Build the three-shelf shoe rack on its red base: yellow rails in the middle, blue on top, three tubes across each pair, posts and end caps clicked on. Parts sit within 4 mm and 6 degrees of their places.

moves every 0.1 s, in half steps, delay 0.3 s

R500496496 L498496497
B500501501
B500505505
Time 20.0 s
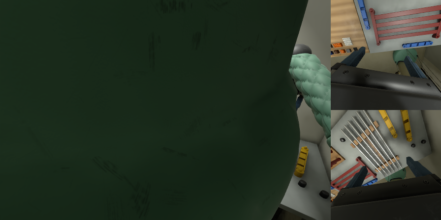C527 R623577404500600500559500419110e603567288 L484569463500600500559500419110e360507437

R499498498 B500510509
B500515514
B499520519
B499524523
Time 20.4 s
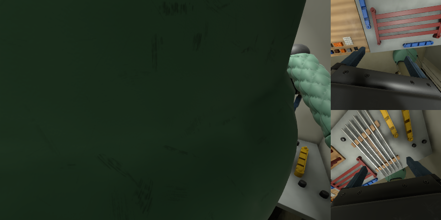C527 R621577406500600500560500420110e603567289 L482569463500600500560500420110e359507437

B499529528
B499533531
B498537535
B498539538
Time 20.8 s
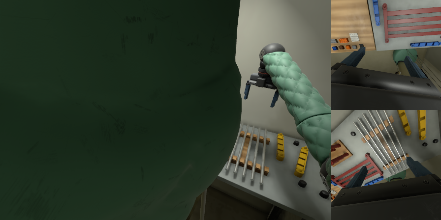C527 R608577422500600500564500423110e597567303 L465569471500600500564500423110e345508436

B498542541
B498545542
B497547544
B497547545
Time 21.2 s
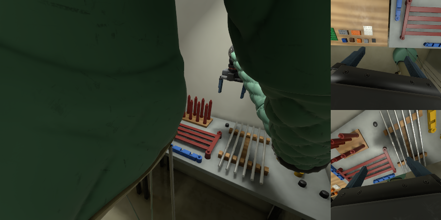C527 R582577448500600500572500431110e585567327 L435569482500600500572500431110e321508434

B497548547
B497549547
B497549547
B498547544
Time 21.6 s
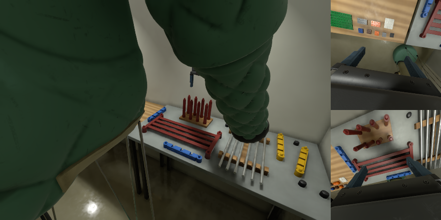C527 R552577473500600499579500439110e566567355 L402570489500600500580500439110e290508429

B498546544
B498543542
B498540539
B498538537
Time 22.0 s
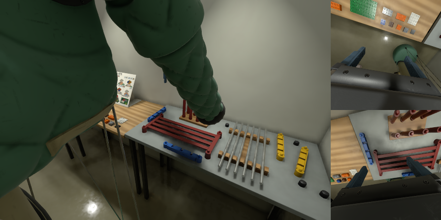C527 R507577500500600500588500452110e542567383 L356569494500600500588500452110e259508419

B498534532
B498531529
B499525524
B499521521
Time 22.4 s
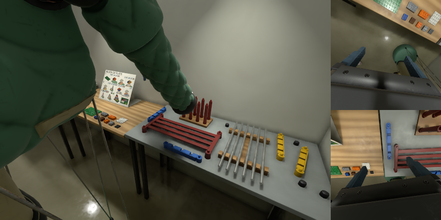C527 R476577514500600500592499461110e519567403 L326569493500600500592500461110e234507407

B500517516
B500512511
B500506506
hold
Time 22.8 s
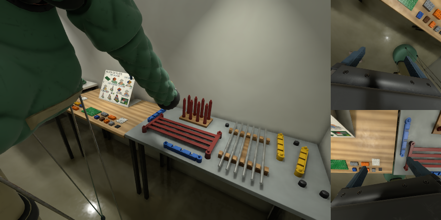C527 R449577523500600500595499469110e503567415 L302569489500600500595500469110e217507397

R502496496
hold
hold
hold
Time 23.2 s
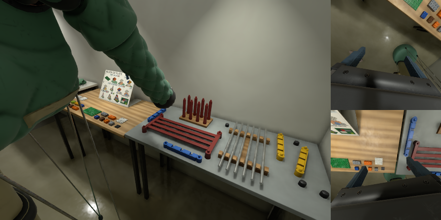C527 R444577524500600500595499470110e498567419 L297569489500600500595500470110e213507395

R521500492500500500460e525486503
R552506484500500500460e567474494
R591510476500502500460e617454484
R613514470501502502460e645432476
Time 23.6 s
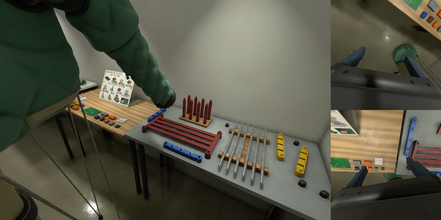C527 R444577524500600500595500470110e497567419 L297569489500600500595500470110e213507394

R627516466501502502474e654414468
R629518465e625432458
R630518464498502501500e591462446
R626520464498502501500e566484440
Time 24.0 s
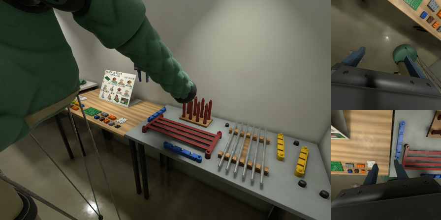C527 R463580520501600500595499469040e521559414 L298569489500600500595500470110e213507395

R624516465500502500500e557486441
R630518464e556484439
R630518464500504500500e553484441
R629520465e546482445
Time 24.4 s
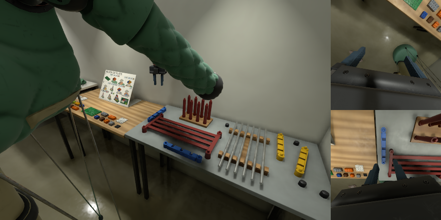C527 R490584513500600500595500468040e543549402 L297569489500600500595500470110e213508394

R628520467e541482449
R627520466500502500500e538480451
R625522467e535480455
R628518467502502499500
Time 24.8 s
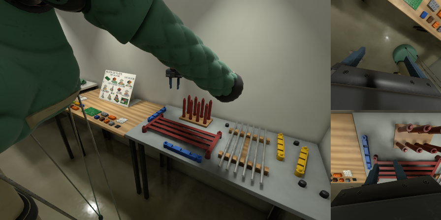C527 R518589506500600500594500466040e556545387 L297569489500600500595500470110e213508394

R628520467502502499500
R630522466
R625520467500502500500
R618516469e511494479
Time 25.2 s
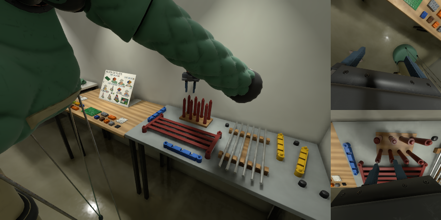C527 R544593499500600500594500465040e565541375 L297569489500600500595500470110e213508394

R596514473e504498488 L501496497
R566510480
R536504489
hold
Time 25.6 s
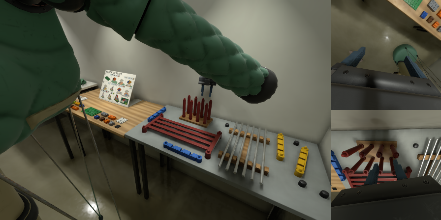C527 R570598493500600500593500464040e570537367 L297569489500600500595500470110e213508394

hold
R499496498
hold
R501498497500502500500
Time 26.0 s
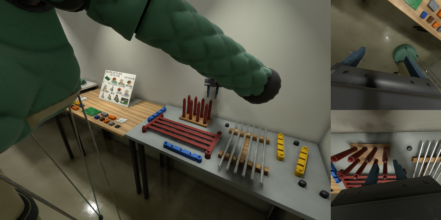C527 R576599491500600500593500464040e571536365 L297569489500600500595500470110e213508394

R501510497
R501534497
R500562500
R500588500
R501588497
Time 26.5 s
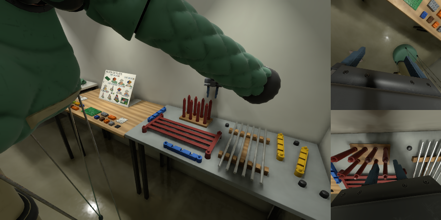C527 R576600491500600500593500463040e570537365 L297569489500600500595500470110e213508394

R500568496
R501536497
R501514497
hold
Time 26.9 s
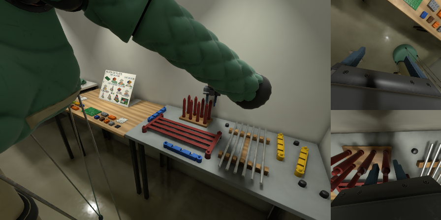C527 R576614492500600500593500463040e566543367 L297569489500600500595500470110e213508394

hold
R501498497500500500460
hold
hold
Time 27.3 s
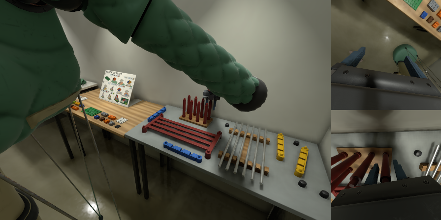C527 R576622492500600500593500463040e565545367 L297569489500600500595500470110e213508394

hold
hold
hold
R501488497
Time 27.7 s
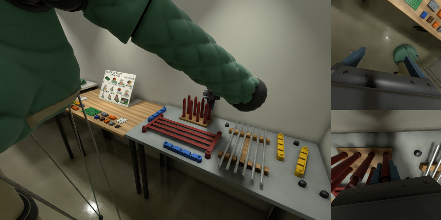C527 R576622492500600500593500463020e565545367 L297569489500600500595500470110e213508394

R501472494
R507462474
R515460441
R520464415
R523464401e538462417
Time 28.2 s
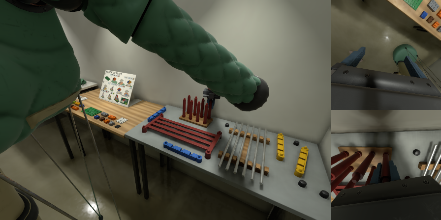C527 R576618491500600500593500463020e565544367 L297569489500600500595500470110e213508394

R519468394
R512474391
R503480392500498500500
R499482392500496500500
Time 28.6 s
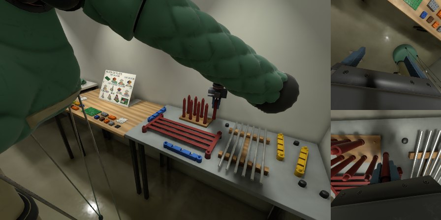C527 R580612476501600500593500463020e573537350 L297569489500600500595500470110e213508394

R496486406498496501500
R497490427
R498494454
R499496479500498500500
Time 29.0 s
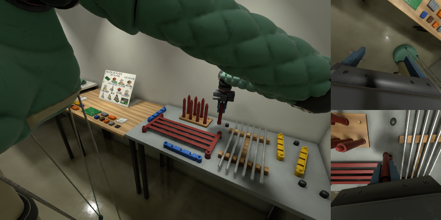C527 R581607451501600500594499465020e580526330 L298569489500600500595500470110e213507394

hold
hold
hold
hold
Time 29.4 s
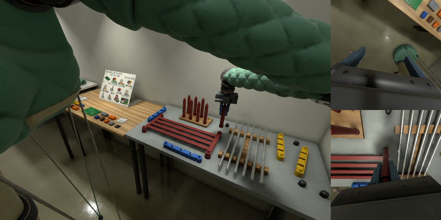C527 R581606443501600500594499466020e582519321 L297569489500600500595500470110e213507395

hold
R498494497
hold
hold
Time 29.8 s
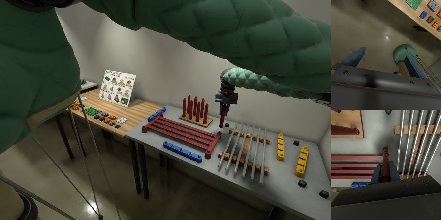C527 R581606443500600500594499466020e582519321 L298569489500600500595500470110e213507395

hold
R499516498501500502500
R499534498
R499538498
R499532498
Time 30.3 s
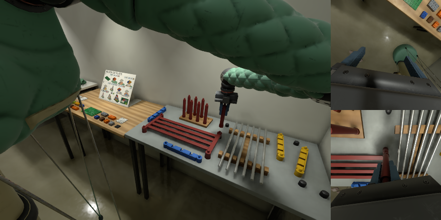C527 R581606443501600500594499466020e582518321 L298569489500600500595500470110e213507395

R499526498
R499522498
R501518497
R499518498
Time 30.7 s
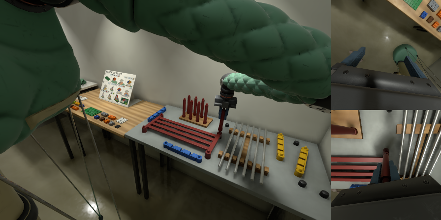C527 R580612443500600500594500466020e581522322 L298569489500600500595500470110e213507395

R499522498
R499528498
R499530498
hold
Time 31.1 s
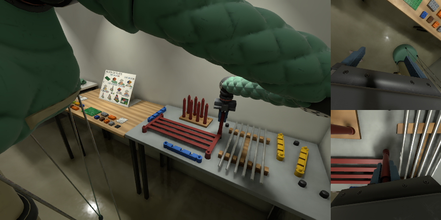C527 R580617443500600500594500466020e580524323 L297569489500600500595500470110e213507395

hold
R499514498
R499502498503500501520
R499498498
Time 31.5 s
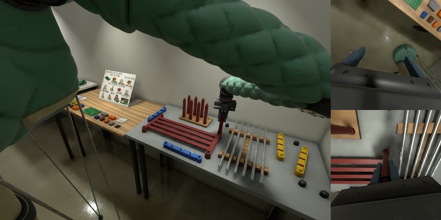C527 R580617443500600500594500466020e580525323 L297569488500600500595500470110e213506396

hold
hold
R500490496
R499478503
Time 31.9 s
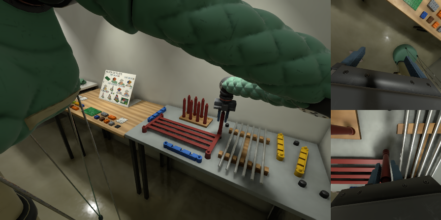C527 R580617443500600500594500466028e580525323 L298569489500600500595500470110e213507396

R505466516
R510448539
R512436556
R503424566500502500500e499508559
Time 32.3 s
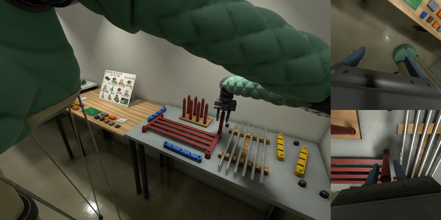C527 R580616443500600501594501466040e580524322 L297569488500600500595500470110e213507394

R489426566499504498500
R471438570
R456462570500502500500
R446490572
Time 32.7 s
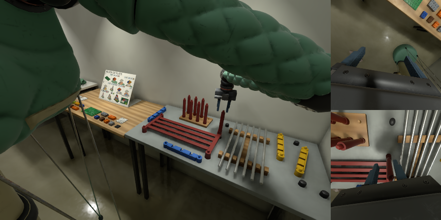C527 R582604454499600501594501466040e581524330 L298569489500600500595500470110e213507395

R443512568500502500500
R449520551
R461518531
R481510512
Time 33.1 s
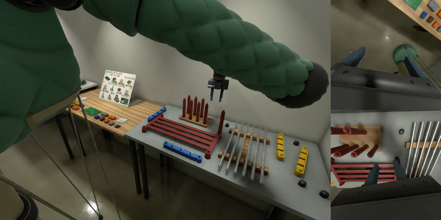C527 R574595469500600500593500464040e578530343 L297569489500600500595500470110e213507394

hold
R501498494
hold
hold
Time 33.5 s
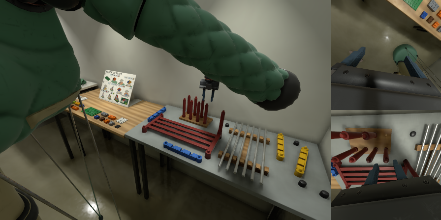C527 R566599478500600500593500463040e574536351 L297569489500600500595500470110e213507394

hold
R502500499
R502500499
hold
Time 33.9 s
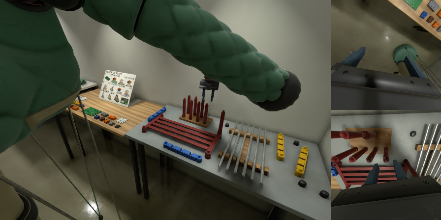C527 R566599477500600500593500464040e574536351 L297569488500600500595500470110e213507394

hold
R502522496
R502548496
R500578496
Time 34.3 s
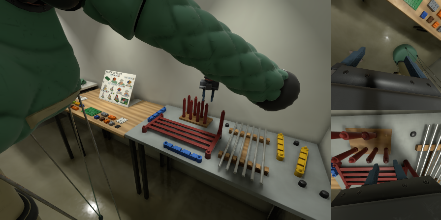C527 R566600478500600500593500464040e574536351 L297569489500600500595500470110e213507394

R501590497
R500580496
R501552497500500500460
R501522497
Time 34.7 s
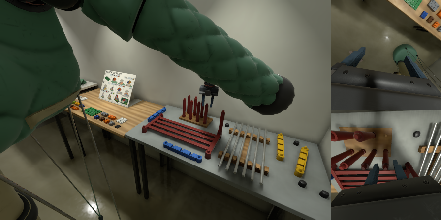C527 R566612477500600500593500464040e572539352 L297569489500600500595500470110e213507394

R501504497
hold
hold
hold
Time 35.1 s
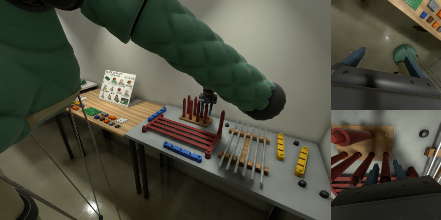C527 R566622477500600500593500464029e568544353 L297569489500600500595500470110e213507394

R501496497
R495482496
R486466492e508488502
R451462481
R415468470
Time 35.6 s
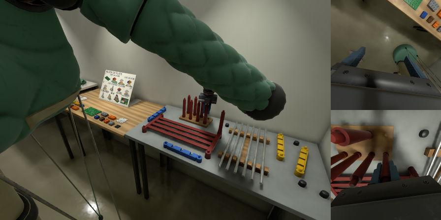C527 R566622477500600500593500464020e568544353 L297569489500600500595500470110e213507394

R386472465500500500500
R375470465
R370474473
R367476479
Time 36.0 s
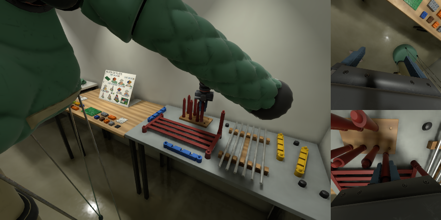C527 R556615474500600500593500463020e570542349 L297569489500600500595500470110e213508394

R367482484
R367484484
R371488481500498500500e466538533
R369490478e463540535
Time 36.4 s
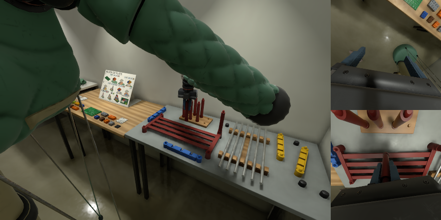C527 R529610468501600500593500463020e568546348 L297569489500600500595500470110e213507394

R369492478499496503500
R367494479
R368496481500498500500
R377496484500498500500
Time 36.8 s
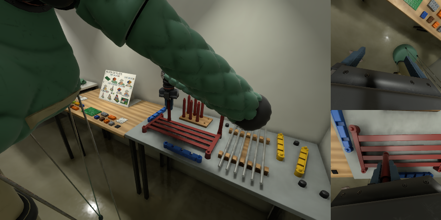C527 R501607465501600500593499464020e561554354 L297569489500600500595500470110e213507395

R402496490
R430496494
R467496497
hold
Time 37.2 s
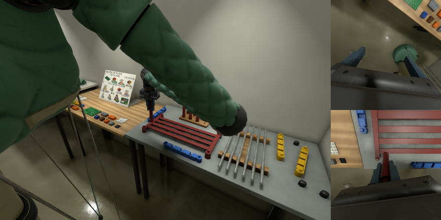C527 R473607461500600500594500466020e549565361 L297569489500600500595500470110e213507395

hold
R502498496
hold
hold
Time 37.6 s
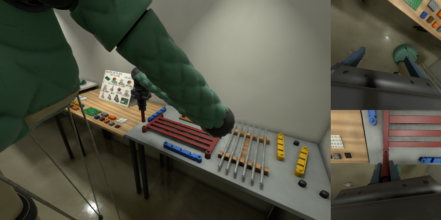C527 R463606461500600500594500466020e544569365 L297569489500600500595500470110e213507395

R499496498
hold
hold
hold
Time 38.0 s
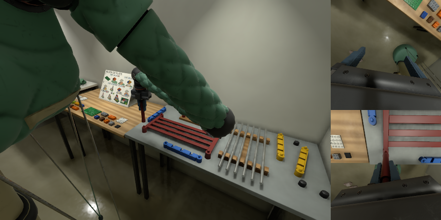C527 R463606461500600500594500466020e544569365 L297569489500600500595500470110e213507395

R501516494
R501534494502498499500
R502536496
R502530496
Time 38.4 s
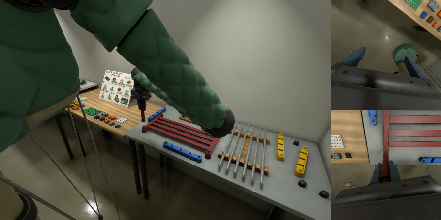C527 R463606461500600500594500466020e544569365 L297569489500600500595500470110e213507395

R501524497
R501522497
R502520499e498502504
R502520499
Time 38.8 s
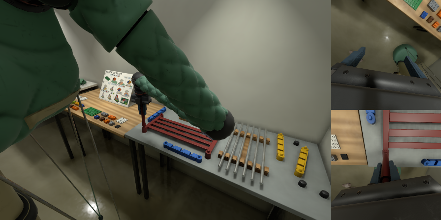C527 R463614460500600500594500467020e543570363 L297569489500600500595500470110e213507395

R502522499
R502528496
R502530496
hold
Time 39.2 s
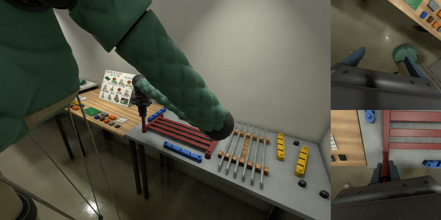C527 R463617460500600500594500467020e543570363 L297569488500600500595500470110e213507395

hold
R502514496
R502502496502500499520
R502498496
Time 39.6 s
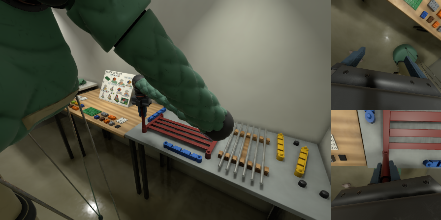C527 R463617460500600500594500467020e543570363 L297569489500600500595500470110e213506396

hold
hold
hold
hold
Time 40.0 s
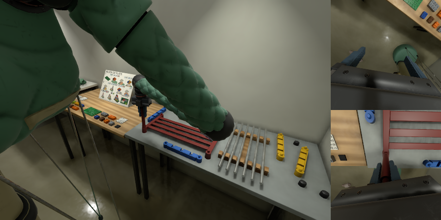C527 R463617460500600500594500467033e543571363 L297569489500600500595500470110e213507395

R501494497
R500472500
R501444502
R506410506
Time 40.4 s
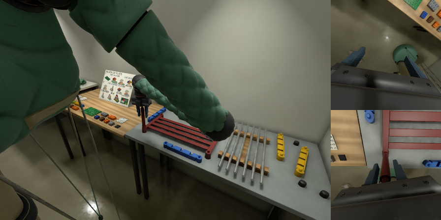C527 R463617460501600500594500467040e543570362 L297569489500600500595500470110e213507395

R512384511e519468545
R521386527e537440567
R533402545e550418577
R548440562498502501500e544424567
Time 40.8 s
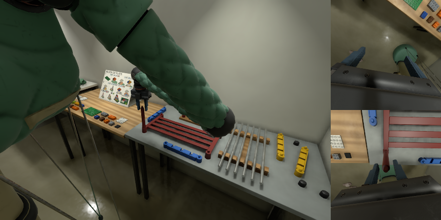C527 R464603461501600501594500467040e544568365 L297569489500600500595500470110e213507395

R565472575e527448547
R585500579e517468527
R600514577501502502500e514476515
R616518565
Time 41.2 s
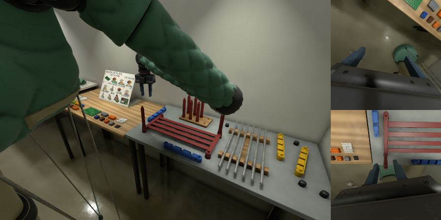C527 R472586472501600500594499466040e553554378 L297569489500600500595500470110e213507395

R625520549502502499500
R630524542
R628530538502502499500
R626532540
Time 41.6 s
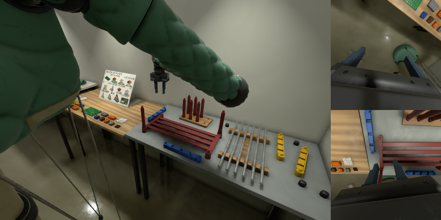C527 R494589488500600500594500465040e558547380 L297569489500600500595500470110e213508394

R618532538
R596526530
R568516519
R536506508
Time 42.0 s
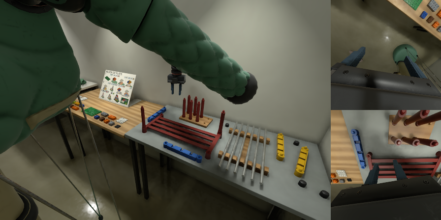C527 R517595496500600500593500464040e562543378 L297569489500600500595500470110e213508394

hold
hold
R501498497500502500500
hold
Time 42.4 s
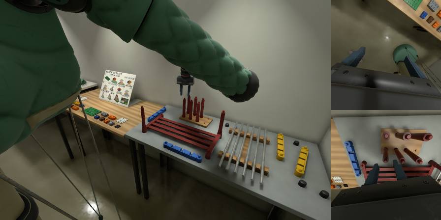C527 R533599501500600500593500464040e564541378 L297569489500600500595500470110e213508394

R501502497
R501522497e492504510
R499548498
R500574500
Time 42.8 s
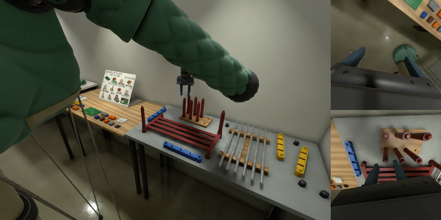C527 R533599501500600500593500464040e563541378 L297569489500600500595500470110e213508394

R499592498
R501580497
R501552497
R501524497
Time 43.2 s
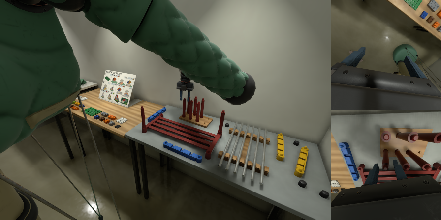C527 R532611501500600500593500463040e561544378 L297569489500600500595500470110e213508394

hold
hold
R501496497500502500460
hold
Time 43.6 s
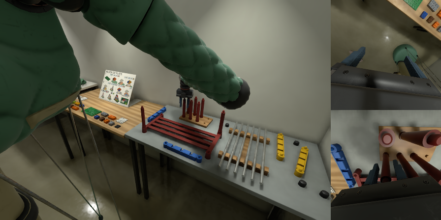C527 R532622501500600500593500464040e558548378 L297569489500600500595500470110e213508394

R502498499
hold
R501496497
R501484497
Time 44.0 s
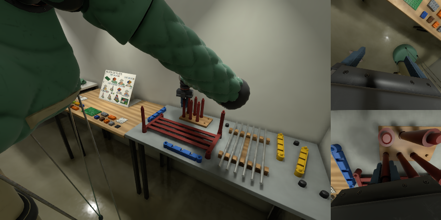C527 R532622501500600500593500463020e558548378 L297569489500600500595500470110e213508394

R495468496
R472460496
R445460494500498500500e494498518
R423460494e489502524
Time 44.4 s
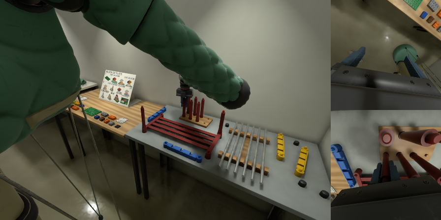C527 R532621501500600500593500463020e558548378 L297569489500600500595500470110e213508394

R411460494499498503500
R406468497499496503500
R407476501
R409482505500498500500
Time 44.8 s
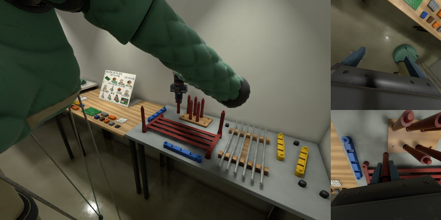C527 R519612500500600500593500464020e558547380 L297569489500600500595500470110e213508394

R414486506500498500500
R433490506
R453494503
R478496499
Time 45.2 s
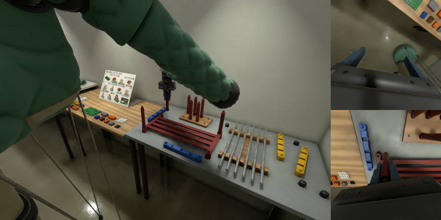C527 R500607501500600500594500466020e553551385 L297569489500600500595500470110e213508394

R493496497
hold
hold
R501516497500498500500
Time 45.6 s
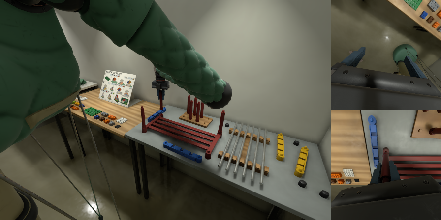C527 R491607502500600500594500466020e548553389 L297569489500600500595500470110e213508394

R501532497e490504506
R501536497e490506506
R502528499502500499500
R501526497
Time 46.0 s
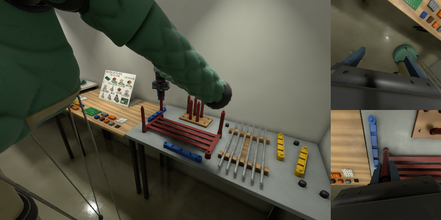C527 R491609502500600500594500467020e548553389 L297569489500600500595500470110e213508394

R501520497
R501518497
R501520497
R501522497
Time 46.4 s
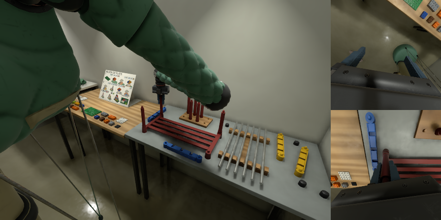C527 R491615502500600500594500467020e547555389 L297569489500600500595500470110e213508394

R501530497
hold
hold
R501516497
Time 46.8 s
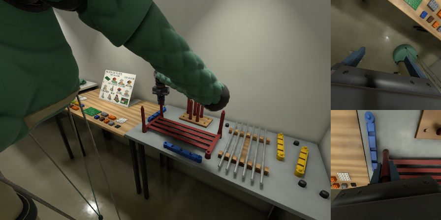C527 R491617502500600500594500467020e546555389 L297569488500600500595500470110e213507394

R501502497500500500520
R501498497
hold
hold
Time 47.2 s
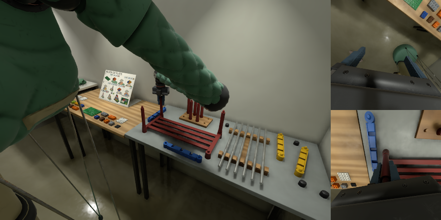C527 R491617502500600500594500467020e546556389 L297569489500600500595500470110e213506396

hold
hold
R501494497
R502480499
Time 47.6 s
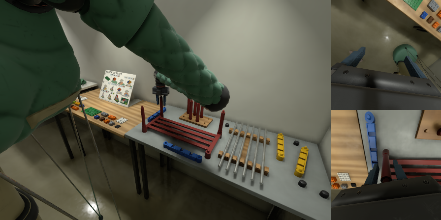C527 R491617503500600500594500467040e546556389 L297569489500600500595500470110e213508394

R502458499
R503426498
R507402496
R513392494e522462517
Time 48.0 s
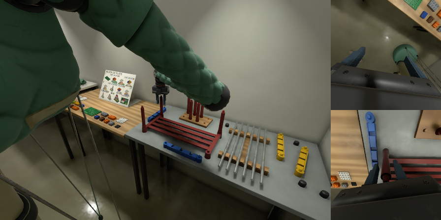C527 R491614502500600500594500467040e547555389 L297569489500600500595500470110e213508394

R521396492e526460515
R534408491
R548428487500502500500
R570456480
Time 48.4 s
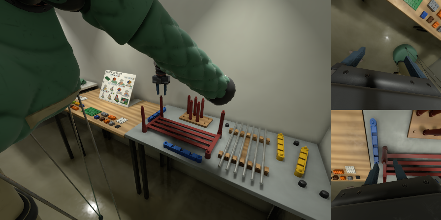C527 R492595502500600500594500467040e551550390 L297569489500600500595500470110e213508394

R590482475
R600500471499502503500
R604510471
R606520470500502500500
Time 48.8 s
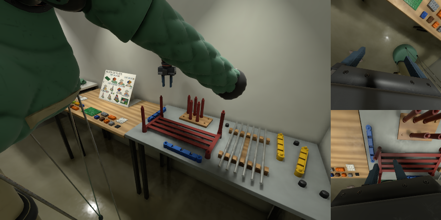C527 R504582499501600500594500466040e558543387 L297569489500600500595500470110e213508394

R598532472
R598540472e522484460
R596544473500502500500e520486464
R595546471
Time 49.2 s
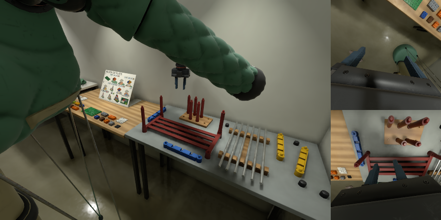C527 R526585493500600500594500465040e566538375 L297569489500600500595500470110e213508394

R588544471
R571530477
R550520483
R527508490
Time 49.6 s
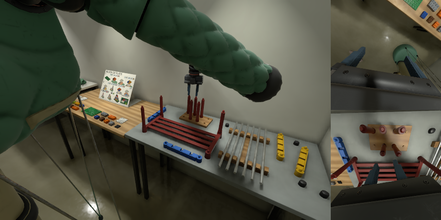C527 R546595488499600500593500464040e571535365 L297569489500600500595500470110e213508394

R508502495
hold
hold
R501522497
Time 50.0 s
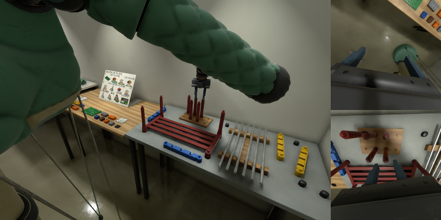C527 R555599485499600500593501464040e573534360 L297569489500600500595500470110e213508394

R501548497501502497500
R501578497
R499592498
R501578497
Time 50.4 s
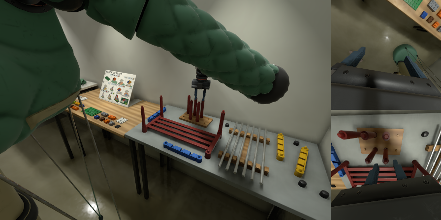C527 R555603485500600500593500464040e573535360 L297569489500600500595500470110e213508394

R501554497
R501524497
hold
hold
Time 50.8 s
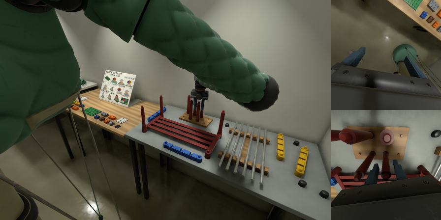C527 R555618485501600500593499463040e569541361 L297569489500600500595500470110e213508394

R501498497500500500460
hold
hold
hold
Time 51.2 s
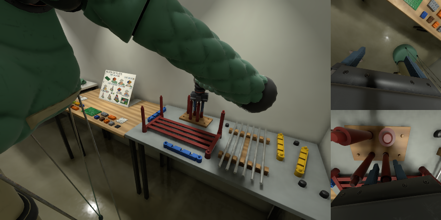C527 R554622485501600500593499463040e568543361 L297569489500600500595500470110e213508394

hold
hold
R501494497
R501482494e504490507
R502468487
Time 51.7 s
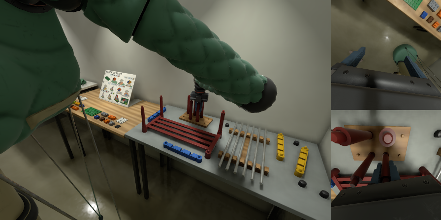C527 R554622485501600500593499463020e568543362 L297569489500600500595500470110e213508394

R501466460
R497472427
R498474402
R496474392
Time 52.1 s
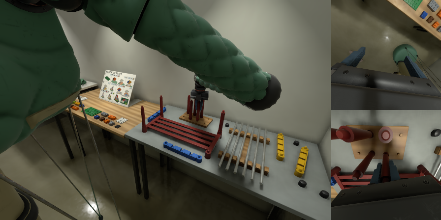C527 R554617484501600500593499463020e569540361 L297569489500600500595500470110e213508394

R498476391
R498478391499498503500
R500482390
R499484392500498500500
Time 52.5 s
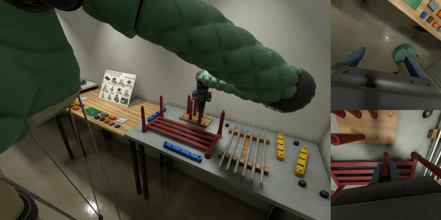C527 R553612464501600500593499463020e576533344 L297569488500600500595500470110e213508394

R501486391500498500500
R500488387
R500492387
R499492388498498501500
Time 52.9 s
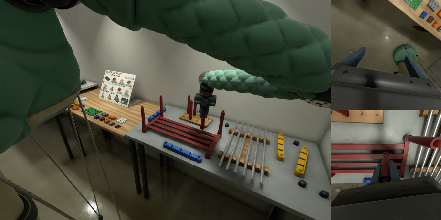C527 R553609441501600500594499465020e582520325 L297569489500600500595500470110e213507394

R499492392
R500492398
R499494416
R499494442
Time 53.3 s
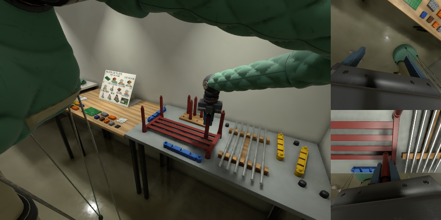C527 R553607417501600500594499466020e586501310 L298569488500600500595500470110e213507395

R497496469500498500500
hold
R501498497500500500500
hold
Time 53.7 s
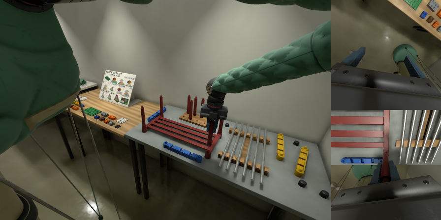C527 R553606402501600500594499466020e588484302 L297569489500600500595500470110e213507395

hold
hold
R497516499
R497532499
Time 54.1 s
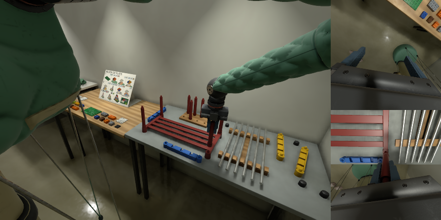C527 R553606402500600500594500466020e588482302 L298569489500600500595500470110e213507395

R497536499
R499530498
R499524498
R499520498
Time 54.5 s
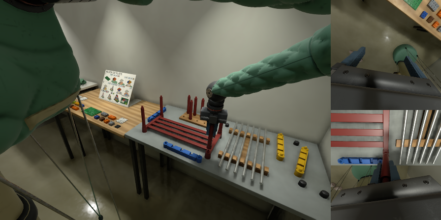C527 R553610402500600500594500466020e587486302 L297569489500600500595500470110e213507395

R499520498
R499520498
R499522498
R501528497
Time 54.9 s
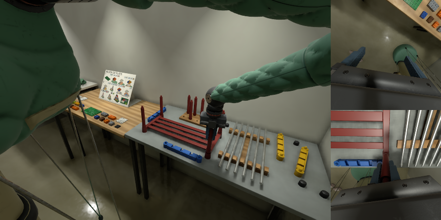C527 R553617402500600500594500466020e587490303 L298569489500600500595500470110e213507395

R501530497
hold
hold
hold
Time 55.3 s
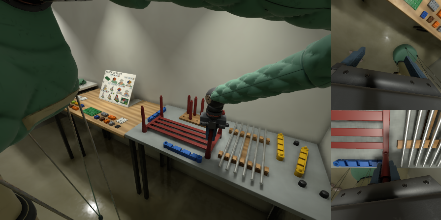C527 R553617402500600500594500466020e587492303 L297569488500600500595500470110e213507395

R499514498
R499502498502500499520
R499498498
hold
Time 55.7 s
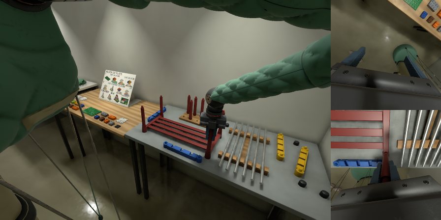C527 R553617402500600500594500466020e587492303 L297569489500600500595500470110e213506396

hold
R497492495
R498470497500500500500
R500442500
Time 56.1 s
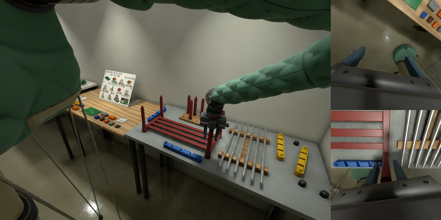C527 R553617402500600500594500466040e587491303 L298569489500600500595500470110e213507395

R507406503500504500500
R512382504500508500503
R524384509500508500500
R537406515500508500500
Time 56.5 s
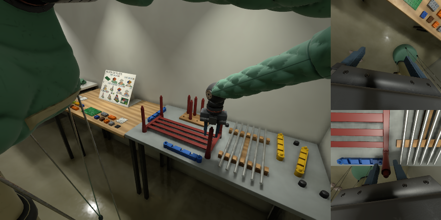C527 R553611402501600500594500466040e587487302 L298569488500600500595500470110e213507395

R559444520501508502500
R582482522501510502500
R606516514500510500500
R625534505500512500500
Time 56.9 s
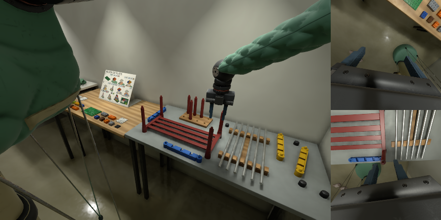C527 R559587405501600500592499460043e588469300 L297569489500600500595500470110e213507395

R633542490500514500500
R629540481500514500500
R630542474499514498500
R627544470501514497500
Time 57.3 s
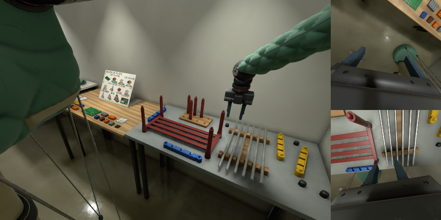C527 R582591407500600500588500453043e588469300 L298569489500600500595500470110e213507395

R622550469501514497500
R621556467499514498500
R619562468500512500500
R619566471502512499500
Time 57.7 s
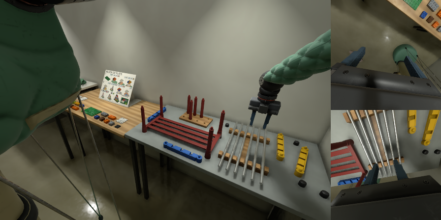C527 R610601402500600500583500444043e588473301 L298569488500600500595500470110e213507395

R619568471501512497500e497586533
R617568472499512498500
R617562477499510498500
R610562476499508498500
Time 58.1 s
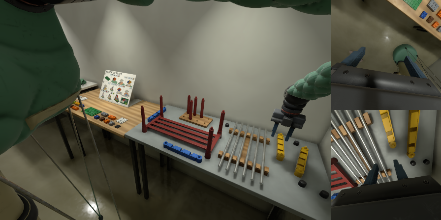C527 R635614396499600501577501437043e588485303 L298569489500600500595500470110e213507395

R588546483501506497500
R561532488501504497500
R531512493
hold
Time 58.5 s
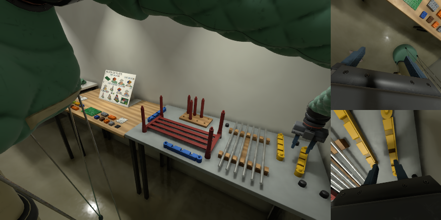C527 R660628391499600500573501431043e586504312 L298569489500600500595500470110e213507395

hold
R496496500499500498500
hold
hold
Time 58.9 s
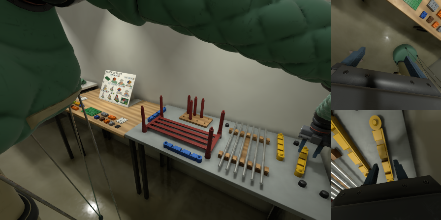C527 R666631390500600500572501431043e584512317 L298569489500600500595500470110e213507394

hold
hold
R497494499
R496492500
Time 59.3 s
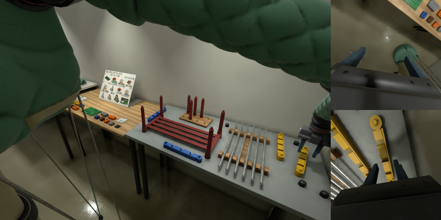C527 R666631390500600500572500431043e584512318 L298569489500600500595500470110e213507395

hold
hold
hold
R499512498
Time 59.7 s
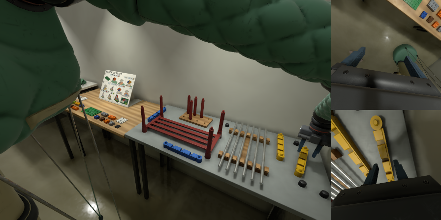C527 R666631391500600500572500431043e584512318 L298569488500600500595500470110e213507395

R499528498
R497546499
R499550498
R496548498
R498530497500500500460
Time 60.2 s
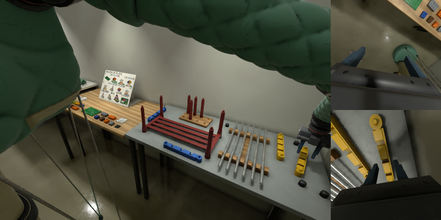C527 R666633391500600500572500431043e583515319 L298569488500600500595500470110e213507395

R499512498500500500460
R497500499499500498460
hold
R498494497502500499473
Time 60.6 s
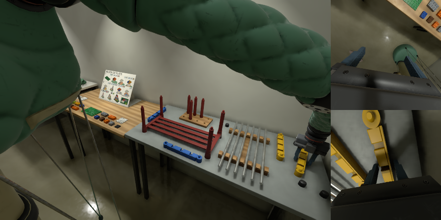C527 R666644391500600500572500431043e581523324 L298569489500600500595500470110e213507395

R497496499
R497492499
R488476503
R474456504
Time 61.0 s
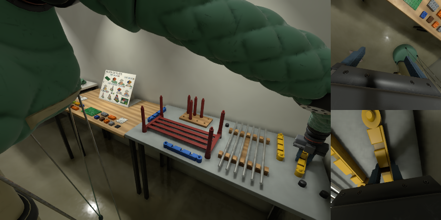C527 R666645391500600500572500431027e581523325 L298569488500600500595500470110e213507395

R440438514500498500500
R410426523500496500500e523416446
R392422527501494502500e523410453
R385420531501494502500
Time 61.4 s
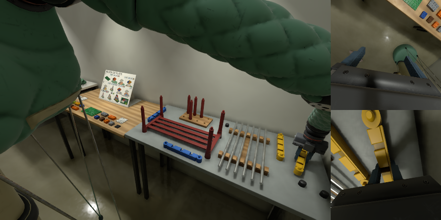C527 R664643391500600500572500431027e582519320 L298569489500600500595500470110e213507395

R380422534499494503500
R383428535499494503500
R378434538499492503500
R379436540501492502500
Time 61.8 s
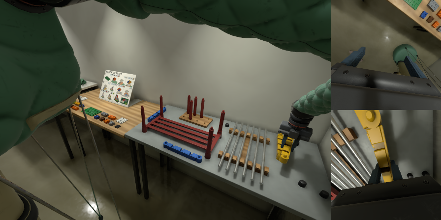C527 R643626397501600500575499433027e587499309 L298569488500600500595500470110e213508394

R379438540501492502500
R374436540501492502500
R377436537500492500500
R377434537500492500500
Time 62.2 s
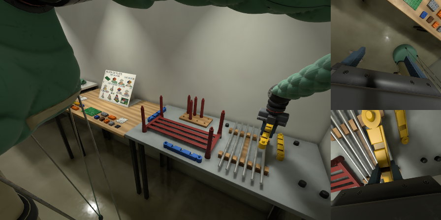C527 R621614404501600500577499437027e588487305 L298569489500600500595500470110e213507395

R378436536498494501500
R386440533499494503500
R406450528
R438466517500498500500
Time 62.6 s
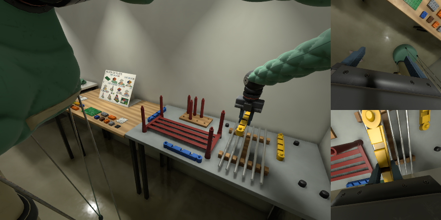C527 R592600413501600500581499442027e588482303 L298569489500600500595500470110e213507395

R465482508
R488492500
hold
hold
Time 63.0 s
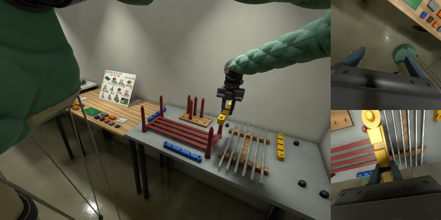C527 R573590419500600500583500444027e588483305 L298569489500600500595500470110e213507395

R499498498
hold
R499498498
hold
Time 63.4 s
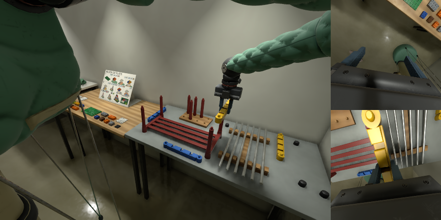C527 R572589419500600500583500444027e588483305 L298569489500600500595500470110e213507395

hold
R490510504
R482520509501498502500
R475528513
R476528515
R485526510
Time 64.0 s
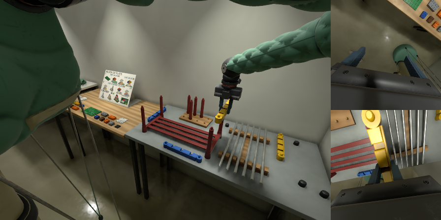C527 R571590420500600500583500444027e588484305 L298569489500600500595500470110e213507395

R494522501
R498518497
R498516497
R499514498
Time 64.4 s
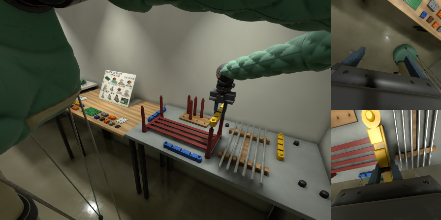C527 R567596423499600500584501445027e588493308 L298569489500600500595500470110e213507395

R499514498
R499510498
hold
hold
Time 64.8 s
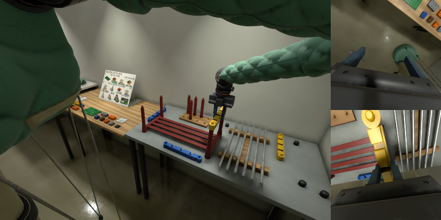C527 R567601422499600500583501445027e587495309 L298569489500600500595500470110e213507395

R499502498502500499516
R501496497
R503476498
R513454499
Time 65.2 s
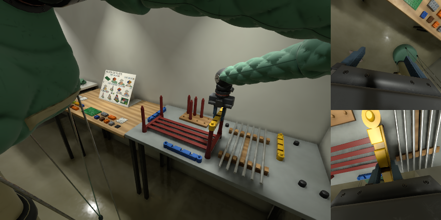C527 R567602423500600500583500445027e587496309 L297569489500600500595500470110e213507395

R539442502
R570442503
R602462505
R619490502
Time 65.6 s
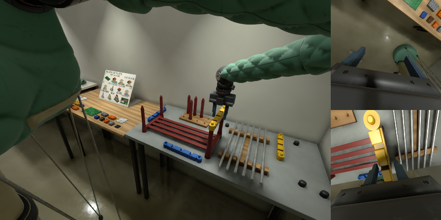C527 R567599423500600500583500445043e588493308 L298569489500600500595500470110e213507395

R630520497
R630542492
R621558491e498542523
R617566488
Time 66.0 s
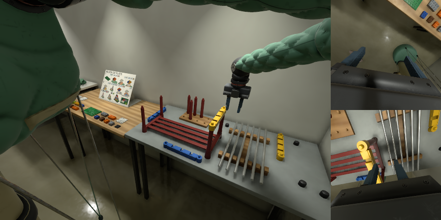C527 R587590424500600501583500445043e588487307 L297569489500600500595500470110e213507395

R616572489500498500500
R610576488
R609576486
R611576485
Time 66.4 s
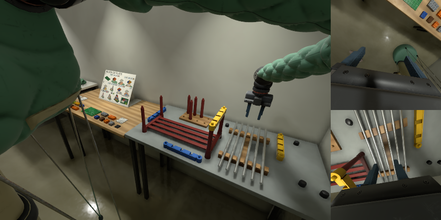C527 R614601422499600501583501445043e588493310 L298569489500600500595500470110e213507395

R609576486
R602572486
R582558489
R556538491
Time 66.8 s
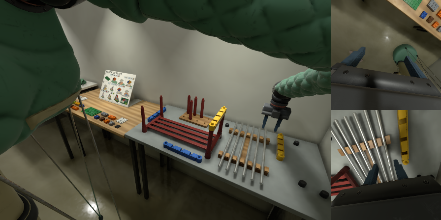C527 R638618420498600500584502446043e586509318 L298569489500600500595500470110e213507395

R527518495
hold
R497496499
hold
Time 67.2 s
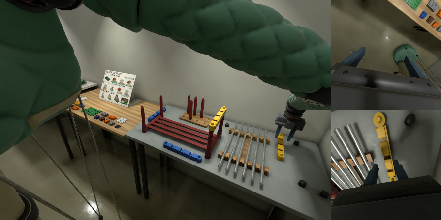C527 R656631418498600501584502446043e582522330 L298569489500600500595500470110e213507395

R497500499
R497512499499500498500
R497528499
R496544500499500498500
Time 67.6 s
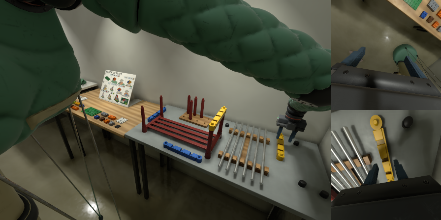C527 R657631418499600501584501446043e581523332 L298569488500600500595500470110e213507394

R497552499
R497542499
R499528498501500497460
R497510499501500497460
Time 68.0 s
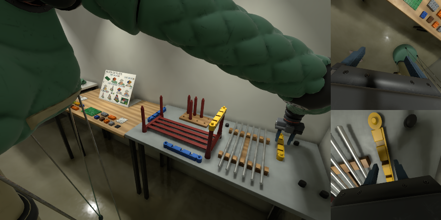C527 R657638418500600500584500446043e580527335 L298569489500600500595500470110e213507395

R496502498499500498460
hold
R499496498500500500472
hold
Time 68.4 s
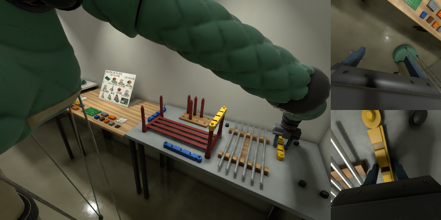C527 R657645418501600500584499446043e577531338 L298569489500600500595500470110e213507394

R497492499
R492474503500496500500e509484499
R486452508500490500500
R463434528500478500500
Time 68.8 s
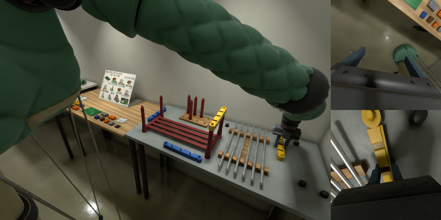C527 R657645418501600500584499446027e577531339 L298569489500600500595500470110e213507394

R432430549501466502500
R411430565500458500500
R403436567500452500500
R396442572501448502500
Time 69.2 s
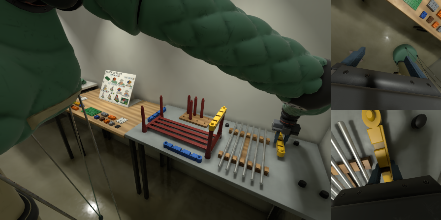C527 R654638421501600499588499453027e580525334 L298569489500600500595500470110e213507394

R393444571501444502500
R391446570500442500500e504492518
R389448567500440500500e503494524
R386450564501438502500
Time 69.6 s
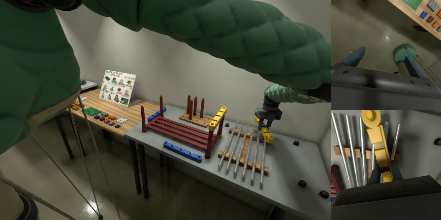C527 R634625435501600500599499485027e583519330 L298569489500600500595500470110e213507395

R382452559499434503500
R380454553500432500500
R378458550500432500500
R377462544500432500500
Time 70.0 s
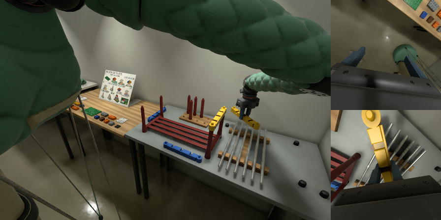C527 R611615449501600501596499528027e584517332 L298569489500600500595500470110e213507395

R372464540500428500500
R375470533500430500500e493512542
R369472532499430503500
R365476530499430503500
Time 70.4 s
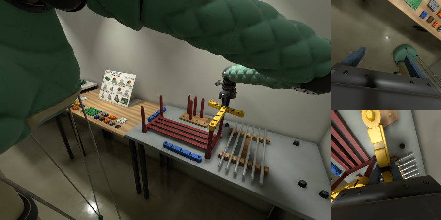C527 R585606460501600501570499572027e583518338 L298569489500600500595500470110e213507394

R366480527500430500500
R367482524500432500500
R368482526501434502500
R368484523501436502500
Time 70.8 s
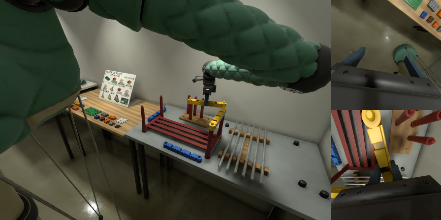C527 R558601467500600501525499597027e582521345 L297569489500600500595500470110e213507394

R365484525500438500500
R367484524500442500500
R368482526500444500500
R368480526500446500500e460524591
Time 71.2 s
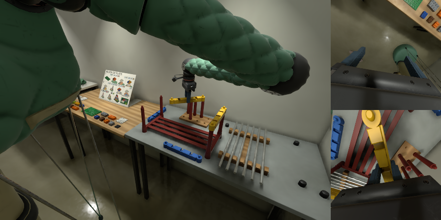C527 R530597473500600501476499597027e578526357 L297569489500600500595500470110e213507394

R369480527498450501500
R371478528499456503500
R381478525501462502500
R404480520501472502500
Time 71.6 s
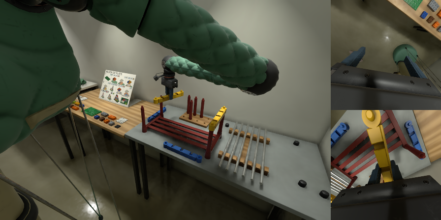C527 R501594479500600501439500579027e571532373 L297569489500600500595500470110e213507394

R432486512500482500500
R468490506500490500500
R493496500
R502498496501500502500
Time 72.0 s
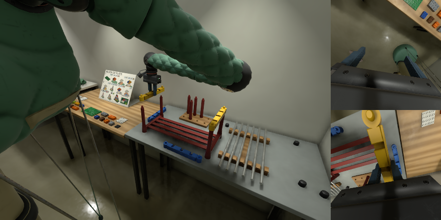C527 R476590485499600500419499559027e561536390 L297569489500600500595500470110e213508394

hold
R502498496
R509508492
R519518486
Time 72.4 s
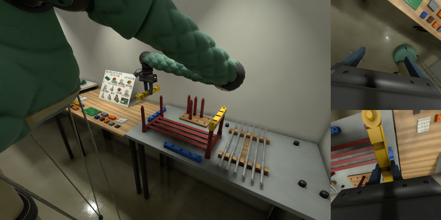C527 R472590486499600500417499555027e559537393 L297569489500600500595500470110e213508394

R528526480
R528528480
R518526484499500498500
R506520491
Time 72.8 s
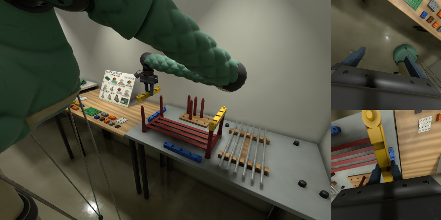C527 R473592484499600500417499555027e560537391 L297569489500600500595500470110e213508394

R501518497
R500518500
R500516500
R501514497
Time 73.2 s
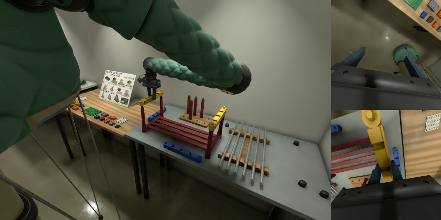C527 R477598482500600500417500555027e561538388 L297569489500600500595500470110e213508394

hold
hold
hold
hold
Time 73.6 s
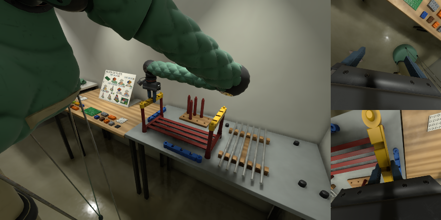C527 R477602482500600500417500555027e560539387 L297569489500600500595500470110e213508394

R501500497502502499516
R502494496
R502476496
R507454493500500500500
R527442479
R554442462
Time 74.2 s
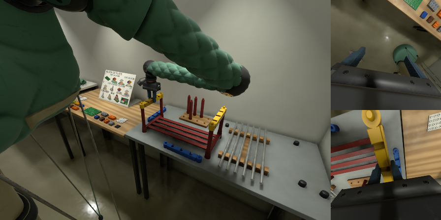C527 R477602482500600500417500556033e561539387 L297569489500600500595500470110e213507394

R581450445
R598460434500500500483
R607468429
R609474430500498500500
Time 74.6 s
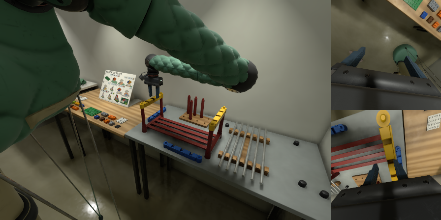C527 R483591478500600500417500556043e566534382 L297569489500600500595500470110e213508394

R610480434
R613484435
R612490438
R619492438
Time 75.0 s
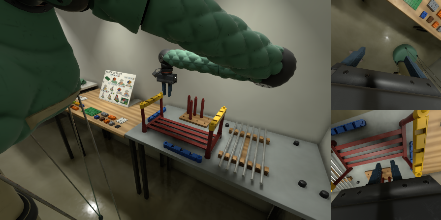C527 R501585466500600500417500555026e579522362 L297569488500600500595500470110e213508394

R617496439
R617500439
R616504440500498500500
R615504443
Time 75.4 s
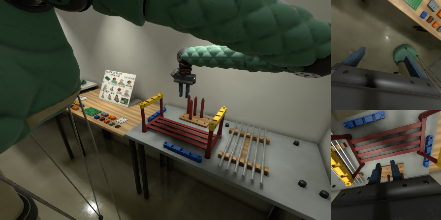C527 R528582451500600500416500555026e587508341 L297569489500600500595500470110e213508394

R616508440
R614512441
R614526441
R607538445
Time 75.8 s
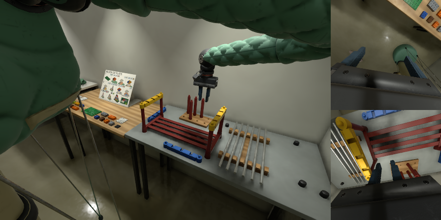C527 R553583439500600500416500554026e589495322 L298569489500600500595500470110e213507394

R601558451
R591576460
R573598473502498499500
R556608484e499544533
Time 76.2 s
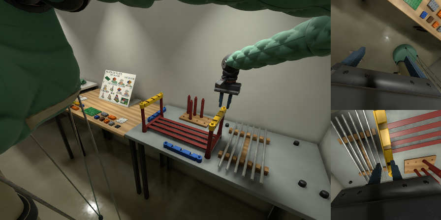C527 R576588427499600500416500554026e589485311 L298569489500600500595500470110e213507395

R538616493
R524608504
R511592503
R507564503
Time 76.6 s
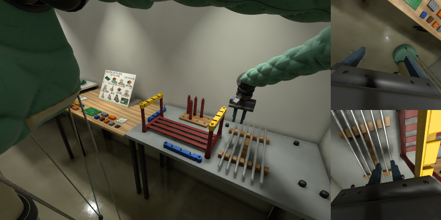C527 R593609421499600500416499554026e589489312 L298569489500600500595500470110e213507395

R501530502
hold
hold
hold
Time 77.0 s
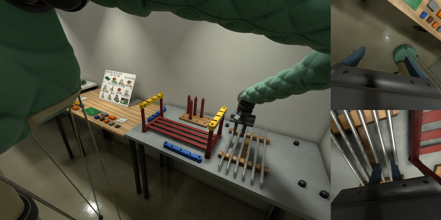C527 R597628422499600500416499554026e588500319 L298569489500600500595500470110e213507395

hold
hold
hold
R500496500
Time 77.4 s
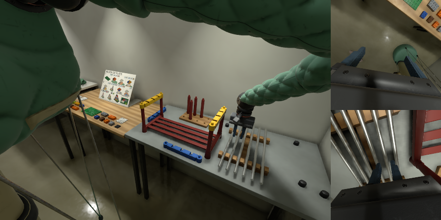C527 R597629422500600501416499554026e588501319 L298569488500600500595500470110e213507395

hold
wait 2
R498510497
R496526498499500498500
R496542498
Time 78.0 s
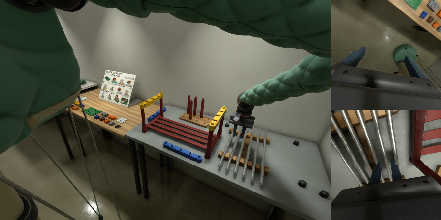C527 R597629422500600501416499553026e588501319 L298569489500600500595500470110e213507395

R497548499
R497542499
R499526498500500500474
R499512498
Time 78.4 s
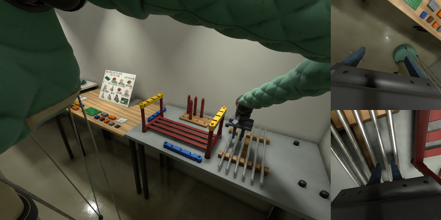C527 R597635422500600500416500554026e587504321 L298569489500600500595500470110e213507395

hold
hold
hold
hold
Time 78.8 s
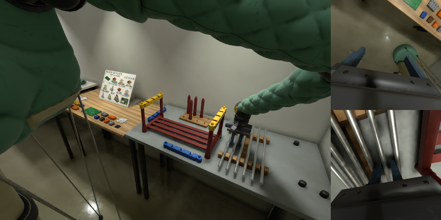C527 R597642422500600500415500553026e586508323 L298569489500600500595500470110e213507395

R499492498
R499474498
R499450498
R497414499
R493388500
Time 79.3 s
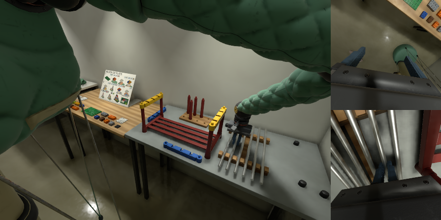C527 R597642422500600500415500553011e586508323 L298569489500600500595500470110e213507395

R487372501
R479372504
R469372507498508501500
R457380510498518501500
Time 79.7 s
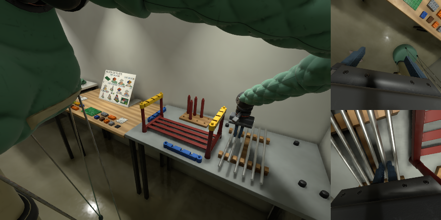C527 R596626422500600500416500553011e588499318 L298569489500600500595500470110e213507395

R438390515500534500500
R421404521500550500500
R407428525500562500500
R397448531501568502500
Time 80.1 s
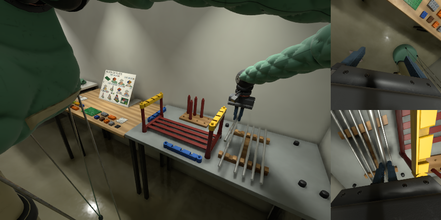C527 R590600424500600500419501559011e589487312 L298569488500600500595500470110e213507395

R395472535501570502500e502534541
R401486538498570501500e502542553
R400498541498570501500
R400508541501570502500
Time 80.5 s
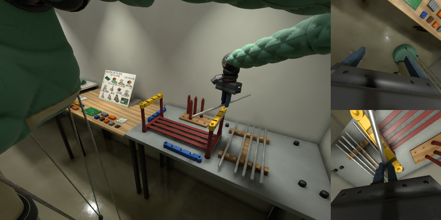C527 R571584429501600500450500587011e589485312 L298569489500600500595500470110e213507395

R400518543501570502500
R396522546500568500500
R396524548500564500500
R400524548500556500500
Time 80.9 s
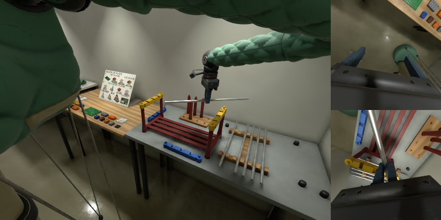C527 R551584438500600499499501600011e589495322 L298569489500600500595500470110e213507395

R419518541500542500500
R444510528501526502500
R472504512501512502500
R491500501
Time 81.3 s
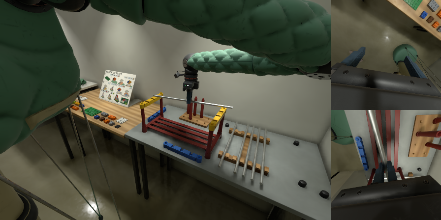C527 R529589448500600499544501590011e586511338 L297569489500600500595500470110e213507395

hold
hold
R502498499500502500500
R502498499
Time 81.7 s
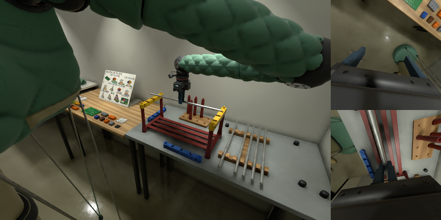C527 R521591452500600500555501584011e583517344 L297569489500600500595500470110e213508394

R503500498
R505506497500500496500
R507510496499500494500
R507510496497502495500
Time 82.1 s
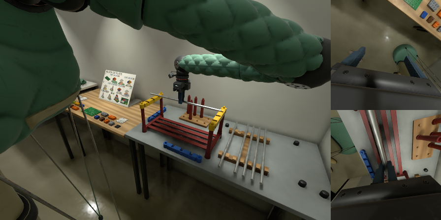C527 R521591452499600499555501583011e583517344 L297569489500600500595500470110e213507394

R507512496498502497500
R503516498
R499518498
R496516500
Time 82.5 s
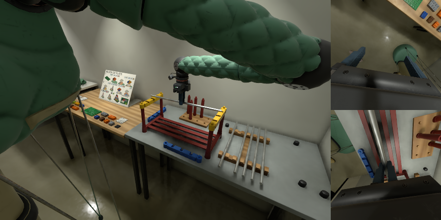C527 R522593452503600498556500583011e583518345 L297569489500600500595500470110e213507394

R496514500
R497512499501502502500
R500512500502502503500
R503514498505502504500
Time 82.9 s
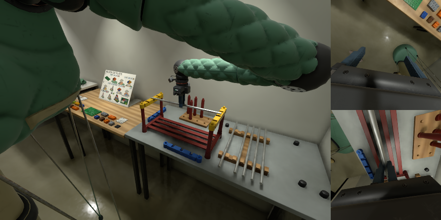C527 R522597452503600498556500583011e582520345 L297569489500600500595500470110e213507394

R502512496
hold
hold
hold
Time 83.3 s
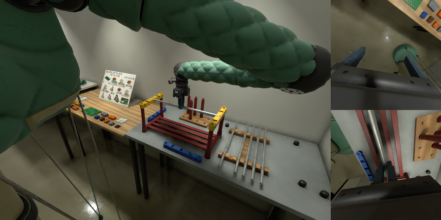C527 R522600453501600500556500583011e582521345 L297569489500600500595500470110e213507394

R502502499499500503515
R503496498
R508482495500504500500
R518466487502512499500
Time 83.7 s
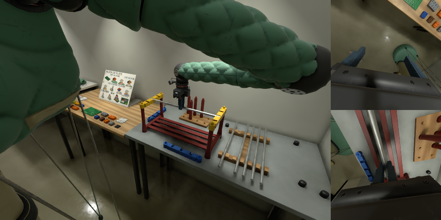C527 R522600453501600500556499583011e582521344 L297569489500600500595500470110e213507395

R547460469500526500500e518458465
R579460446500542500500e525436438
R601462435501556502500
R614466429500566500500
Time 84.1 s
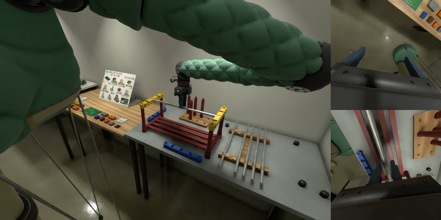C527 R525596451501600500561500579026e583519343 L297569489500600500595500470110e213507395

R617472434500572500500
R614480441500574500500
R615490447500574500500
R619498449500574500500
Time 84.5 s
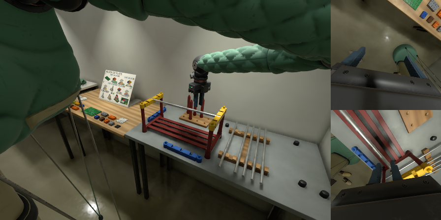C527 R543590440501600500585500553026e588503326 L297569488500600500595500470110e213508394

R623514452500574500500
R619530457500568500500
R612552461500562500500
R603572464500556500500
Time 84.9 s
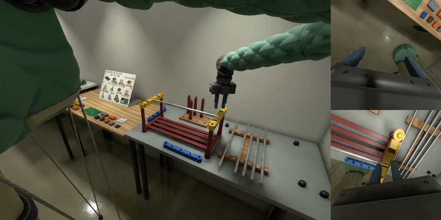C527 R568588428500600500600500501026e589488312 L298569489500600500595500470110e213507395

R590594467500540500500
R577602473500522500500
R570610473501510497500
R558606476e496556531
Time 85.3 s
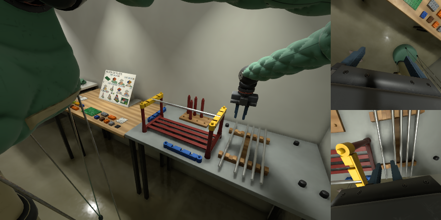C527 R594601419499600499588500452026e589485308 L298569488500600500595500470110e213507395

R544588480
R528558488
R514530492
R501510497
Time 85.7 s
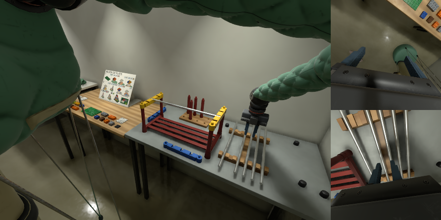C527 R609624414500600500584500446026e588495312 L298569489500600500595500470110e213507395

R497496499
R497496499500500500500
R497496499
R497498499
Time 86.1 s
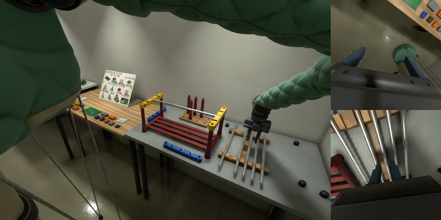C527 R612630413500600500584500446026e587500314 L298569489500600500595500470110e213507395

R497510499
R497524499
R496540500
R497548499500498500500
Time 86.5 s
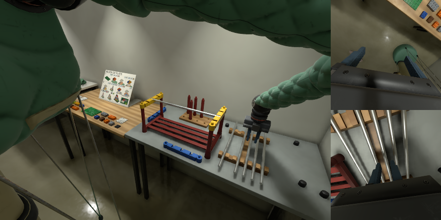C527 R612630413500600500584500446026e587500314 L298569489500600500595500470110e213507395

R496540498
R499526498502500499474
R499512498
hold
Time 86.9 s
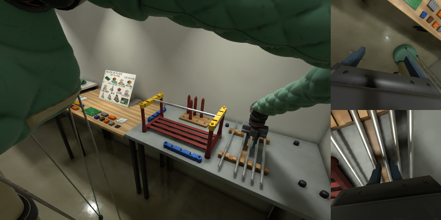C527 R611639413500600500585500447026e586505317 L298569489500600500595500470110e213507395

hold
R499494498
R499474498
R497446499
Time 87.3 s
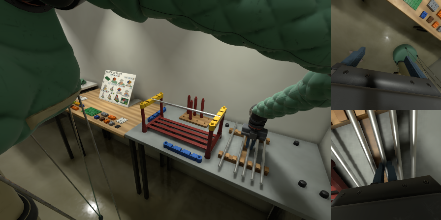C527 R611642413500600500584500446011e586508318 L298569489500600500595500470110e213507395

R488412500
R474388504
R459376506
R444378509498498501500
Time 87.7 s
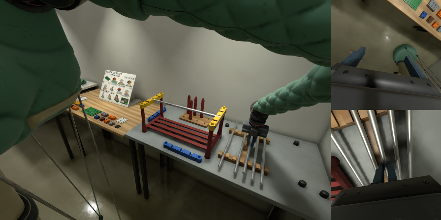C527 R611635413500600500584500446011e586504316 L298569489500600500595500470110e213507395

R430386513498486501500
R422394518500474500500
R411402520500460500500
R403412522499450503500
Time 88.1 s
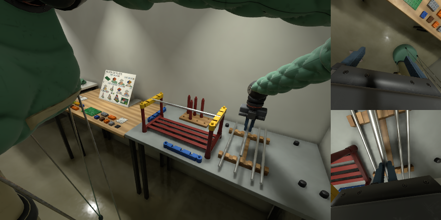C527 R602611415501600500585499448011e588490309 L298569488500600500595500470110e213507395

R392424527499440503500
R384444530500436500500
R380466534500432500500
R375482538500428500500
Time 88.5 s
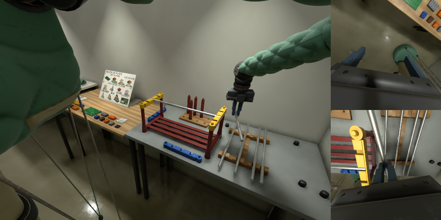C527 R583591419500600500597500476011e589481306 L298569489500600500595500470110e213507395

R377498537500430500500e501562554
R376504535501432502500
R376508535501434502500
R374512536500438500500
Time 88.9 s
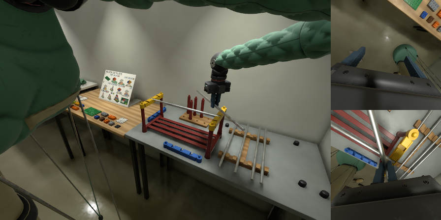C527 R557585427501600500596499527011e589487311 L298569489500600500595500470110e213507395

R379514537500444500500
R387516537500452500500
R411514532501466502500
R437512523501478502500e485544556
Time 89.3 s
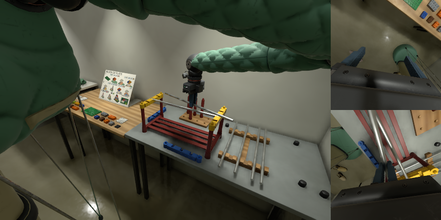C527 R534587434500600500577500564011e588502324 L298569489500600500595500470110e213507395

R470506509
R491500501500498500500
hold
hold
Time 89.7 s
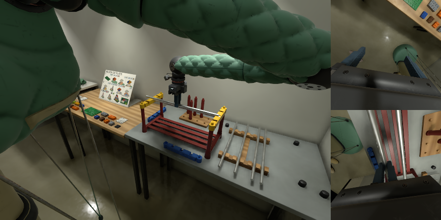C527 R514591441500600500556500583011e584515337 L297569489500600500595500470110e213507395

hold
hold
R502498496
R504500495
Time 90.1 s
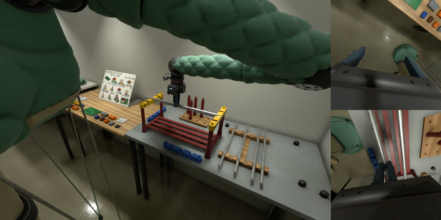C527 R514591441500600500556500583011e584516338 L297569489500600500595500470110e213508394

hold
hold
hold
R504506495498498497500
R506514494496498493500
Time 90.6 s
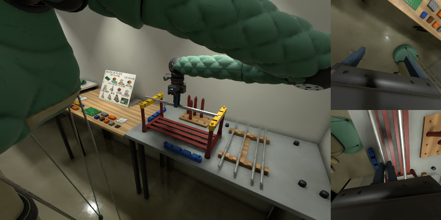C527 R514591441500600500556500583011e584516338 L297569489500600500595500470110e213507394

R504520495
R503520498
R499518498
R496514500
R496512500503500501500
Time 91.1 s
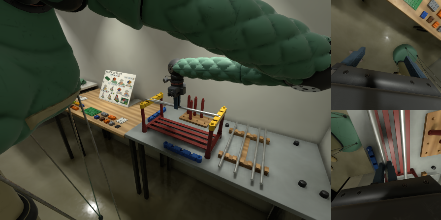C527 R515594441503600498555500583011e584517339 L297569489500600500595500470110e213507395

R500512500504500502500
R501514497503500505500
R502514496
R502508496501500502500
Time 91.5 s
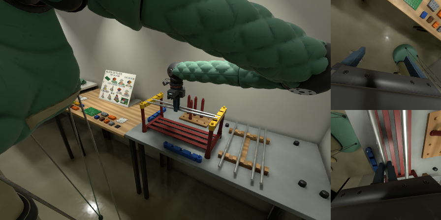C527 R514598441503600498555500583011e583519340 L297569489500600500595500470110e213508394

hold
hold
R501500497500500500515
R502496496
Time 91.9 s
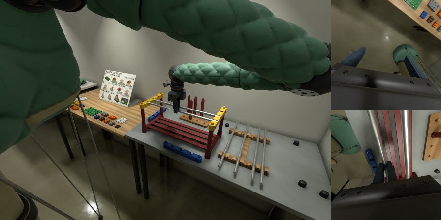C527 R514600441500600500555500583011e583519338 L297569489500600500595500470110e213507394

R507482493500504500500
R519466488500510500500
R550458471500524500500
R585460454500542500500
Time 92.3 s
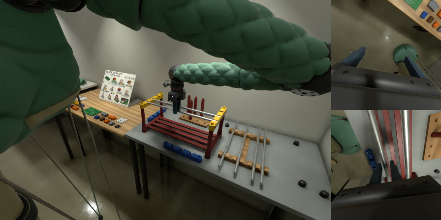C527 R514600441500600500555500583026e583519338 L297569489500600500595500470110e213507395

R606462443500556500500
R618460443500566500500
R618466450500572500500
R618472459500574500500
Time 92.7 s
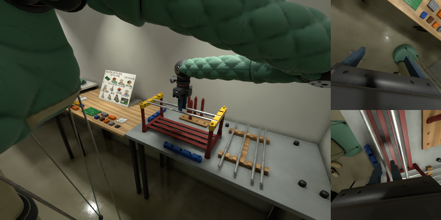C527 R524593436500600500569500573026e586510329 L297569489500600500595500470110e213508394

R622482464500574500500
R618496469500572500500
R621512474500572500500
R625532477500572500500
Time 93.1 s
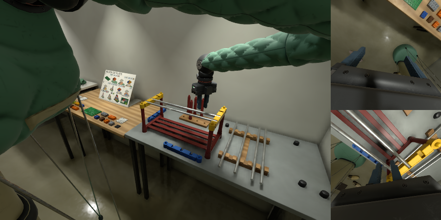C527 R549586426500600500596500529026e589491313 L297569488500600500595500470110e213507395

R615558480502566499500
R603580483502556499500
R587596488500538500500
R577604492499522498500e498558532
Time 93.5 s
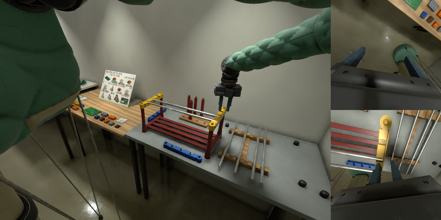C527 R574589420500600500597500477026e589482306 L297569489500600500595500470110e213507395

R564612493499510498500
R554610497
R537588496
R524562497
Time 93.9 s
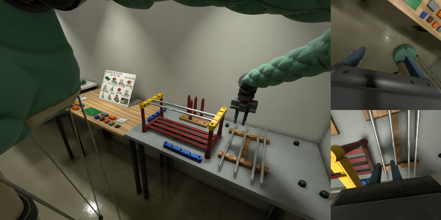C527 R594609418499600500585500448026e589489309 L298569489500600500595500470110e213507395

R510532496
R502508499
hold
hold
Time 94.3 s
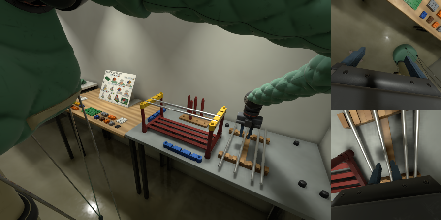C527 R604628417500600499584500446026e587501315 L298569489500600500595500470110e213507395

hold
hold
R497496499
R496496500
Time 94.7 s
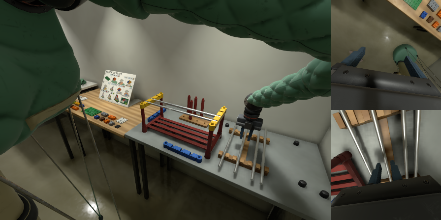C527 R605629417500600499585500447026e587502315 L298569488500600500595500470110e213507395

hold
R497496499
hold
hold
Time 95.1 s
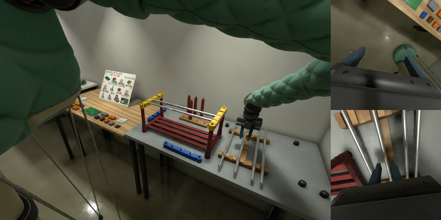C527 R604629418500600499585500447026e587502315 L298569489500600500595500470110e213507395

R499510498502500499500
R499526498
R498542497
R498548497501500502500
R497542499
R499530498500500500474
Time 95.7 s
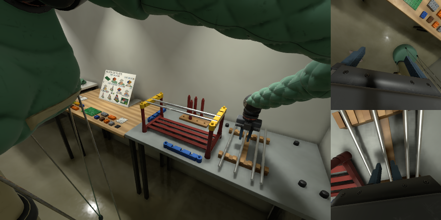C527 R604632418501600500585500447026e587504316 L298569489500600500595500470110e213507395

R499512498
hold
hold
R499494498
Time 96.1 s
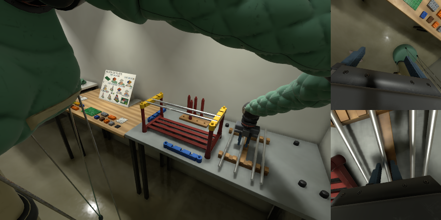C527 R604641418500600500585501447026e585510318 L298569489500600500595500470110e213507395

R499472498
R498442501
R495404503
R488376507
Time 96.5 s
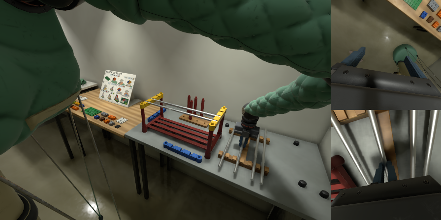C527 R604642417500600500585500447011e585510319 L298569489500600500595500470110e213507395

R476364515
R464366525500498500500
R449376536500482500500
R437386546500462500500
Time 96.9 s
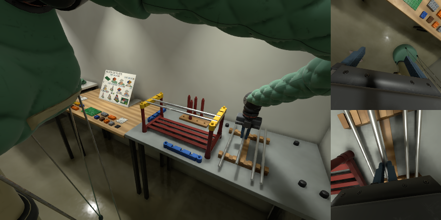C527 R603625418500600500585500447011e587499314 L298569489500600500595500470110e213507395

R421402559501446502500
R408420564501434502500e503514536
R403446563500430500500
R398462563500426500500
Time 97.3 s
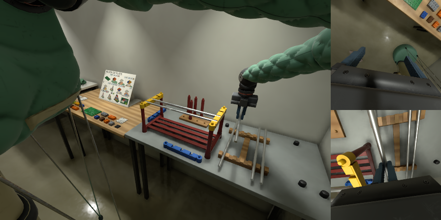C527 R593599426501600500591500459011e589490311 L298569488500600500595500470110e213507395

R394486561500426500500
R393498559500426500500
R389508560500426500500
R383512561500426500500
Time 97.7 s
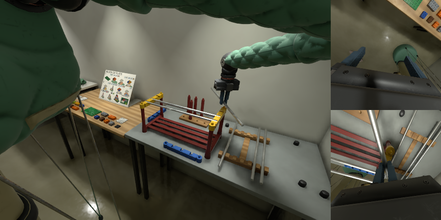C527 R573586439500600501600500509011e589494319 L298569489500600500595500470110e213507395

R381516562500432500500
R388516558500442500500e477560592
R407514548501458502500
R437508532501474502500
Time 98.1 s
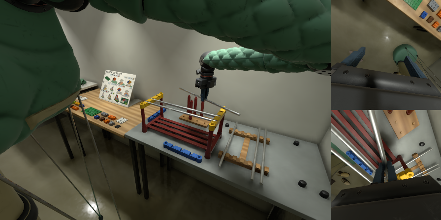C527 R550588453500600500580500559011e587508334 L298569489500600500595500470110e213507395

R469502515501488502500
R489498502
R502498496
hold
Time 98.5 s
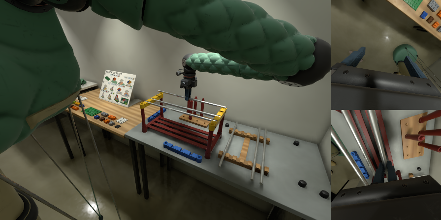C527 R531591463499600500557501582011e583518349 L297569489500600500595500470110e213507394

hold
hold
hold
R502498496
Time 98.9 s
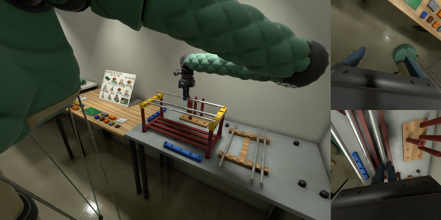C527 R529591464499600500556501583011e582519350 L297569488500600500595500470110e213508394

hold
hold
R502498496
hold
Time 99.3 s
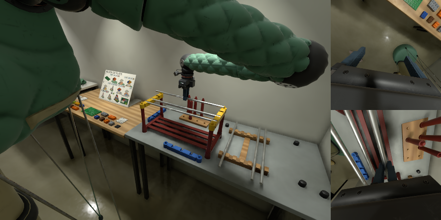C527 R529591464499600500556501583011e582519350 L297569489500600500595500470110e213507394

R503500498499498498500
R503504498500498496500
R502508496499498494500
R503510493496498493500
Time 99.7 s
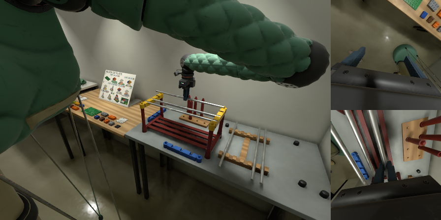C527 R529591464499600500556501583011e582518350 L297569489500600500595500470110e213507394

R504512495
R503518498
R499518498
R496514500
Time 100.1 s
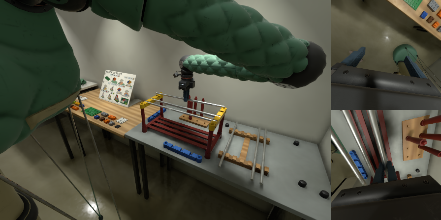C527 R530593463503600498555500584011e582519351 L297569489500600500595500470110e213507394

R496512500
R497514499503500501500
R501514497505498504500
R503514498
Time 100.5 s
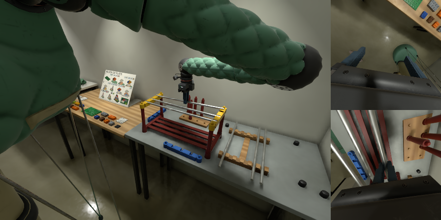C527 R530597464503600498555500584011e581521352 L297569489500600500595500470110e213507394

R503510498501500502500
hold
hold
hold
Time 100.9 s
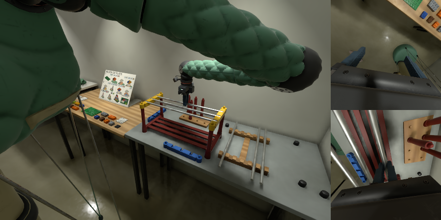C527 R529600464501600500555499584011e581522351 L297569489500600500595500470110e213507394

hold
R502502496501500502515
R503496498
R503480501500504500500
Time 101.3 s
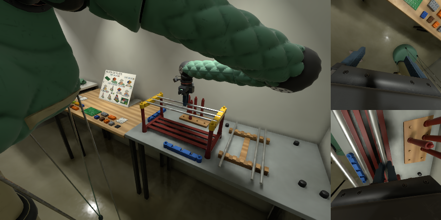C527 R529600464501600500555499584011e581522351 L297569489500600500595500470110e213507395

R507460507500512500500
R519448523500532500500
R535442542500552500500
R540450553500562500500
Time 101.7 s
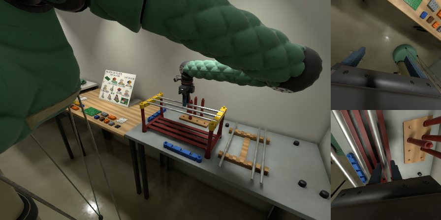C527 R530599464501600500556500583026e581522351 L297569489500600500595500470110e213507395

R542464556500568500500
R539482556500568500500
R538496554500568500514e482518547
R534510554500568500500e478522549
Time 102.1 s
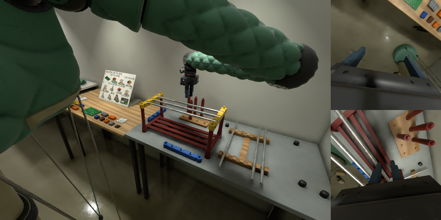C527 R535589471501600500576500565026e580521355 L297569489500600500595500470110e213507394

R532516555502568499500
R529522558502568499500
R527526559502568499500
R529532562500566500500
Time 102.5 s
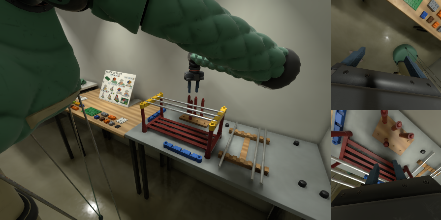C527 R544587485500600499599500514040e577524363 L297569489500600500595500470110e213507394

R530536564500562500500
R527532554502548499500
R520524539502534499500
R513512520502518499500
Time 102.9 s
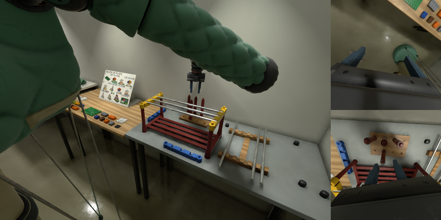C527 R549593498500600499594500465040e571531374 L297569489500600500595500470110e213507394

hold
hold
hold
R501524497
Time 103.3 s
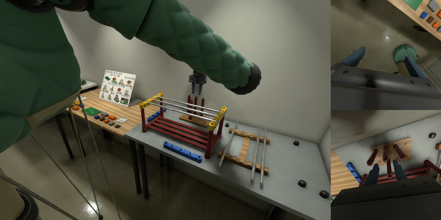C527 R554599507499600499581500441040e565535381 L297569489500600500595500470110e213508394

R502552499e483516515
R501580497e477524516
R501590497502500499500
R500578496
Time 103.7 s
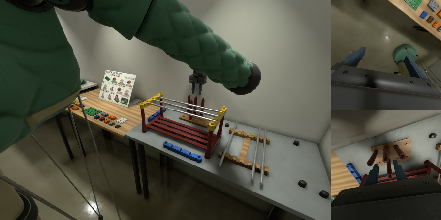C527 R554601507500600500581500441040e565536381 L297569489500600500595500470110e213508394

R500554496502500499460
R503522498
R501506497500500500500
R501500497
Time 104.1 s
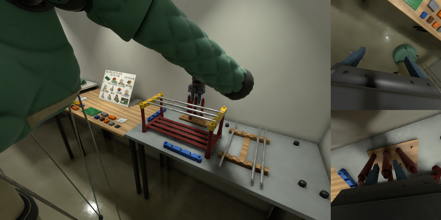C527 R553617507500600500581500441040e561541382 L297569489500600500595500470110e213507394

R501496497
R501474497
R501446497
R499408494
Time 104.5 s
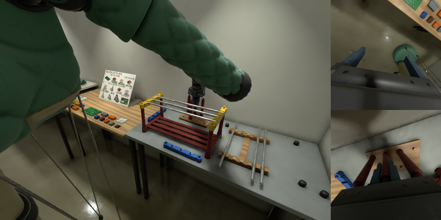C527 R554622507501600500581500441020e560543383 L297569489500600500595500470110e213507394

R492380491e526462500
R480370487e527458502
R462376484
R433390487498498501500
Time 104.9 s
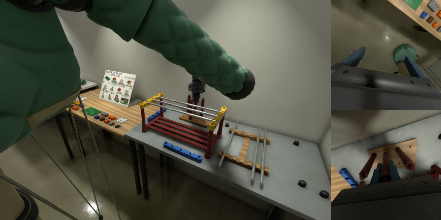C527 R553611507501600500581500441020e563540381 L297569489500600500595500470110e213508394

R410406492
R390426498500498500500
R380440499500498500500
R374456494e470512547
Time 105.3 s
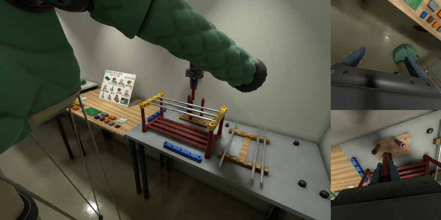C527 R545586505501600500581500441020e568532380 L297569489500600500595500470110e213508394

R369462490499498503500e467514549
R372464488e463516551
R376464490501498502500
R405468495500498500500e468504551
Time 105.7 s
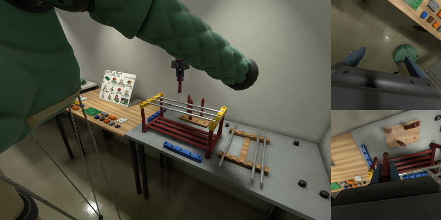C527 R520573504501600500582499442020e565533387 L297569489500600500595500470110e213508394

R433476499e486478546
R468486498e497474530
R491494496e498488515
hold
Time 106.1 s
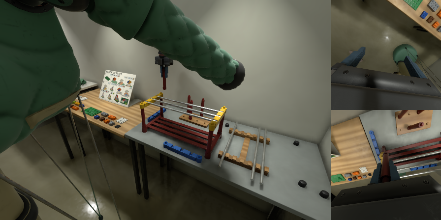C527 R495566503501600500583499444020e558535396 L297569489500600500595500470110e213508394

hold
hold
hold
R501496497
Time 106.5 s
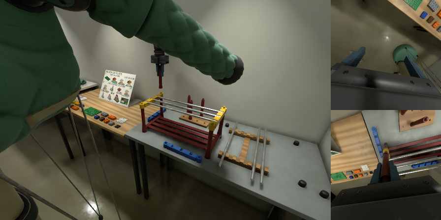C527 R491565503501600500583499444020e559532398 L297569489500600500595500470110e213507394

hold
hold
hold
R502514496
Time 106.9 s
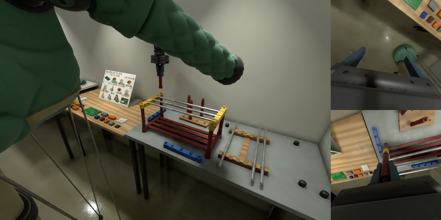C527 R491565503501600500583499444020e559532399 L297569489500600500595500470110e213508394

R503532498
R503536498501500502500
R503530498
R502524496
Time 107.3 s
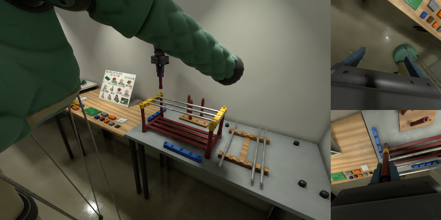C527 R491567503501600500583499444020e559532398 L297569489500600500595500470110e213508394

R501520497
R501518497
R501518497
R501522497
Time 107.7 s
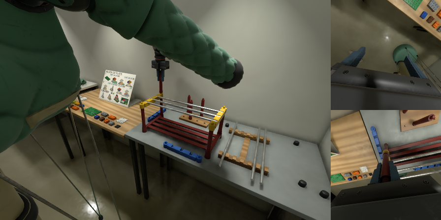C527 R491574503500600500583500444020e558535396 L297569489500600500595500470110e213508394

R501530497
R502530496
hold
hold
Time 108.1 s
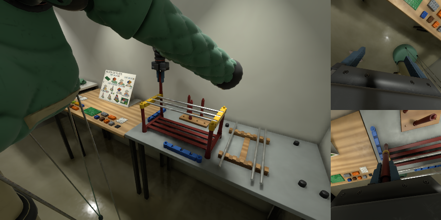C527 R491575503500600500583500444020e557536396 L297569488500600500595500470110e213507394

R502514496
R502500496500500500520
R502498496
hold
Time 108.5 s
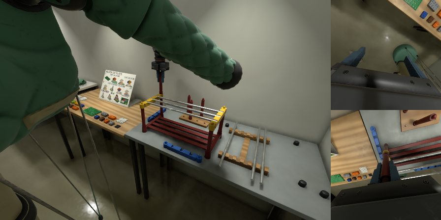C527 R491575503500600500583500444020e557536397 L297569489500600500595500470110e213506395

hold
R499494494
hold
R501496497
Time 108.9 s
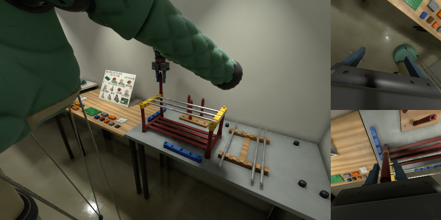C527 R491576503500600500583500444040e557536396 L298569489500600500595500470110e213507395

R507492507
R516488518
R537496541
R559508557e490484530
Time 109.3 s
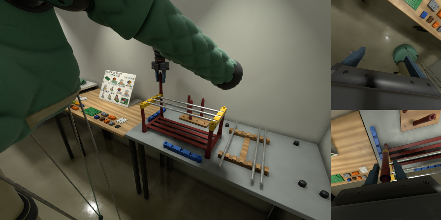C527 R491575503500600500583500444040e558536396 L297569489500600500595500470110e213508394

R580516561e495482526
R592520549e500486514
R601528529502502499500e506492499
R602532509e510494486
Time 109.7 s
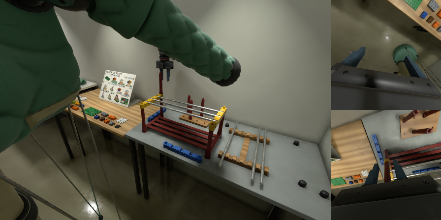C527 R500575513500600500583500444040e557534400 L297569489500600500595500470110e213507394

R599546497502502499500e510502482
R595554493502504499500e507506484
R588562490e504510483
R579560486501502502500e502510485
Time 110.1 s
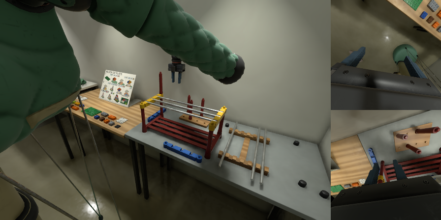C527 R521582519500600500582500443040e559531398 L297569489500600500595500470110e213508394

R564552481
R543534485500502500500
R520516490
R507504493
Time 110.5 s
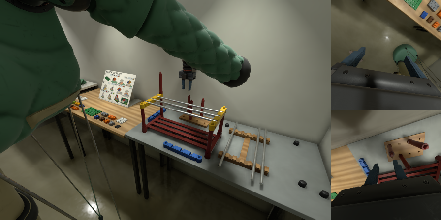C527 R539596517499600500581500441040e562532393 L297569489500600500595500470110e213508394

hold
hold
R502522499
R502550499
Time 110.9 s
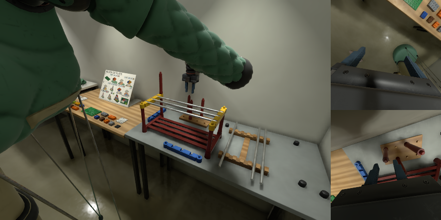C527 R542599515500600500581500441040e563533390 L297569489500600500595500470110e213508394

R499580498
R499592498
R501580497
R501550497502500499460
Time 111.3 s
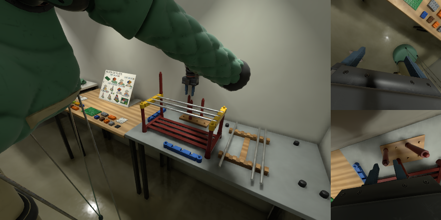C527 R543606515500600500581500441040e561535390 L297569489500600500595500470110e213508394

R501524497
Re492500514
hold
hold
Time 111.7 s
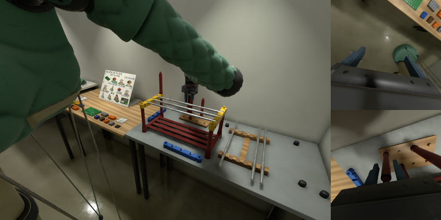C527 R542620516500600500581500441040e557541391 L297569489500600500595500470110e213508394

hold
R501494497
R497476495
R490452492
R468426482
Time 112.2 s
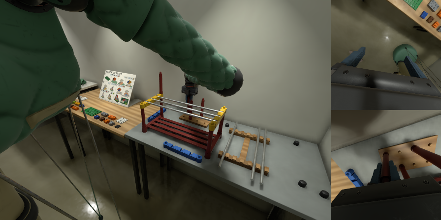C527 R542622515500600500581500441020e557541392 L297569489500600500595500470110e213508394

R445408473
R433400464
R430398459e519476493
R425400455498498501500
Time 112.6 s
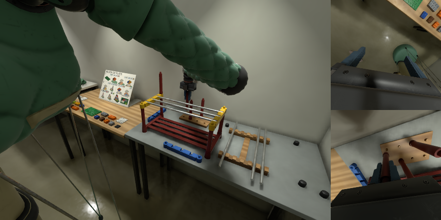C527 R537610513500600501581500441020e559539389 L297569489500600500595500470110e213508394

R425404452
R421410445
R417414439
R414424433500498500500
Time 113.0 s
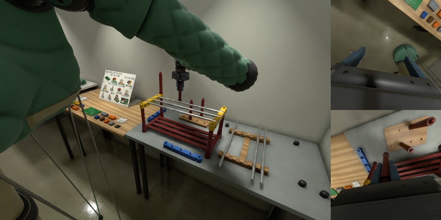C527 R522590505501600501581500441020e565534385 L297569489500600500595500470110e213508394

R409432429
R407444426e497502507
R402456422e492506510
R401470420498498501500e486514511
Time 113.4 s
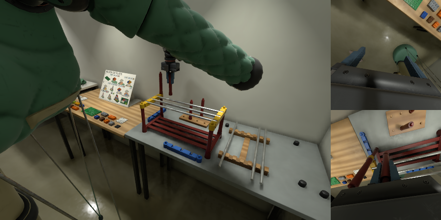C527 R507575494501600501581500442020e567532383 L297569489500600500595500470110e213508394

R397482418e493496519
R399494421e493496526
R404498428e490498530
R422500443e491490534
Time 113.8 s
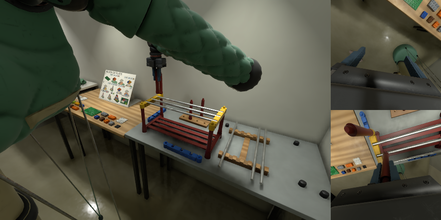C527 R486565478501600501582500443020e566533383 L297569489500600500595500470110e213507394

R445496461e490490530
R473498479
hold
hold
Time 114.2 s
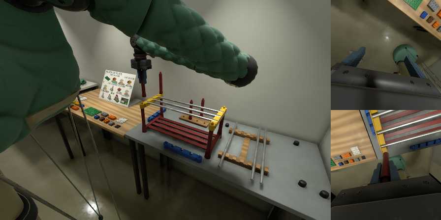C527 R466565463501600501582499443020e565531388 L297569489500600500595500470110e213507394

hold
R500516496501498502500
R497532495
R500536496
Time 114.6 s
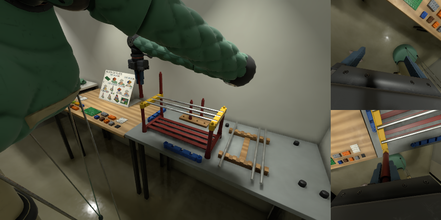C527 R463565461501600500582500443020e565531389 L297569489500600500595500470110e213507395

R502528499
R502526496
R501520497
R501520497
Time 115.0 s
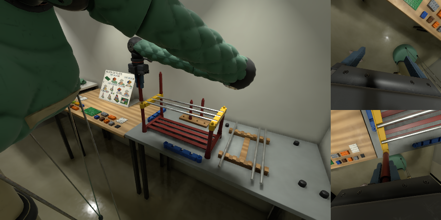C527 R463571461500600500583500444020e564533388 L297569489500600500595500470110e213507394

R501518497498498501500
R501520497
R501526497
R502528496
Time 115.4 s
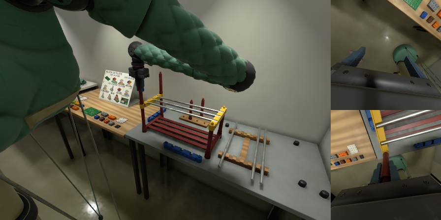C527 R463575461500600500583500444020e564535386 L297569489500600500595500470110e213507394

hold
hold
R501514497
R500500496501500502520
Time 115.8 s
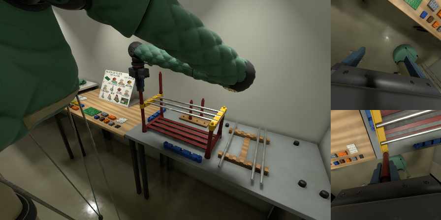C527 R463575461500600500583500444020e563535386 L297569488500600500595500470110e213507395

R500498496
hold
hold
R501492494
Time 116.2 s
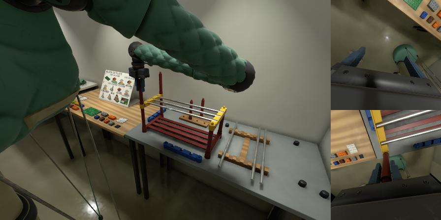C527 R463576461500600500583500444037e563535386 L297569489500600500595500470110e213507395

R508488505
R520484521
R545488545
R566496565e511474510
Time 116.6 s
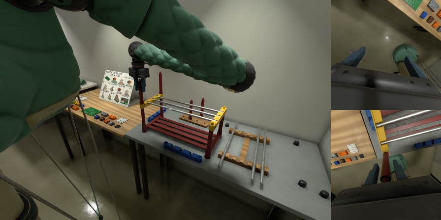C527 R463575461499600500583501444040e564535386 L297569489500600500595500470110e213507394

R583498569e514468508
R592496565
R599494554
R606496542
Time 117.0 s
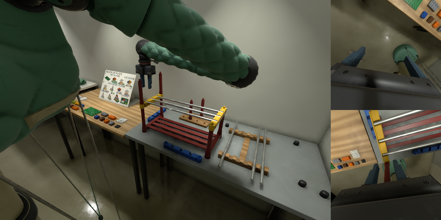C527 R473574472499600500583500444040e565531387 L297569489500600500595500470110e213507395

R610500528
R613502522
R611510520
R611518523502502499500
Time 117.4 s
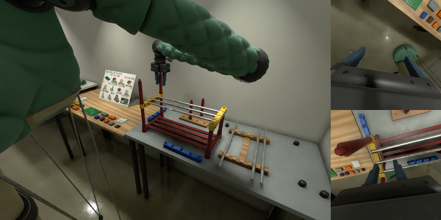C527 R494573483499600500583501444040e570525383 L297569489500600500595500470110e213508394

R608526527e510486489
R607530528499502498500
R606536526500502500500
R600540525502502499500
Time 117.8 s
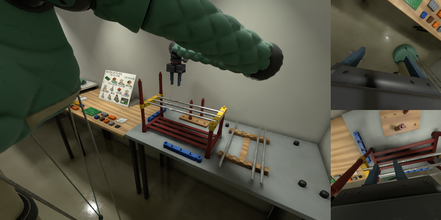C527 R515576488499600500583501444040e575521376 L297569489500600500595500470110e213508394

R604546523502502499500
R602550519
R599554516500502500500
R590550512e492508517
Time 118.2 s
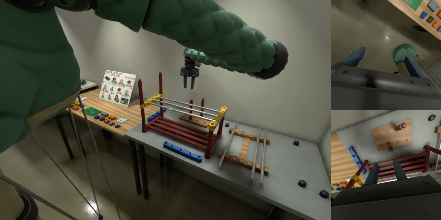C527 R540585495499600500582500443040e577520374 L297569489500600500595500470110e213508394

R574542508502502499500e492506517
R551528506
R526514500
hold
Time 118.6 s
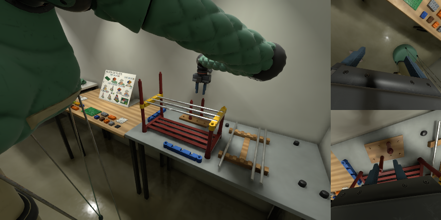C527 R560596498499600499581500442040e576521374 L297569489500600500595500470110e213508394

hold
hold
R500522500
R501550502500502500500
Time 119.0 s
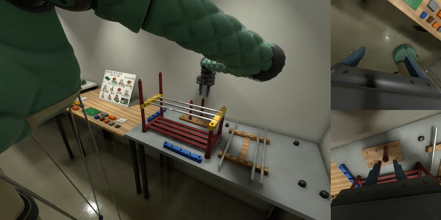C527 R565599499499600500581501441040e575521374 L297569489500600500595500470110e213508394

R500582500
R502592499
R501580497
R502550496e482520521
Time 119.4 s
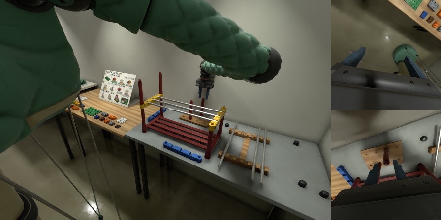C527 R565606500499600500581500441040e574524375 L297569489500600500595500470110e213508394

R500524496
hold
hold
R501496497499500498460
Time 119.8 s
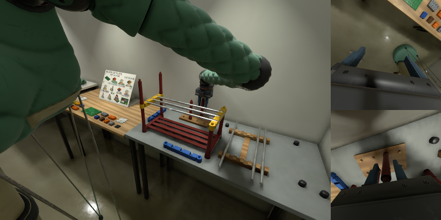C527 R565621500499600500581500441040e570530378 L297569489500600500595500470110e213508394

R502498499
hold
hold
R502496496
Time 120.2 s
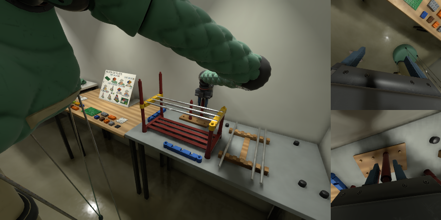C527 R564621499500600499581500441027e570530378 L297569489500600500595500470110e213508394

R503478493
R504456488
R512428469
R518412449
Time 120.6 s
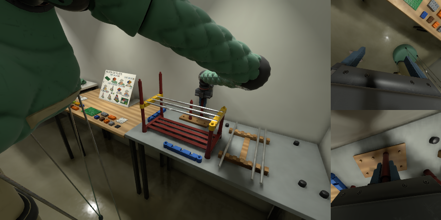C527 R565621499500600499581499441020e570530378 L297569489500600500595500470110e213508394

R524408436501500502500
R524408429501498502500e539448438
R522412422
R522416418
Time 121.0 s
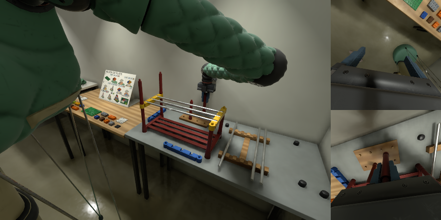C527 R567606492501600500581499441020e575524370 L297569489500600500595500470110e213508394

R522420414498498501500
R523422413
R525422411
R526424409500498500500
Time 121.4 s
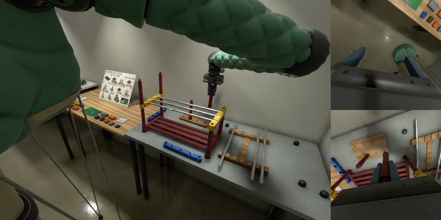C527 R572589476500600500581500442020e584513354 L297569489500600500595500470110e213508394

R524430410
R523438413
R518456427
R512472443
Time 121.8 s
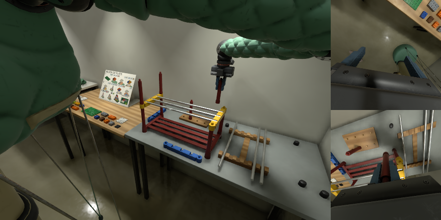C527 R577573458501600500582500443020e589500335 L298569489500600500595500470110e213508394

R505486471
hold
R499498498
hold
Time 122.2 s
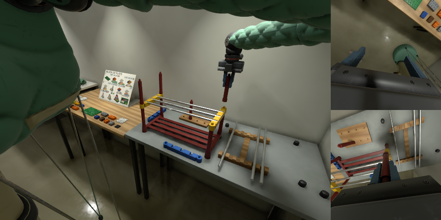C527 R580565444500600500582500443020e590488321 L298569488500600500595500470110e213507394

R498500497
R500514496500498500500
R499530494
R500534496
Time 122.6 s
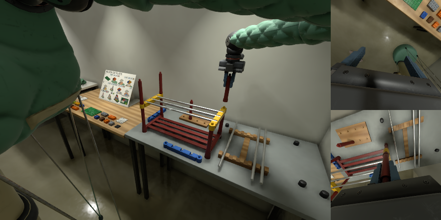C527 R581565444500600500582500443020e590487319 L298569489500600500595500470110e213507395

R499530498
R499526498
R499520498
R499518498
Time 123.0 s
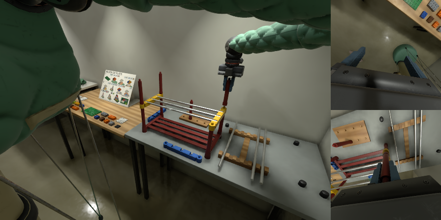C527 R581571443500600500583500444020e590489320 L298569489500600500595500470110e213507395

R498518497
R498522497
R498530497
R499532498
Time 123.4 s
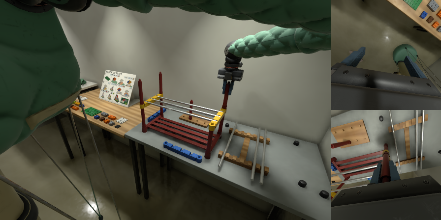C527 R581575443500600500583500444020e590491321 L298569489500600500595500470110e213507395

hold
hold
hold
R500514496
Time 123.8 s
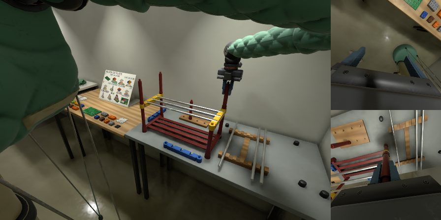C527 R580575443501600500583499444020e590491321 L297569488500600500595500470110e213507395

R498502497501500502520
R498498497e501496502
Re501492506
R500492496502500499500
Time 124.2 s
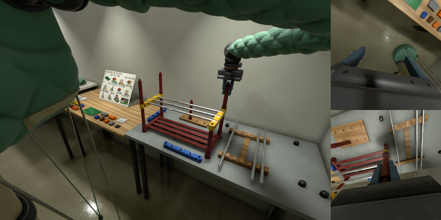C527 R580575443500600500583500444020e590491321 L297569489500600500595500470110e213506396

R498492497
R503488505
R511486521
R520496551
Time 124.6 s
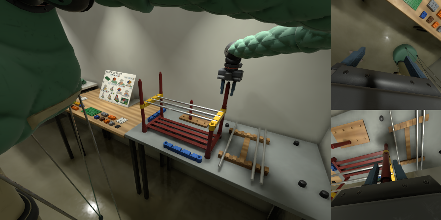C527 R581576444500600500583500444040e590490321 L298569489500600500595500470110e213507395

R524510580
R504518594
R479520591
R448522584
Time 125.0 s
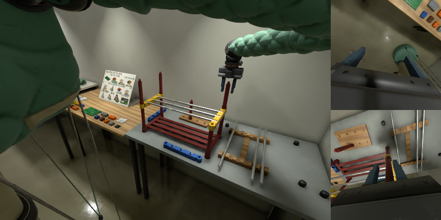C527 R583574451500600500583500444040e590492325 L297569488500600500595500470110e213507395

R428524573
R415530564502502499500
R414536556
R413546549500502500500e473546573
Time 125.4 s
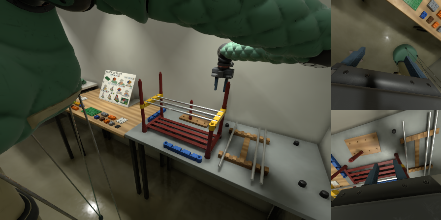C527 R578580470499600500583500444040e588504343 L298569489500600500595500470110e213507395

R416550547500502500500
R420550550500504500500
R424550548
R439538538
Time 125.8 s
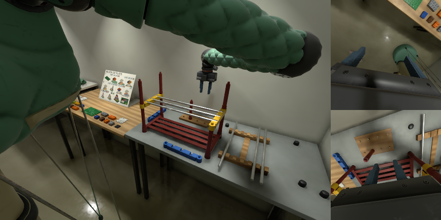C527 R559589482500600500582500442040e583514357 L297569489500600500595500470110e213507394

R459522525
R480510513
R494502501
hold
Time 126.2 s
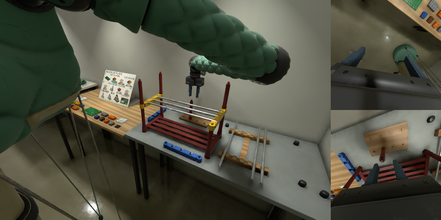C527 R545598492500600499581500441040e576523370 L297569489500600500595500470110e213507394

hold
R503522498
R503550501
R502578499502502499500e481530514
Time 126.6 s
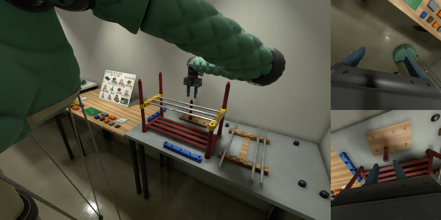C527 R543599493500600500581500441040e575524372 L297569489500600500595500470110e213508394

R505592497e477534516
R504578495e479532515
R501552497500500500460
R501524497
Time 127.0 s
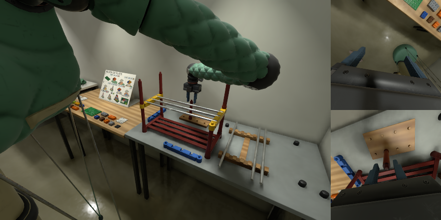C527 R543612493500600500580500440040e573528373 L297569489500600500595500470110e213507394

hold
hold
R502496496
R503476493
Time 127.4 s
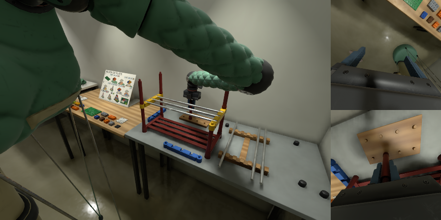C527 R543621493500600500580500440020e570533374 L297569489500600500595500470110e213508394

R503450489
R505420471
R509400450
R514386435501498502500e540444447
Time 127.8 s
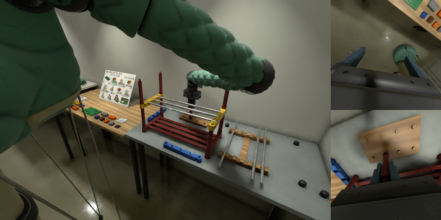C527 R544618493500600500580500440020e571532373 L297569489500600500595500470110e213508394

R515386429e541436444
R519390425
R520396422
R522402411498498501500
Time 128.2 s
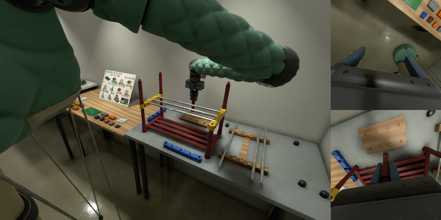C527 R545601484500600501580500441020e578523364 L297569489500600500595500470110e213508394

R526412401
R526424390
R521438383
R517454376500498500500
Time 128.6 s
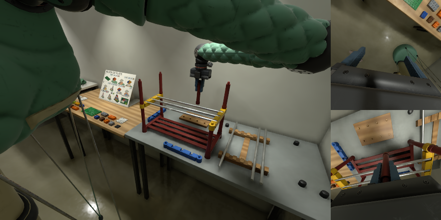C527 R549577465500600501581500442020e586509348 L297569489500600500595500470110e213508394

R514468371
R507482371
R500492368
R496498373498498501500
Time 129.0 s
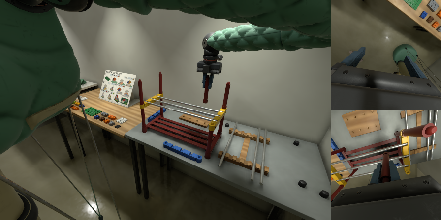C527 R554566441500600501582500443020e590492324 L298569488500600500595500470110e213508394

R494500377
R494500403
R494500433
R497500464
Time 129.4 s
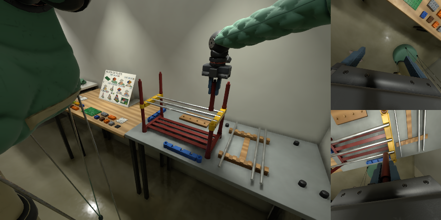C527 R554564414500600501582500443020e588472301 L298569488500600500595500470110e213507395

hold
hold
hold
R498514497
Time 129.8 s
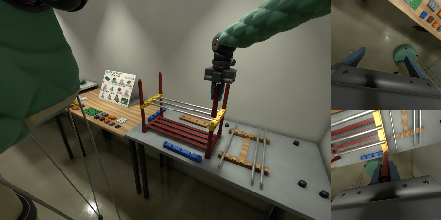C527 R553565402500600500582500443020e585459291 L297569488500600500595500470110e213507395

R498530497
R498536497
R499528498
R499526498
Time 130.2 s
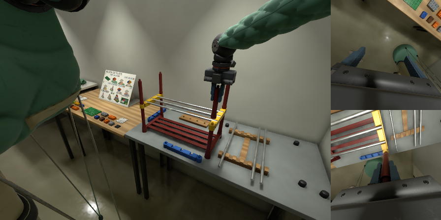C527 R553566402500600500582500443020e585459291 L298569489500600500595500470110e213507395

R502520499
R501518497
R498518497
R498522497
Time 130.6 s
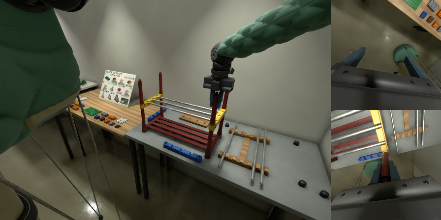C527 R553573402500600500582500443020e586462293 L298569489500600500595500470110e213507395

R499528498
R501530497
R501530497
hold
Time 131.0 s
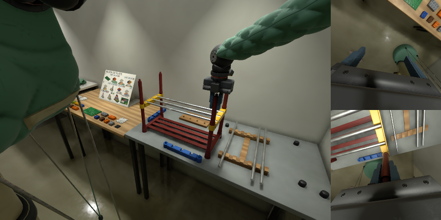C527 R553575402500600500582500443020e586463294 L297569488500600500595500470110e213507395

hold
R501514497
R501502497502500499520
R499498498
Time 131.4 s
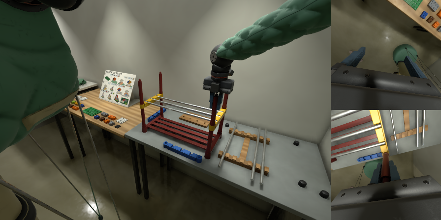C527 R553575402500600500582500443020e586464295 L297569489500600500595500470110e213506396

hold
hold
R496492493500498500500
R492482486500494500500
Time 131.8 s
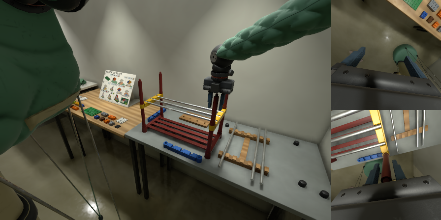C527 R553575402500600500582500443040e586464294 L298569489500600500595500470110e213507396

R485472479500486500500e495488484
R466468465500474500500
R448474457500462500500
R436498469500456500500
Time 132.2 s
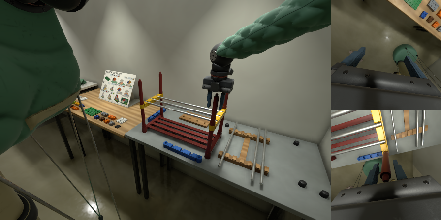C527 R552573400500600500584500446040e586462293 L298569488500600500595500470110e213507395

R429520488500450500500
R428548509500444500500
R432566523500436500503
R436580530498432501500
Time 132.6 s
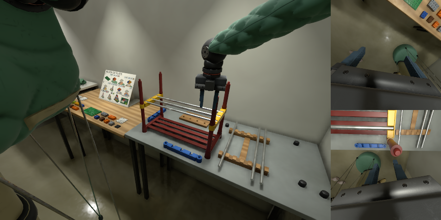C527 R541571394500600500596500472040e584458290 L297569488500600500595500470110e213507395

R449584527500434500500
R456592525501432502500
R462598522500430500500
R473606521500434500500
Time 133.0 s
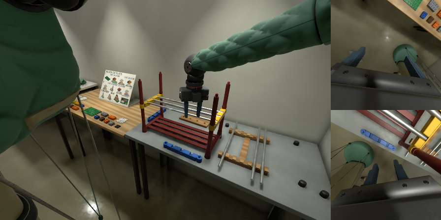C527 R528583398500600500599500512043e588475301 L297569489500600500595500470110e213506396

R481612523502436499500e492588555
R489616521502442499500
R498608520500454500500
R503586512500472500500
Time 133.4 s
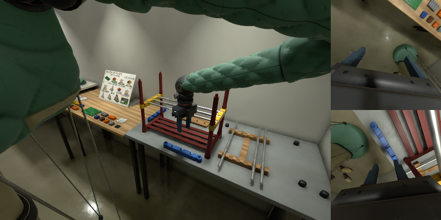C527 R520608404500600499578501563043e588495313 L297569488500600500595500470110e213507395

R504558507502486499500
R501530502
hold
hold
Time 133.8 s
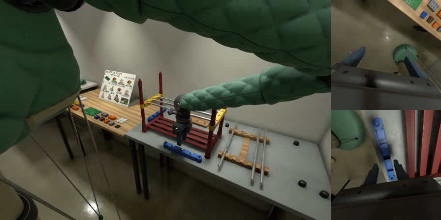C527 R519627408500600499557501582043e586510321 L297569489500600500595500470110e213507395

hold
R502498499
hold
R502498499
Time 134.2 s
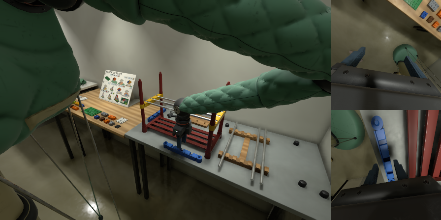C527 R519631409500600500555500583043e585512322 L297569488500600500595500470110e213507395

R502498499
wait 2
R502514499
R502532499
R499548498
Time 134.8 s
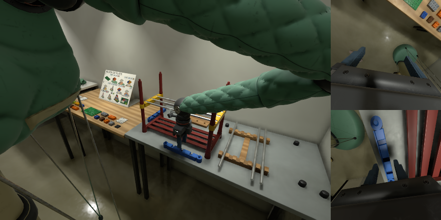C527 R520631409500600500555500583043e585512322 L297569489500600500595500470110e213507395

R499554498
R500548496
R501534497500500500460
R501514497501500502460
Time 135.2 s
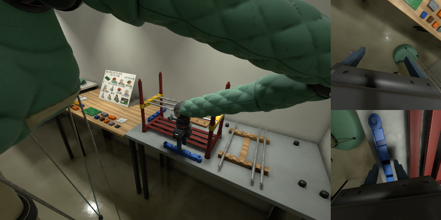C527 R520637409500600500555500583043e584516323 L297569489500600500595500470110e213507395

R501504497501500502460
R501498497500500500463
hold
hold
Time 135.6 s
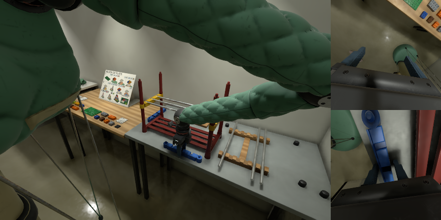C527 R520645409500600500555500583037e582520325 L297569489500600500595500470110e213507395

R499494498
R499476498
R500450500
R497416502
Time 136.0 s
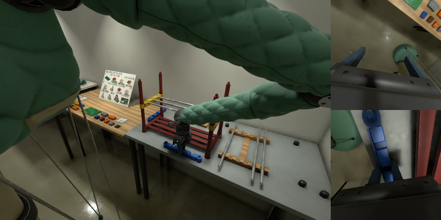C527 R520645409500600500555500583027e582520325 L297569489500600500595500470110e213507395

R492388505500498500500e517446494
R486374511500490500500
R484372517500478500500
R487372520500462500500
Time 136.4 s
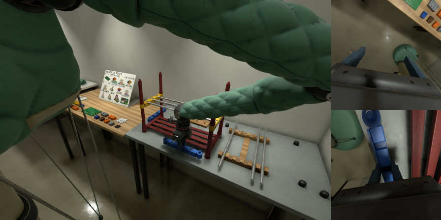C527 R519635409500600500555500583027e584515323 L297569489500600500595500470110e213507395

R494374520498448501500
R515376517498438501500
R537382515500434500500
R560394512500432500500
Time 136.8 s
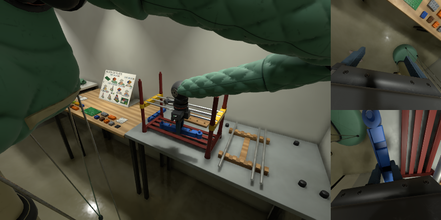C527 R516609413500600500542500591027e587504322 L297569489500600500595500470110e213507395

R573406511500430500500
R582416515500430500500
R591420521500428500500
R592422527500430500500
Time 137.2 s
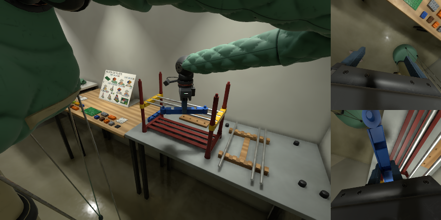C527 R523584417500600500495500600027e590490317 L297569489500600500595500470110e213507395

R594416531500432500500
R590416524500440500500
R586416517502448499500
R569432509502464499500
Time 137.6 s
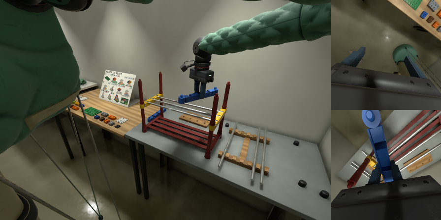C527 R541567421500600500447500585027e590479310 L297569489500600500595500470110e213507395

R546452502500476500500
R523474500
hold
hold
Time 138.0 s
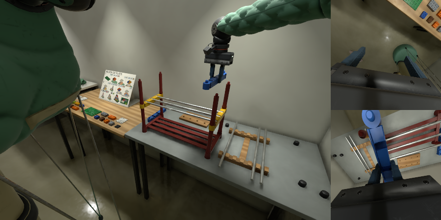C527 R559551426500600500420500560027e589473305 L298569489500600500595500470110e213507395

hold
hold
hold
R497496495
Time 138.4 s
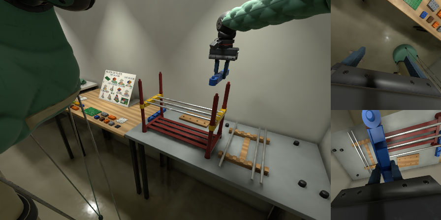C527 R562548426500600499417500556027e589472304 L298569489500600500595500470110e213507395

R495496496
hold
hold
hold
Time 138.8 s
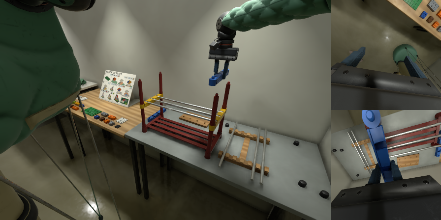C527 R561548426500600500417500556027e589472304 L298569489500600500595500470110e213507395

R509508492
R518518487502498499500
R524526482
R524528482
R514524489
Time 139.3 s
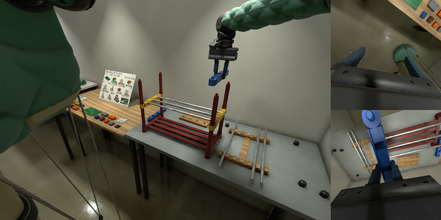C527 R562549425500600499417500556027e589472304 L298569489500600500595500470110e213507395

R504520495
R499518498
R499516498
R499516498
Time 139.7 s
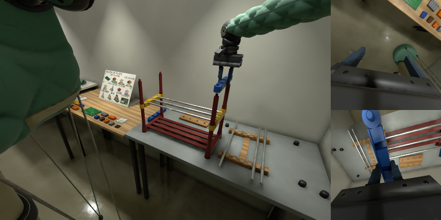C527 R566555423500600500417500555027e588471301 L298569488500600500595500470110e213507395

R499514498
R498508497
hold
hold
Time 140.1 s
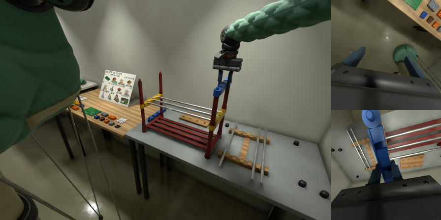C527 R567558423500600500417500555027e588472302 L298569489500600500595500470110e213507395

hold
hold
R499500498502500499516 L523504500500500500460
R499498498 L544512503499502498460
R502494499 L543510504499502498460
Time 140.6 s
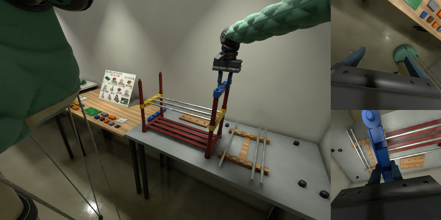C527 R567560423500600500417500555027e588472303 L297569489500600500595500470110e213507395

R501490497 L530508503501502497460
R500486496 L523506500501500497460e504458545
R497486495 L521504496500500500474e502440553
R498486497 L522502498500502500500e504436556
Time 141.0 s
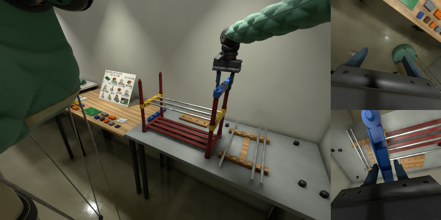C527 R567560422500600500417500555043e588472303 L303571489500600499595500469098e213501403

R501488497 L521504499e507456545
R501488497 L517504501e508502524
R501488497 L518504498501500497500e513560502
R498488497 L520506497e515586493
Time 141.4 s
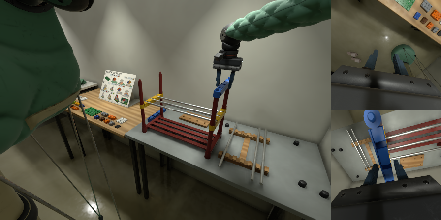C527 R566558422500600500417500555043e588471302 L310573490501600499595499469043e214491412

R498486497 L521506499e517584497
R504478483500502500500 L537512503499502498500
R512470467500504500500 L561520504
R519462455500506500500 L580524507500502496500
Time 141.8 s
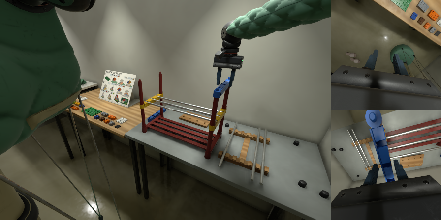C527 R567556422500600500417500555043e588471301 L314574491501600499595498468043e215494415

R526462439500512500500e482464445 L592528511500504496500
R535462420500520500500e472450425 L610534514500506496500
R541468404500526500500 L623538513500506496500
R544478397500528500500 L623538513500504496500
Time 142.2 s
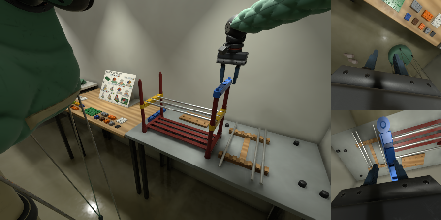C527 R569550417500600500418500557043e586465295 L326578492503600499594497467043e223518417

R547490398500532500500 L623540513499504494500
R548500399500534500500 L625540516499506494500
R548506399500534500500 L624540517499506494500
R548506399500532500500e456460445 L621540517499506494500
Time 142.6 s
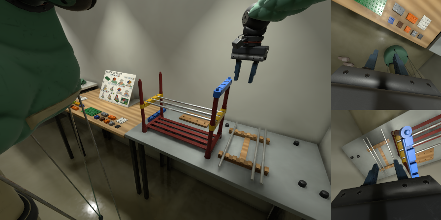C527 R578544398501600500429500571043e578452277 L351587495506600498593494464043e243544427

R548502399500528500500 L623540516499506494500
R548500399500526500500 L624540515497508492500
R539498412500520500500 L625538516497508492500
R526498436499514498500 L624538517499506494500
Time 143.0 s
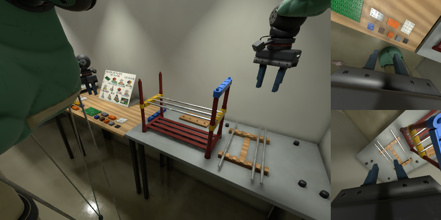C527 R589546377500600500449500586043e568440263 L378595499510599496591489460043e266561436

R513498464 L621538517499506494500
R504498483 L624540517497506495500
R500498496500500500500 L625538516499506494500
L623536516499504494500
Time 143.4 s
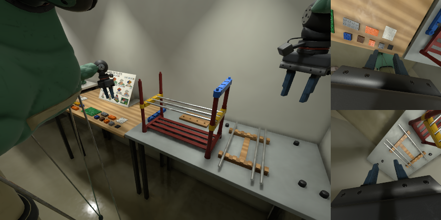C527 R598546359500600500462500592043e559432254 L405604503514599493588484455043e290571444

L624538515499504494500
L624536515499506494500
L621538512499506494500
L621538517500504496500
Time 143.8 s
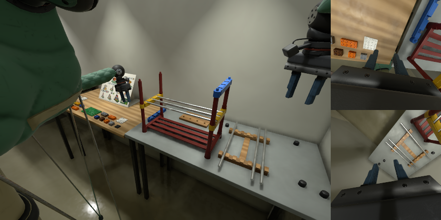C527 R599547358500600500463500593043e558431253 L428612506517598490586481452043e314577449

L623538516500504496500
L617536514500502496500
L600530513500502496500
L572522510
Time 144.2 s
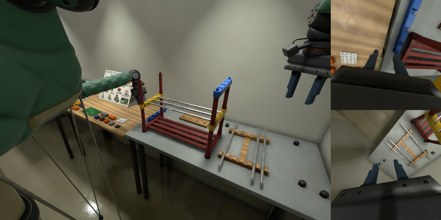C527 R599546357501600500463500593043e558431253 L459622510520597487583477449043e339577453

L539510506
hold
hold
hold
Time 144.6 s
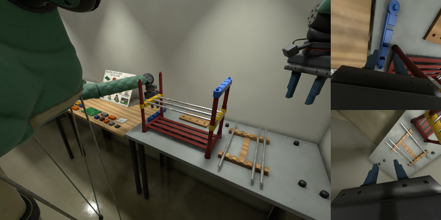C527 R599547358500600500463500593043e558431253 L479628513521597486581475448043e360574455

L497498499
hold
hold
R498498501 L497496499
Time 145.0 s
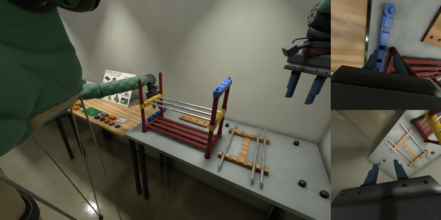C527 R599546357501600500463500593043e558431253 L482629513522597486581474448043e362574455

hold
hold
hold
L497510499499502498500
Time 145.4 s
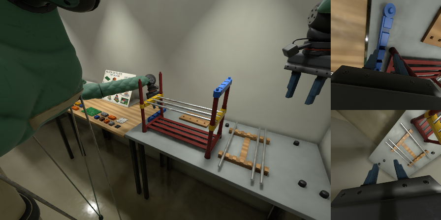C527 R599547357500600500463500593043e558431253 L483630513522597486581474448043e362574455

L497528499
L497546499
L498554501
L497544499
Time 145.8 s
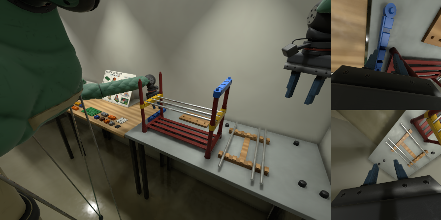C527 R599547358501600500463500593043e558431253 L482631513522596486581474447043e362574455

L496530498
L496512498
L499502498
hold
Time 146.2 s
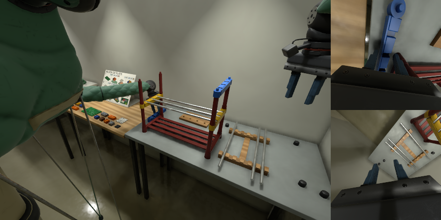C527 R599547358500600500463500593043e558431253 L482641513522596485581474447043e364575453

L499496498500500500460
L497498499500500500460
L497498499500500500460
L497496499500500500464
hold
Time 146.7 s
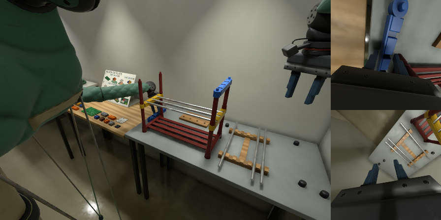C527 R599547358501600500463500593043e558431253 L482643513522596486581474447043e365575452

hold
L496488498
L494470499
L490440504e494486520
L481412507501500502500
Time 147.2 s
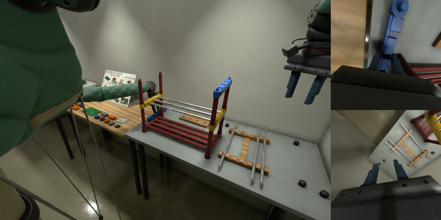C527 R599547358500600500463500593043e558431253 L482642514522597486581474447029e365575452

L471394506503500505500
L468388501503500505500
L467388497503502505500
L470386490503502505500
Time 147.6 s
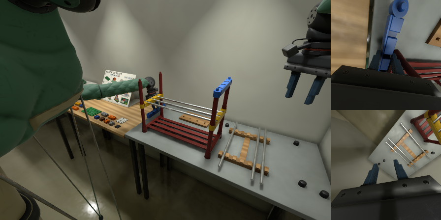C527 R599547358500600500463500593043e558431253 L480632514521597486581475447029e360574455

L473386484504500507500
L475388475503500508500
L478390469503500508500
L482392464504500507500e494462539
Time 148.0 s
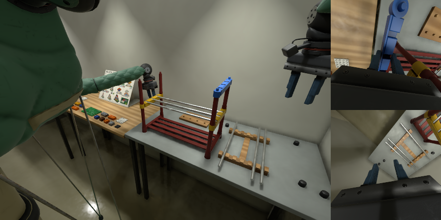C527 R599546358501600500463500593043e558431253 L475612514518598489581478446029e354571460

L485394457504502507500e482434565
L487394452503502505500e476412583
L491396447501500506500e480400585
L495400442501500506500e491392584
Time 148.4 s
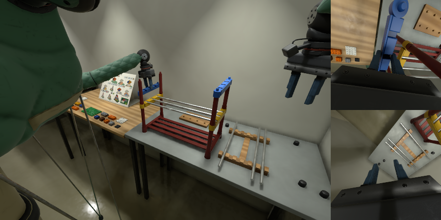C527 R599547358500600500463500593043e558431253 L470586508513599492583485446029e350566465

L501402441501500506500e502384579
L508404441500500504500e512376573
L512416450e519384561
L511432460501500502500e521402546
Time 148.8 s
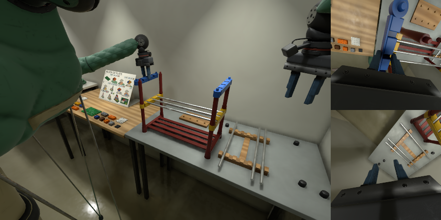C527 R599547358501600500463500593043e558431253 L469565497508600495583490445029e344547482

L506458475e521438527
L503478489e516472511
L498494497e513494502
hold
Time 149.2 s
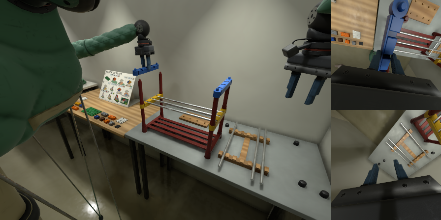C527 R599547358500600500463500593043e558431253 L471549487506600496583493445029e345524495

hold
hold
hold
L498496497
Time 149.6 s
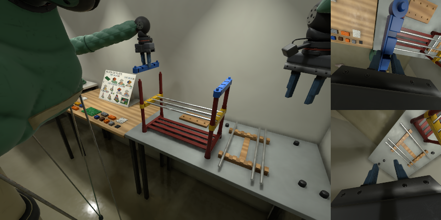C527 R599546358501600500463500593043e558431253 L472546486505600496583493445029e345520496

hold
hold
L496496498
hold
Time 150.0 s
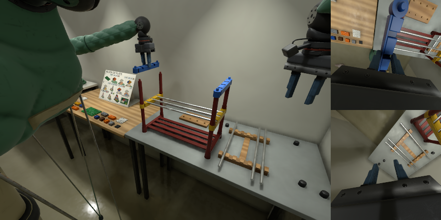C527 R599547358500600500463500593043e558431253 L472546485505600496583493445029e345520496

L500498496
L511510488497500495500
L523522481494500490500
L523528481494500490500
L515530486496500493500
L505526492
L500524496
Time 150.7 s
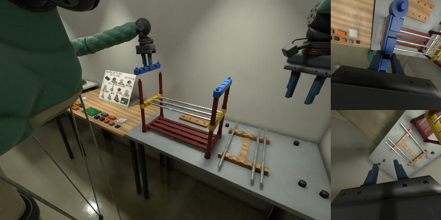C527 R599547358500600500463500593043e558431253 L474549483509599494583489445029e347523495

L497520499
L497518499
hold
L496504498
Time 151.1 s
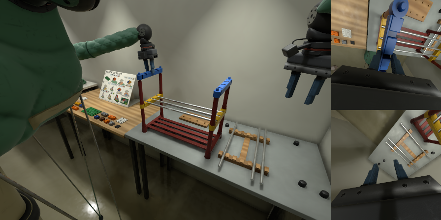C527 R599547358500600500463500593043e558431253 L477555482511599492583486445029e347527493

hold
R497496499 L496504498500500500500
R498498501500502500500 L496504498500500500514
R504514507500508500500e523524521 L496500498
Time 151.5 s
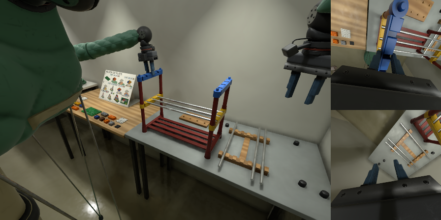C527 R599547358501600500463500593043e558431253 L477557482512599492582486445029e347528493

R512538516500516500500e536536532 L496494498
R522566528500526500500e552548550 L494482499
R533588538500538500500e563556564 L485466502
R541602540500546500500 L459466506501500502500
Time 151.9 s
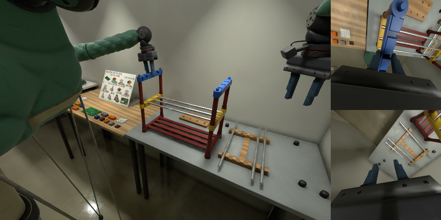C527 R600549359500600500467500594043e559432254 L477557482512599492582485445041e346529493

R546602540500550500500 L432470512502502503500
R549600538501556497500 L407476513502502503500
R556598533501560497500 L395484513503500505500e420482505
R561598526499562498500 L394504512504500507500
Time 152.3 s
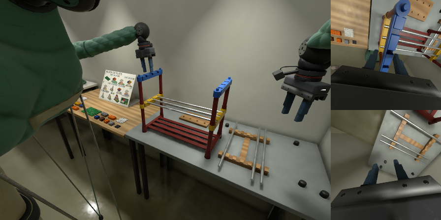C527 R608569367499600500495500600043e570442265 L472552483511599492583487445043e344527494

R565600518500562500500 L398522510504500507500
R567602505502560499500 L406538509504502507500
R566606492501562497500 L408544510504502507500
R558606476501560497500 L407548513504500507500
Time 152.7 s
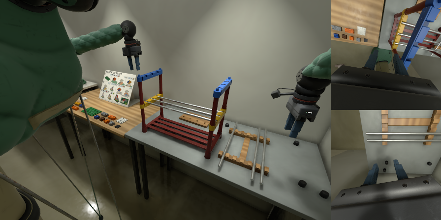C527 R619588373500600499533501595043e580456280 L453550486508600495583491444043e325523494

R547606462500556500500 L407550513503500505500
R541600449502550499500 L409548517503500505500
R534588446501542497500 L416544517503502505500e438496480
R528566450499530498500 L433534513
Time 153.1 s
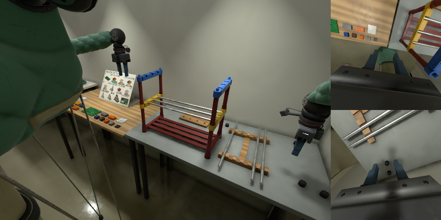C527 R634614371499600500573501568043e586468293 L432561489503600498583497444043e307525490

R521544461499520498500 L454524510501500502500
R511520479 L477512505
L493502500
R499498498500500500500
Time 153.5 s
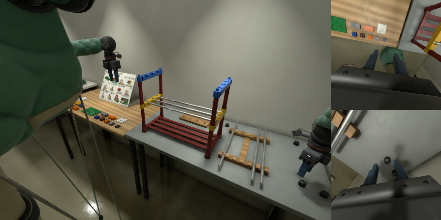C527 R641632361499600500589501545043e588478300 L416570492500600500582500443043e291524484

hold
hold
R496494498
hold
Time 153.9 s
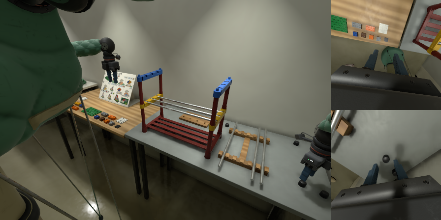C527 R642634360500600500590500543043e588479301 L415571492500600500582500443043e289524483

R496494498
R494492499
hold
hold
hold
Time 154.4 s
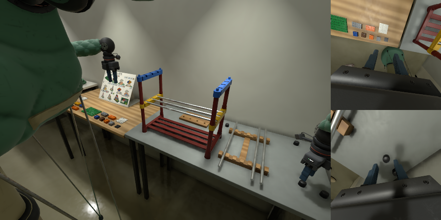C527 R642633360500600500590500543043e588479301 L415571492500600500582500443043e289524483

R499510498
R499524498
R500538500
R501544502
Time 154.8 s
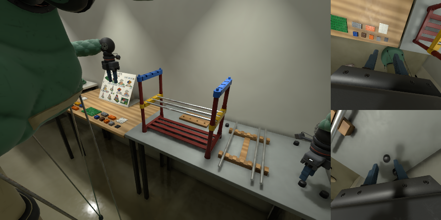C527 R642633360500600500590500543043e588479301 L415571492500600500582500443043e289524483

R500540500
R498526497501500497460
R498508497501502497460
R497500499500500500460
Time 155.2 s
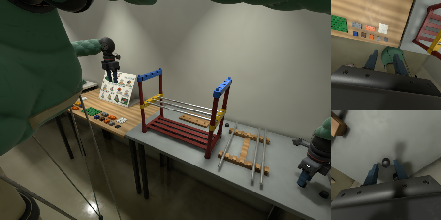C527 R642642360499600500590500543043e588485305 L415571492500600500582500443043e289524483

R497496499500500500465
hold
hold
R498492501
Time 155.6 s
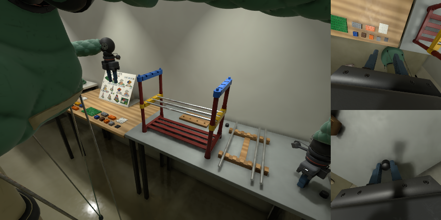C527 R642645360500600500590500543024e588487306 L415571492500600500582500443043e289524483

R492474505
R482450509
R461424520
R440404533
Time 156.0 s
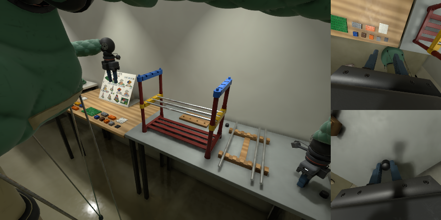C527 R642644360500600500590500543024e588487306 L415571492500600500582500443043e289524483

R429396542
R427394545
R425398546
R424398548e489470467 Le512502504
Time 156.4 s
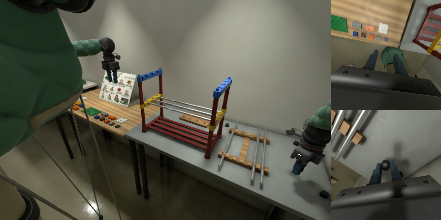C527 R633628365501600500590499543024e587477299 L415571492500600500582500443043e288524483

R424400548
R418396551
R416398547
R419400548
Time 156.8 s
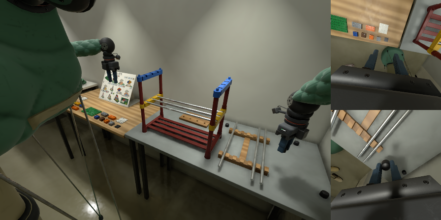C527 R620610374501600500590499543024e585466290 L415571492500600500582500443043e289524483

R418400551
R418404551
R415404553
R416408550
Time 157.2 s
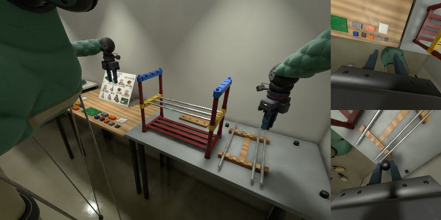C527 R601587386501600500590499543024e582459284 L415571492500600500582500443043e289524483

R416408550e506520510
R413410554
R412416555
R408420557
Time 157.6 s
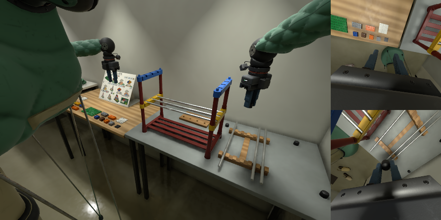C527 R584567397501600500590499543024e581457282 L415571492500600500582500443043e289524483

R402426558
R400436562
R395448563
R390460566
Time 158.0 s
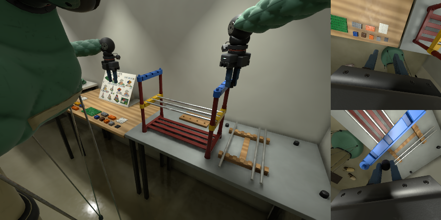C527 R565550409501600500590499543024e583462286 L415571492500600500582500443043e289524483

R387478565
R384492563e521564628
R380502561e512564641
R381508558e505564641
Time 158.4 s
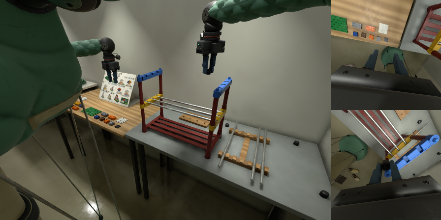C527 R544540423501600500590499543024e589471303 L415571492500600500582500443043e289524483

R379510556e498568640
R375510557e489568648
R377506553e477564649
R375504552e467560652
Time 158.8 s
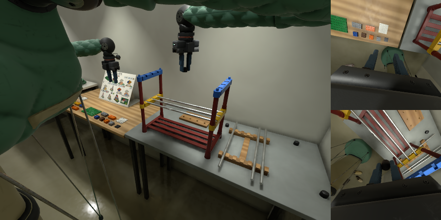C527 R522541434501600500591499543024e591484329 L415571492500600500582500443043e289524483

R375502552501500502500e456558650
R376502551e447552646
R378502550e441544643
R388500546
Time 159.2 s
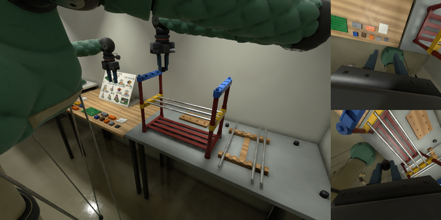C527 R493543448501600500590499543024e587497360 L415571492500600500582500443043e289524483

R407498536
R434496527
R468496513
hold
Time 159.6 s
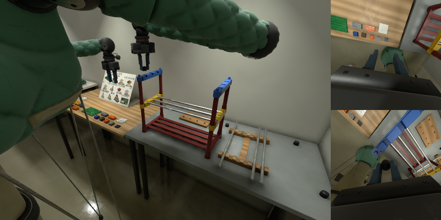C527 R469544458500600500590500543024e576506389 L415571492500600500582500443043e289524484

hold
hold
hold
hold
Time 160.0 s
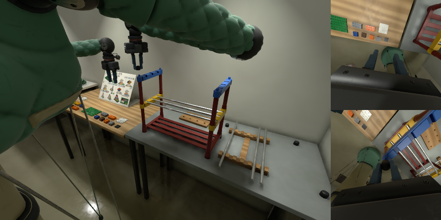C527 R463544461500600500590500543024e570508398 L414571492500600500582500443043e289524484

R500498500
R502500499
hold
hold
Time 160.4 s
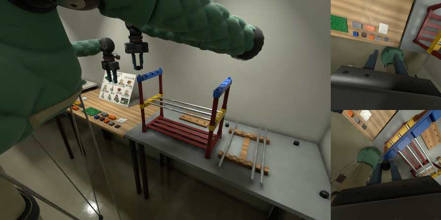C527 R463544461500600500590500543024e570508398 L415571492500600500582500443043e289524483

hold
R498512497
R497526495499498498500
R497530495
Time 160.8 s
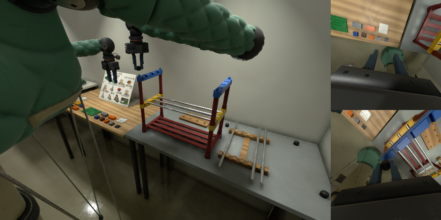C527 R463544461500600500590500543024e570508398 L415571492500600500582500443043e289524483

R498524497500500500500
R500520496
R500520496
R499518498
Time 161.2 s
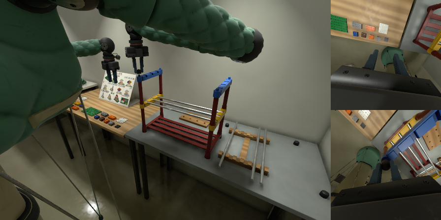C527 R463549461501600500590500543024e570510397 L415571492500600500582500443043e289524484

R499518498
R499522498
R499528498
R499530498
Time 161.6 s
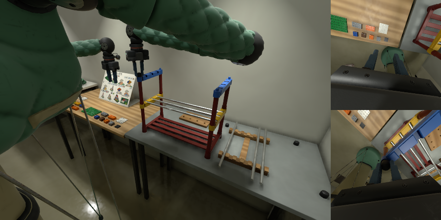C527 R463553461500600500590500543024e570512396 L415571492500600500582500443043e289524484

R501528497
hold
hold
R500510496
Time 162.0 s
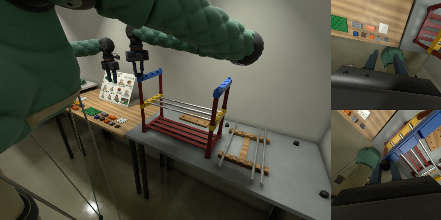C527 R463554461500600501590499543024e569513396 L414571492500600500582500443043e289524483

R498500497499500498520
R498498497
hold
hold
R499492494
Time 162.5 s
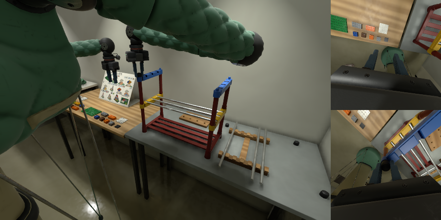C527 R463554461500600500590500543024e569513396 L415571493500600500582500443043e289524484

R501472497
R507454500501500502500
R530452510
R556462517504500502500e526466470
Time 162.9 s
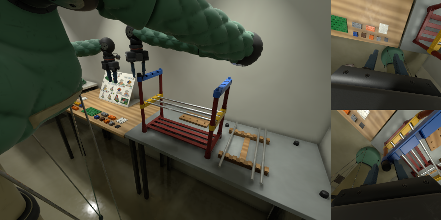C527 R463554461501600500590499543044e569513396 L415571492500600500582500443043e289524484

R588482528
R610500533506500501500
R625516538507500503500
R623524539507500503500
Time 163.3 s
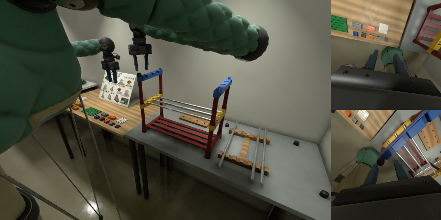C527 R469545463500600501590500543044e573508393 L415571492500600500582500443043e289524484

R623530539507500503500
R621534540508500502500
R620536538508500502500e515492453
R615538537508500502500e512494462
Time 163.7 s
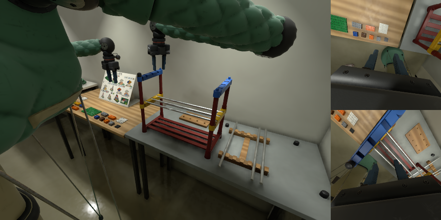C527 R494548471497600505590500543044e581503377 L415571492500600500582500443043e289524483

R615540534509500504500e508498467
R619544529509500504500
R616548524509500504500
R615552518508502502500
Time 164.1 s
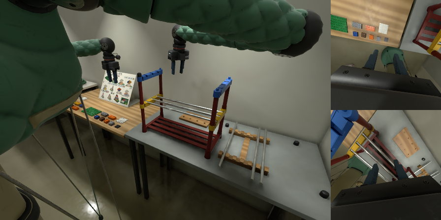C527 R519556480495599510590500544044e585501364 L415571492500600500582500443043e289524483

R613554515508502502500
R610558510508500502500
R611568504508500502500e498514489
R605572498509500504500
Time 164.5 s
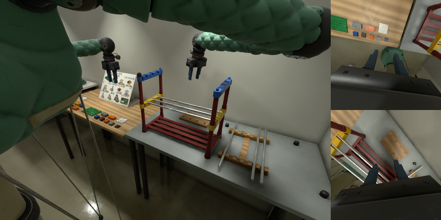C527 R545567485492598516590501543044e587501356 L415571492500600500582500443043e289524483

R598576491508500502500
R594586484508500502500
R584592480508500502500
R579600475507502503500
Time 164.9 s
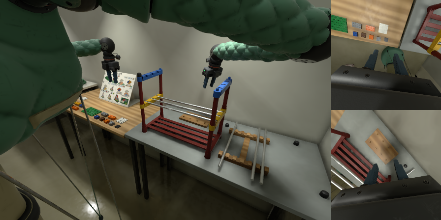C527 R569581487489597521590500543044e587503351 L415571492500600500582500443043e289524483

R567602472506502501500e486540516
R559606470506500501500
R551606468506500501500
R544604468506500501500
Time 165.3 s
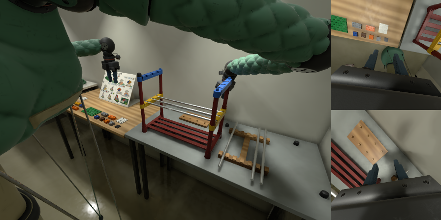C527 R587599484487596526590500543044e586509348 L415571492500600500582500443043e289524483

R533586470
R518558479
R509528488502500499500
hold
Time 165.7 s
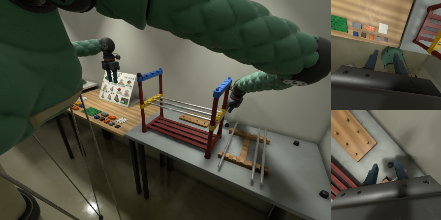C527 R601625477485594530590501543044e583517348 L415571492500600500582500443043e289524483

hold
hold
hold
hold
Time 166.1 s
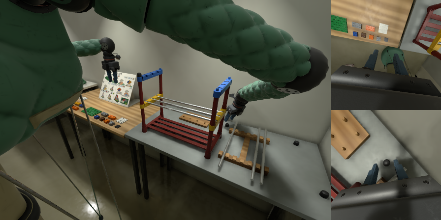C527 R604633474485594531590500543044e581521348 L415571492500600500582500443043e289524483

R497496499
R496494500
hold
hold
hold
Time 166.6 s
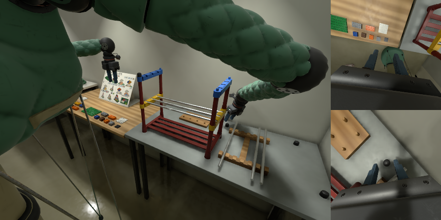C527 R604633474485594531590500543044e581521348 L415571492500600500582500443043e289524483

R496508498
R498524497
R496538498500502500500e483528534
R497540499
R500534500
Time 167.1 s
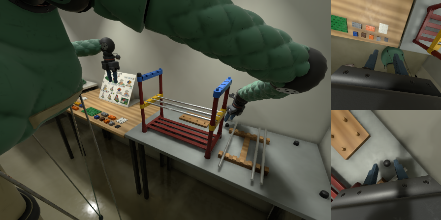C527 R603635474485594531590500543044e581522349 L415571492500600500582500443043e289524483

R499524498502500499460
R499508498502500499460
R498498497499500498460
R497494499499500498469
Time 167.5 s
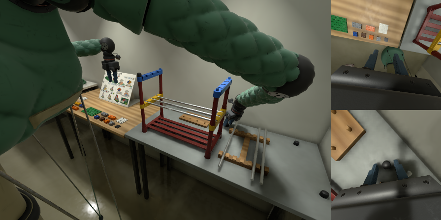C527 R603643474485594531590500543044e579526352 L415571492500600500582500443043e289524483

hold
R497496499
R499492498
R500472496
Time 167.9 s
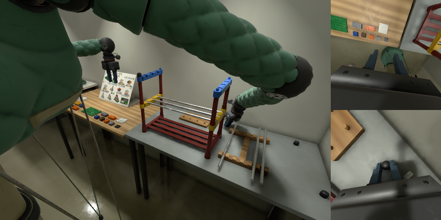C527 R603644474486594531590500543023e578527352 L415571492500600500582500443043e289524483

R499446494
R489412497
R474386504
R463376516e519452493
R451378528e515458505
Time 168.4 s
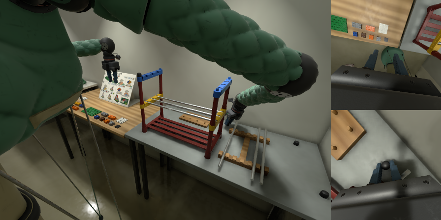C527 R604639474486594531590499543023e580524350 L415571492500600500582500443043e289524483

R442384539e510470515
R435388543e505478520
R429392544e502482527
R422400541e501486535
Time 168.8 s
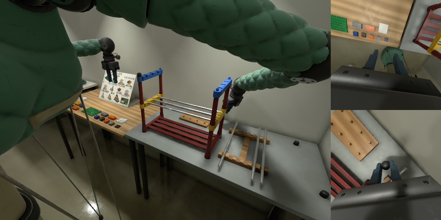C527 R597615477486594531590499543023e585512345 L415571492500600500582500443043e289524483

R410408537
R400416532
R389426526
R382432522
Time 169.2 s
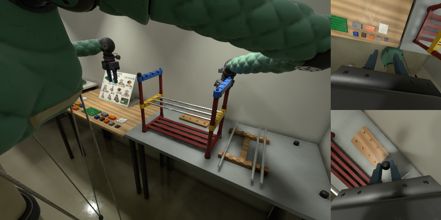C527 R582593486486594531590499543023e587506347 L415571492500600500582500443043e289524483

R381438520
R380440518e491506553
R382442519e490504556
R381440517e486508561
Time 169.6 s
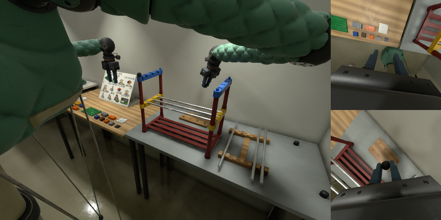C527 R563579492486594531590499543023e587504351 L415571492500600500582500443043e289524483

R380440518e483512567
R378438517e480512574
R380436518e476512579
R378438517e474510580
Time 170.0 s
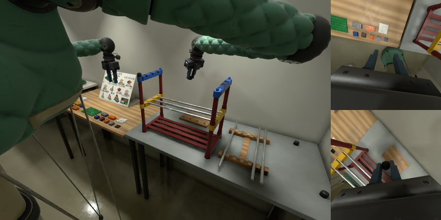C527 R536566497486594531590499543023e585504360 L415571492500600500582500443043e289524483

R383440516
R388442513
R412450510
R438466506
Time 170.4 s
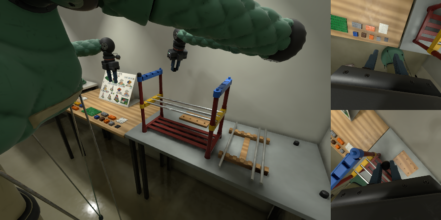C527 R514555500486594531590499543023e581505374 L415571492500600500582500443043e289524483

R468480501501500502500
hold
hold
R499498498
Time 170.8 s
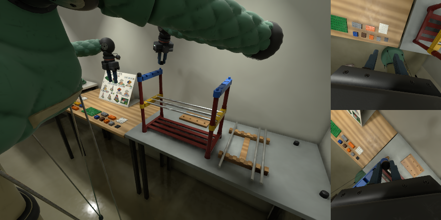C527 R492544503486594531590499543023e576506387 L415571492500600500582500443043e289524484

hold
hold
hold
R498498497
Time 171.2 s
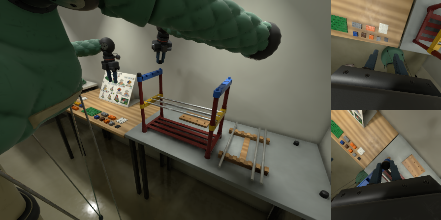C527 R491543503486594531590500543023e576506387 L415571492500600500582500443043e289524483

R498498497
hold
hold
R499512498
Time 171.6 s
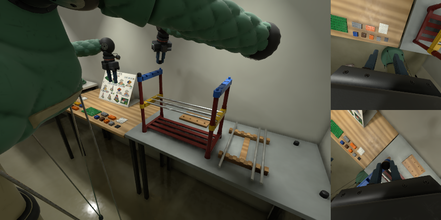C527 R490543503486594531590500543023e576506387 L415571492500600500582500443043e289524483

R500526500500498500500
R500530500
R499524498
R496520498
R496518498
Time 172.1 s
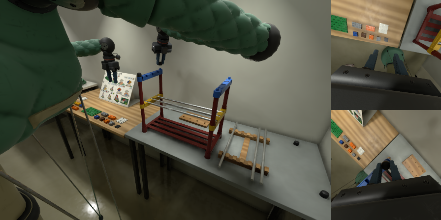C527 R491546503485594531590500543023e576508387 L415571492500600500582500443043e289524483

R497518499e493506511
R497518499
R497520499
R498526501
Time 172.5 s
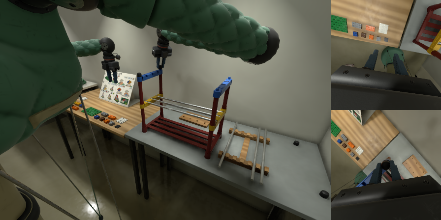C527 R491552503485594531590500543023e575510386 L415571492500600500582500443043e289524483

R498528501
hold
hold
R499512498
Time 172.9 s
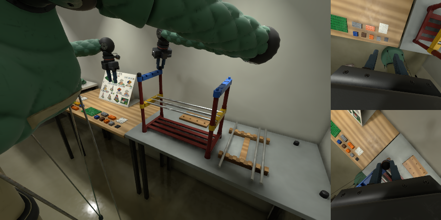C527 R490553504485593532590500543023e575510386 L415571492500600500582500443043e289524484

R498500497496500498521
R498498497
hold
hold
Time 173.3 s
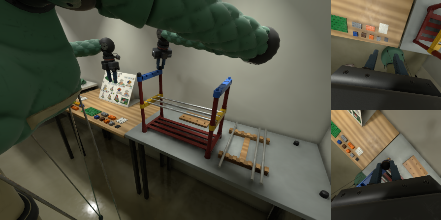C527 R490553504485593532590500543023e575510386 L415571492500600500582500443043e289524484

R497490492
R505476485500502500500
R519468477500504500500
R548476463501510502500
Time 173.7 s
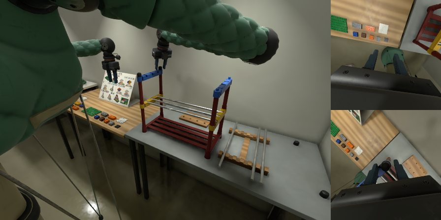C527 R491553504485594531590500543044e575510387 L415571493500600500582500443043e289524484

R577490450503514501500
R599502439503518501500e536478407
R611506436503522501500e535472398
R618512436504524502500e531472394
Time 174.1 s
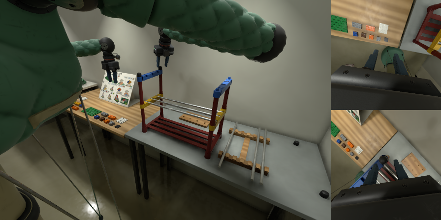C527 R496549499486594532592500540044e579507381 L415571492500600500582500443043e289524484

R619514438504524502500e524472398
R619516442503524501500e519468406
R618514448504526500500
R621514453504528500500
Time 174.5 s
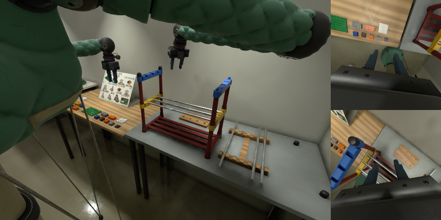C527 R518550487491593536597500526044e587501357 L415571492500600500582500443043e289524483

R622514455504528500500
R625516458504528500500
R624518461506530499500
R628520463506530499500
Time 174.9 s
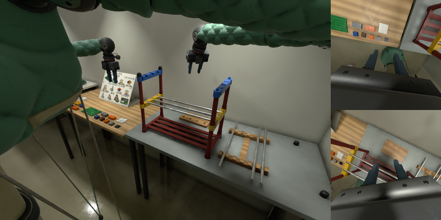C527 R544554476497592540600500507044e590493335 L415571492500600500582500443043e289524483

R628522463505530497500
R624524465503530498500
R622530464503532498500
R622536464505532497500
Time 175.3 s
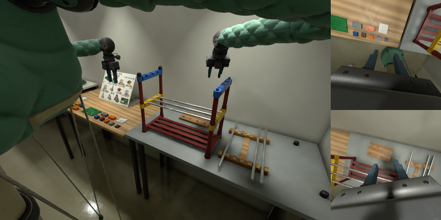C527 R568558468505590542599500488044e591486321 L415571492500600500582500443043e289524483

R619542464505530497500
R617548460505530497500
R616554459505532497500e501508509
R610562457505532497500e501518516
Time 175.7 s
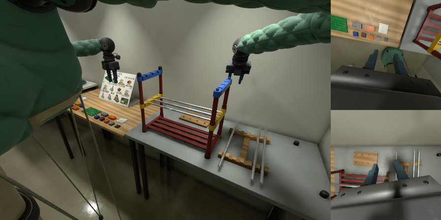C527 R595564461515589543594500466044e590483314 L415571492500600500582500443043e289524483

R602564460504530495500e500526519
R601574454504528495500
R599574455504528495500
R594578454502528496500
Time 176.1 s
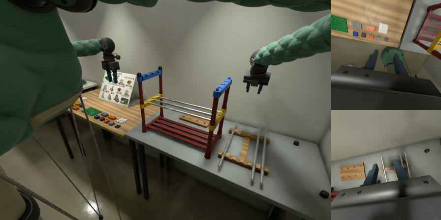C527 R624577452527587541583500444044e590483312 L415571492500600500582500443043e289524483

R590582456502526496500
R590584456502526496500
R589584457504524495500
R590586456504524495500
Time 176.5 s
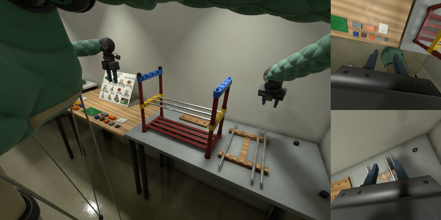C527 R645594443538585536569500428044e590488315 L415571492500600500582500443043e289524483

R589586457502522496500
R588584460500520496500e484578573
R579578465500516496500
R565562472501512497500
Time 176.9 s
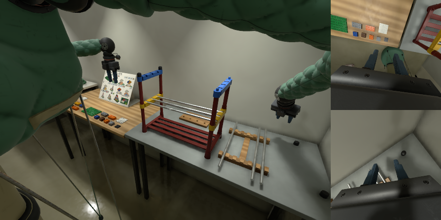C527 R665613434545584531556500417044e589498321 L415571492500600500582500443043e289524483

R541540479501510497500
R519516488
hold
hold
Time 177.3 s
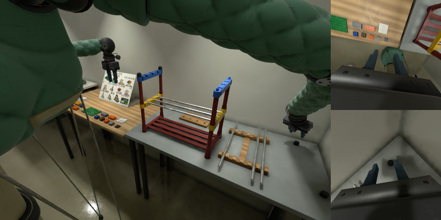C527 R683630426550583525545500411044e586512333 L415571492500600500582500443043e289524483

hold
R496510500
R497524502
R495538503502500499500
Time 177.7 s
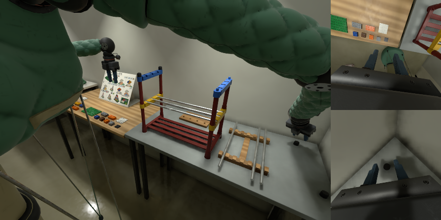C527 R686632425552582524543500410044e585514335 L415571492500600500582500443043e288524483

R494540501
R494532499
R494520499500500500460
R496506498500500500460
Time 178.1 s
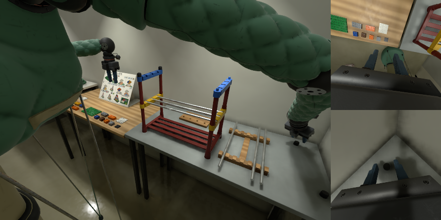C527 R686638425552582525543500410044e583519339 L415571492500600500582500443043e289524483

R493498497500500500460
R493494497500500500476
R494492499
R488474500
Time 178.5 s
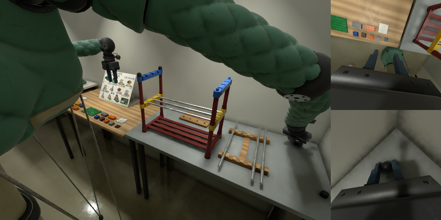C527 R686644425552582525543500410024e581524342 L415571492500600500582500443043e289524483

R480448503
R464416503
R447392505e527424445
R436382507e525420445
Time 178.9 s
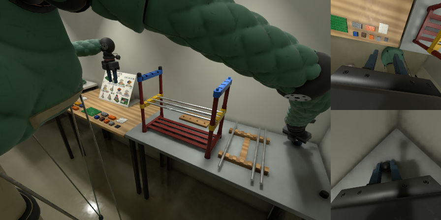C527 R686644425551582525543500410024e581522341 L415571492500600500582500443043e289524483

R429384511e517430452
R424390514e510440456
R418390516e507442458
R412400514e504448465
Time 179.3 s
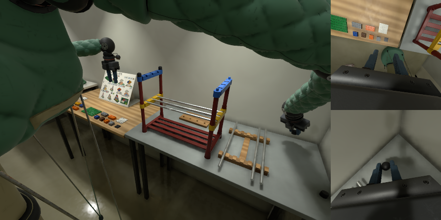C527 R676623427552582525543500410024e587505326 L415571492500600500582500443043e288524483

R408402515
R404404515
R399408516
R399412516
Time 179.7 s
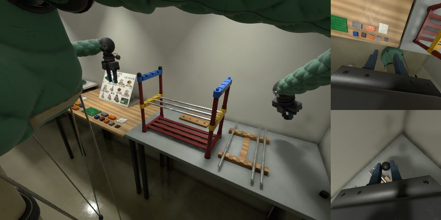C527 R659601430552582525543500410024e589490315 L415571492500600500582500443043e289524483

R397414517
R395414516
R394414514
R394416514
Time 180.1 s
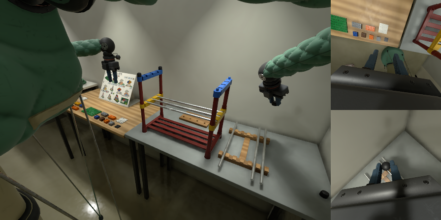C527 R639582433552582525543500410024e589480307 L415571492500600500582500443043e289524483

R391416514
R392418515
R390422516
R391430521
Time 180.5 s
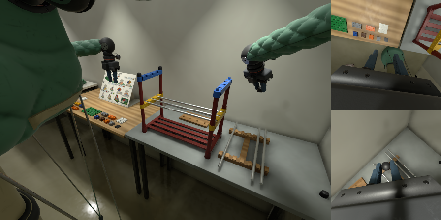C527 R617565436552582525543500410024e589475304 L415571492500600500582500443043e289524483

R393438524
R412454522
R436472519
R466486509
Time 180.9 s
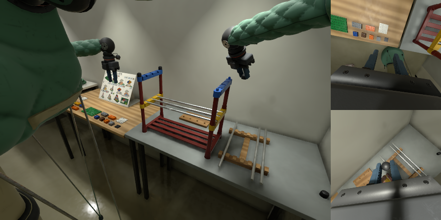C527 R595549440552582525543500410024e589475305 L415571492500600500582500443043e289524483

hold
hold
hold
R496512498
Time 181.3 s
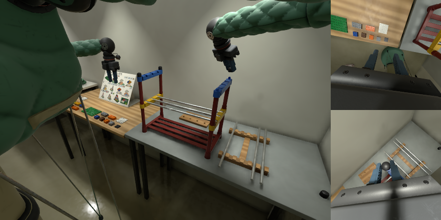C527 R582543444552582525543500410024e590479311 L415571492500600500582500443043e289524483

R496526498
R497528499502500499500
R497522499
R496518498
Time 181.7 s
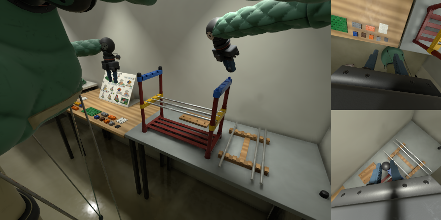C527 R581544444551582525543500410024e590479311 L415571492500600500582500443043e289524483

R496516498
R499514498
R500516500e502512518
R500516500e502510518
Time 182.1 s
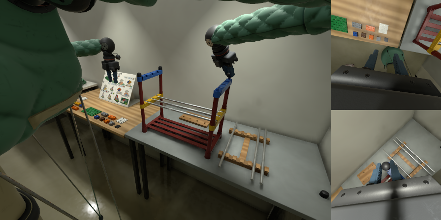C527 R581550444552582525543500410024e590481311 L415571492500600500582500443043e289524483

R501522502
R503524501
hold
hold
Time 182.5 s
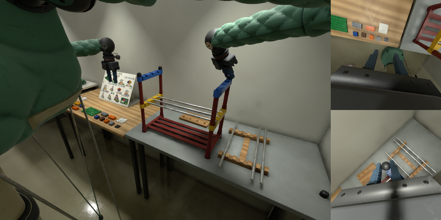C527 R581552444552581526543501410024e590481312 L415571492500600500582500443043e289524483

R502522499
hold
hold
R498510497
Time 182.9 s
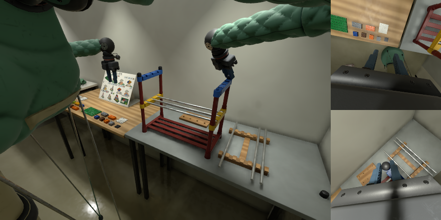C527 R582552444553581526543501410024e590481312 L415571492500600500582500443043e290524484

R496500498498500504520
R496498498
hold
R495492496500500500500
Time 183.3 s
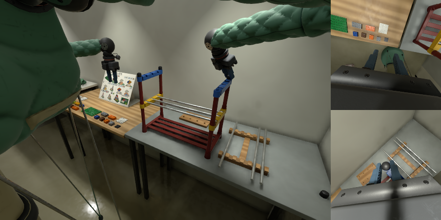C527 R581552444553581526543501410024e590481312 L415571492500600500582500443043e290524484

R491488494
R483478484500502500500
R475468471498506501500
R478466445499512503500
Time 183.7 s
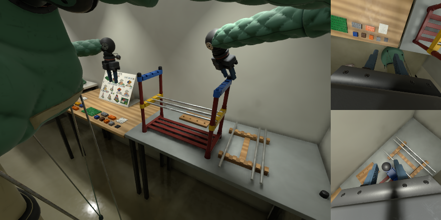C527 R582552444552582525543500410044e590481312 L415571492500600500582500443043e289524483

R489472422499516503500
R515490406498520504500
R538510401497522507500
R561532401498526508500
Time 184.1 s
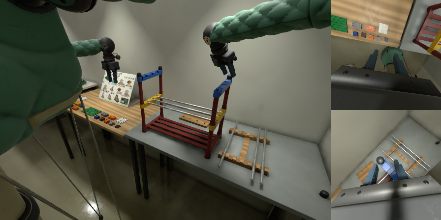C527 R578547436552583522537501407044e589477308 L415571492500600500582500443043e289524483

R577548408499528506500
R586560411499530506500
R584562419498530508500
R584566422498532508500
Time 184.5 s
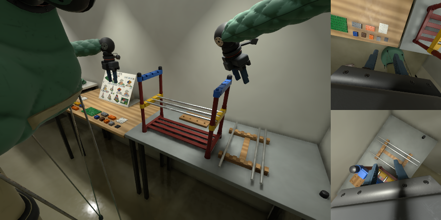C527 R588551416551585512521500402044e586464294 L415571492500600500582500443043e289524483

R582570423500532507500
R579574423501532506500
R575576423503530508500e503516505
R570580423503532508500e505524508
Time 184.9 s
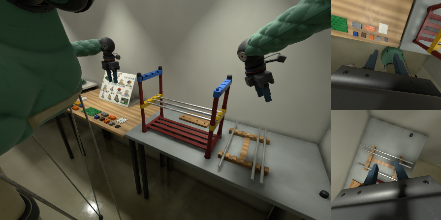C527 R606566399548588499499500400044e583457288 L415571492500600500582500443043e289524483

R566584424501532506500
R563590423500530507500
R559588428501526506500
R557590429503526505500
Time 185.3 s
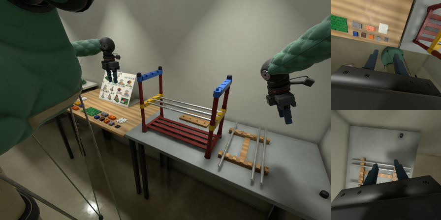C527 R622583383541590490475501403044e583457287 L415571492500600500582500443043e289524483

R557590429503524505500
R557592429503522505500
R557592432502520503500
R556592435502516503500
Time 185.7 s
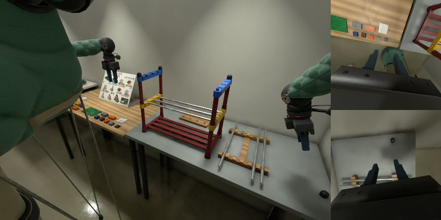C527 R636603368534593483456500410044e585462291 L415571492500600500582500443043e289524483

R555590437503512501500
R544570449
R528548466
R514522482
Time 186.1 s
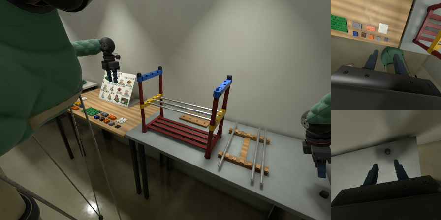C527 R649624354528594481445500417044e587472297 L415571492500600500582500443043e289524483

hold
hold
hold
hold
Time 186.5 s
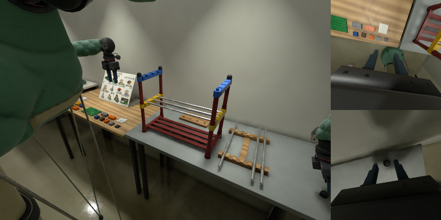C527 R655633347529594481443500418044e588480300 L415571492500600500582500443043e289524483

hold
hold
R500496500
hold
R497494499
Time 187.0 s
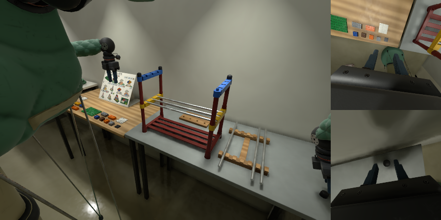C527 R654633347529594481443501418044e588480300 L415571492500600500582500443043e289524483

hold
hold
R497510499
R497524499498500501500
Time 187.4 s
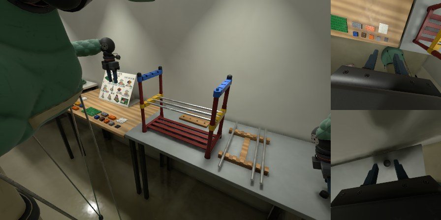C527 R655633348529594481443501418044e588480300 L415571492500600500582500443043e289524483

R496536498
R496542498
R498536497
R497522499500500500460
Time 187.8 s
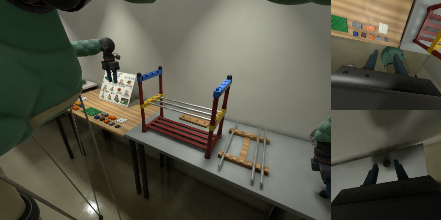C527 R655637348528594480443500418044e588482302 L415571492500600500582500443043e289524483

R499508498502500499460
R496500500502500499460
R494496499500500500460
hold
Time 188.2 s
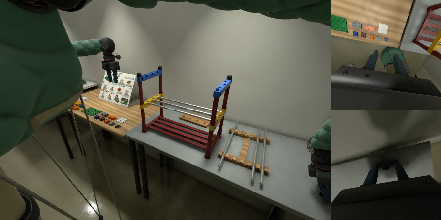C527 R655644347528594480443499418044e588488305 L415571492500600500582500443043e289524483

hold
R498494501
R490476506
R475456516
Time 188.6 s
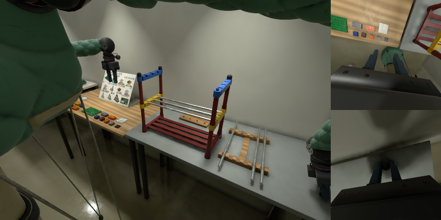C527 R654644347528594480443500418023e588489305 L415571492500600500582500443043e289524483

R453432531
R432414547
R421404554
R416404554
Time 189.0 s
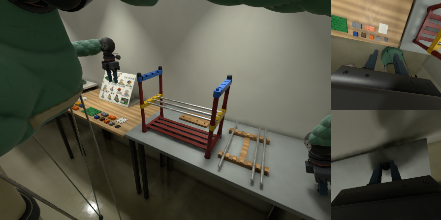C527 R651639350528594480443500418023e588485303 L415571492500600500582500443043e289524483

R417404552
R415404548
R413402545
R411402543e491472475
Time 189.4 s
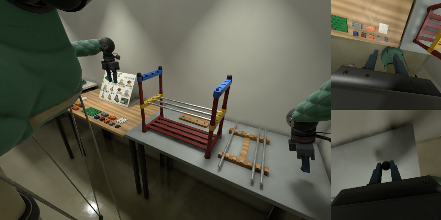C527 R635620361529594480444500417023e587472297 L415571492500600500582500443043e289524483

R409402543
R407402544
R408404541
R409408543
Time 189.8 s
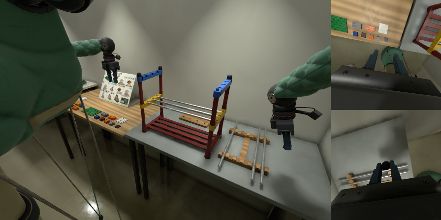C527 R617600371529594481444500417023e585462291 L415571492500600500582500443043e289524483

R407408544
R404408543
R403410541
R404414543
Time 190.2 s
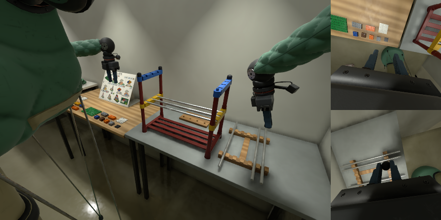C527 R601583379528594481443500417023e583457287 L415571492500600500582500443043e289524483

R403416544
R401418545
R401422545
R405428545
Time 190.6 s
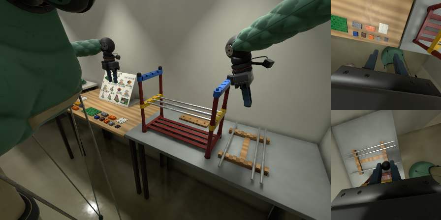C527 R581564388528594481443500417023e583456287 L415571492500600500582500443043e289524483

R423444536
R445462525
R470480512
hold
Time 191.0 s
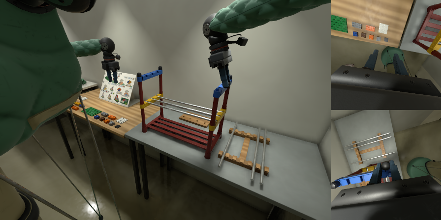C527 R558546399528594481444500417023e586463293 L415571492500600500582500443043e289524483

hold
hold
hold
hold
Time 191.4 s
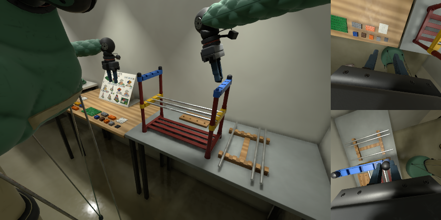C527 R553543401528594480443500418023e587468298 L415571492500600500582500443043e289524484

R498512501
R498526501
R497530499502500499500
R496524498
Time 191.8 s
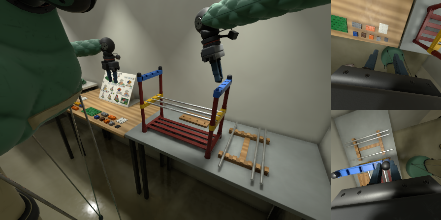C527 R553543402528594480443500418023e587468298 L415571492500600500582500443043e289524483

R496518498
R496518498
R497518499
R499518498
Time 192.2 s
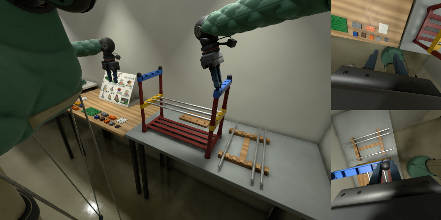C527 R553550402528594481443500418023e588469299 L415571492500600500582500443043e289524483

R500520496
R501526494
R502526496
hold
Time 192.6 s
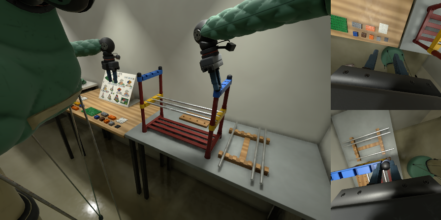C527 R553552402529594481443501418023e588470300 L415571492500600500582500443043e289524483

hold
hold
R499510498
R497500499501500502521
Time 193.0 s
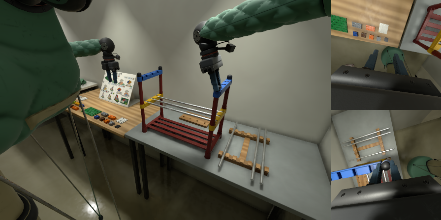C527 R553553402529594481444501417023e588471301 L415571492500600500582500443043e290524484

R497498499
hold
hold
R495494496
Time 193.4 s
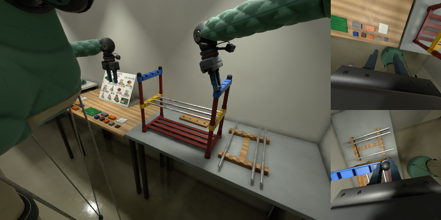C527 R553553402529594481444500417023e588471301 L415571492500600500582500443043e290525484

R499482494500498500500
R511472491501492502500
R543474478503478505500
R579486465504466507500e474434431
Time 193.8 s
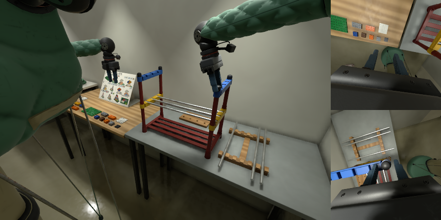C527 R553553402529594481444501417044e588471300 L415571492500600500582500443043e289524483

R607508467504454510500e471440431
R620530482505446511482
R617554498503442512500
R611568511503440512500
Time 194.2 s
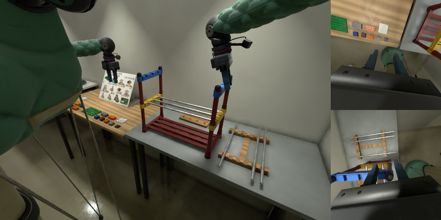C527 R565550397528595488460500408044e584460290 L415571492500600500582500443043e289524484

R603582518501436513500
R594588519500436512500
R583598517498436513500
R576606512496436512500
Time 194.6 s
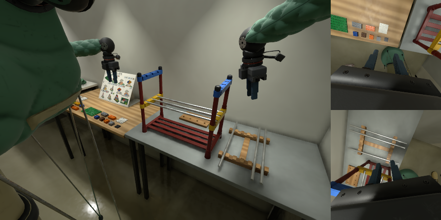C527 R587560397522598499496500400026e581453283 L415571492500600500582500443043e289524483

R565610509495438510500
R555616508495442510500
R549626510494444509500
R543624509493450507500
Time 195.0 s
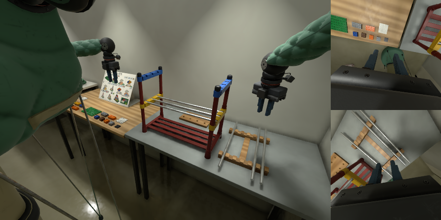C527 R608584400510599505546500411026e584460290 L415571492500600500582500443043e289524483

R539626509493456504500
R534620509495464503500
R524598509497478502500
R515566505e500560549
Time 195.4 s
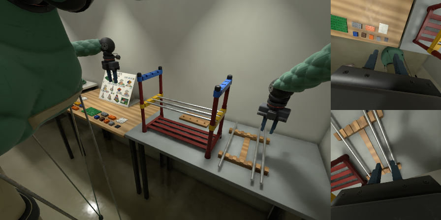C527 R620610402501600502576501435026e588476302 L415571492500600500582500443043e289524483

R507532503499498498500
hold
hold
hold
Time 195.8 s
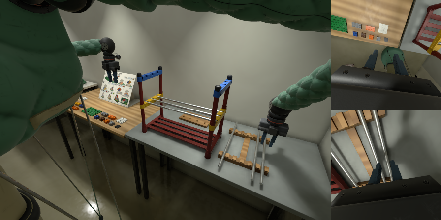C527 R625629404499600500584501446026e589491312 L415571492500600500582500443043e289524483

R497498499
hold
R497506499
R499518498
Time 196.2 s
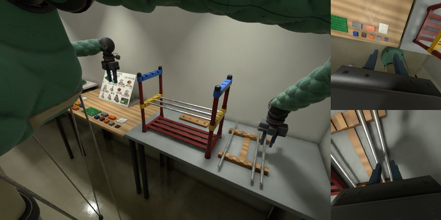C527 R625629404500600500584500446026e589492314 L415571492500600500582500443043e289524483

R499532498
R499544498502498499500
R497546499
R496536498
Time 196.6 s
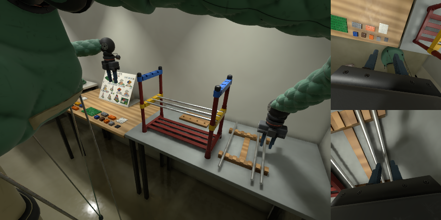C527 R626633404500600500584500446026e589493315 L415571492500600500582500443043e289524483

R499518498500500500474
hold
hold
hold
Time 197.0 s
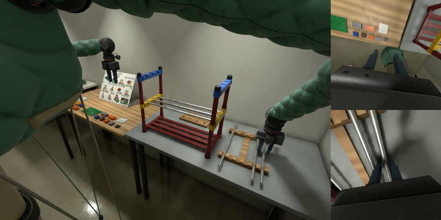C527 R626642404500600500585500447026e588499318 L415571492500600500582500443043e289524483

hold
hold
R497482499
R497460499
R497426499
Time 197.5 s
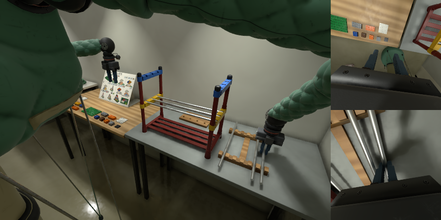C527 R626642404500600500585500447011e588500318 L415571492500600500582500443043e289524483

R494392501
R489368505
R483362506
R477364512
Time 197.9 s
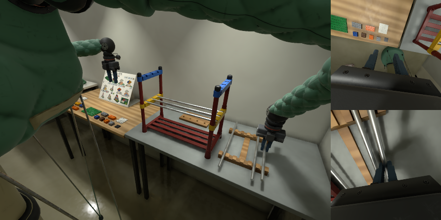C527 R625635404500600500585500447011e588495315 L415571492500600500582500443043e289524483

R470368516
R464368522500496500500
R458372524500488500500
R450374526500478500500
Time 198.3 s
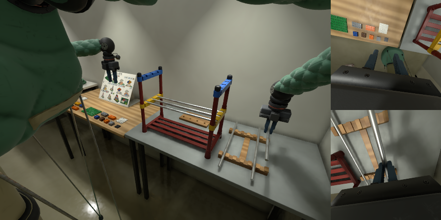C527 R622607406500600500585500447011e589480306 L415571492500600500582500443043e289524483

R444380530500470500500
R433380537500462500500
R430388539498458501500
R422394541499454503500
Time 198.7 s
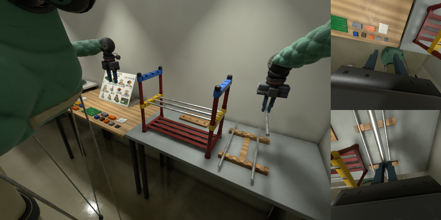C527 R614581411501600500589500454011e588470299 L415571492500600500582500443043e289524483

R414400544501448502500
R405412545500446500500
R396428548500446500500
R385446550500444500500
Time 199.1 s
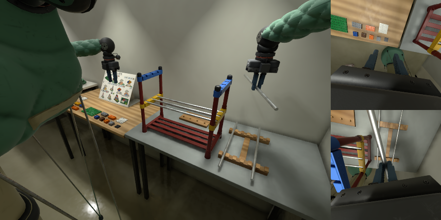C527 R600557419500600500599500483011e587467297 L415571492500600500582500443043e289524483

R381468551500444500500e516550570
R376488551500444500500e514552583
R376502551500448500500e511558590
R372516549499450503500e508562596
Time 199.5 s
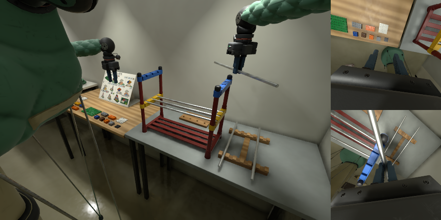C527 R579542430500600500597500524011e589472304 L415571492500600500582500443043e289524483

R373524546501452502500e503564599
R375526545500456500500e498566607
R375524545500460500500
R391522540500468500500
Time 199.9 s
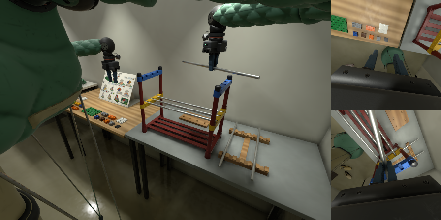C527 R556542439500600500583500555011e591482320 L415571492500600500582500443043e289524483

R421514528500478500500
R451506516501488502500
R477500505
hold
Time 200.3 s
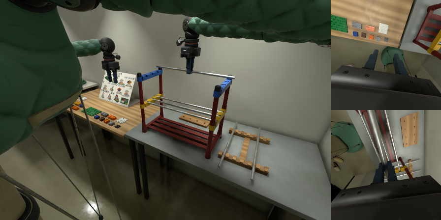C527 R530548449500600500562500579011e590494340 L415571492500600500582500443043e289524483

hold
hold
hold
hold
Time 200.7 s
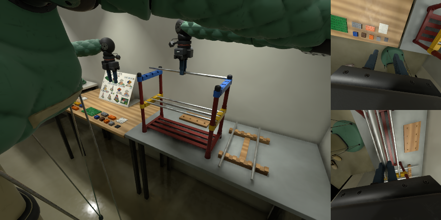C527 R522550452499600500556500583011e589498345 L415571492500600500582500443043e289524483

R494496499
hold
hold
hold
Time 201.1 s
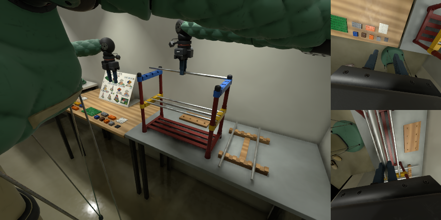C527 R522550453499600500556501583011e589498345 L415571492500600500582500443043e289524483

R498500497498498497500
R500504496499498494500
R501506497499500494500
R501508497497500495500
R499514498
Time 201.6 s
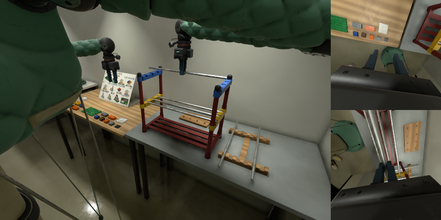C527 R522550452500600499555501583011e589498346 L415571492500600500582500443043e289524483

R498516497
R494514499
R492512503502500499500
R492512503503500501500
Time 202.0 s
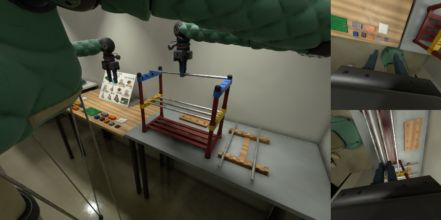C527 R522553452503600498555500584011e588499347 L415571492500600500582500443043e289524483

R496512500502500503500
R498512497503500505500
R498512497
R498506497
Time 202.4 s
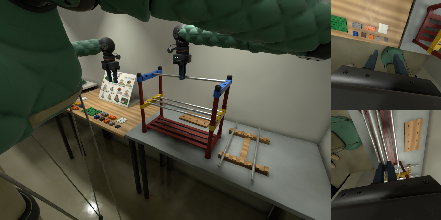C527 R522556453503600498555500584011e588501347 L415571492500600500582500443043e289524483

hold
hold
R499498498500500500515
R498494497
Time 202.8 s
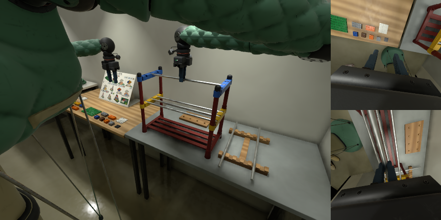C527 R522559452500600500555500583011e588501345 L415571492500600500582500443043e289524483

R498472497
R498444497
R505414492500510500500
R517400485498522501500
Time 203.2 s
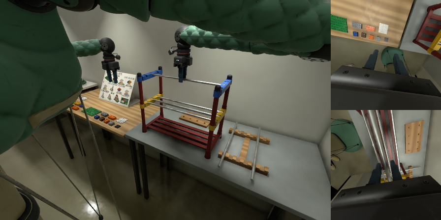C527 R522559452500600500555500583026e588501345 L415571492500600500582500443043e289524483

R535408476498530501500e509458480
R551440464497532502500
R573474450497538502500
R591502441498546504500
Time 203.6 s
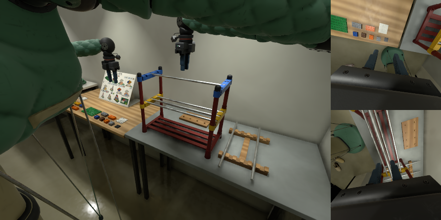C527 R525541450500600500563500577026e590495343 L415571492500600500582500443043e289524483

R602526437498554504500
R604538436496558505500
R607536441498562504500
R612528442499568506500
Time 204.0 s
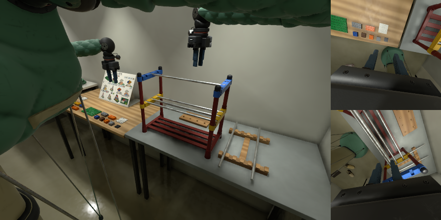C527 R541538440497600498584503555026e591485327 L415571492500600500582500443043e289524484

R614522445499568506500
R613526446500566504500
R609542449500564504500
R598560453500556504500
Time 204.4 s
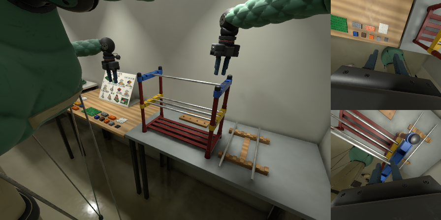C527 R565546428492600499599508511026e589474306 L415571492500600500582500443043e289524483

R575584465502548503500
R559606477502544503500
R535620492501534502500
R519628504502522499500
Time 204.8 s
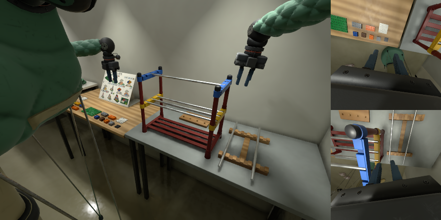C527 R587557418489599503594512468026e586465295 L415571492500600500582500443043e289524483

R504628514502510499500
R494630518
R487628520
R481624523e505580565
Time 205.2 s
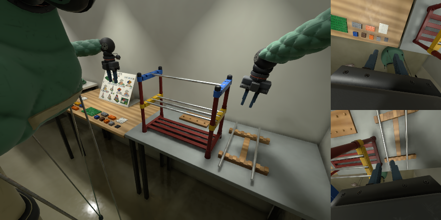C527 R595583417488599507584514448026e588470299 L415571492500600500582500443043e289524483

R478620525e502582572
R476612529
R478592521
R484564517
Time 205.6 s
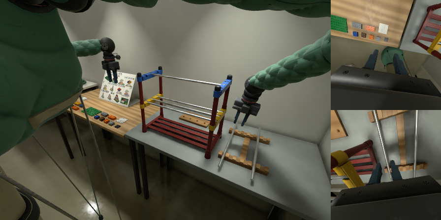C527 R593611422488599507584514448026e589485310 L415571492500600500582500443043e289524483

R491528508
R494506501
hold
hold
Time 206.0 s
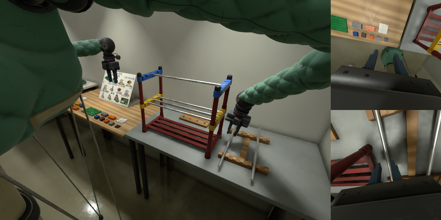C527 R589629426488599507584514448026e589498320 L415571492500600500582500443043e289524483

hold
hold
hold
R499496498
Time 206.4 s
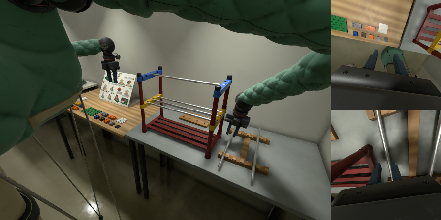C527 R589629426488599507584514448026e588499320 L415571492500600500582500443043e289524483

hold
hold
hold
R499510498500502500500
R498526501
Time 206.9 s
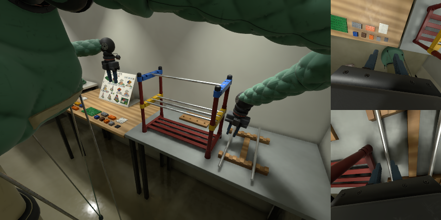C527 R589629426488599507584514448026e588499320 L415571492500600500582500443043e289524483

R497542499
R497546499502502499500
R497540499
R497526499500500500474
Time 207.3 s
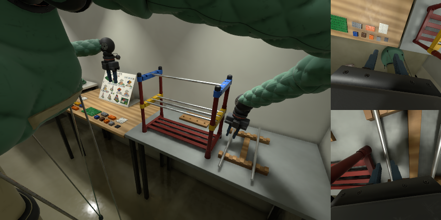C527 R589633427488599507584514447026e588501322 L415571492500600500582500443043e289524483

R499510498
hold
hold
hold
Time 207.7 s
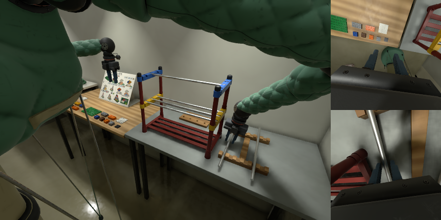C527 R589641427488599507583514447026e587506324 L415571492500600500582500443043e289524483

hold
R497492499
R499474498
R501448497
R503412493
R508386490
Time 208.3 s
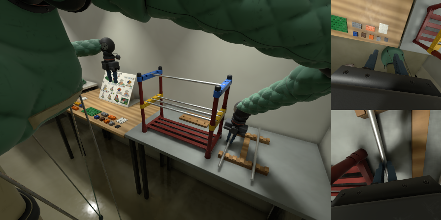C527 R589641427488599507583514447011e587506324 L415571492500600500582500443043e289524483

R511370491
R510366494500500500500
R508368495
R507366496
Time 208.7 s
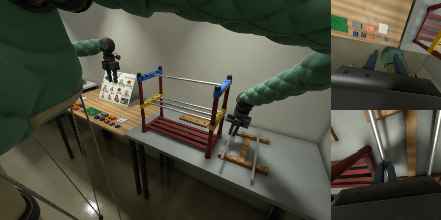C527 R591626426488599507583514447011e589497318 L415571492500600500582500443043e289524483

R502368496
R501368497
R497368502
R493366504
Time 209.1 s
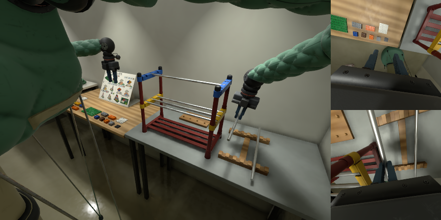C527 R593598425489599507583514447011e589483309 L415571492500600500582500443043e289524483

R483370511500494500500
R473374517499486498500
R460390527499472498500
R445404537498458497500
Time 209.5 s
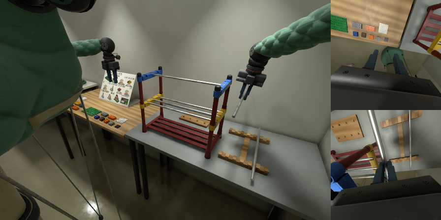C527 R593571425489599507583514447011e588472302 L415571492500600500582500443043e289524483

R428432547499444494500
R413448557499434494500e516546579
R407468555499432494500e513546586
R403476556500426493500e511550590
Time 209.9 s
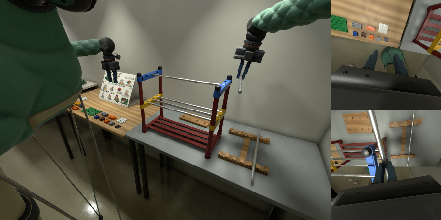C527 R585548430489599504592512464011e589471303 L415571492500600500582500443043e289524483

R401492550501428494500e507554590
R404504546501430494500e503550592
R401512550503430493500
R399520553504432495500
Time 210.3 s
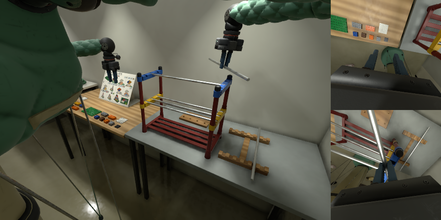C527 R567540442493600499599507512011e591479317 L415571492500600500582500443043e289524483

R397526557504436495500
R403528556505444497500
R421524547503458498500
R446518531502474499500
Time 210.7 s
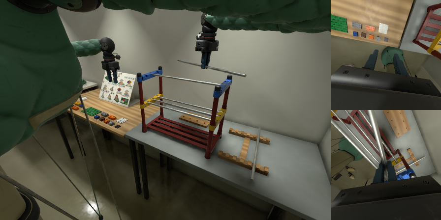C527 R547543453498600498580503560011e591489335 L415571492500600500582500443043e289524483

R471508513
R488500503
hold
R499496498500500500500
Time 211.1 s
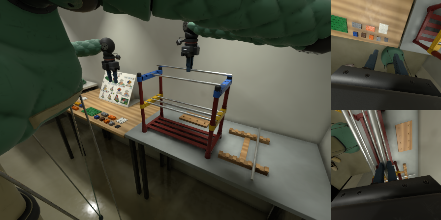C527 R531549463500600500557500582011e588498350 L415571493500600500582500443043e289524484

hold
R499500498499498498500
R498504497497498495500
R500508496497498495500
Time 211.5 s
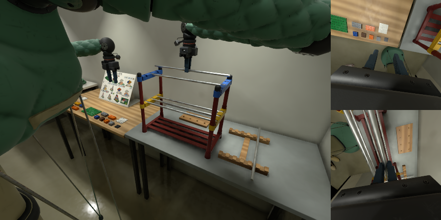C527 R530549464500600500556500583011e588498352 L415571492500600500582500443043e289524483

R500508496497498495500
R500512496
R496518498
R493516500
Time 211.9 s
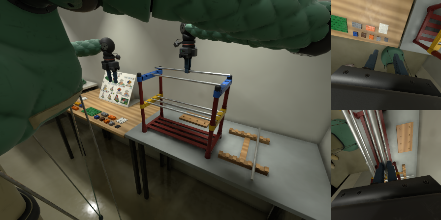C527 R530551464502600498555500584011e588499353 L415571492500600500582500443043e289524483

R492512503
R492510503501500502500
R496512500502500503500
R498512497505500504500
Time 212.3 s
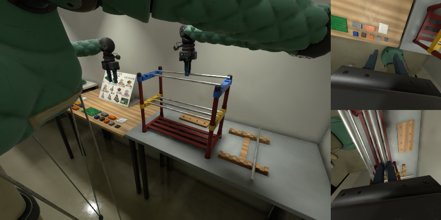C527 R530555464503600498555500584011e588500353 L415571492500600500582500443043e289524483

R498512497
R498506497
R499500498500500500500
hold
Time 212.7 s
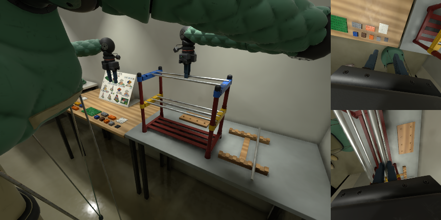C527 R529558464501600499555500584011e587501352 L415571492500600500582500443043e289524483

hold
hold
R499498498500500500515
R500494496
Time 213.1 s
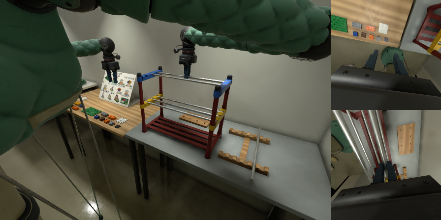C527 R529559464500600500555500584011e587502352 L415571492500600500582500443043e289524483

R503480493500502500500
R511464484500506500500
R534456460500516500500e510468463
R561456436500528500500e515452429
R581458422500536500500
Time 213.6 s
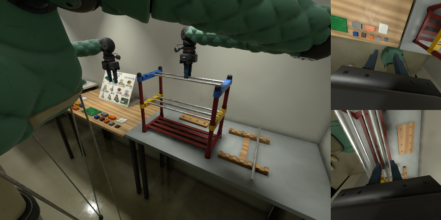C527 R530557463500600500556500583026e588501351 L415571492500600500582500443043e289524484

R593460414500542500500
R596466416500546500500
R602474422500548500500
R607488429500550500500
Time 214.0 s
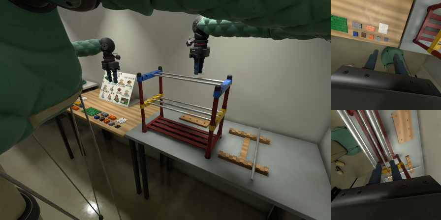C527 R544548450500600500572500569026e591491335 L415571492500600500582500443043e289524483

R607502433500552500500
R605524437499554498500
R604542440499554498500
R597562444500552500500
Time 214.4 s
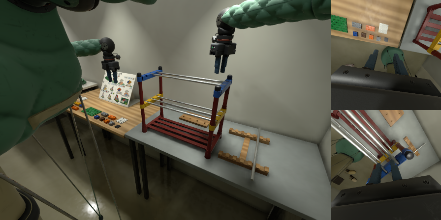C527 R567545434500600500592500539026e590477312 L415571492500600500582500443043e289524483

R591576450500552500500
R577590457500550500500
R568598462499546498500
R562608466501544497500
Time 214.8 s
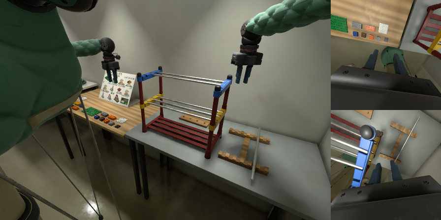C527 R589556422500600500600500501026e588469299 L415571492500600500582500443043e289524483

R555612471502542499500
R545614474500536500500
R540620477499532498500
R535624481501524497500
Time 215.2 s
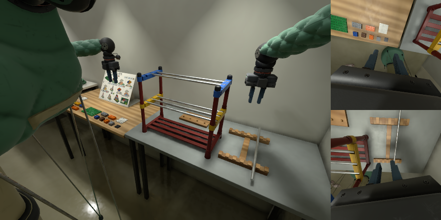C527 R604578414500600500595500467026e588470299 L415571492500600500582500443043e289524483

R533624484502514499500
R528622488502506499500e504568552
R524618490e502570556
R516588495e500562549
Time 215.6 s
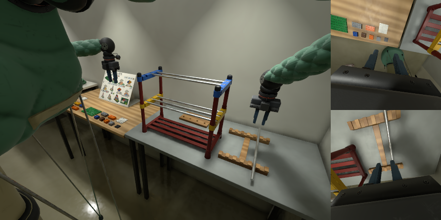C527 R613604410500600500586500448026e589479305 L415571492500600500582500443043e289524483

R507562493e498546534
R502530496
R499504498
hold
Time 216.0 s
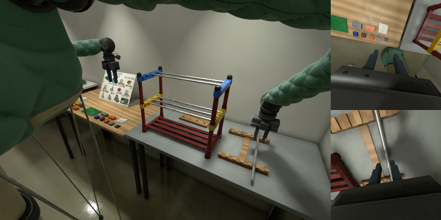C527 R618627408500600500585500447026e589490313 L415571492500600500582500443043e289524483

hold
R498510501
R498526501
R497542499
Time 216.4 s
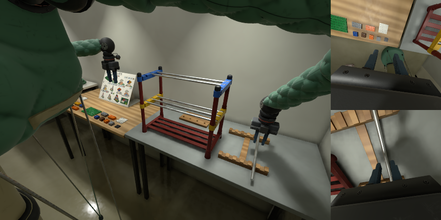C527 R618629408500600500585500447026e589492315 L415571492500600500582500443043e289524483

R499548498
R497540499
R499526498499500498474
R497510499
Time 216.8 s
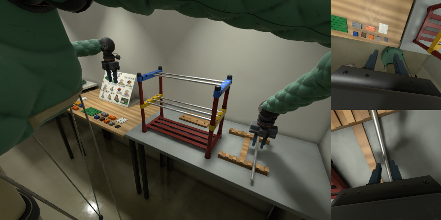C527 R618636408500600500585500447026e589496317 L415571492500600500582500443043e289524483

hold
hold
R499492498
R499472498
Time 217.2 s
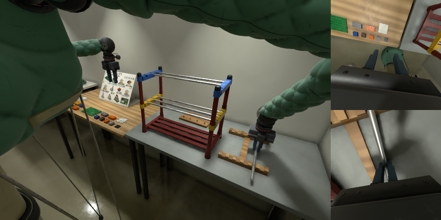C527 R618642409500600500585500447011e588501320 L415571492500600500582500443043e289524483

R499444498
R494408499
R491380501
R488362503
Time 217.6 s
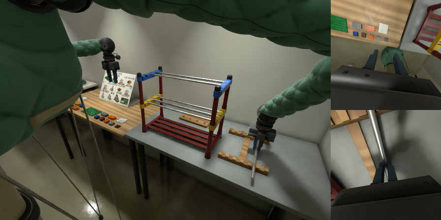C527 R619639409501600500585499447011e588499319 L415571492500600500582500443043e289524483

R482360504
R475364506
R470366509
R465370512
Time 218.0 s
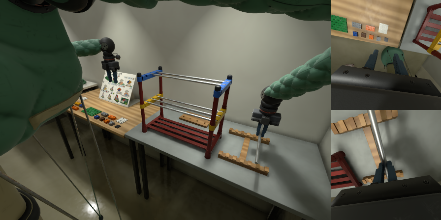C527 R617614409501600500585499447011e589486310 L415571492500600500582500443043e289524483

R460368515
R451370516499492503500
R445376518501480502500
R437380523500468500500
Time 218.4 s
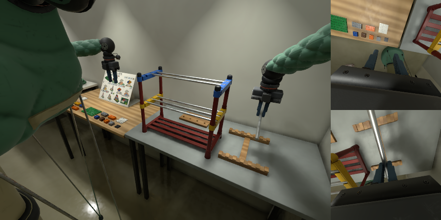C527 R611586411501600500585499447011e588474302 L415571492500600500582500443043e289524483

R431386526500460500500
R420394534498452501500
R411402539500448500500
R397422543500442500500
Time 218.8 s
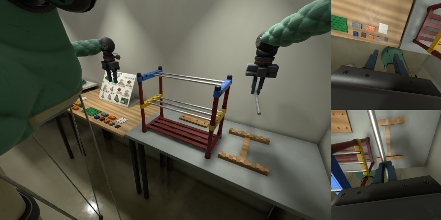C527 R599561416501600500593499462011e587466296 L415571492500600500582500443043e289524483

R388440544500440500500
R378462543498438501500
R373482541498436501500
R370500536501438502500e514554579
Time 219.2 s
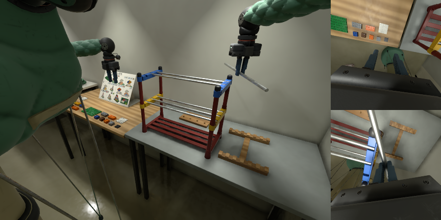C527 R580543424501600500600499501011e587467298 L415571492500600500582500443043e289524483

R367510533501440502500e511552582
R369516527500444500500e508556589
R368524523500446500500e504562594
R369526525501452502500e500562599
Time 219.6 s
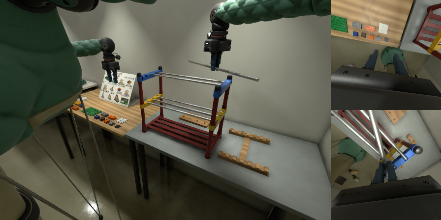C527 R553541433500600500589500546011e590476310 L415571492500600500582500443043e289524483

R380526523501458502500e495564598
R403524518500468500500e492558585
R429518514500480500500e492544566
R464506506500490500500
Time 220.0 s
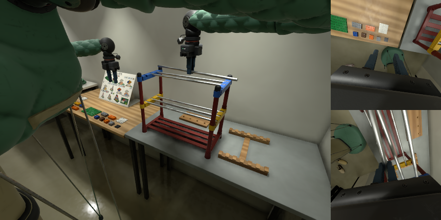C527 R526546439500600500566500575011e591487328 L415571492500600500582500443043e289524483

hold
hold
hold
hold
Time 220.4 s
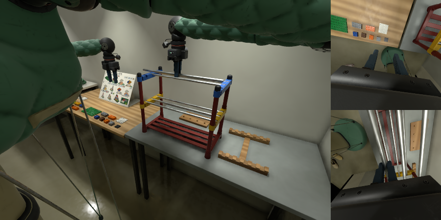C527 R514550441501600500555500584011e590495340 L415571492500600500582500443043e289524483

hold
R499506498498502497500
R500514496497502495500
R500520496497500495500
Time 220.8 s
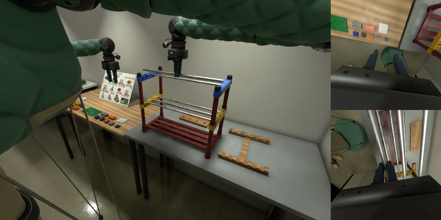C527 R514550441500600500555500584011e590495340 L415571492500600500582500443043e289524483

R498520497
R496518500
R492512503
R492510503501502502500
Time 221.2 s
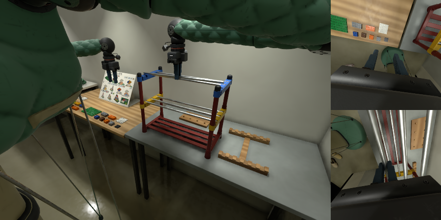C527 R515553441503600498556500583011e589497341 L415571492500600500582500443043e289524483

R494512501502502503500
R497514499503502505500
R500512496
R500506496503502501500
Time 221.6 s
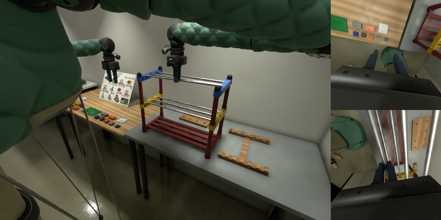C527 R514556441503600498556500583011e589498342 L415571492500600500582500443043e289524483

hold
hold
R497502499
R497502499500500500515
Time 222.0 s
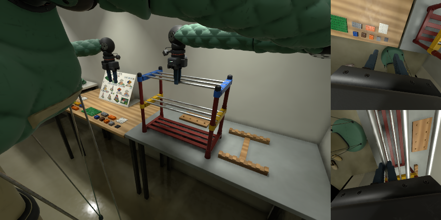C527 R514559441501600500556500583011e589498340 L415571492500600500582500443043e289524483

R497500499
R497494499
R500474496
R505452490
R529440468
R553442441500500500540
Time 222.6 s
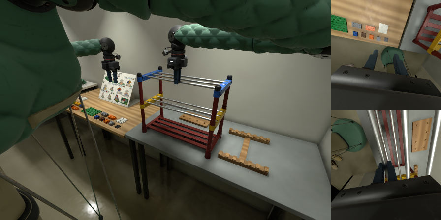C527 R514559441500600500556500583011e589498340 L415571492500600500582500443043e289524483

R574448419501500502540
R587458406500500500533
R591466401
R590472399
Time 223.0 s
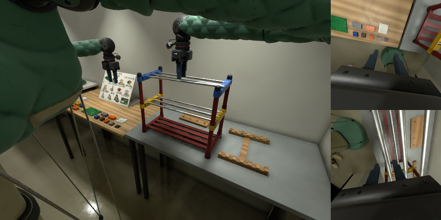C527 R521549435500600500556500583047e591490330 L415571493500600500582500443043e289524483

R582484397
R573498391498502501500e455412382
R568512382
R556526382
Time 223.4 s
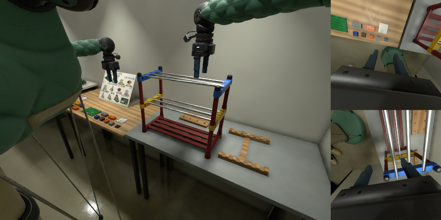C527 R540541415500600501556499583080e588468299 L415571492500600500582500443043e289524483

R552540378
R545550380e447436434
R541558385e453448444
R540566386e461458460
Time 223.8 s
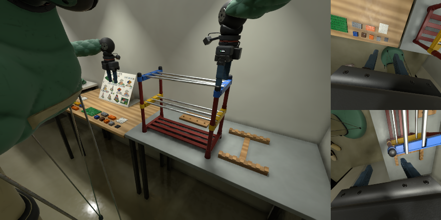C527 R553543394499600500556500583080e576447273 L415571492500600500582500443043e289524483

R536570391e471466473
R531572398e483478487
R523562420e493488493
R516542446
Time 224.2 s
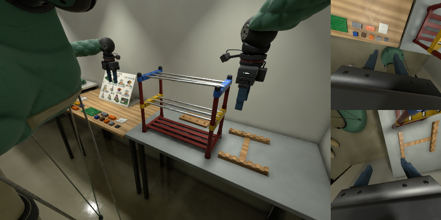C527 R564557366499600500556500583080e564434260 L415571492500600500582500443043e289524483

R505520471
R500504488
hold
hold
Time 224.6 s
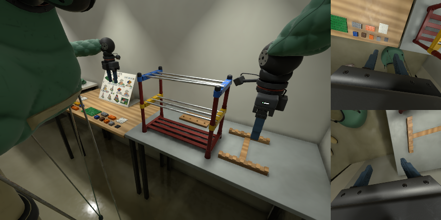C527 R570570350499600500556500583080e560430257 L415571492500600500582500443043e289524483

hold
R498476504502500499460
R494454513502500499460
R486434535500500500460
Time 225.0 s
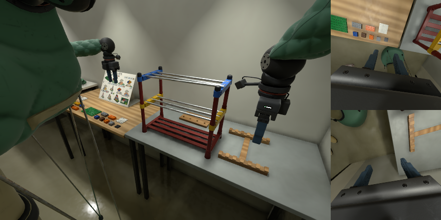C527 R570571348500600500556500583080e560429257 L415571492500600500582500443043e289524483

R477426561e510514505
R474432582500500500467e527532521
R469440594e542544537
R465450599e553552552
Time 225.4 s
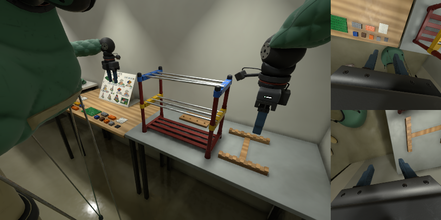C527 R570563352500600500556500583059e558427255 L415571492500600500582500443043e289524483

R464456600e558560556
R456460600500500500500e562570570
R451462599e563574579
R446466595e561580587
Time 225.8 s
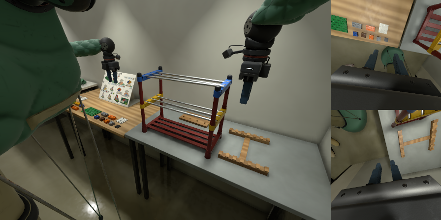C527 R564551371500600500556500583026e564434260 L415571492500600500582500443043e289524483

R440472594501498497500
R431484590
R427496590
R426506589499500498500
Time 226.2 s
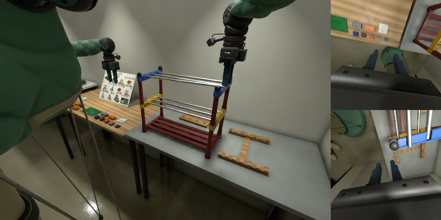C527 R555543392500600500556500583026e576447274 L415571492500600500582500443043e289524483

R425512587
R425514584
R424514582
R423512581
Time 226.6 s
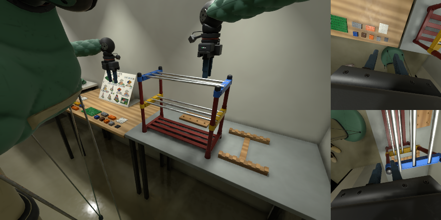C527 R542542409501600499556500583026e587466297 L415571492500600500582500443043e289524483

R426508579499498498500e501582634
R442502562
R457498545
R478496521502500499500
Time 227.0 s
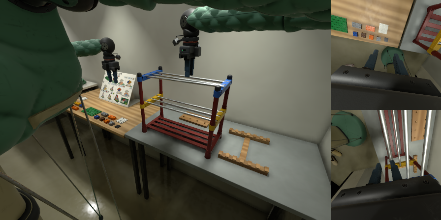C527 R527545428502600499556500583026e591487324 L415571492500600500582500443043e289524483

R490496504
hold
hold
hold
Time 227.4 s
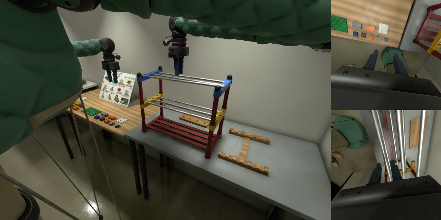C527 R516547441503600498555500583026e590496340 L415571493500600500582500443043e289524483

hold
R497520499
R497542499
R497548499
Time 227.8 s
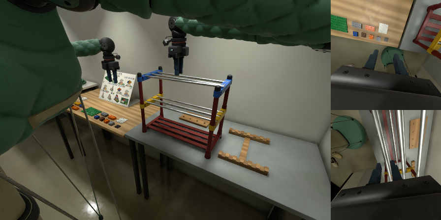C527 R516546440503600499555499584026e590495340 L415571492500600500582500443043e289524483

R496542498500502500500
R498524497
hold
hold
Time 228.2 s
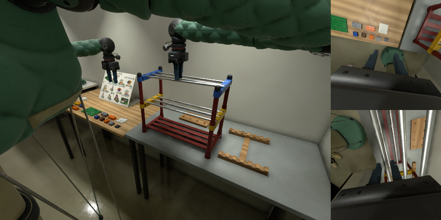C527 R516554440503600498555500584026e589498340 L415571492500600500582500443043e289524483

R496496500500500500474
hold
hold
hold
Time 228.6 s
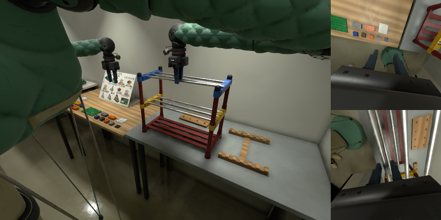C527 R516557440503600498556500583026e589499339 L415571492500600500582500443043e289524483

hold
R496494498
R494494499
R490494504
R487496506
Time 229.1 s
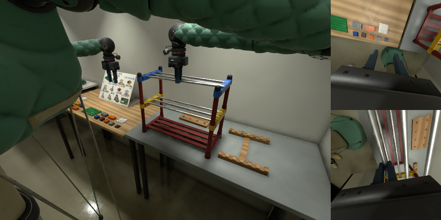C527 R516557440503600498556500583011e589499340 L415571492500600500582500443043e289524483

R490500504501500502500
R496504500502500503500
R498508497502500503500
R498510497502500503500
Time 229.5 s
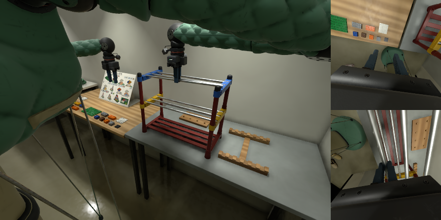C527 R514557441503600498556500583011e589500341 L415571492500600500582500443043e289524483

hold
R499500498
hold
hold
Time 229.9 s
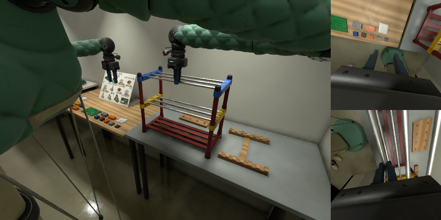C527 R514559441500600500555500583011e589500340 L415571492500600500582500443043e289524483

R497498499
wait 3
R496496498
hold
hold
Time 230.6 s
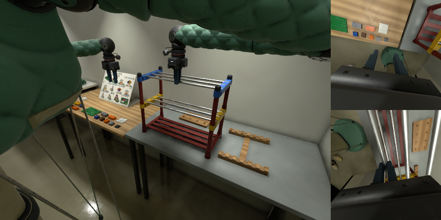C527 R514559441500600500555500583011e589500339 L415571492500600500582500443043e289524484

hold
R497496499500500500515
hold
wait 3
R496484498
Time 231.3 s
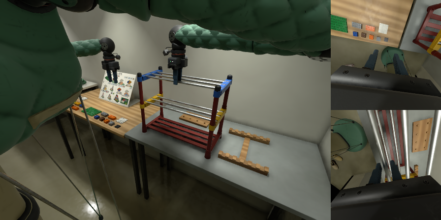C527 R514559441500600500556501583026e589500340 L415571492500600500582500443043e289524483

R496462498
R518446479
R550442452502500499540
R576448425500500500540
R587454408500500500540
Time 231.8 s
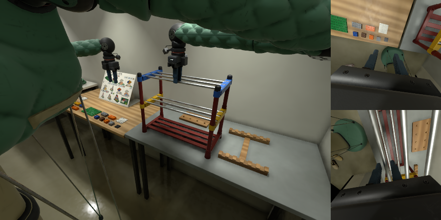C527 R514556441499600500555501583026e589499340 L415571492500600500582500443043e289524483

R591462404500500500531
R590468402
R587480397499500498500
R580494394
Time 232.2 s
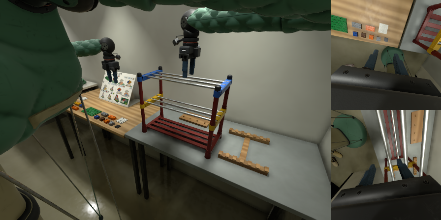C527 R529545428500600500556500583067e591482317 L415571492500600500582500443043e289524483

R575508385e449402388
R564520383e445416400
R557534380
R553544380
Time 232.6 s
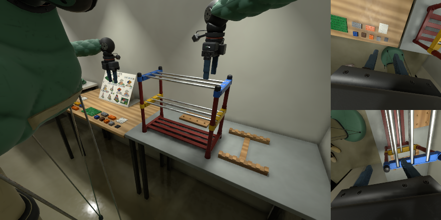C527 R548541406500600500555500583080e584458288 L415571492500600500582500443043e289524483

R545554383
R539562384e459454457
R534570387
R527572396
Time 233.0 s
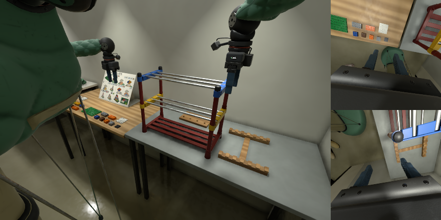C527 R560548381500600500555500583080e570439267 L415571492500600500582500443043e289524483

R521564412
R514550435
R505530459
R501510483
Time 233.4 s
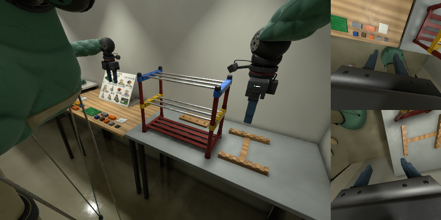C527 R568564358500600500555500583080e562429259 L415571492500600500582500443043e289524483

hold
hold
hold
hold
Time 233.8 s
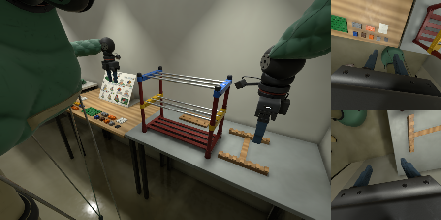C527 R571571349500600500555500583080e561427259 L415571492500600500582500443043e289524483

hold
hold
hold
R496496498
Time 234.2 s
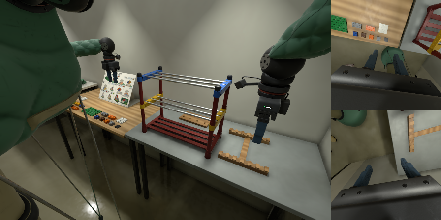C527 R571571348500600500555500583080e561427259 L415571492500600500582500443043e289524483

hold
hold
hold
hold
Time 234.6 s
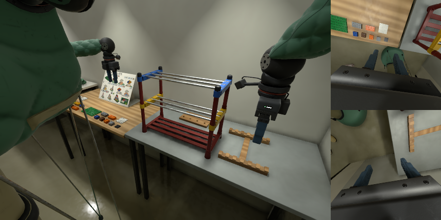C527 R571571348500600500555500583080e561427259 L415571492500600500582500443043e289524483

done
